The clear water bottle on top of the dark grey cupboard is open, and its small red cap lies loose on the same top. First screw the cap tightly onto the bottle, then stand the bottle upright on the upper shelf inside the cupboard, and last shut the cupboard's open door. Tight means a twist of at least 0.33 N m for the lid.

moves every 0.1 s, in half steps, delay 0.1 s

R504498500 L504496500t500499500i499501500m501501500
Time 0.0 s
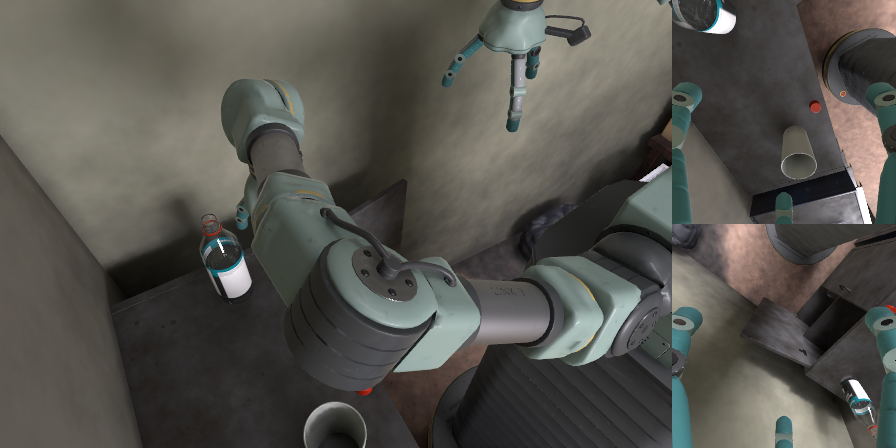C552 R565625415500600500419500442142t500418647i571541647m429541647e625582447 L480648359500600500581500559142t500582647i571459647m429459647e507584293

L509508491500494500500t500491500i492505500m508505500
L515528476502484501500t500488500i490506500m510506500
L523554460503474499500t500489500i490505500m510505500
L530572448503464499500t500492500i490505500m509505500
L536586440503456499500t500494500i490505500m510505500
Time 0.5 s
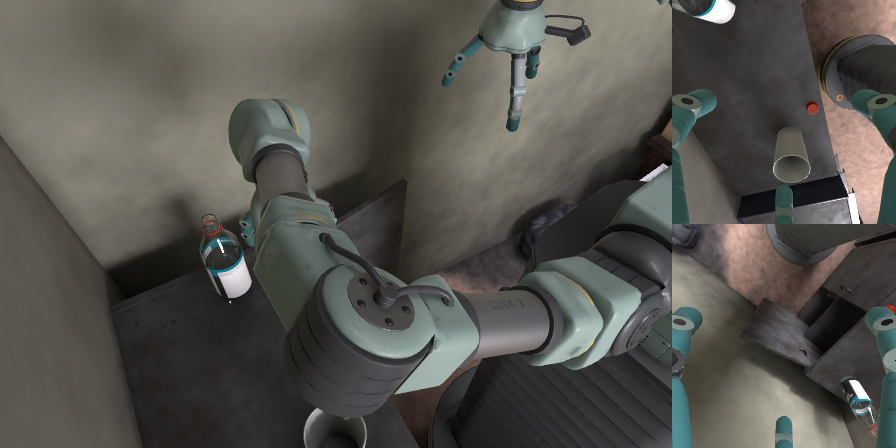C552 R565625415500600500419500442142t500418647i571541647m429541647e625582447 L483655354501600501573499568120t500568647i559466647m441466647e506590286

L540598437503450499500t500495500i490506500m510506500
L545606439500448500500t500495500i491506500m509506500e491606432
R504498500 L547612445498446499500t500493500i490506500m510506500e493608442
L552614453496446500500t500492500i490506500m510506500e496588461
L555616461496446500500t500492500i490506500m510506500e499566473
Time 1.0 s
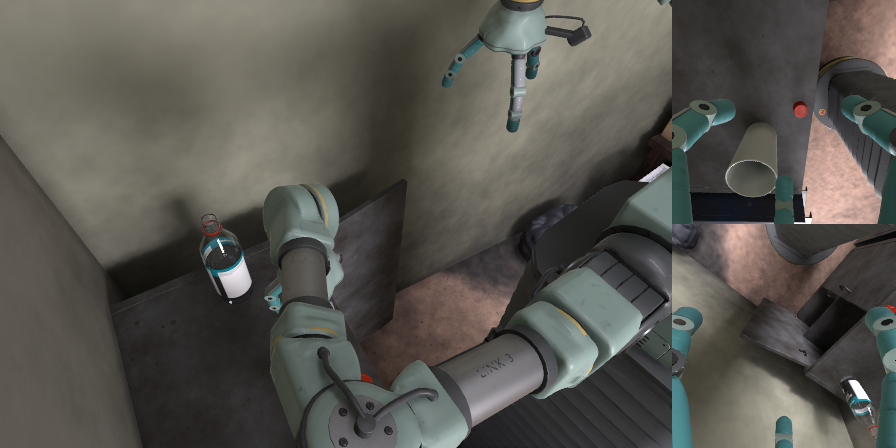C552 R565625414500600500419500442142t500418647i571541647m429541647e625582447 L491678342500600502542498591091t500558647i544475647m456475647e505611272

L559616467496446500500t500492500i491505500m510505500
L561616473496446498500t500491500i496503500m504502500
L559608476498450499500t500491500i496502500m504502500
L555600481500454500500t500489500
L550584483500460500500t500496499i491505498m509505498
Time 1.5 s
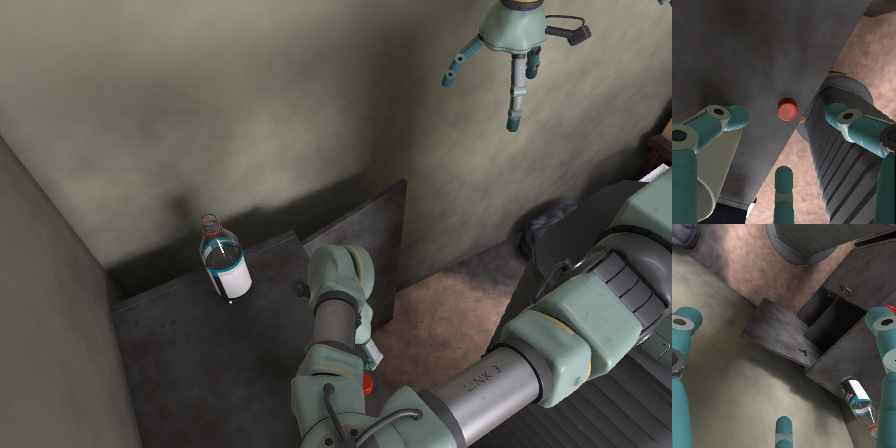C552 R565625415500600500419500442142t500418647i571541647m429541647e625582447 L503703336501600500506500600069t500545647i536479647m464479647e504620270

L543568487502466501500t500485496i478513492m522513492
L533544491502478501500t500494499i495503499m505503499
L520522496501488503500t500500501i507496502m493496502
hold
hold
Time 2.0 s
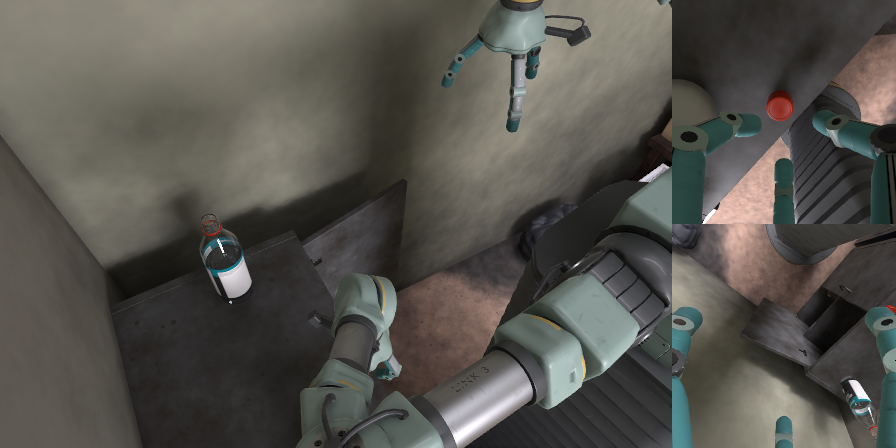C552 R565625414500600500419500442142t500418647i571541647m429541647e625582447 L509713335500600500490500599058t500539647i531482646m469482646e503624271

Lt500501500
hold
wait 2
L503496497
hold
hold
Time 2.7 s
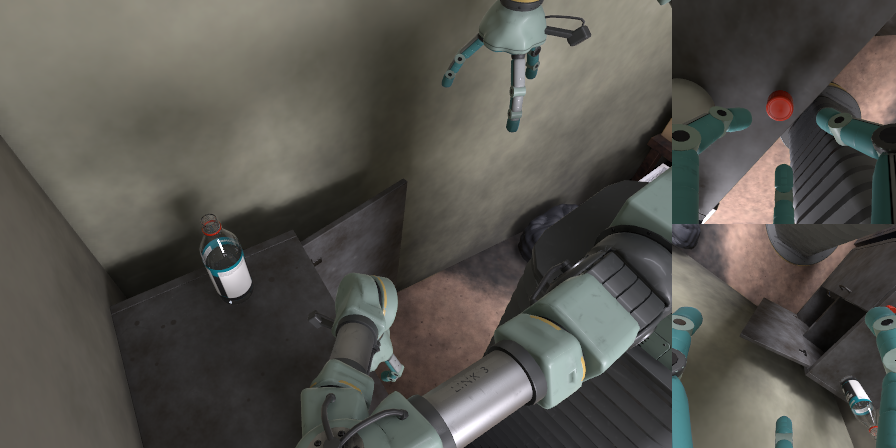C552 R565625414500600500419500442142t500418647i571541647m429541647e625582447 L509713334500600500490500599063t500540647i534480647m466480647e503624271

hold
L502516496t500495500i496502500m504502500
L500538496t500491498i489506497m511506497
L500560496t500497500i497502500m503502500
L500568496t500491498i489506497m511506497
L502564496t500502501i503499501m497499501
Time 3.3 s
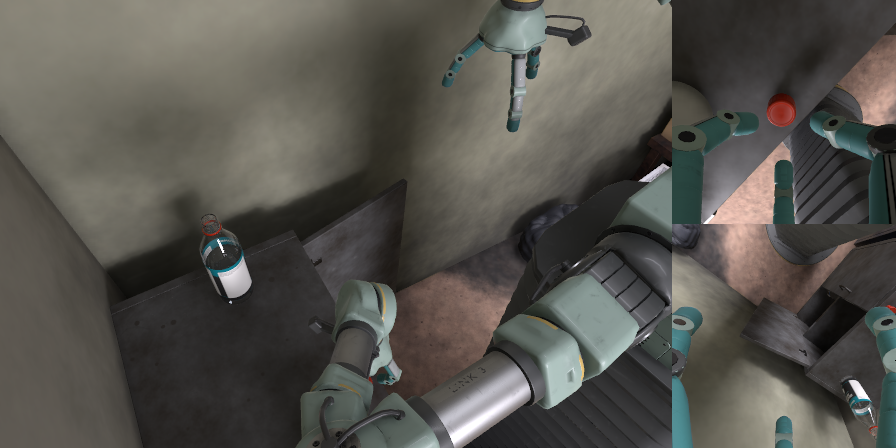C552 R565625415500600500419500442142t500418647i571541647m429541647e625582447 L508720334500600500490500599050t500534646i528484646m472484646e503630271

L503554497500500500500t500502501
L503542497
L504532500
L503518499
hold
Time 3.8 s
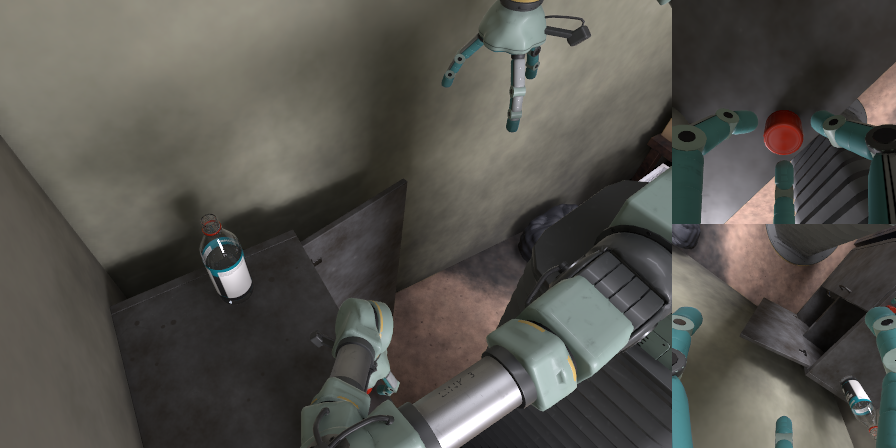C552 R565625414500600500419500442142t500418647i571541647m429541647e625582447 L508731333500600500490500599053t500535647i530483646m470483646e502638272

L503500499
hold
hold
Lt500496500i497501500m503502500
L503498499t500488500i490505500m510505500
Lt500488500m510505500
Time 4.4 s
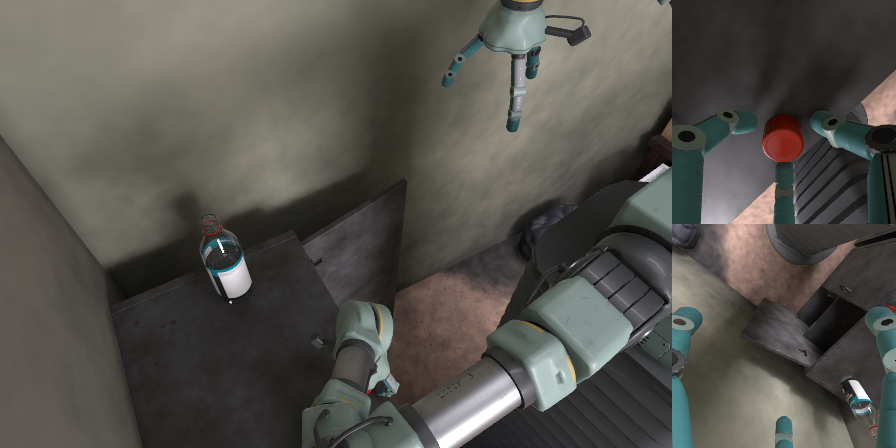C552 R565625415500600500419500442142t500418647i571541647m429541647e625582447 L508732334500600500490500599047t500531647i527484646m473485646e502638272

Lt500487500i490506500m510506500
L503498499t500494500i491505500m509505500
Lt500496498i496503498m504502498
Lt500488494i486509492m514508492
Lt500480489i476514485m523514485
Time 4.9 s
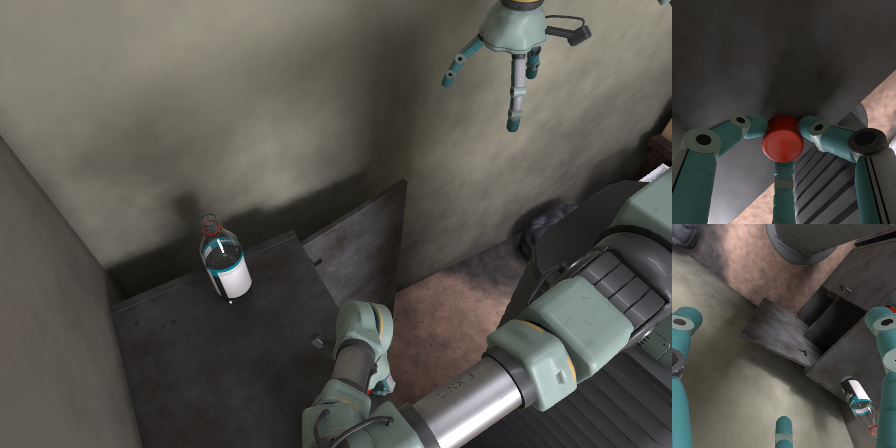C552 R565625414500600500419500442142t500418647i571541647m429541647e625582447 L508732333500600500490500599031t500523647i521488647m479488647e502638272

Lt500478489i473515484m526515484
Li474515484m525515485
hold
L502494501
L496484505500502500500
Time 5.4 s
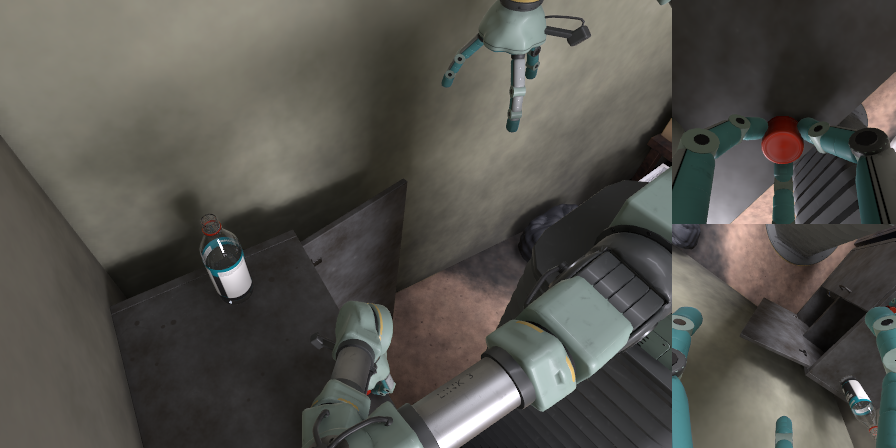C552 R565625414500600500419500442142t500418647i571541647m429541647e625582447 L508732334500600500490500599030t500522646i520487646m480488646e502638272

L488468512
L476450520500506500500
L465434528499506502500
L456418535499510502500
L450406541500510500500
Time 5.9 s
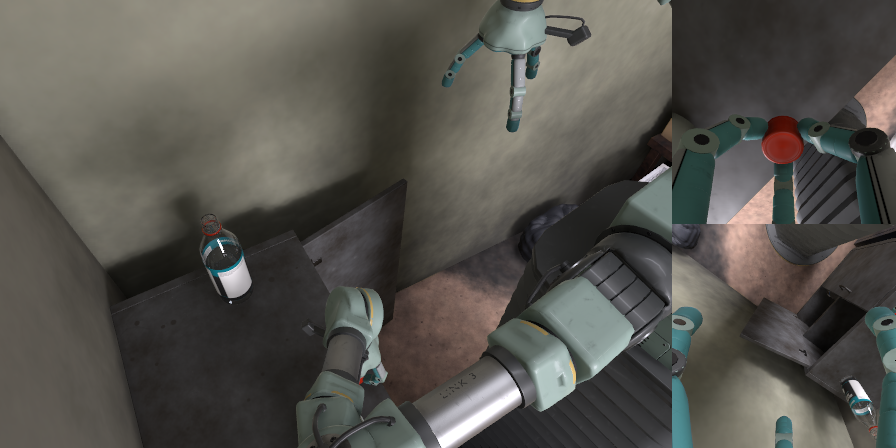C552 R565625414500600500419500442142t500418647i571541647m429541647e625582447 L503724337500600500493500600030t500522646i520487646m480488646e502636273

L443396547500512500500
L441390548500512500500
L440386550500512500500
L440386550500512500500
L440386550500512500500
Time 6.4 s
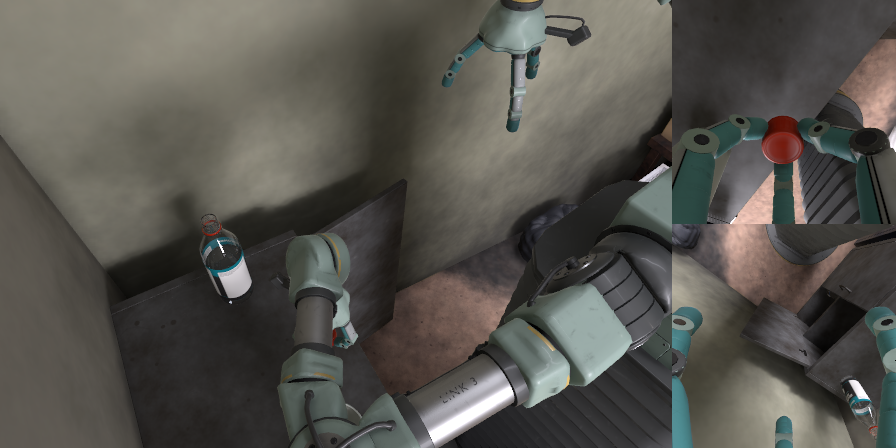C552 R565625414500600500419500442142t500418647i571541647m429541647e625582447 L489699348500600500502500600030t500522646i520487646m480488646e499642278

L440386550499512502500i475516485
L440386550499512502500
L440386550499512502500
L439390551500512500500
L436396554500514500500
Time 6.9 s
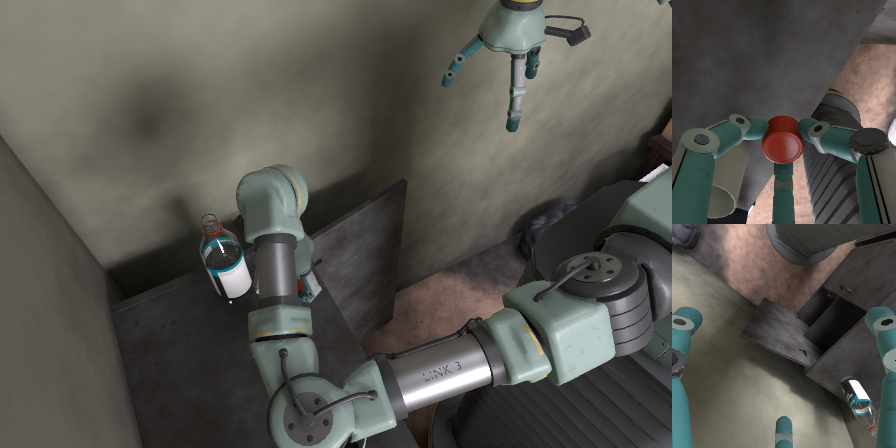C552 R565625415500600500419500442142t500418647i571541647m429541647e625582447 L475676359500600500511500599030t500522646i520488646m480488646e492641295

Re496500498 L425412563500514500500e476432592
Re495500498 L416428569499514502500e481424599
L406450576499514502500e488426609
L401468578499514502500e495434617
L403486577501514503500e502444622
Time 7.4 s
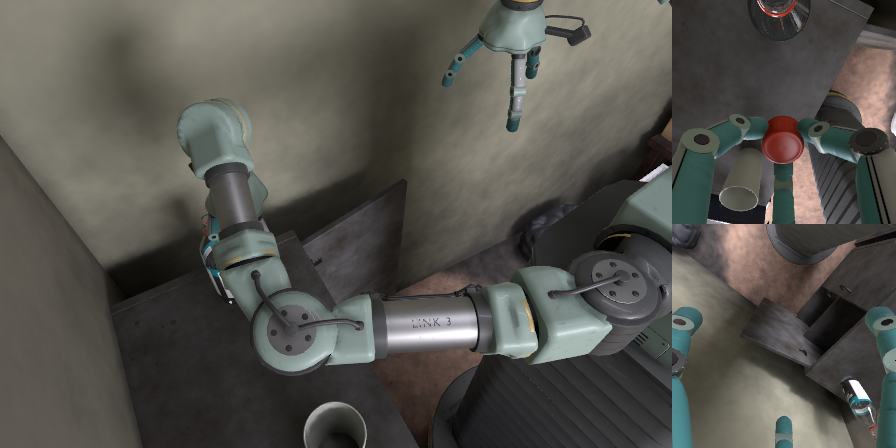C552 R565625415500600500419500442142t500418647i571541647m429541647e625582447 L459663372501600499520500598030t500522646i520488646m480488646e489629311

L410492571501512503500e510450628
L426498561501510503500e516464624
L441500548501508503500
L466500531
hold
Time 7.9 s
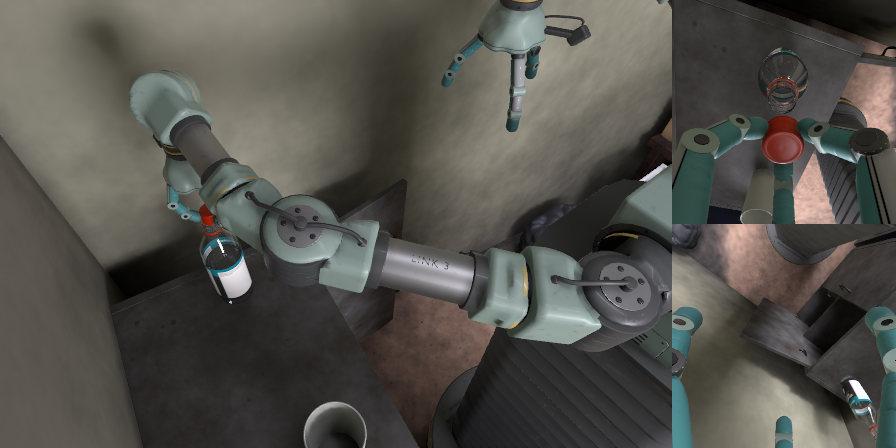C552 R564625415500600500419500442142t500418647i571541647m429541647e625581447 L441662386501600499528500596030t500522646i520488646m480488646e491618336

L499500502
L503498497
hold
hold
hold
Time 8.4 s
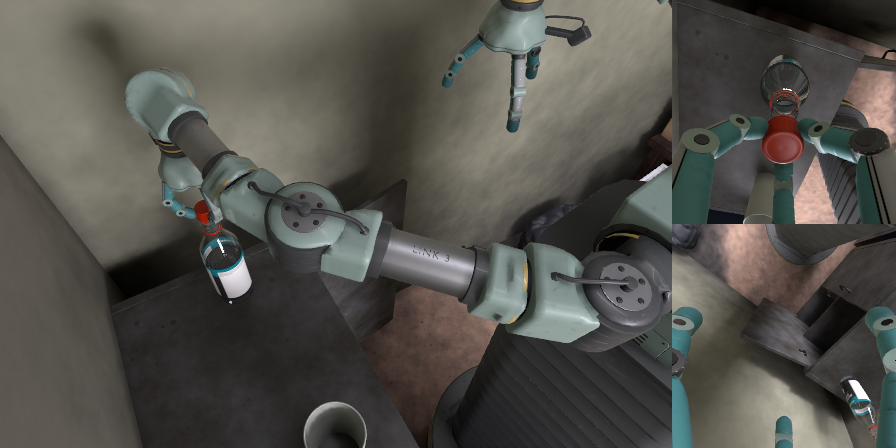C552 R565625414500600500419500442142t500418647i571541647m429541647e625581447 L440662387500600500528500596030t500522646i520488646m480488646e492618340

L509498500i475517484m524516485
hold
L510498498
hold
hold
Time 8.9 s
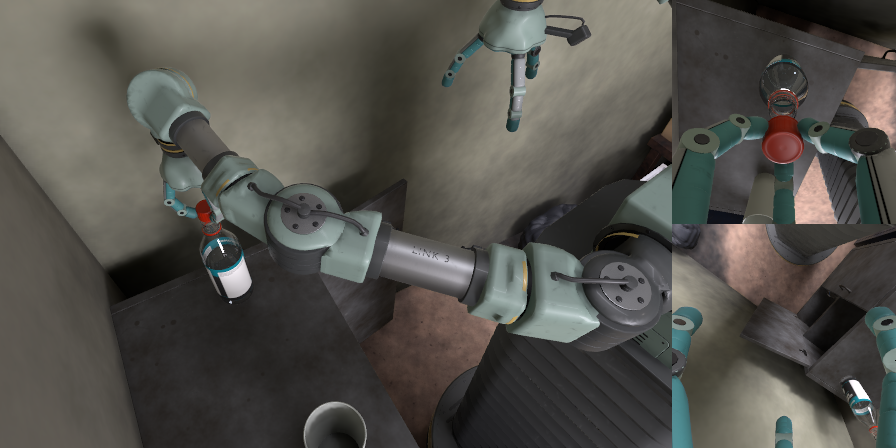C552 R565625415500600500419500442142t500418647i571541647m429541647e625581447 L440662387500600500528500596030t500522646i520488646m480488646e491618340

hold
L499508506500476500500
L492518512500452500500
L492528512500446500500
L499528508500458500500
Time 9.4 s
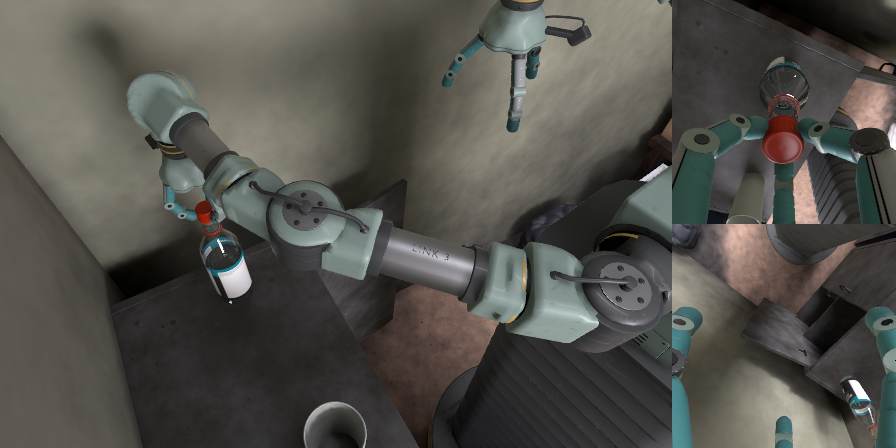C552 R565625414500600500419500442142t500418647i571541647m429541647e625581447 L439664388500600500513500599030t500522646i520488646m480488646e492619342

L504526502501476503500
L504524500501486503500
L506522496501490503500
L506526496500496500500
L505524498500520500500i475514486m523514487
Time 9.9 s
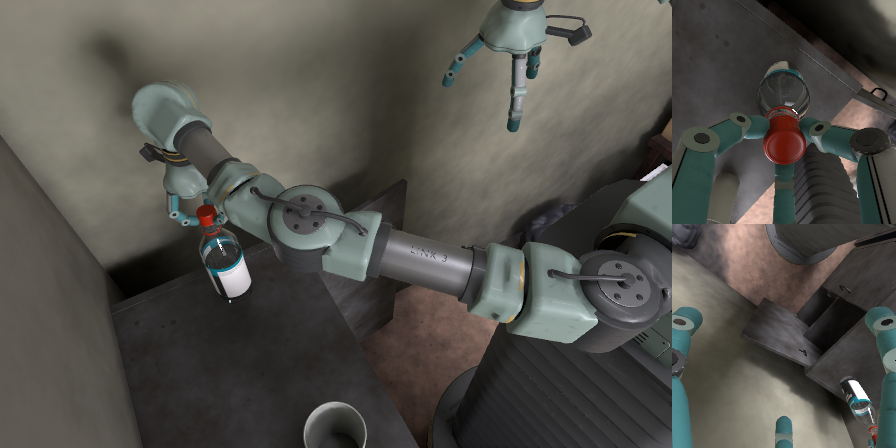C552 R565625414500600500419500442142t500418647i571541647m429541647e625581447 L439669389499600500495500600029t500524647i521491645m481490644e491623343

L503522499499552497500i476512487m522512488
L503506499501584498500
L506498496500604500500t500478489i476515486m523514487
L509498495499616502500
L509498495499616502500
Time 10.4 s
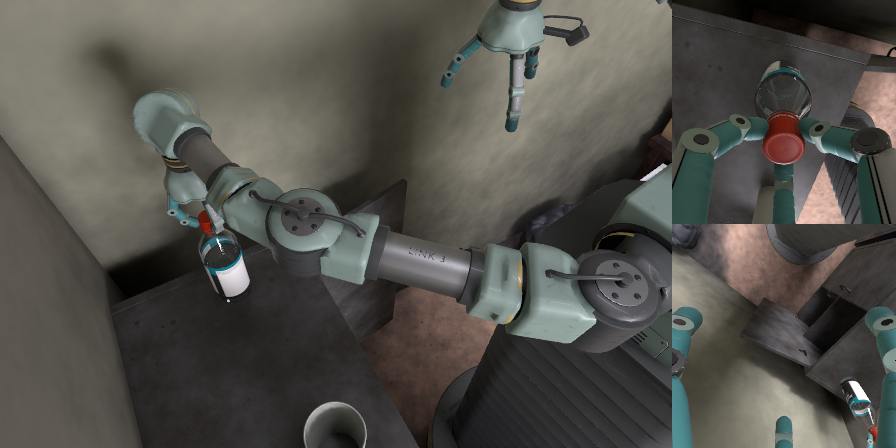C552 R564625415500600500419500442142t500418647i571541647m429541647e625581447 L438672389500600500549500587029t500522646i520488645m480489646e491623342

L508498497500584500500
L507498499498546499500
Li477517486m524515486
hold
hold
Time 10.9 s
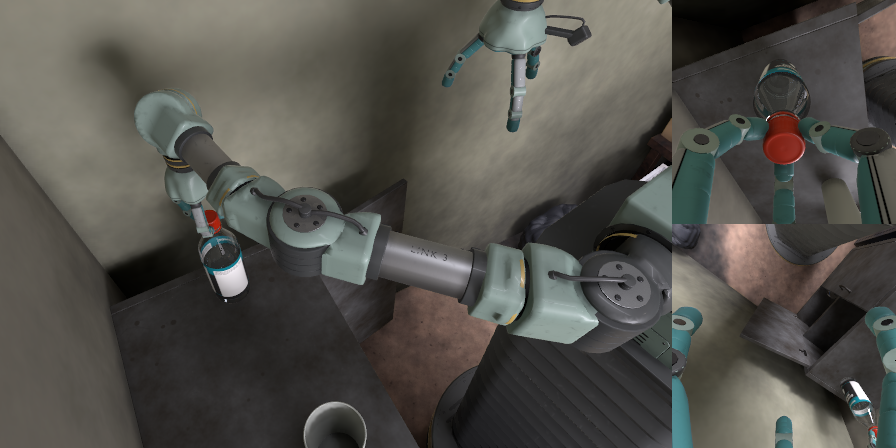C552 R565625415500600500419500442142t500418647i571541647m429541647e625581447 L438672389500600500577500563029t500522646i520488645m480489646e491622342

Lt500483492i482513490m518512490
L506496496t500494498i493504498m506504498
Lt500501500i500499500m499500500
Lt500502500i501499500m498499500
Lt500503500i502499500m498499500
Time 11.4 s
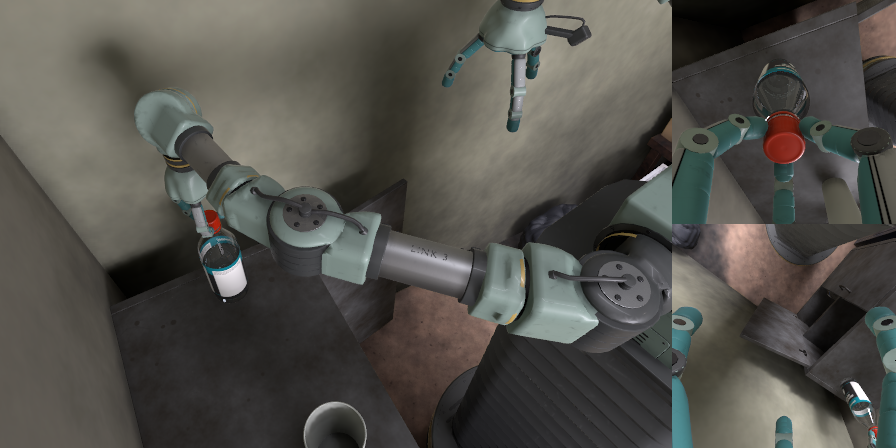C552 R565625414500600500419500442142t500418647i571541647m429541647e625581447 L438672389500600500578500563033t500524647i521487646m479488646e491622342

Lt500504500i503498500m497498500
Lt500513500i512494500m489494500
L507494499t500520500i522488500m483490500
L507482499t500525500i531483498m478487500
L507468499t500526500i534481497m476486501
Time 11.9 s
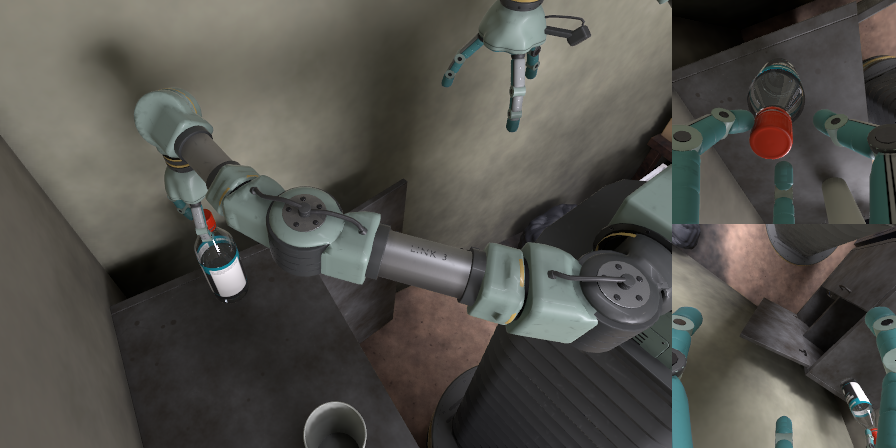C552 R565625415500600500419500442142t500418647i571541647m429541647e625581447 L438672389500600499577500563074t500545647i541476646m463478646e491622342

L505450498t500526500i524486499m475486500
L511442501503500497500t500521500i513493501m480489500
L532446517518506489500t500513499
L558456537536510475500i500500501
L581462554550516463500
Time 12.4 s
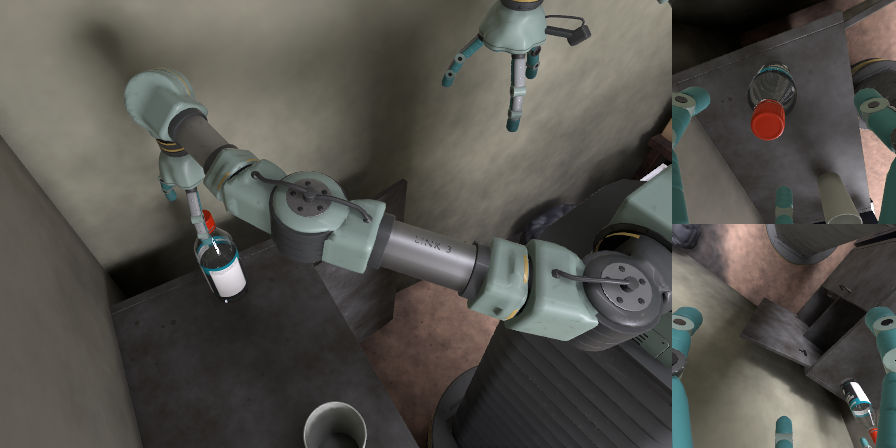C552 R565625415500600500419500442142t500418647i571541647m429541647e625581447 L441663391503600505578494562132t500573647i565463646m437464647e493617344

L593462560556518455500
L600460565557520451500e492536488
L603460569556520449500e496546500
L604458571555522446500e499548517
L604458571553522443500e504552530
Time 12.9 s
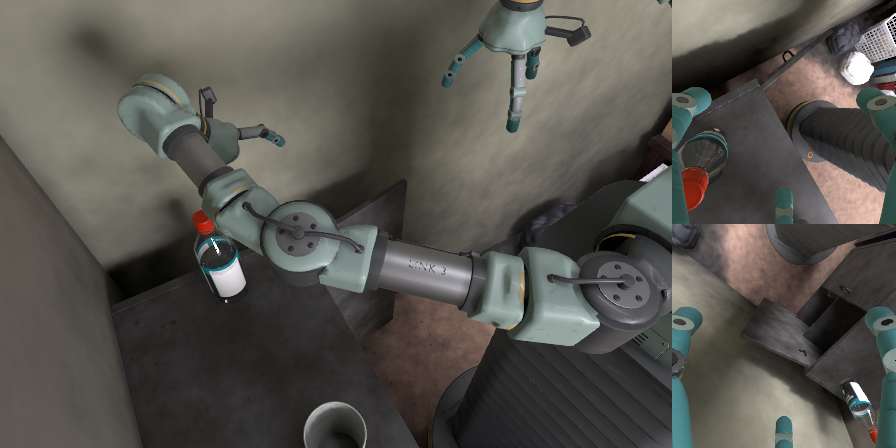C552 R564625414500600500419500442142t500418647i571541647m429541647e625582447 L463653407542581542574443536132t500574646i565463646m436463647e490624338

L604456571549522441500e507548543
L602458571543520438500
L599460567540520437500
L594462563537520433500
L588466558535520433500
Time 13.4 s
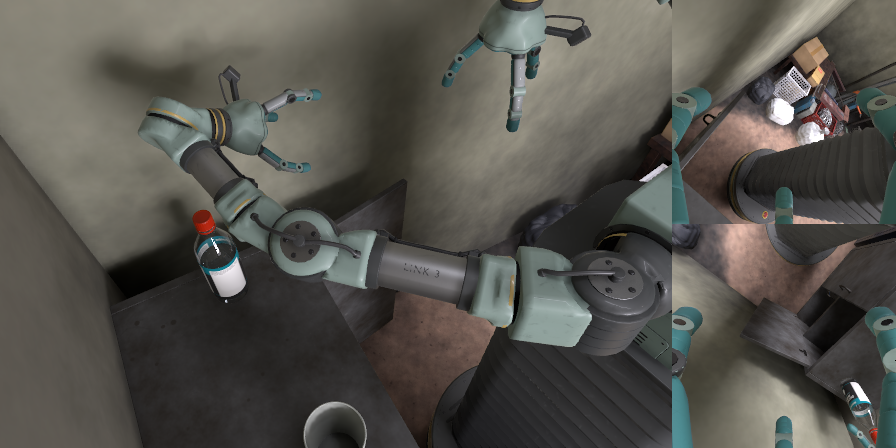C552 R565625415500600500419500442142t500418647i571541647m429541647e625582447 L482645421574542553547412505132t500574646i565463646m436463647e491633344

L581472554532520431500
L571478546530518430500
L563484540528518429500
L555494529527516427500
L547502522525516426500
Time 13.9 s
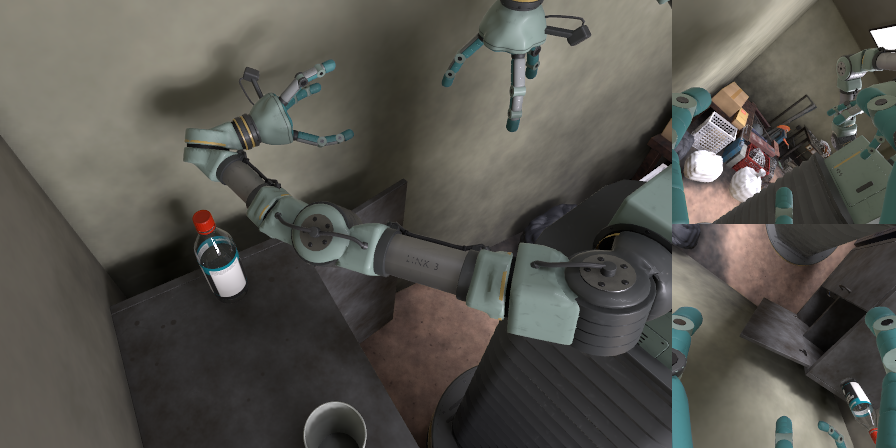C552 R565625415500600500419500442142t500418647i571541647m429541647e625582447 L497638433588482543491403478132t500574646i565463646m436463647e499648361

L536510512523514425500
L526514505522512427500
L519520498522512427500
L512524492521514426500
L506528487521516426500
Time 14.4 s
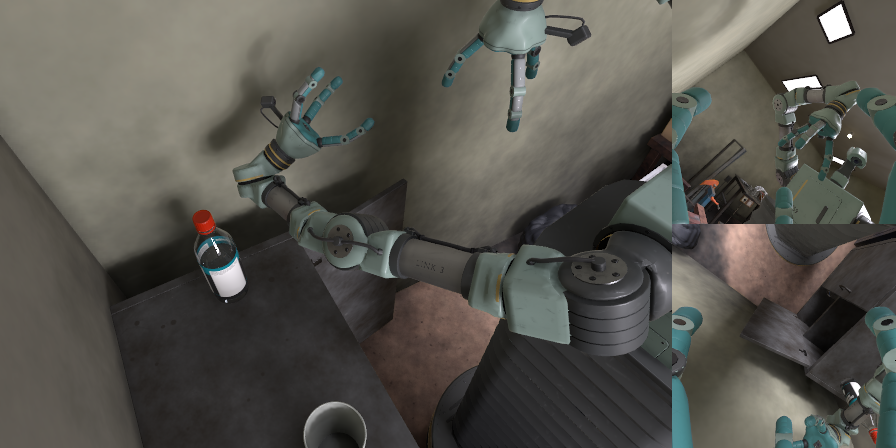C552 R565625415500600500419500442142t500418647i571541647m429541647e625582447 L500640435571436530445423467132t500574646i565463646m436463647e507663367

L499530482521518426500
L495534478521518426500
L490538474522520427500
L483542470524522428500
L477544468525526430500
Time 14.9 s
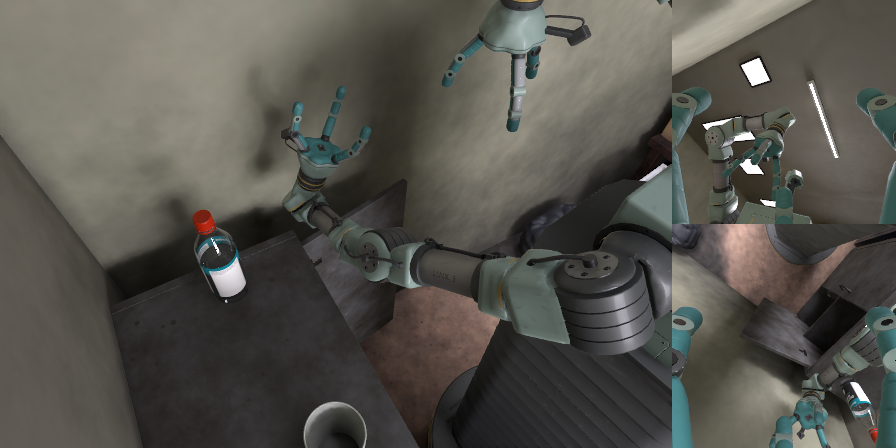C552 R565625415500600500419500442142t500418647i571541647m429541647e625582447 L496649431524403508408475470132t500574646i565463646m436463647e524682373

L472546465529528432500
L468550464531530433500
L463554461536532435500
L460558458539534439500
L456560456545534444500
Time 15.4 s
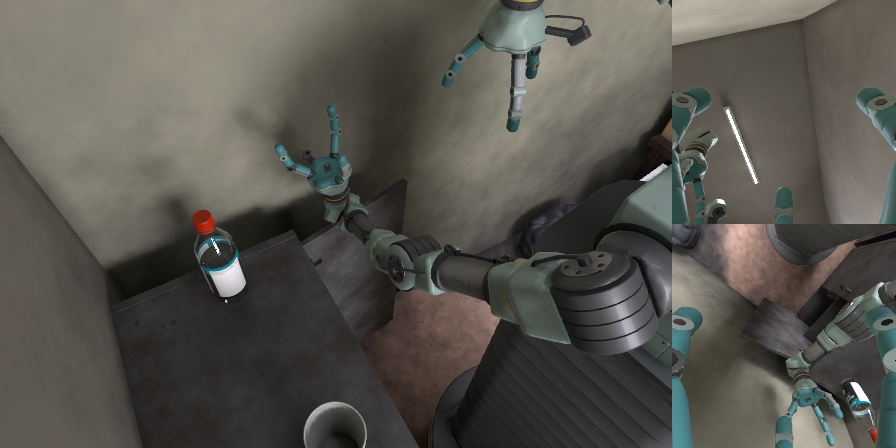C552 R565625415500600500419500442142t500418647i571541647m429541647e625582447 L487659424479403487403522489132t500574646i565463646m436463647e535691375

L454564452549536445500
L452566452554538450500
L451570449558538454500
L450572446563538458500
L449574444568536463500
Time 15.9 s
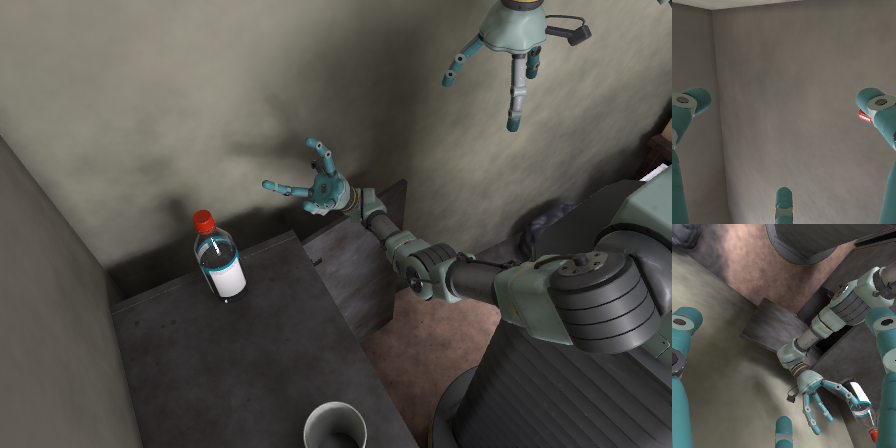C552 R565625415500600500419500442142t500418647i571541647m429541647e625582447 L474677412437431464423554534132t500574646i565463646m436463647e545699373

L449576444570536466500
L451576443573536470500
L454578442576536473500
L457576441577536476500
L457574441576534478500
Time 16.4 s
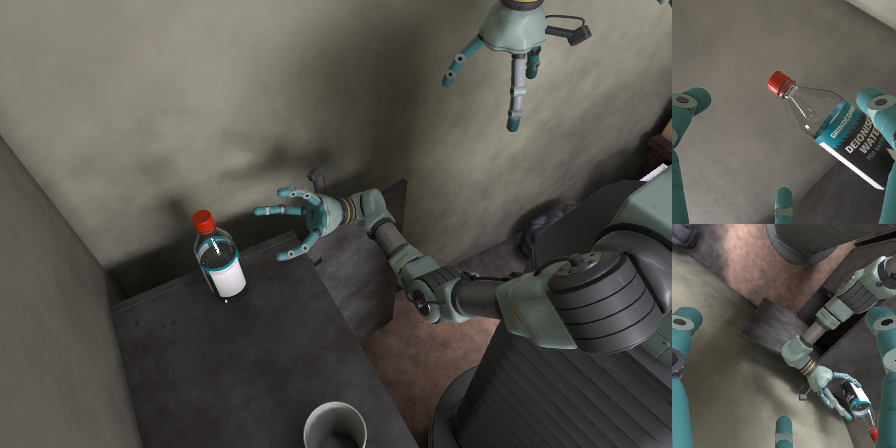C552 R565625415500600500419500442142t500418647i571541647m429541647e625582447 L464693401416466457446541574132t500574646i565463646m436463647e547705366

L462570443575532479500
L467562447567528482500
L476550456555524486500
L485530471535516490500
hold
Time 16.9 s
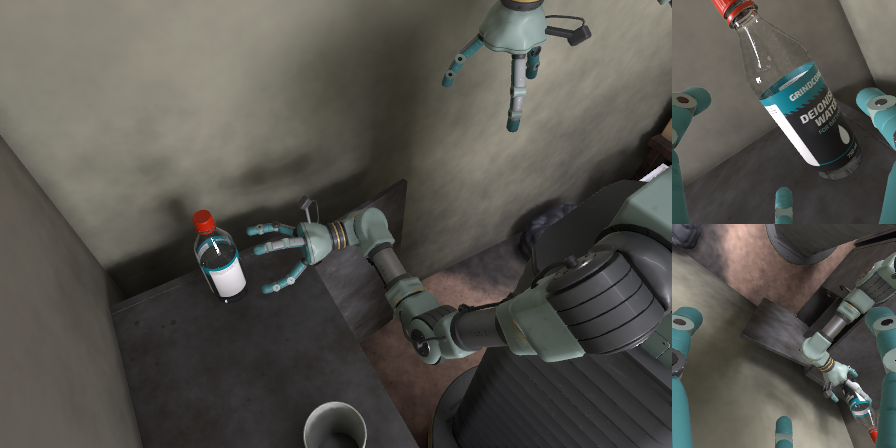C552 R565625414500600500419500442142t500418647i571541647m429541647e625582447 L456708391405497468468504595132t500574646i565463646m436463647e545712349

hold
hold
hold
hold
hold
L502496496
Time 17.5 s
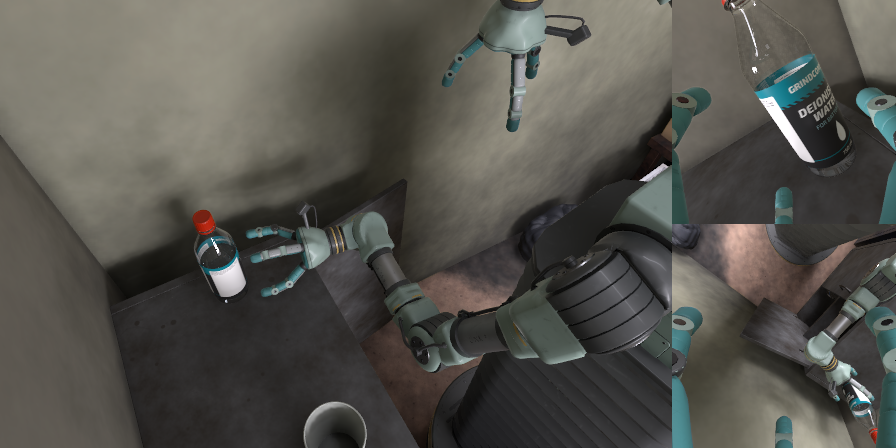C552 R565625415500600500419500442142t500418647i571541647m429541647e625582447 L455709390405500470470500595132t500574646i565463646m436463647e544713345

L500496496
hold
hold
hold
L479502497t500495500i496502500m502501499
L454506494m503502499
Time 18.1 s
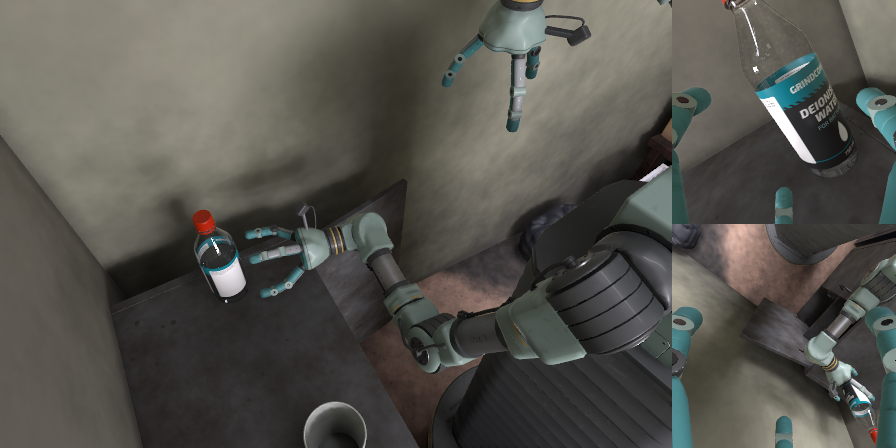C552 R565625415500600500419500442142t500418647i571541647m429541647e625582447 L454709390405500470470500595131t500573646i564463646m436463647e544713345

L424508487t500497501i499501501m501500500
L410506481t500493501i492505502m507504502e433462502
L408502476t500499500i499501500m501501500e432460500
L415498474t500496501i490505501m510506501
L431496477t500488502i481511501m520511501
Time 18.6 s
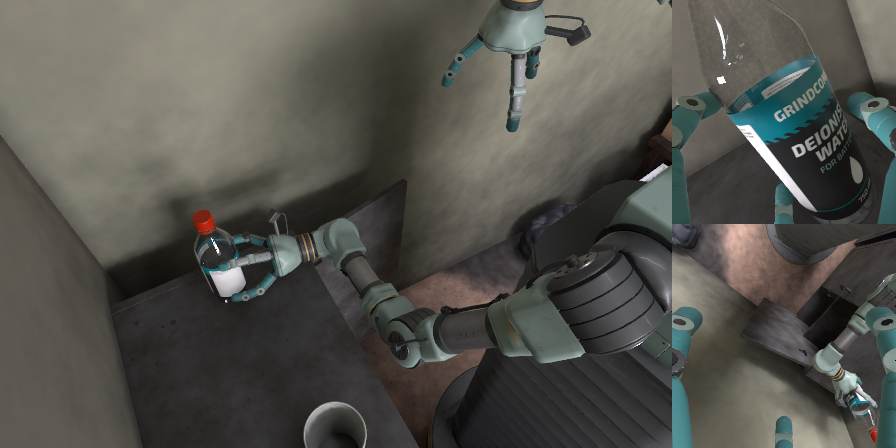C552 R564625415500600500419500442142t500418647i571541647m429541647e625582447 L436711386405500469469500595117t500567647i557467647m442467647e531706345

L446496480t500502499i503498499m498498499
L468494488t500506499m492495499
Li515492498m485492498
Li508496498m493497498
L503496499i502499499m498499499
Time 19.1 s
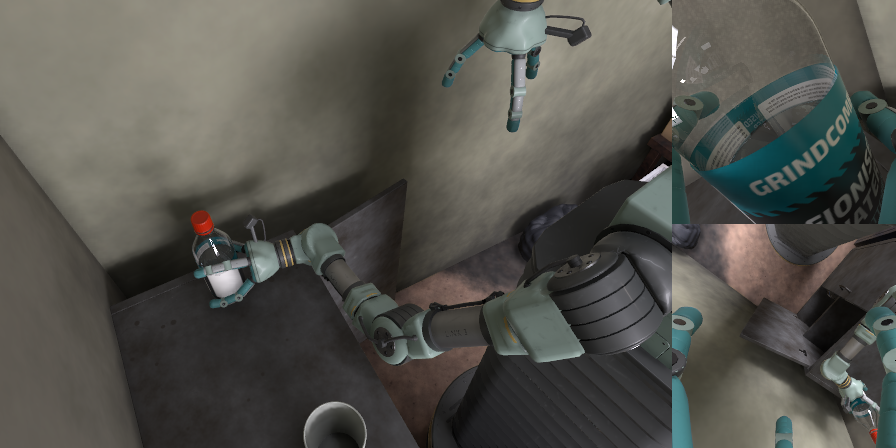C552 R565625415500600500419500442142t500418647i571541647m429541647e625582447 L428711383405500470470500595124t500570647i561465647m439465647e527703345

hold
R503498499500496500500t500504500i497498500m503498500 Lt500491499i496503500m504502500
R497504501500480500500t500512500i490494500m510494500 Lt500486500i489506501m511507501
R492510503500460500500i490494500m510494500 L503496499t500489500i488507501m511507501
R489516506500446500500t500510499i491495499m509495499 Lt500494500i489506500m511506500
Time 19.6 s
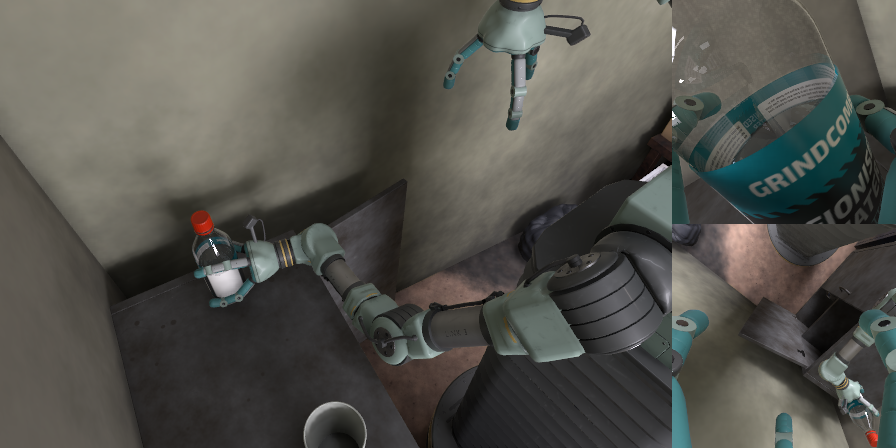C552 R564625415500600500422500437132t500426647i564537647m436537647e625582447 L428711383405500470470500595108t500559647i555468647m446469647e527703345

R486518507500440500500t500507499i491495499m509495499 Li490506500m510506500
R485520509500438500500t500505500i490495500m510495500 Lt500498500i490506500m498499500
R485518509499438502500t500505500i489494500m511494500 Lt500495500i489506500
R485518509499438502500t500506500i489494500m511494500 Lt500492500i502499500
R485516509501440503500t500508500i490494500m510494500 L503496499t500497500i494504500m513508499
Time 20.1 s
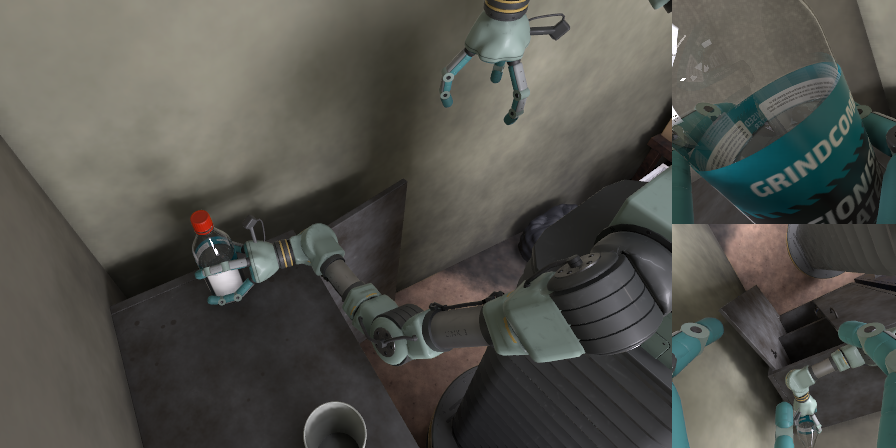C552 R560629416500600500457500410102t500437646i549529647m451529647e623583447 L428711383405500470470500595092t500554647i542475646m449471647e527703345

R486518507502440501500t500508500i490494500m510494500 Lt500485499i477515495m530517495
R486518507502440501500t500509500i496497500m504497500 Lt500472495i461524486m542525487
R486518507500438500500t500509500i496497500m504497500 Lt500467492i463523484m535522487
R486518507500438500500t500509500i497498500m503498500 Lt500463489i466523482m533522484
R486518507500438500500t500500501i499499500m501499500 Li475520487m525519488
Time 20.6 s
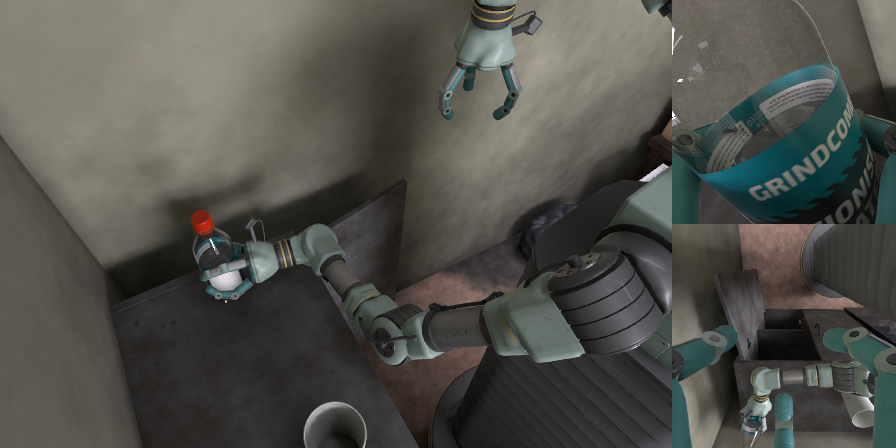C552 R556634418500600500501500400078t500450646i540523647m460523647e620585446 L428711383405500470470500595053t500546645i521482640m477482641e527703345

R486518507500440500500t500508499i488493498m512493498 Lt500467491
R486516507500440500500t500503500i499500500m501500500 Li480519489m519518490
R486516507500440500500t500505500
R486516507499438502500
R486518507499438502500
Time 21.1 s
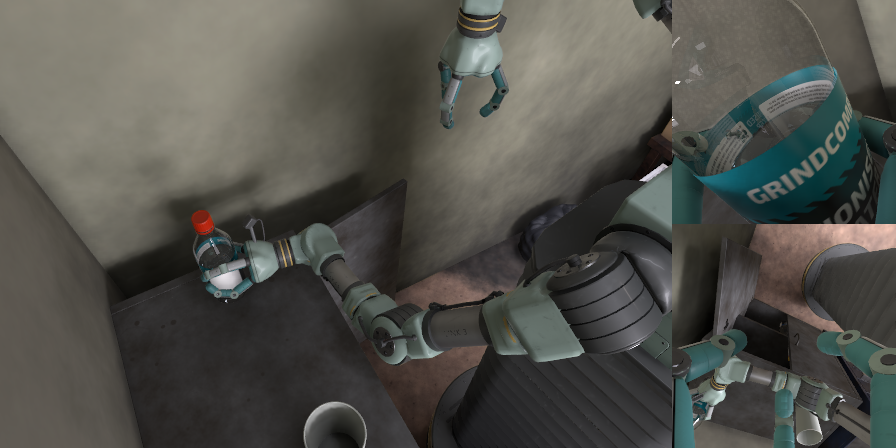C552 R552638420500600500544500410068t500456647i536521646m464521646e618586445 L428711383405500470470500595048t500545645i517482640m481483640e527703345

R486518507500438500500
R486518507502440501500
R484518506502440501500
R486518507499440502500 L504494500
R486518507500438500500 L506482501
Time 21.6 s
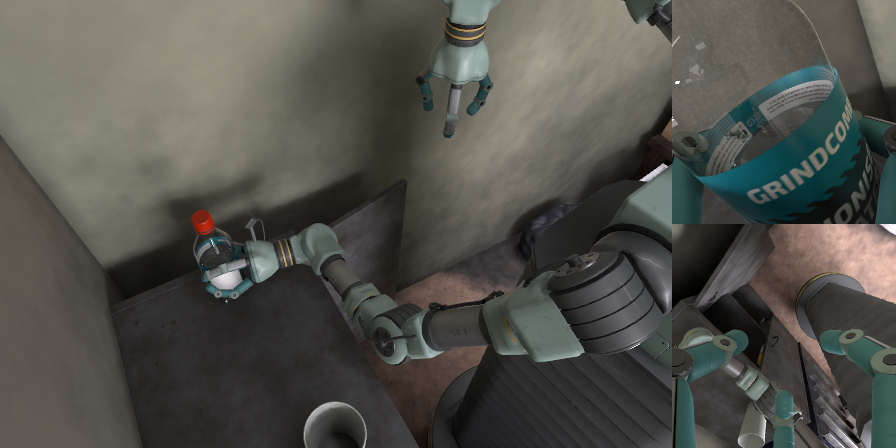C552 R548643422500600500582500442070t500457647i537522647m463522647e615589445 L428711383405500470470500595048t500545645i517482640m481483640e527703345

R485516509500438500500 L512470503
R486516507502438501500 L522452510499504502500
R488516508499440502500 L534442522501506503500
R489516506499440502500 L552444541502512501500
R488516508499438502500 L568452558502516501500
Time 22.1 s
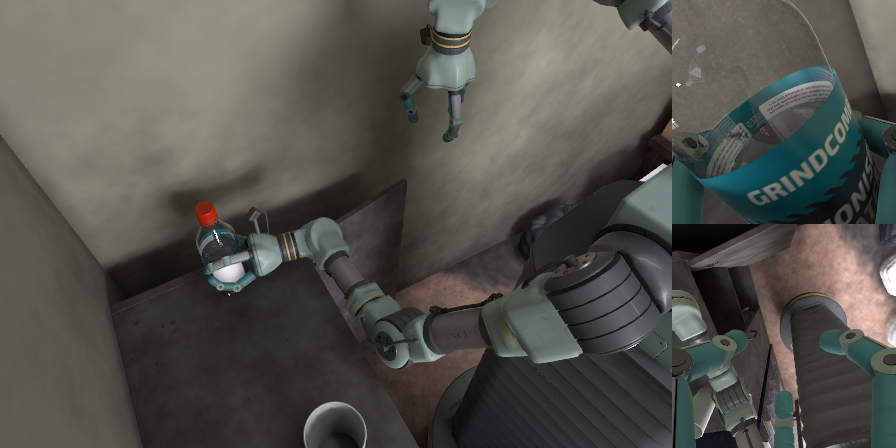C552 R544647423500600500599500484070t500457647i537522647m463522647e612591444 L432704387404500473473500596047t500545645i516482639m481483640e529705344

R488518508500438500500 L585466574500522500500e534518511
R486518507500438500500 L595476581500526500500e539520511
R486518507500440500500 L601488581500528500500e543522507
R486516507502440501500 L607494579501530498500e546524506
R487518505502440501500 L609500574500532500500
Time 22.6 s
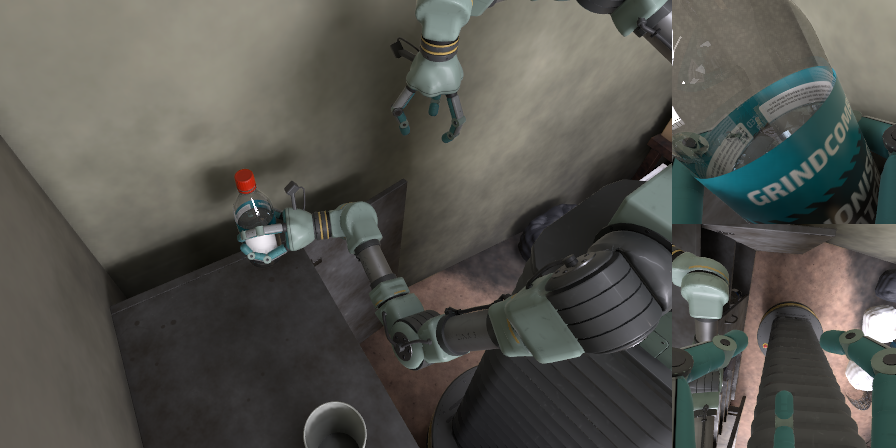C552 R540651425500600500597500525070t500457647i537522647m463522647e609593443 L449700402401500489489500599047t500545645i516482639m482483640e536709345

R487518505502438501500 L613504571500532500500
R487518505499438502500 L613512565502534501500
R486516507499438502500 L615520561503534499500
R486516507499440502500 L615530557501536498500
R486516507500438500500 L616538553500538500500i482521490
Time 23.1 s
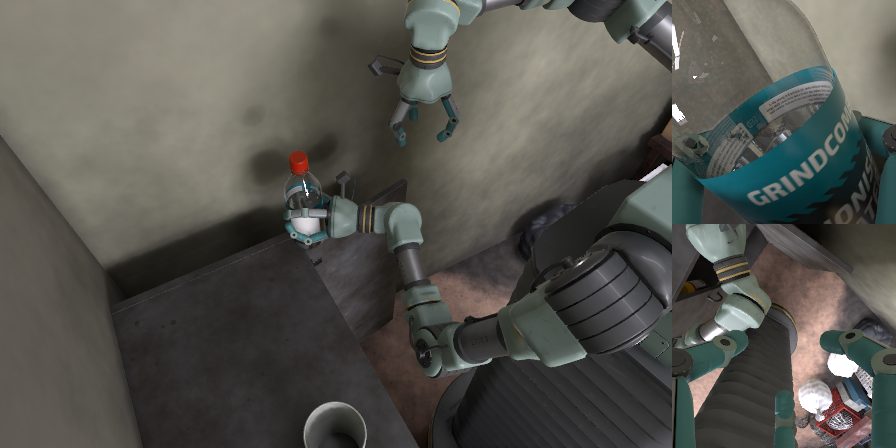C552 R536655427500600500576500565070t500457647i537522647m463522647e606596441 L473704417401500513513500599047t500545645i516482639m482483640e547715342

R486516507500438500500 L614542548500540500500
R486518507500438500500 L614546543500542500500e516512459
R486518507502440501500 L612548538501544498500e507508457
R486518507502440501500 L610550533501544498500
R486516507502438501500 L603546529501544498500
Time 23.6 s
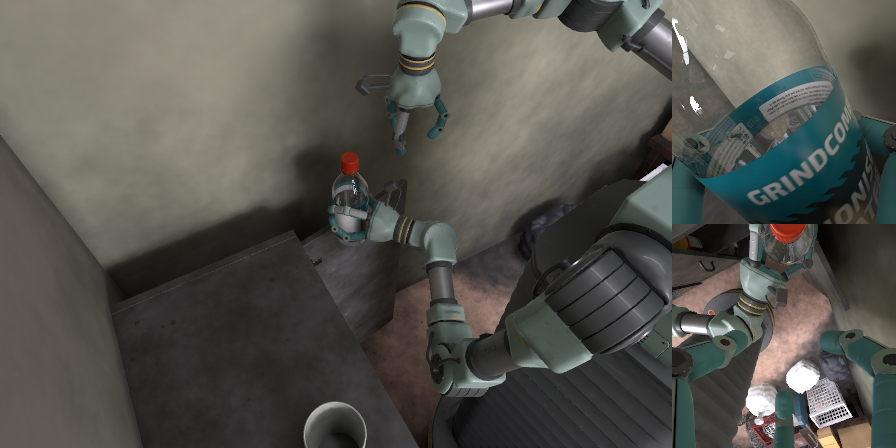C552 R532660428500600500536500593070t500457647i537522647m463522647e602599439 L499715429411500545545500589047t500545645i516482640m482483640e554719332

R486516507500438500500 L594540525500542500500
R488518508500438500500 L580532521500538500500
R488518508500440500500 L565524516498532499500
R486518507499440502500 L540514509499520497500
R486516507499438502500 L520504505i483522488m518517491
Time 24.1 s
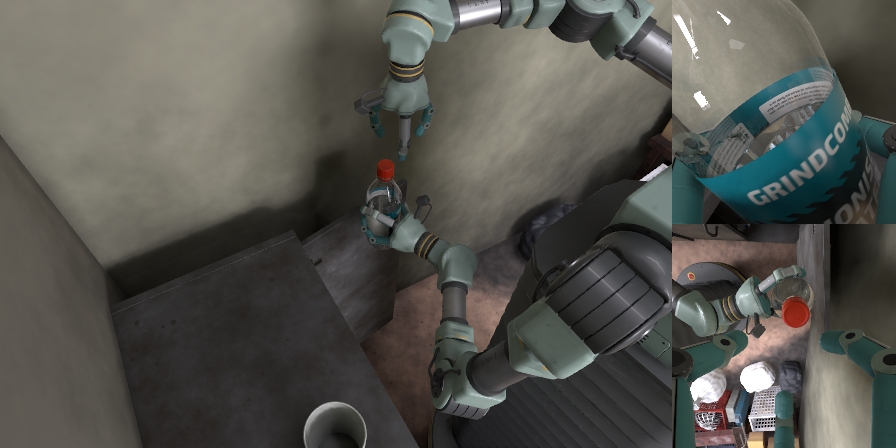C552 R528664430500600500492500600070t500457647i537522647m463522647e599603437 L516723434425500566566500575047t500545645i516482640m482483640e552719325

R486516507500438500500
R488516508500442500500
R492512503500460500500
hold
hold
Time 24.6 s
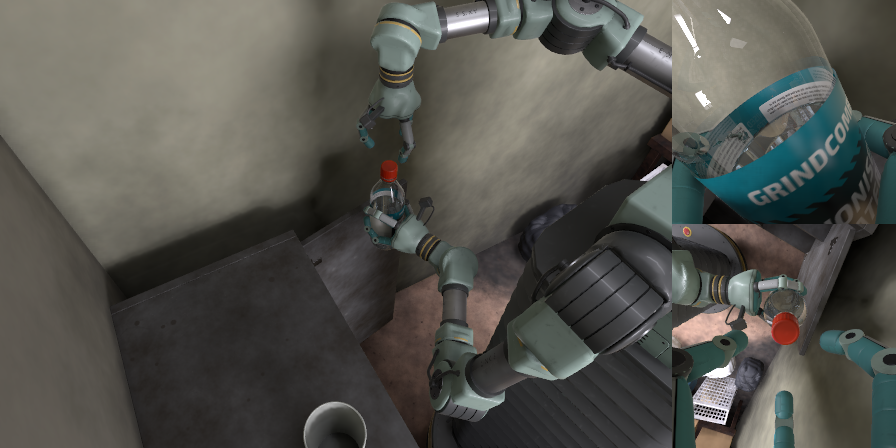C552 R525667432500600500457500590070t500457647i537522647m463522647e596606434 L516724434426500567567500574047t500545645i516482640m482483640e552719325

hold
hold
hold
R507494499
R510494498 L504496502
hold
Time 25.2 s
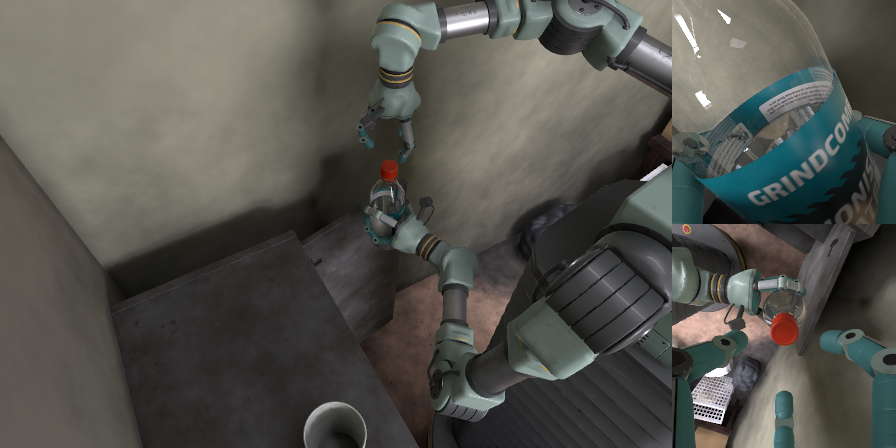C552 R525667432500600500457500590070t500457647i537522647m463522647e596606434 L516723434426500567567500574047t500545645i516482640m482483640e552719325

hold
R507496499 Li484523489m518518490
R505496498500498500500 L503494499
R505496498
R505500498t500504500i497498500m503498500
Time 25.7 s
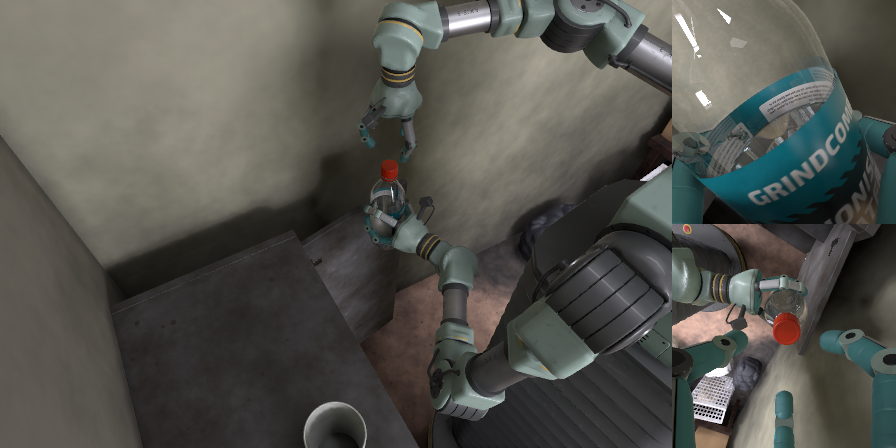C552 R526667432500600500457500590070t500457647i537522647m463522647e597605435 L516724435426500567567500574046t500545645i516482640m482483640e552719325

R503520499t500504499i495497499m505497499
R500546500t500514497i483490496m517490496
R498568499t500503500i497498500m503498500
R500574500t500513497i485491496m515491496
R503566499t500495501i506504502m494504502
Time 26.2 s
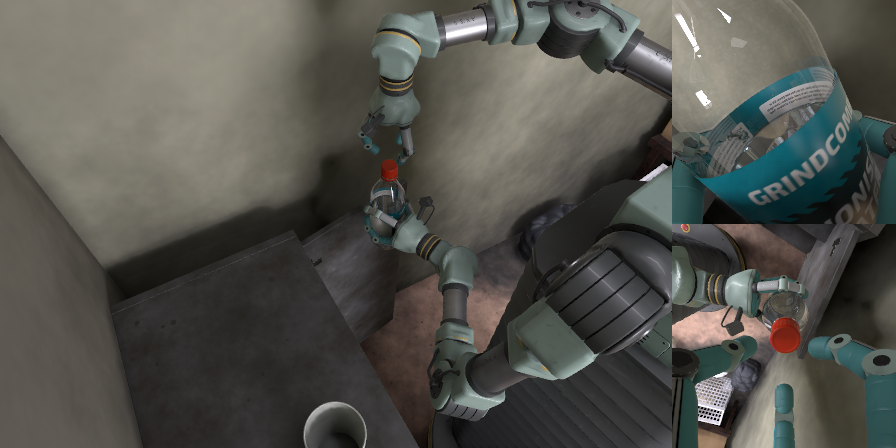C552 R525675432500600500456500590049t500466646i527516645m473516645e595611436 L516723435426500567567500574046t500545645i516482640m482483640e552719325

R504552500t500495501
R505532498
hold
Ri502501500m498501500
hold
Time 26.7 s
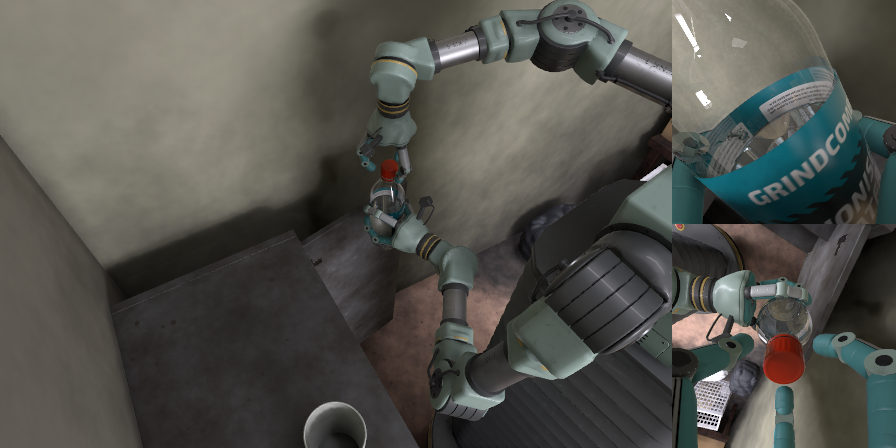C552 R525684432500600500456500590059t500462646i532519647m468519647e595616437 L516723435426500567567500574046t500545645i516482640m482483640e552719325

hold
Rt500507500i494496500m506496500
Rt500512500i490494500m510494500
Rt500512500i490494500m510494500
Rt500512500i490494500m510494500
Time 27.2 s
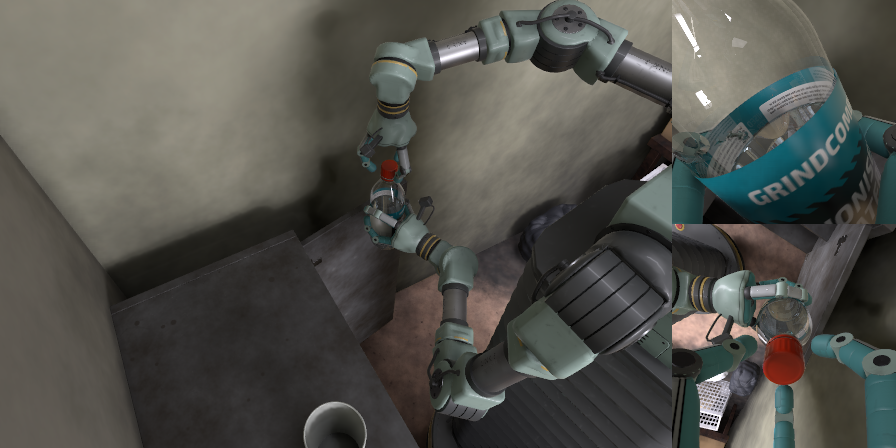C552 R525684432500600500456500590044t500471647i526515647m474516647e595616437 L516723435426500567567500574046t500545645i516482640m482483640e552719325

Rt500511500i490494500m510494500
Rt500506498i492495497m508495497
Rt500517491i478487486m522487487
Rt500528481i465479471m534480472
R504498500500518500500t500526485i468482477m531483478 Li484523489m517519490
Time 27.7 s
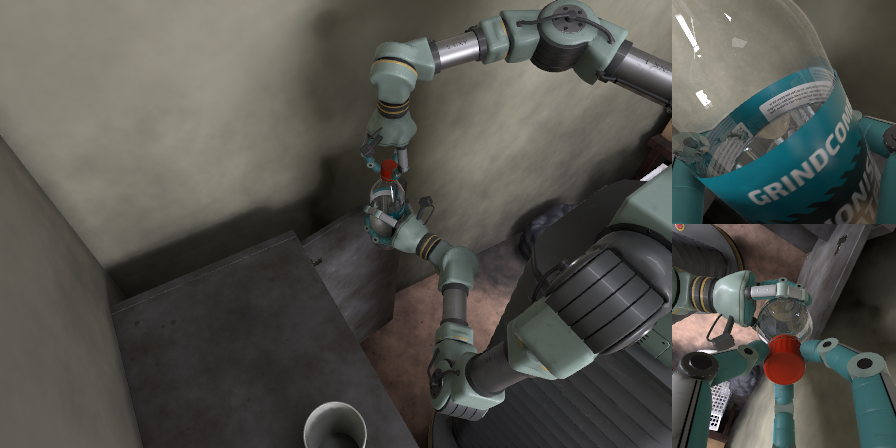C552 R525684432500600500456500590030t500477646i520512646m481511646e595616437 L516723435426500567567500574046t500545645i516483640m482483640e552719325

R504496500502556501500t500522488i473484482m526486483
R505496498502594501500t500521489e497514501
R505496498500616500500
R505496498499622502500
R504496500499624502500
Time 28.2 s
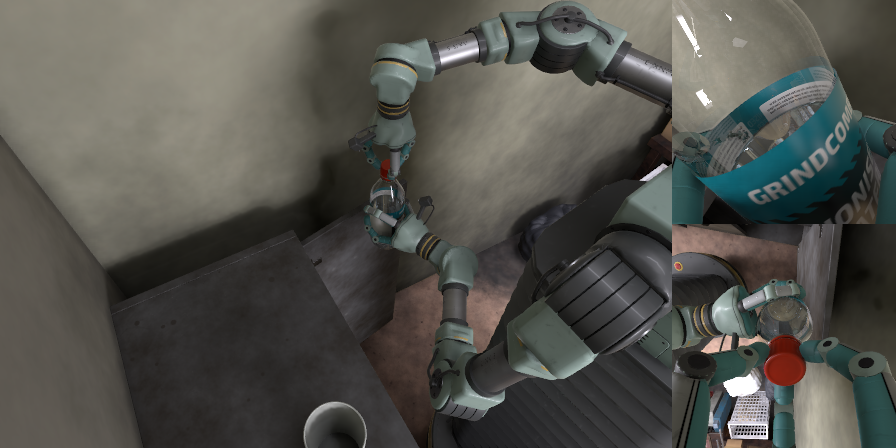C552 R525684432500600500507500600029t500478646i521511646m481511646e595617438 L516723435426500567567500574046t500545645i516483640m482483640e552719325

R504498500500624500500
R504498500500624500500
R505496498500624500500
R505496498500624500500
R505496498500622500500
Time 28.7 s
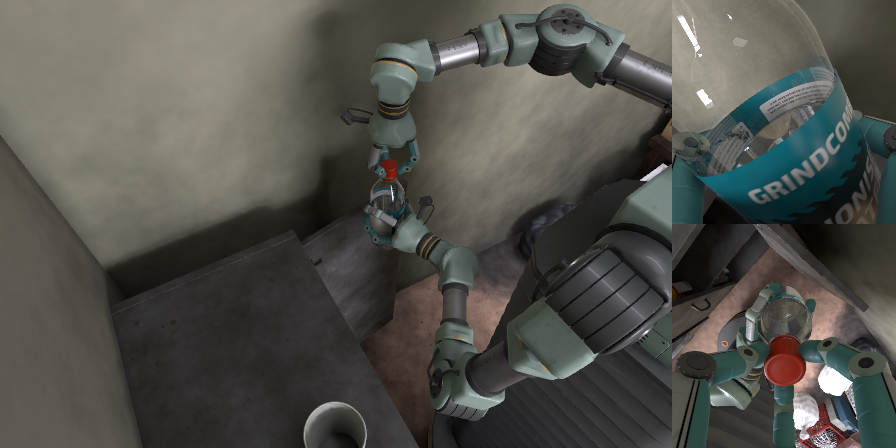C552 R525685432500600500577500563029t500478646i521511646m481511646e595618438 L516723435426500567567500574046t500545645i516483640m482483640e552719325

R504496500500622500500 Li481519489m518517490
R504496500500622500500
R504496500500624500500
R505496498500624500500
R505496498500624500500
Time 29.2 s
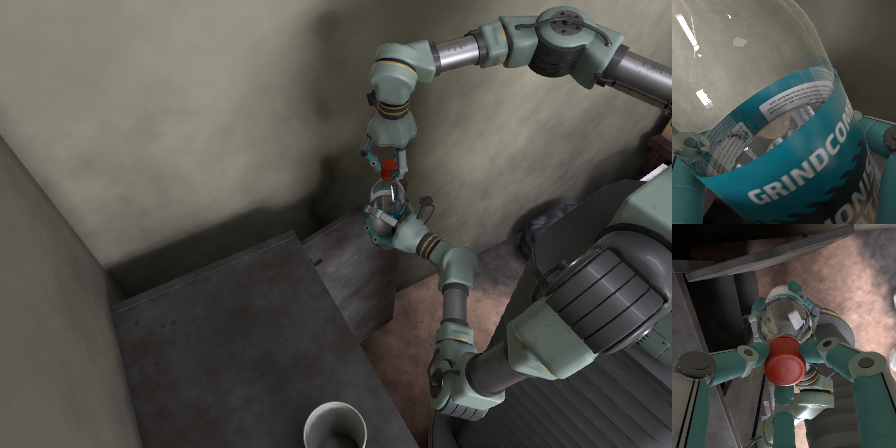C552 R525685432500600500595500470029t500478646i521511646m481511646e595619438 L516723435426500567567501574046t500545645i516483640m483483640e552719325

R505496498500624500500
R505496498500624500500e498516499
R504496500500624500500
R505496498500624500500
R504496500500622500500
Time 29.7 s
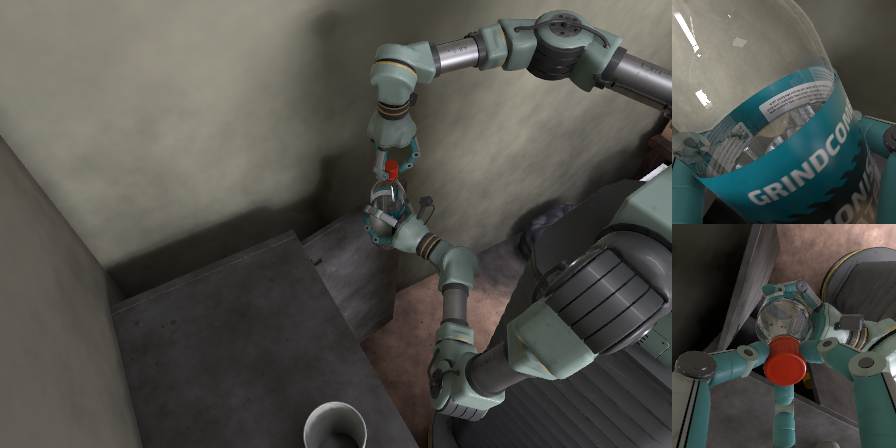C552 R525685432500600500535500406029t500478646i521511646m481511646e595622439 L516723435426500567567500574046t500545645i516482640m483483640e552719325

R505496498500622500500
R505496498500622500500
R505496498500624500500t500523488i469484480m526483482
R505496498500624500500t500525485i463485475m527478478
R505496498500626500500t500528483i458486470m527474475
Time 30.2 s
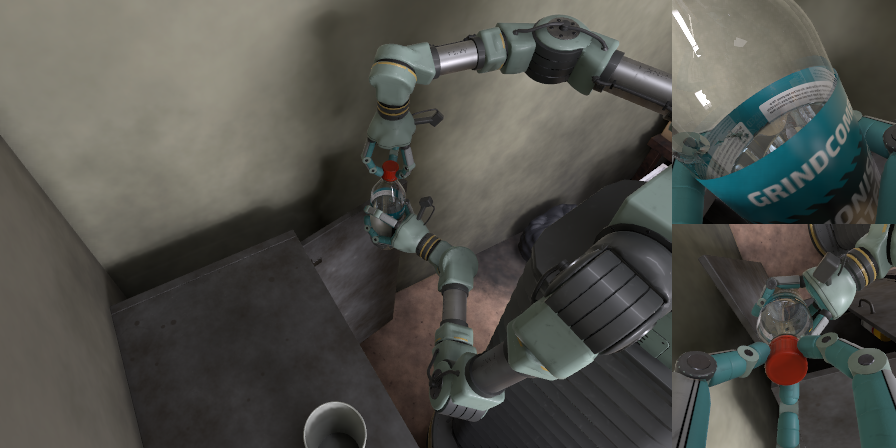C552 R525685432500600500449500414029t500478645i525506646m487516645e595624439 L516723435426499568568500574046t500545645i516482640m483483640e552719325

R505496498499608502500t501529482i454489468m525471474e499518502
R505496498499570502500t501528483i453493469m521469476
Rt501527484i451496469m518466477
Rt501527484i450497469m517464477
Rt501527484i449498468m517463476
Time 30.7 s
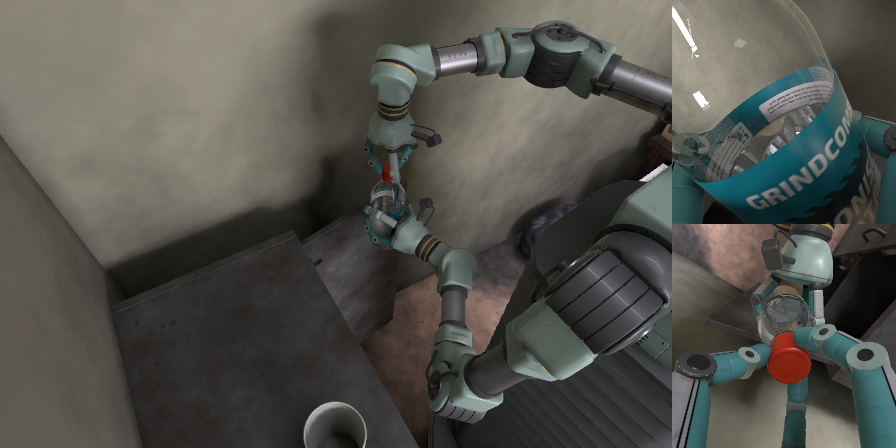C552 R525685432500600500411500454030t500480644i528501645m493519643e595626439 L516723435427499569569500573046t500545645i515482640m483483640e551719324

Rt502527484i449499468m516462476
R503496497t502527484i448500468m516461475 L502498501
R503502497t502527484i447501467m515460475e497512497 L502504501e501506512
R503512497t502527483i447502466m515459474e497522497 L502514501e501516512
R505524498t502527484i446503466m514458474e497534497 L502528501e503530512
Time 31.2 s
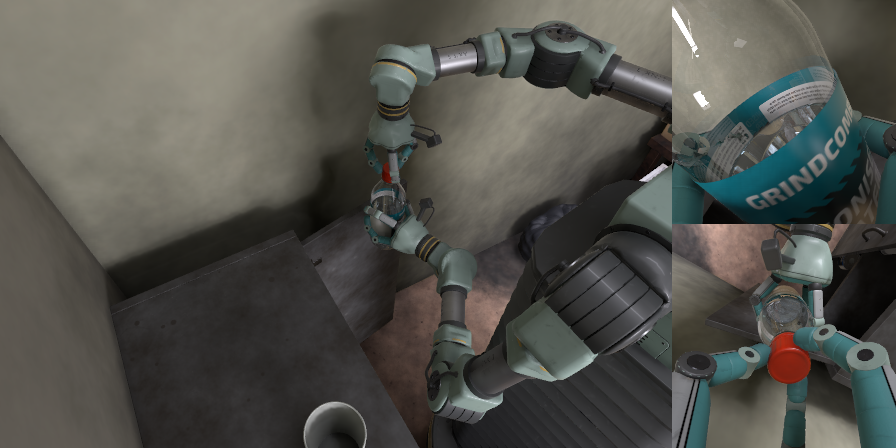C552 R525686432500600500411500454030t500480644i528501645m492518643e595627439 L516724435428499569569499572046t500545645i515482640m483483640e550720324

R505538498t503527484m514457473e497544497 L502540501e506544511
R505548498t503527484e497554497 L502550501e508554510
R503558497t503527484e497562497 L502560501e508558510
R503560497t503527484e497564497 L500562500e510558511
R503552497t503527484e497558497 L500554500e508556510
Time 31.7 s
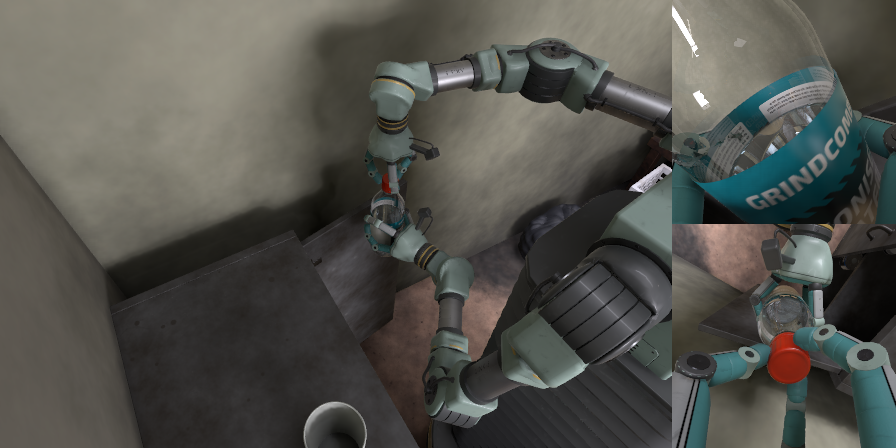C552 R525697432500600500411500454030t500480644i528501645m492518643e595638439 L516734435428499569569499572046t500545645i515482640m483483640e550730324

R505548498t503527484m513457474e497556497 L502552501e508556510
R505546498t503527484e497556497 L502550501e508556510
R505546498t503527484e497556497 L502550501e507556510
R503546497t503527484e497556497 L502550501e507556510
R503548497t503527484e497556497 L500550500e507556510
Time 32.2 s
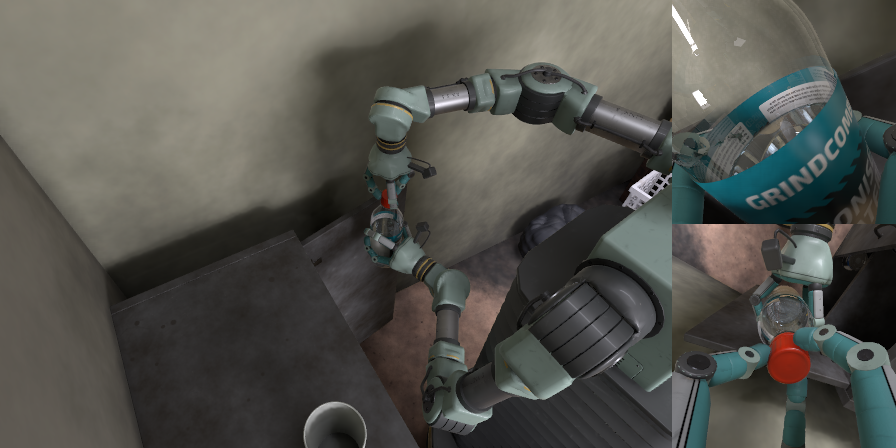C552 R525709432500600500411500454030t500480644i528501645m492518643e595650440 L516747435428499569569500572046t500545645i515482640m483483640e551741324

R503546497t503527484e497554497 L500550500e507556510
R503548497t503527484e497554497 L500550500e507556510
R503548497t503527484e497554497 L502550501e508556510
R503546497t503527484e497554497 L502548501e508556510
R504546500t503527484e497556497 L502548501e508556510
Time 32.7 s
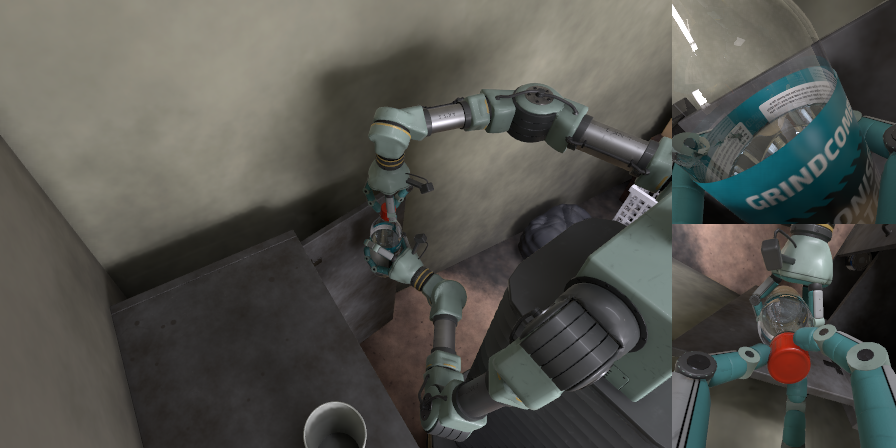C552 R525720432500600500411500454030t500480644i528501645m492518643e595661439 L516758435428499569569500572046t500545645i515482640m483483640e551753324

R503546499t503527484e497556497 L500548500e507556510
R503550499t503527484e497558497 L500552500e507556510
R503548497t503527483e497556497 L500550500e507556510
R505548498t503527483e499554497 L502550501e508556510
R505548498t503527483e499554497 L502550501e508556510
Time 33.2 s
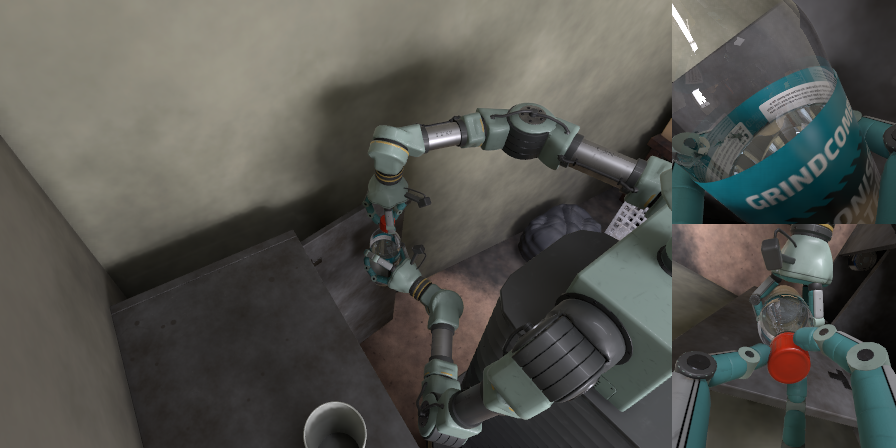C552 R525730432500600500411500454030t500480644i528501645m492518643e595671439 L516768435428499569569500572046t500545645i515482640m483483640e550762324

R505548498t503527484e499554497 L502550501e508556510
R503548499t503527484e497556497 L502550501e507556510
R503544499t503527484e497554497 L500546500e507556510
R503536499t503527484e497550497 L500538500e507554510
R503524497t503527483e497538497 L500528500e507544510
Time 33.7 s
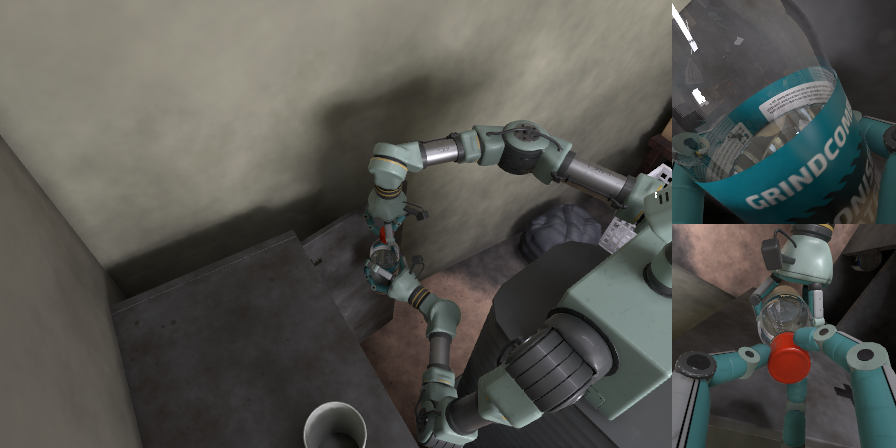C552 R525743432500600500411500454030t500480644i528501645m492518643e595684439 L516781435428499569569500572046t500545645i515482640m483483640e550776324

R503512497t503527483 L502516501e507528510
Rt503527484 Li483520490e507512510
Rt503527484
Rt503527484
Rt503527483
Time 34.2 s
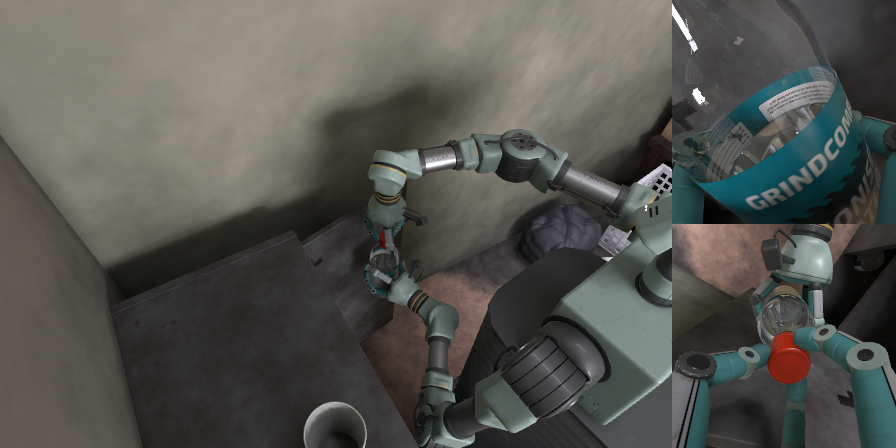C552 R525746432500600500411500454030t500480644i528501645m492518643e595687439 L516784435428499569569499572046t500545645i515482640m483483640e550780324

Rt503527483
Rt503527483
Rt501515493i462496481m514475486
R505498498t500500501i499500500m501500500 L502500501
Rt500499500i501500500m499501500
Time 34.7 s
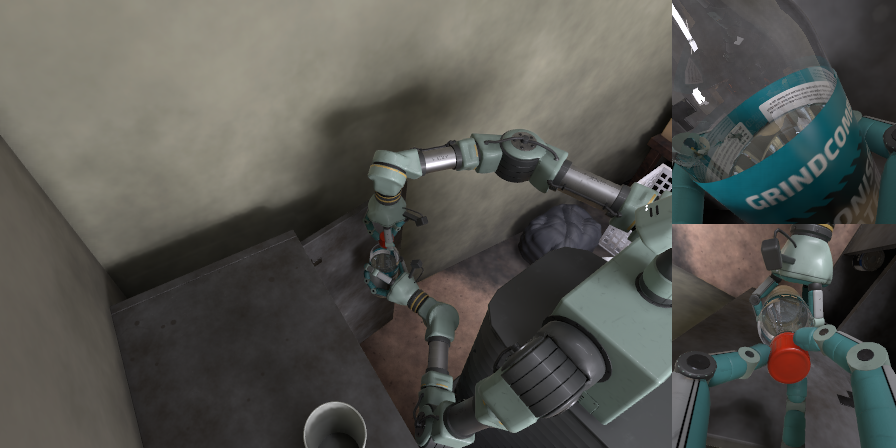C552 R525746432500600500411500454030t500480644i528501645m492518643e595687439 L516784435428499569569499572046t500545645i515482640m483483640e550779324

Rt500498500i501502500m497501500 L502500501
R503498497500504500500t500497499i501502500m496501500
Rt500491500i504507500m488503501
Rt500479501i509515501m476509502 L502496501
Rt500472501i515519501m469507502
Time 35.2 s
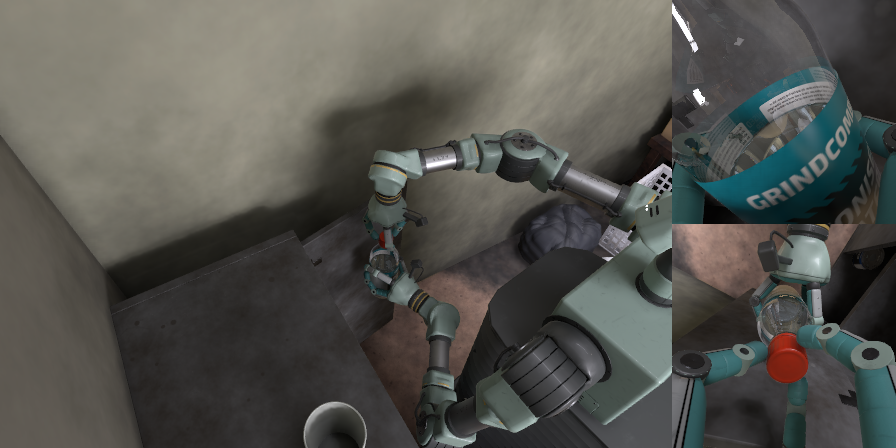C552 R525746432500600500410500455043t500472645i533505646m485522644e595687439 L516785435426500567567500574045t500545645i515482639m483483640e551780325

R504490500t500471502i519521501m469507502 L502498501498500499500
R504476500t500473501i521519500m472508501 L503506499
R504460500t500481500i517514499m478508500 L501514498
R503448499i511509499 L500520496500498500500
R505446504501492503500 L492522488501494498500i484521490
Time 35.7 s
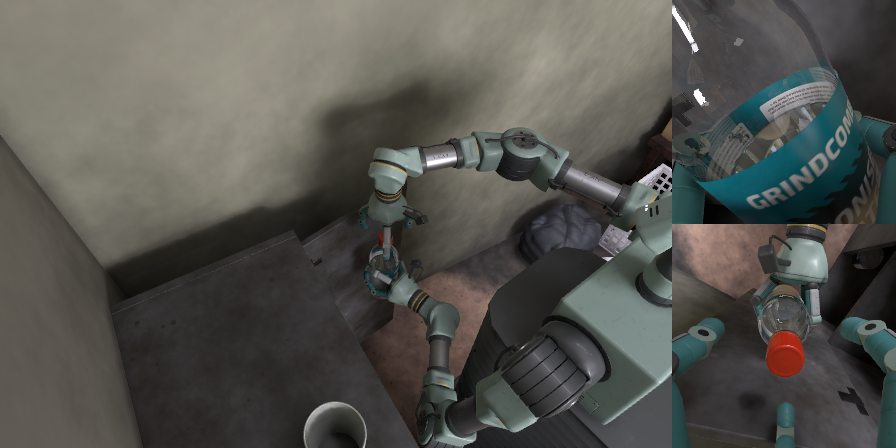C552 R525742432500600500410500456119t500432647i558533647m443534647e595683439 L516786435426500567567500574045t500545645i514482639m483483640e552780325

R510448516503480503500i502502500 L482522476499486497500
R515458529504464506500m499500500 L465522462499478497500
R518470541503450508500 L451522449498468499500
R520480547504442511500 L438524434500460500500
R523486550504440511500 L427528423500454500500
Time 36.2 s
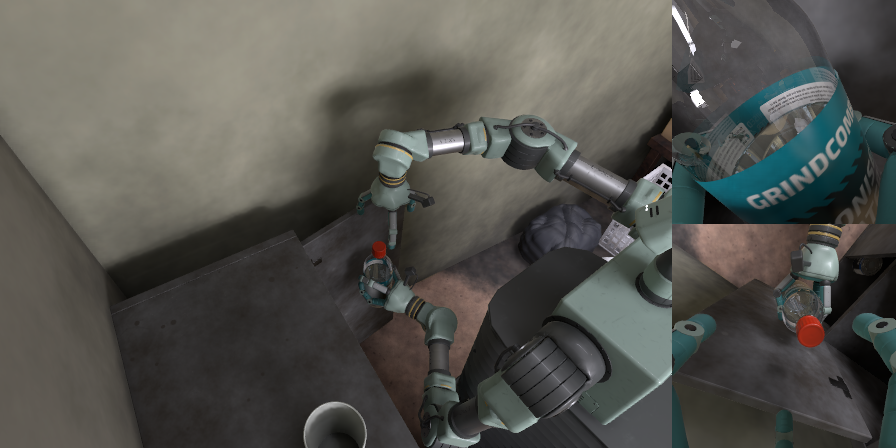C552 R526733436497600501419498441126t500429646i562536647m439536647e598678442 L511792429419500559559500581045t500545645i515483639m483483640e554781325

R524488548505440513500 L421532413500448500500
R524490548505440513500 L417534407500446500500
R524490548505442513500 L416532405501444498500
R524492548505442513500 L416532405499444497500
R524492548505442513500 L416532405499444497500e491494540
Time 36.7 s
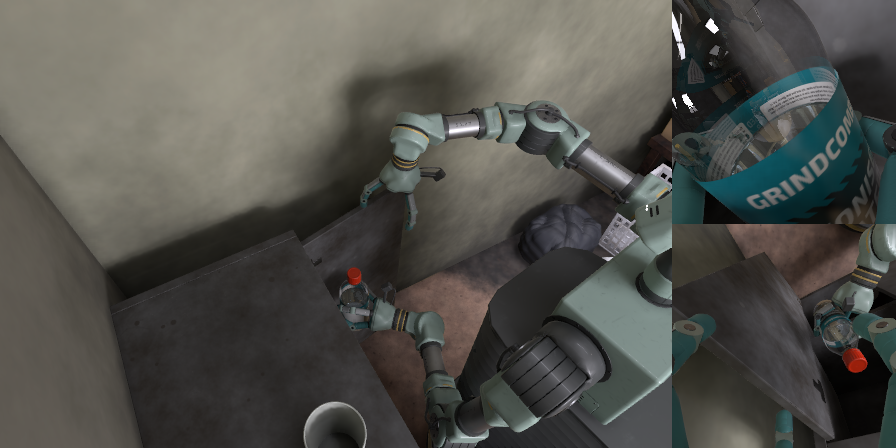C552 R531731448487599501457495410126t500429646i562536647m438536647e610677453 L491800408402500522522500598045t500545645i515483639m483483640e559782328

R525494547504442515500 L418534405498446499500
R527496547504442515500 L415534406500450500500
R528498546504442515500 L414532410500454500500
R529502546503442517500 L410526422501466498500
R528502546504444520500 L406516437501480498500
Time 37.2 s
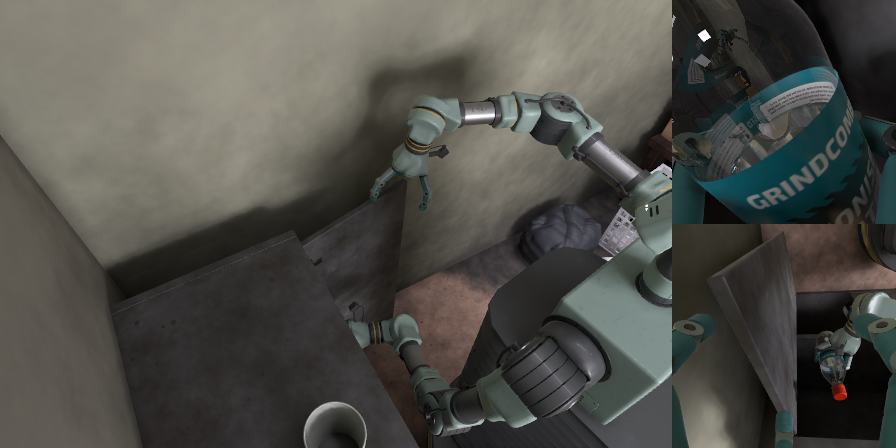C552 R535731458477597496499496400126t500429646i562536647m438536647e620679461 L473808387401500484484501599045t500545645i515483639m483483640e553779336

R529504546504444520500 L411510455
R528504544504446520500 L424512470
R529506542504448520500 L449518481
R526504538502454519500 L474522490
R522504528502466514500 L491520496
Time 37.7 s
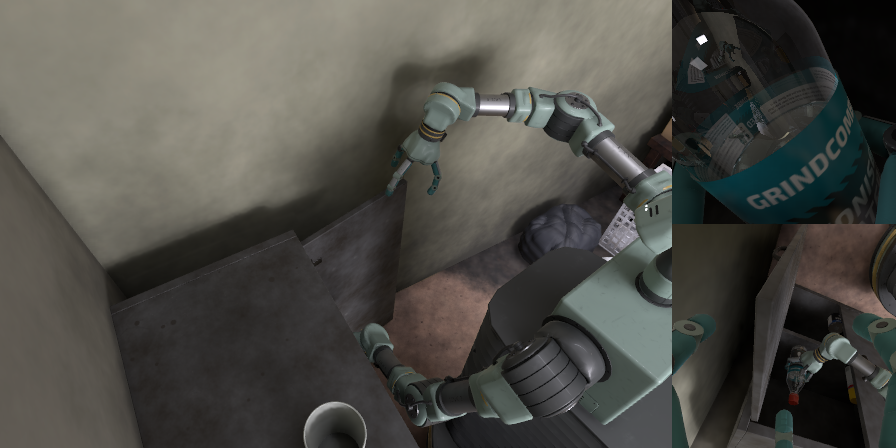C552 R540732467466593487538501408126t500429646i562536647m438536647e631684467 L456813378402500479479501598045t500545645i515483639m483483640e544775340

R515502516503480508500 L500518500
L502512501
hold
Li482519489
R501498498 L505502498
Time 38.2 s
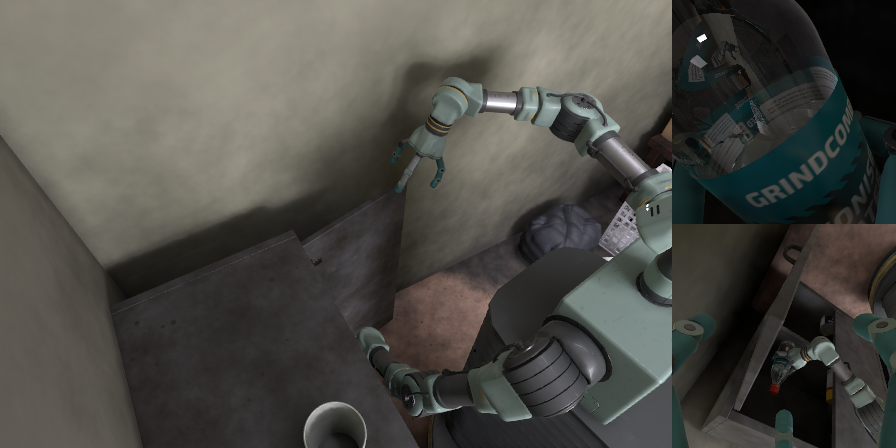C552 R542733470464592484549505413126t500429646i562536647m438536647e633686468 L455816378402500479479500598045t500545645i515483640m484483640e543774343

hold
hold
hold
hold
hold
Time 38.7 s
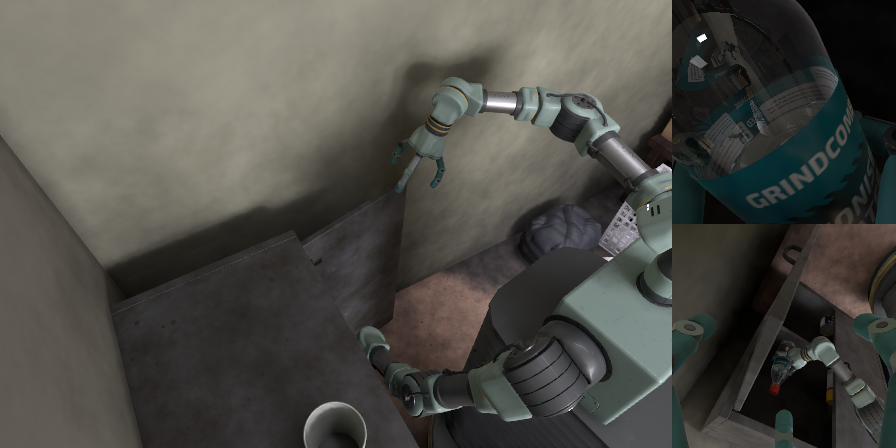C552 R542733470464592484549504413126t500429646i562536647m438536647e633686468 L455816379402500479479500598045t500545645i515483640m484483640e544774342

R497496497 L502502495
R495498496
hold
R499498497
hold
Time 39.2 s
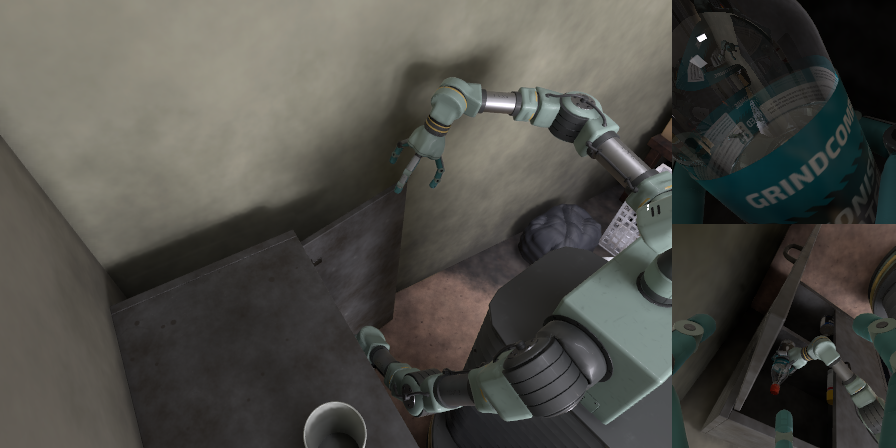C552 R541733470464592484549505413126t500429646i562536647m438536647e632686468 L455816379402500479479500598045t500545645i515483640m484483640e544774343

hold
L502502496t500470492i483516491m515515492
R501500498 L500500500t500485500i498507502m500506503
Lt500510503i527491509m473491509
R501500498 L500498500499500502500t500524502i542483506m460484506
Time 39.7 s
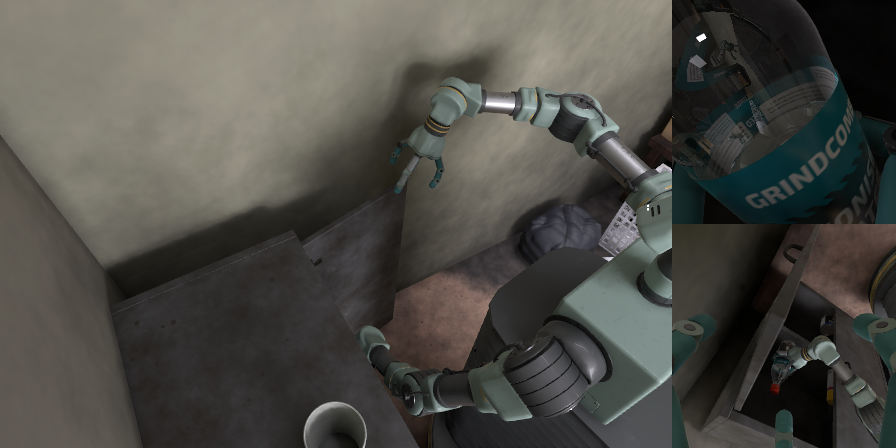C552 R541733470464592484549505413126t500429646i562536647m438536647e632686468 L455816379402500479479500598050t500547646i517481642m482481642e544774343

Lt500524500i546481501m455482501
L501498498t500520498i538484495m463484495
Lt500507499i517494497m484494497
Lt500499500i502501500m499500500
Lt500497501i494503502m506503502
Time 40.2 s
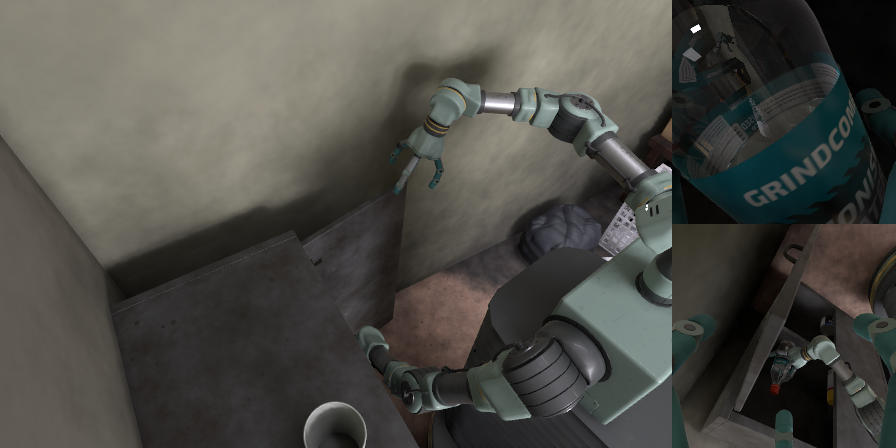C552 R541733470464592484549504413126t500429646i562536647m438536647e632686468 L455816379402500479479500598137t500573646i568461645m433462645e543774344

hold
Li497502501
hold
Li499501500
L503494499
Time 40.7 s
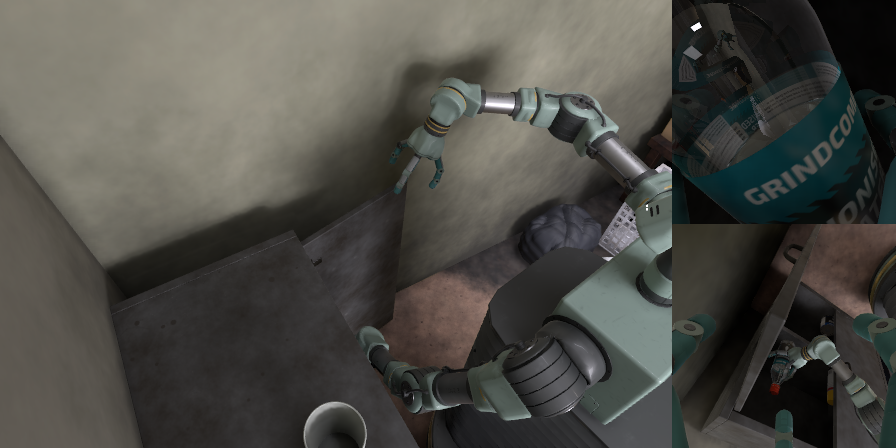C552 R541733470464592484549505413126t500429646i562536647m438536647e632686468 L455816379402500479479500598127t500571647i562464647m438464647e543774344

hold
hold
hold
L505496498
L523494502
L545492507
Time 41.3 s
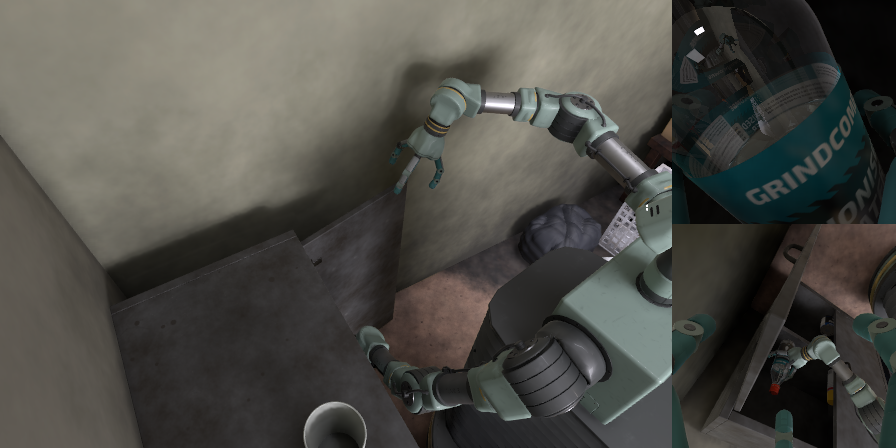C552 R541733470464592484549505413126t500429646i562536647m438536647e632686468 L455816379402500479479500598126t500571647i561465647m438464647e543774344

L573490513
L590486519e548522482
L600486521502500501500e553522485
L597482522
L584474523506502505500
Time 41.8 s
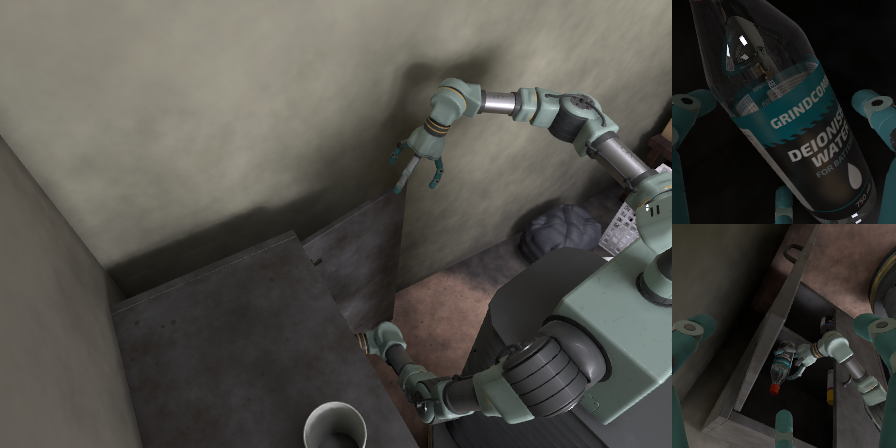C552 R541733470464592484549505413126t500429646i562536647m438536647e632686468 L471814383402500479479500598126t500571647i561465647m438464647e554779338

L568458524512504512500
L555434529521508521500
L547414537528512526500
L544390544535516534500
L543374550540518538500
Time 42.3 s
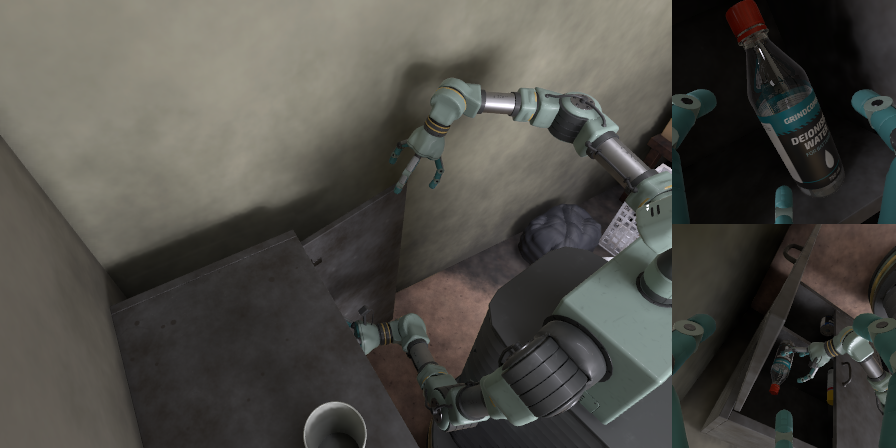C552 R541733470464592484549504413126t500429646i562536647m438536647e632686468 L485803389402492484485486598126t500571647i561465647m438464647e561781336

L540360551542520543500e491496505
L536354552540522542500e482494510
L531352547538522542500e473492512
L530350545536522541500
L527348543535520538500
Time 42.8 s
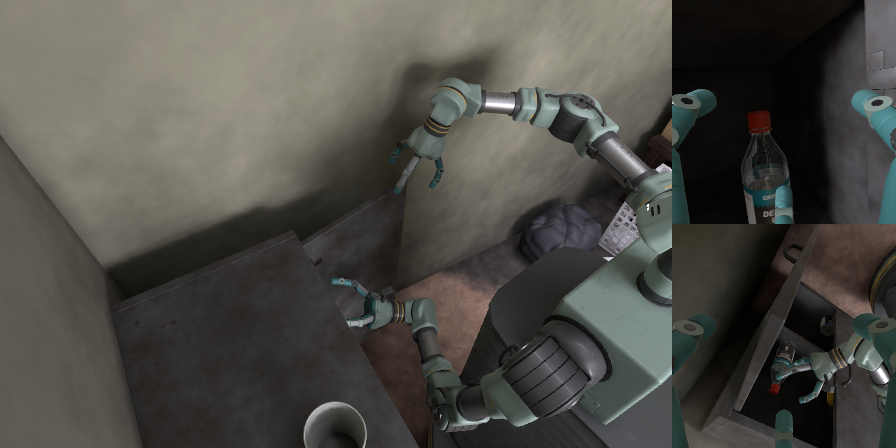C552 R541733470464592484549504413126t500429646i562536647m438536647e632686468 L492776400405469492506459591126t500571647i561465647m438464647e560781336

L525346542533522535500
L518346543531522529500
L513346543528522526500
L504346548525524522500e439466547
L496348551524524520500e430458552
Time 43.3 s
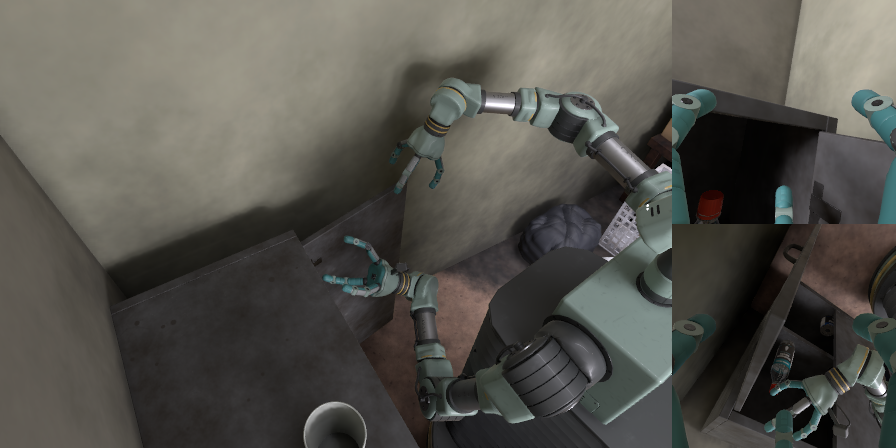C552 R541733470464592484549504413126t500429646i562536647m438536647e632686468 L497743409414449496531442576126t500571647i561465647m438464647e553778342

L489350559523526517500
L482354564519526515500
L477356569518526513500
L473356569516526509500
L470358570515526507500
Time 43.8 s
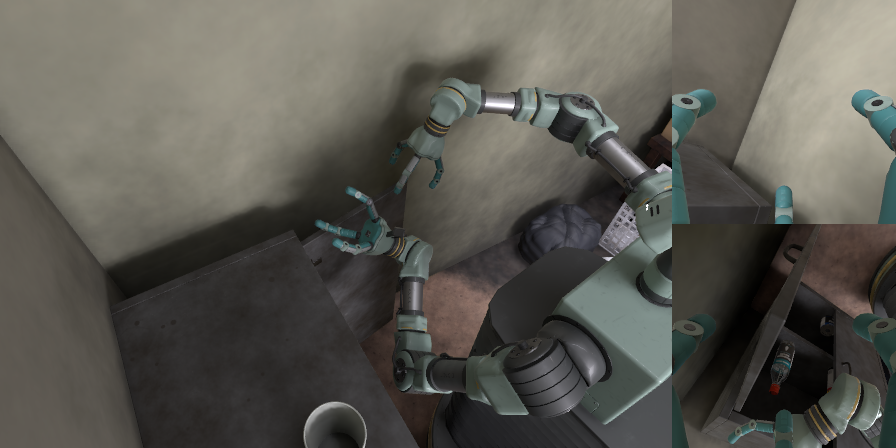C552 R541733470464592484549504413126t500429646i562536647m438536647e632686468 L495712423421439502551436558126t500571647i561465647m438464647e538767354

L470356570513526506500
L471356568512524503500e443404571
R502498496 L473354565510522502500
R498512495 L474352561508522501500
R495528491 L475352555506520501500
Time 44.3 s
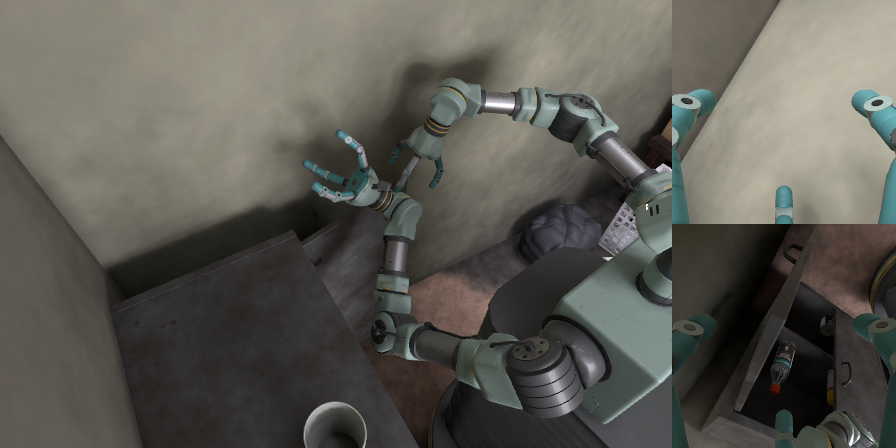C552 R541733470464592484549504413126t500429646i562536647m438536647e632686468 L488681438424435509562433541126t500571647i561465647m438464647e526749369

R491548487 L477352546504520502500
R487558485498502499500 L478358538502520501500
R483564484 L480370528499518502500e466404526
R481562485 L485384519498516504500
R481556485 L488404512498512504500
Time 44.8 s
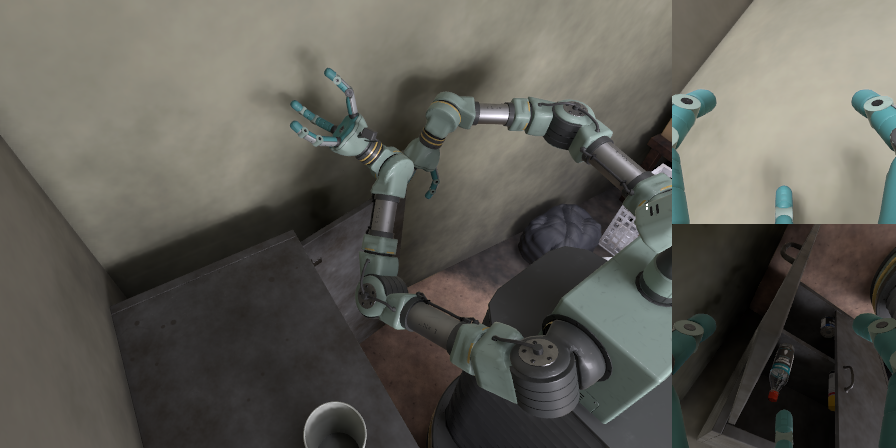C552 R539743468464592484549504413126t500429646i562536647m438536647e630691467 L483651449427434517568433530126t500571647i561465647m438464647e519728380

R484546486 L492424507498510504500
R491528491 L496452505497506501500
L500474500
hold
hold
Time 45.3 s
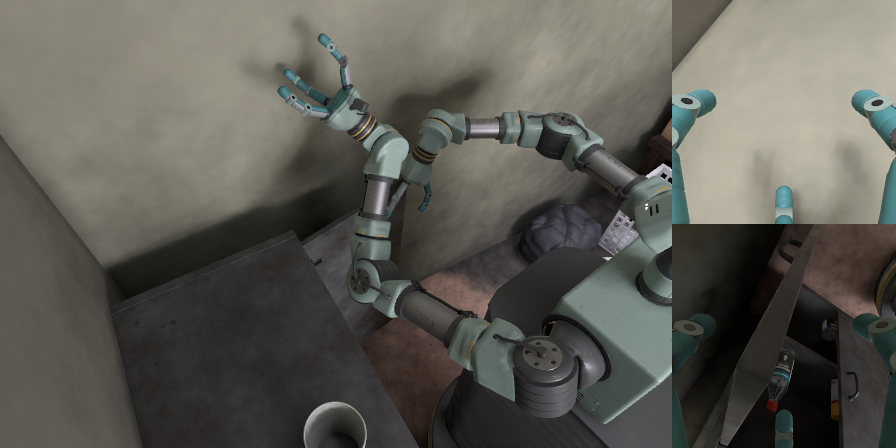C552 R536752466464592484548503413126t500429646i562536647m438536647e627697466 L481637451429433523570434526126t500571647i561465647m438464647e516717381

hold
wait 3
R504498500 L502498496
hold
hold
hold
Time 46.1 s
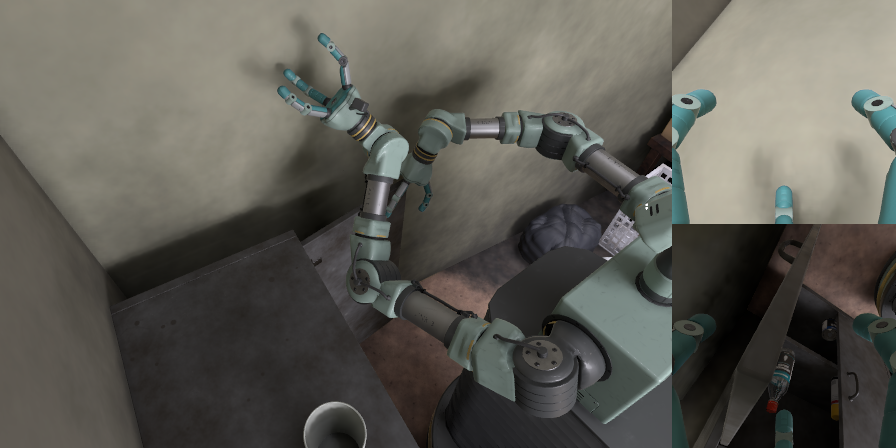C552 R536752466464592484548504413126t500429646i562536647m438536647e627697466 L481637451429433523570434526126t500571647i561465647m438464647e516717381

R513496486500494504500
R523496473501490507500
R535496461502484510500
R542498456502480510500
R549502445502476514500
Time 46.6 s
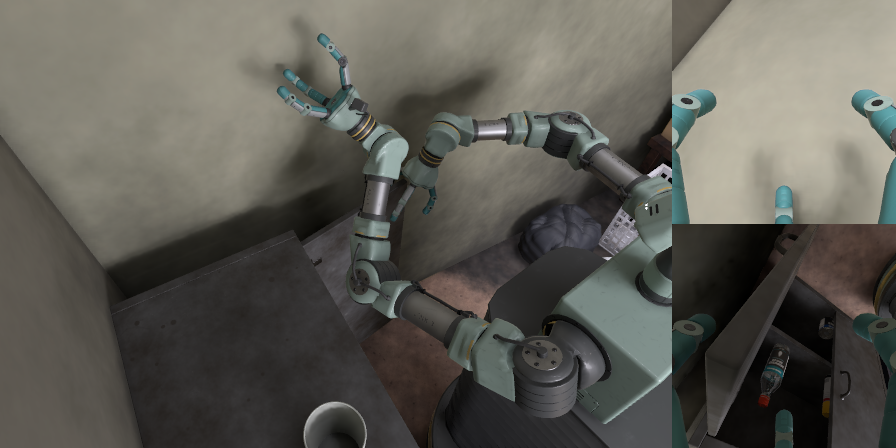C552 R540752461461590482555507417126t500429646i562536647m438536647e634699469 L481637451429433523570434526126t500571647i561465647m438464647e516717381

R557504434503470517500
R562506416503464521500
R565508402504460524500
R560512389505458527500
R553516379506456529500
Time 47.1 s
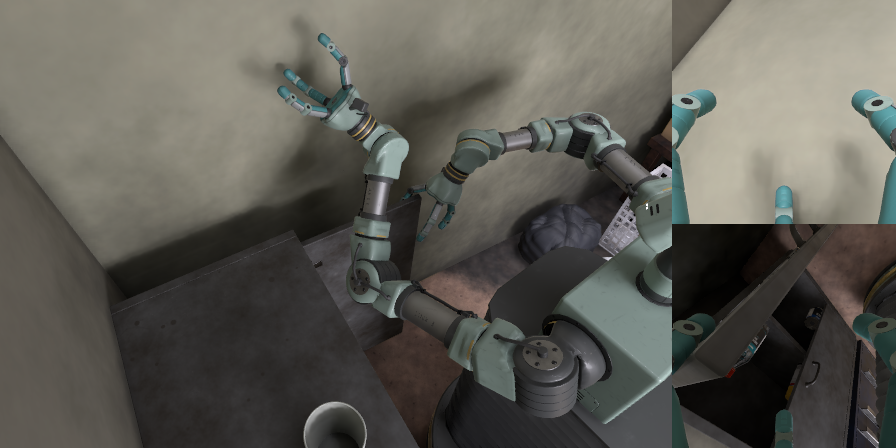C552 R551753446454585475570518431126t500429646i562536647m438536647e646704472 L481637451429433523571434526126t500571647i561465647m438464647e516717381

R539518375507456532500
R528518372507456534500t500500501
R511518371508458535500
R498520369508460535500
R485520370507464534500
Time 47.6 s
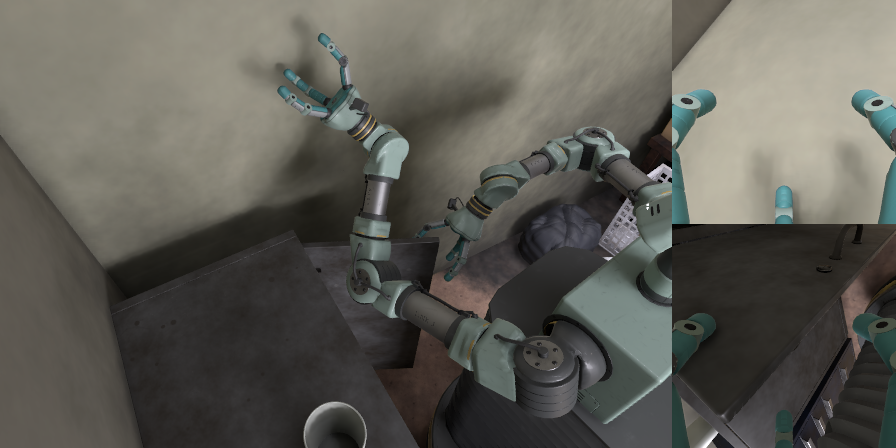C552 R558757419444575464581540457126t500429647i562536647m438536647e654714472 L481637451429433523570434527126t500571647i561465647m438464647e516717381

R475522372507466532500
R462520375506470531500t500500499
R452520379506474531500
R443518384504476530500
R434518389503478528500
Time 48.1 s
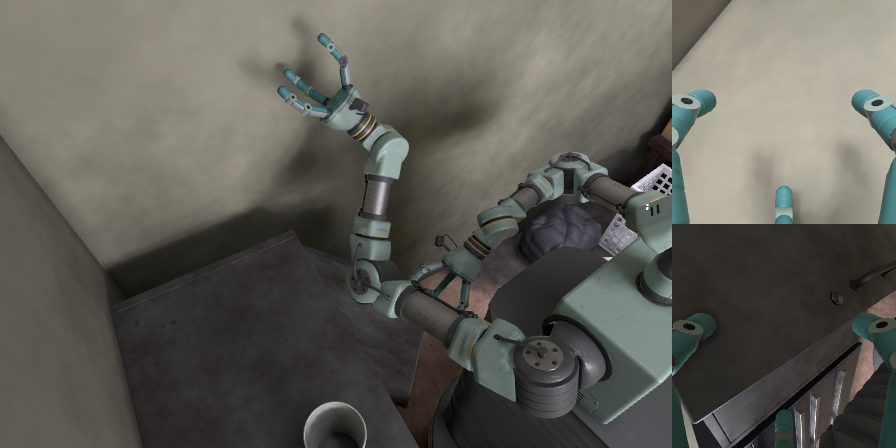C552 R549762390437561452576562480126t500429646i562536647m438536647e640731462 L481637451429433523570434526126t500571647i561465647m438464647e516717381

R427516394504480526500
R421516398503484523500e419544432
R420514406503486523500e421534433
R420514415502488521500e427526434
R427512429501490518500e437518440
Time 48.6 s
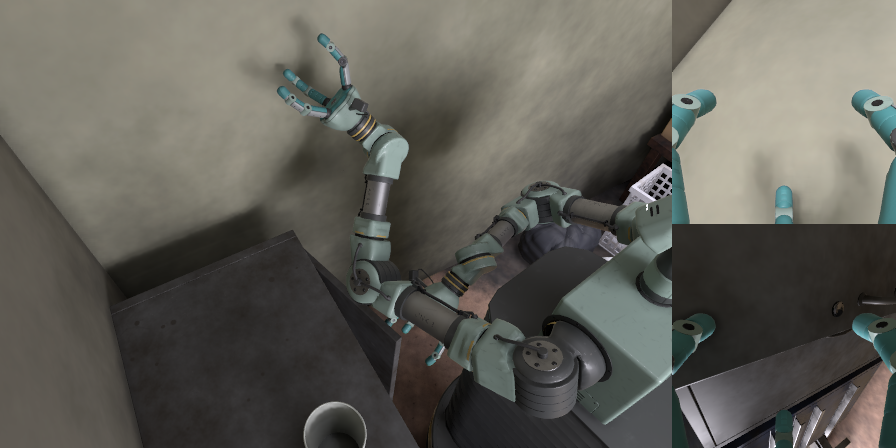C552 R532766369434551445566575490126t500429646i562536647m438536647e623740448 L480637451429434523570434526126t500571647i561465647m438464647e516717381

R436508442500492513500
R450506455499496511500
R460504467499496508500
R471502476
R477500483500498504500
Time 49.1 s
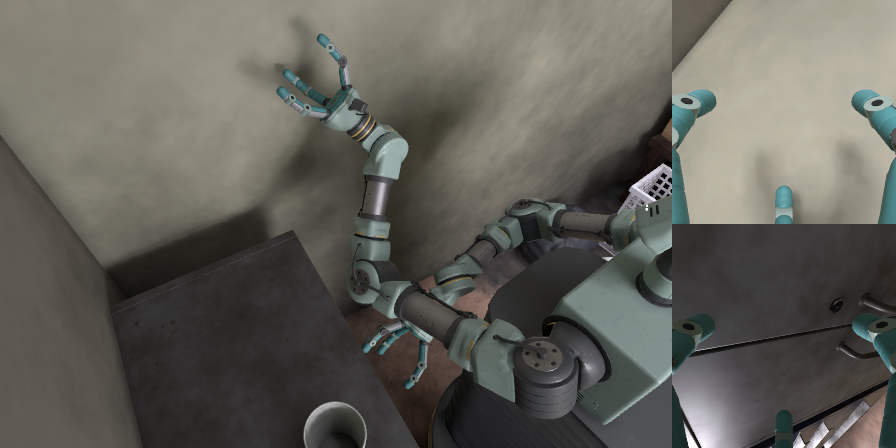C552 R520768359433546441561579493126t500429646i562536647m438536647e613742438 L480637451429434523570434526126t500571647i561465647m438464647e516717381

R487498490
hold
hold
Rt500499501
Rt500498501 L502498496
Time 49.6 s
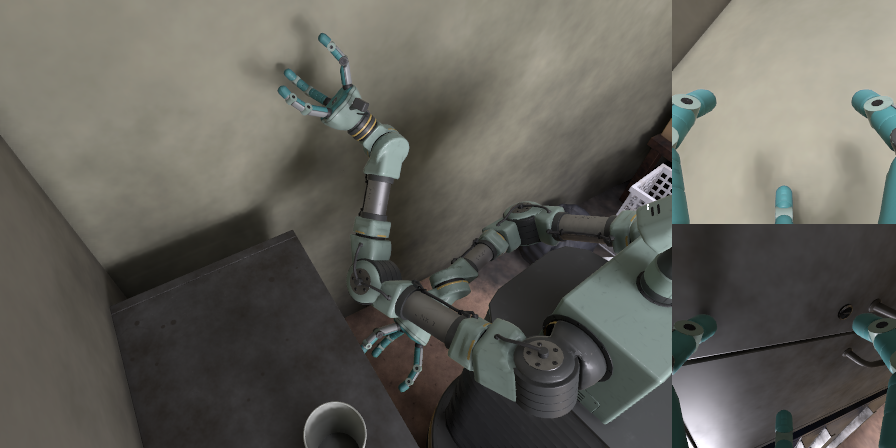C552 R519768358432544442559581492125t500430646i562536647m438536647e613743437 L481637451429433523570434526126t500571647i561465647m438464647e516717381

R502498496
R512498508
R525498522t500497500
R543498541t500498499
R555498554t500500499e549486556 L504496500
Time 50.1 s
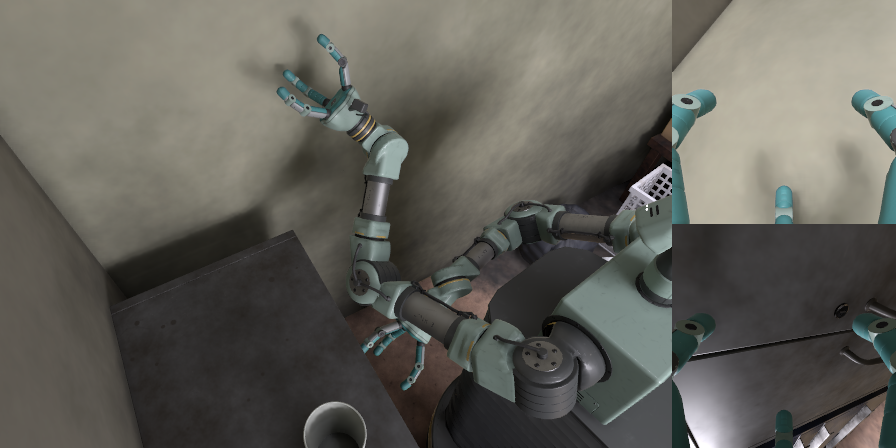C552 R522768361432545442559580493127t500428647i562536647m438536647e616743440 L480637450429434523570434526126t500571647i561465647m438464647e516718381

R558496557
R557496554t500501500
R549496547
R540498538
R527498523
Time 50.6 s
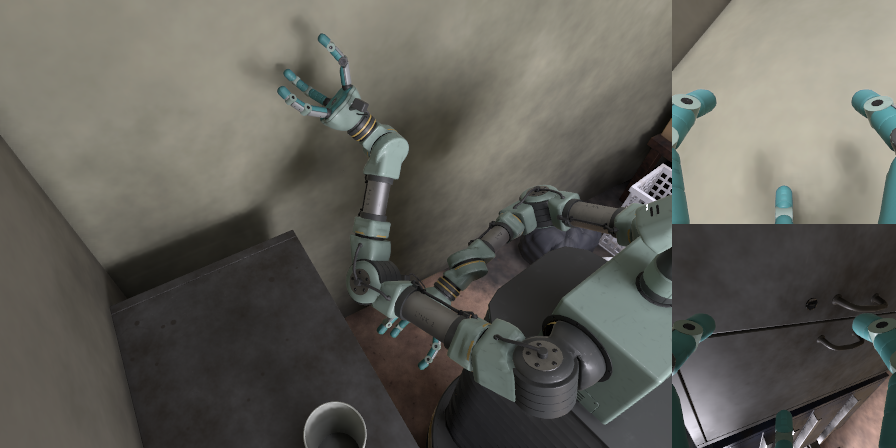C552 R532768372432545442559580493126t500429647i562536647m438536647e627741450 L481637451429433523570434526126t500571647i561465647m438464647e516717381

hold
hold
hold
hold
hold
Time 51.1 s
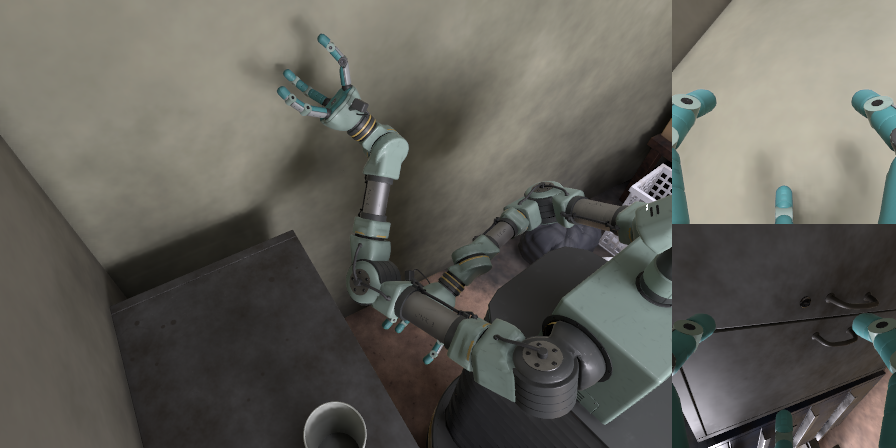C552 R534768374433545442560580493126t500429647i562536647m438536647e629741452 L480637451429433523570434526126t500571647i561465647m438464647e516717381

hold
hold
hold
hold
hold
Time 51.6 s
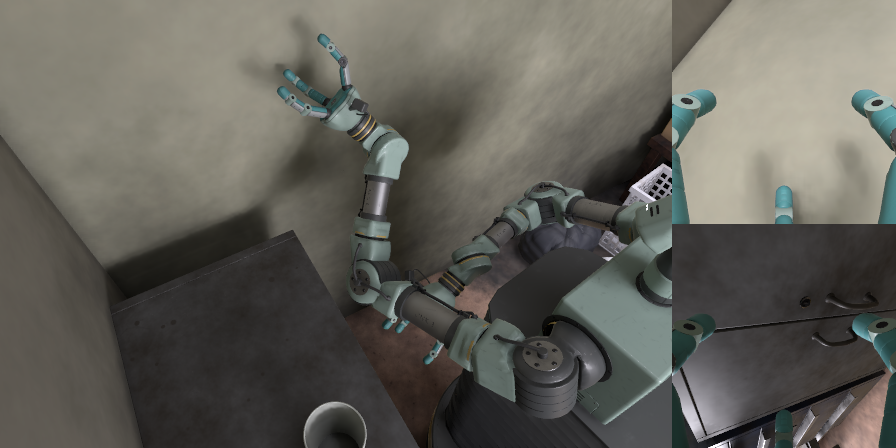C552 R534768374433545442560580493126t500429647i562536647m438536647e629741452 L480637451429433523570434526126t500571647i561465647m438464647e516717381

done
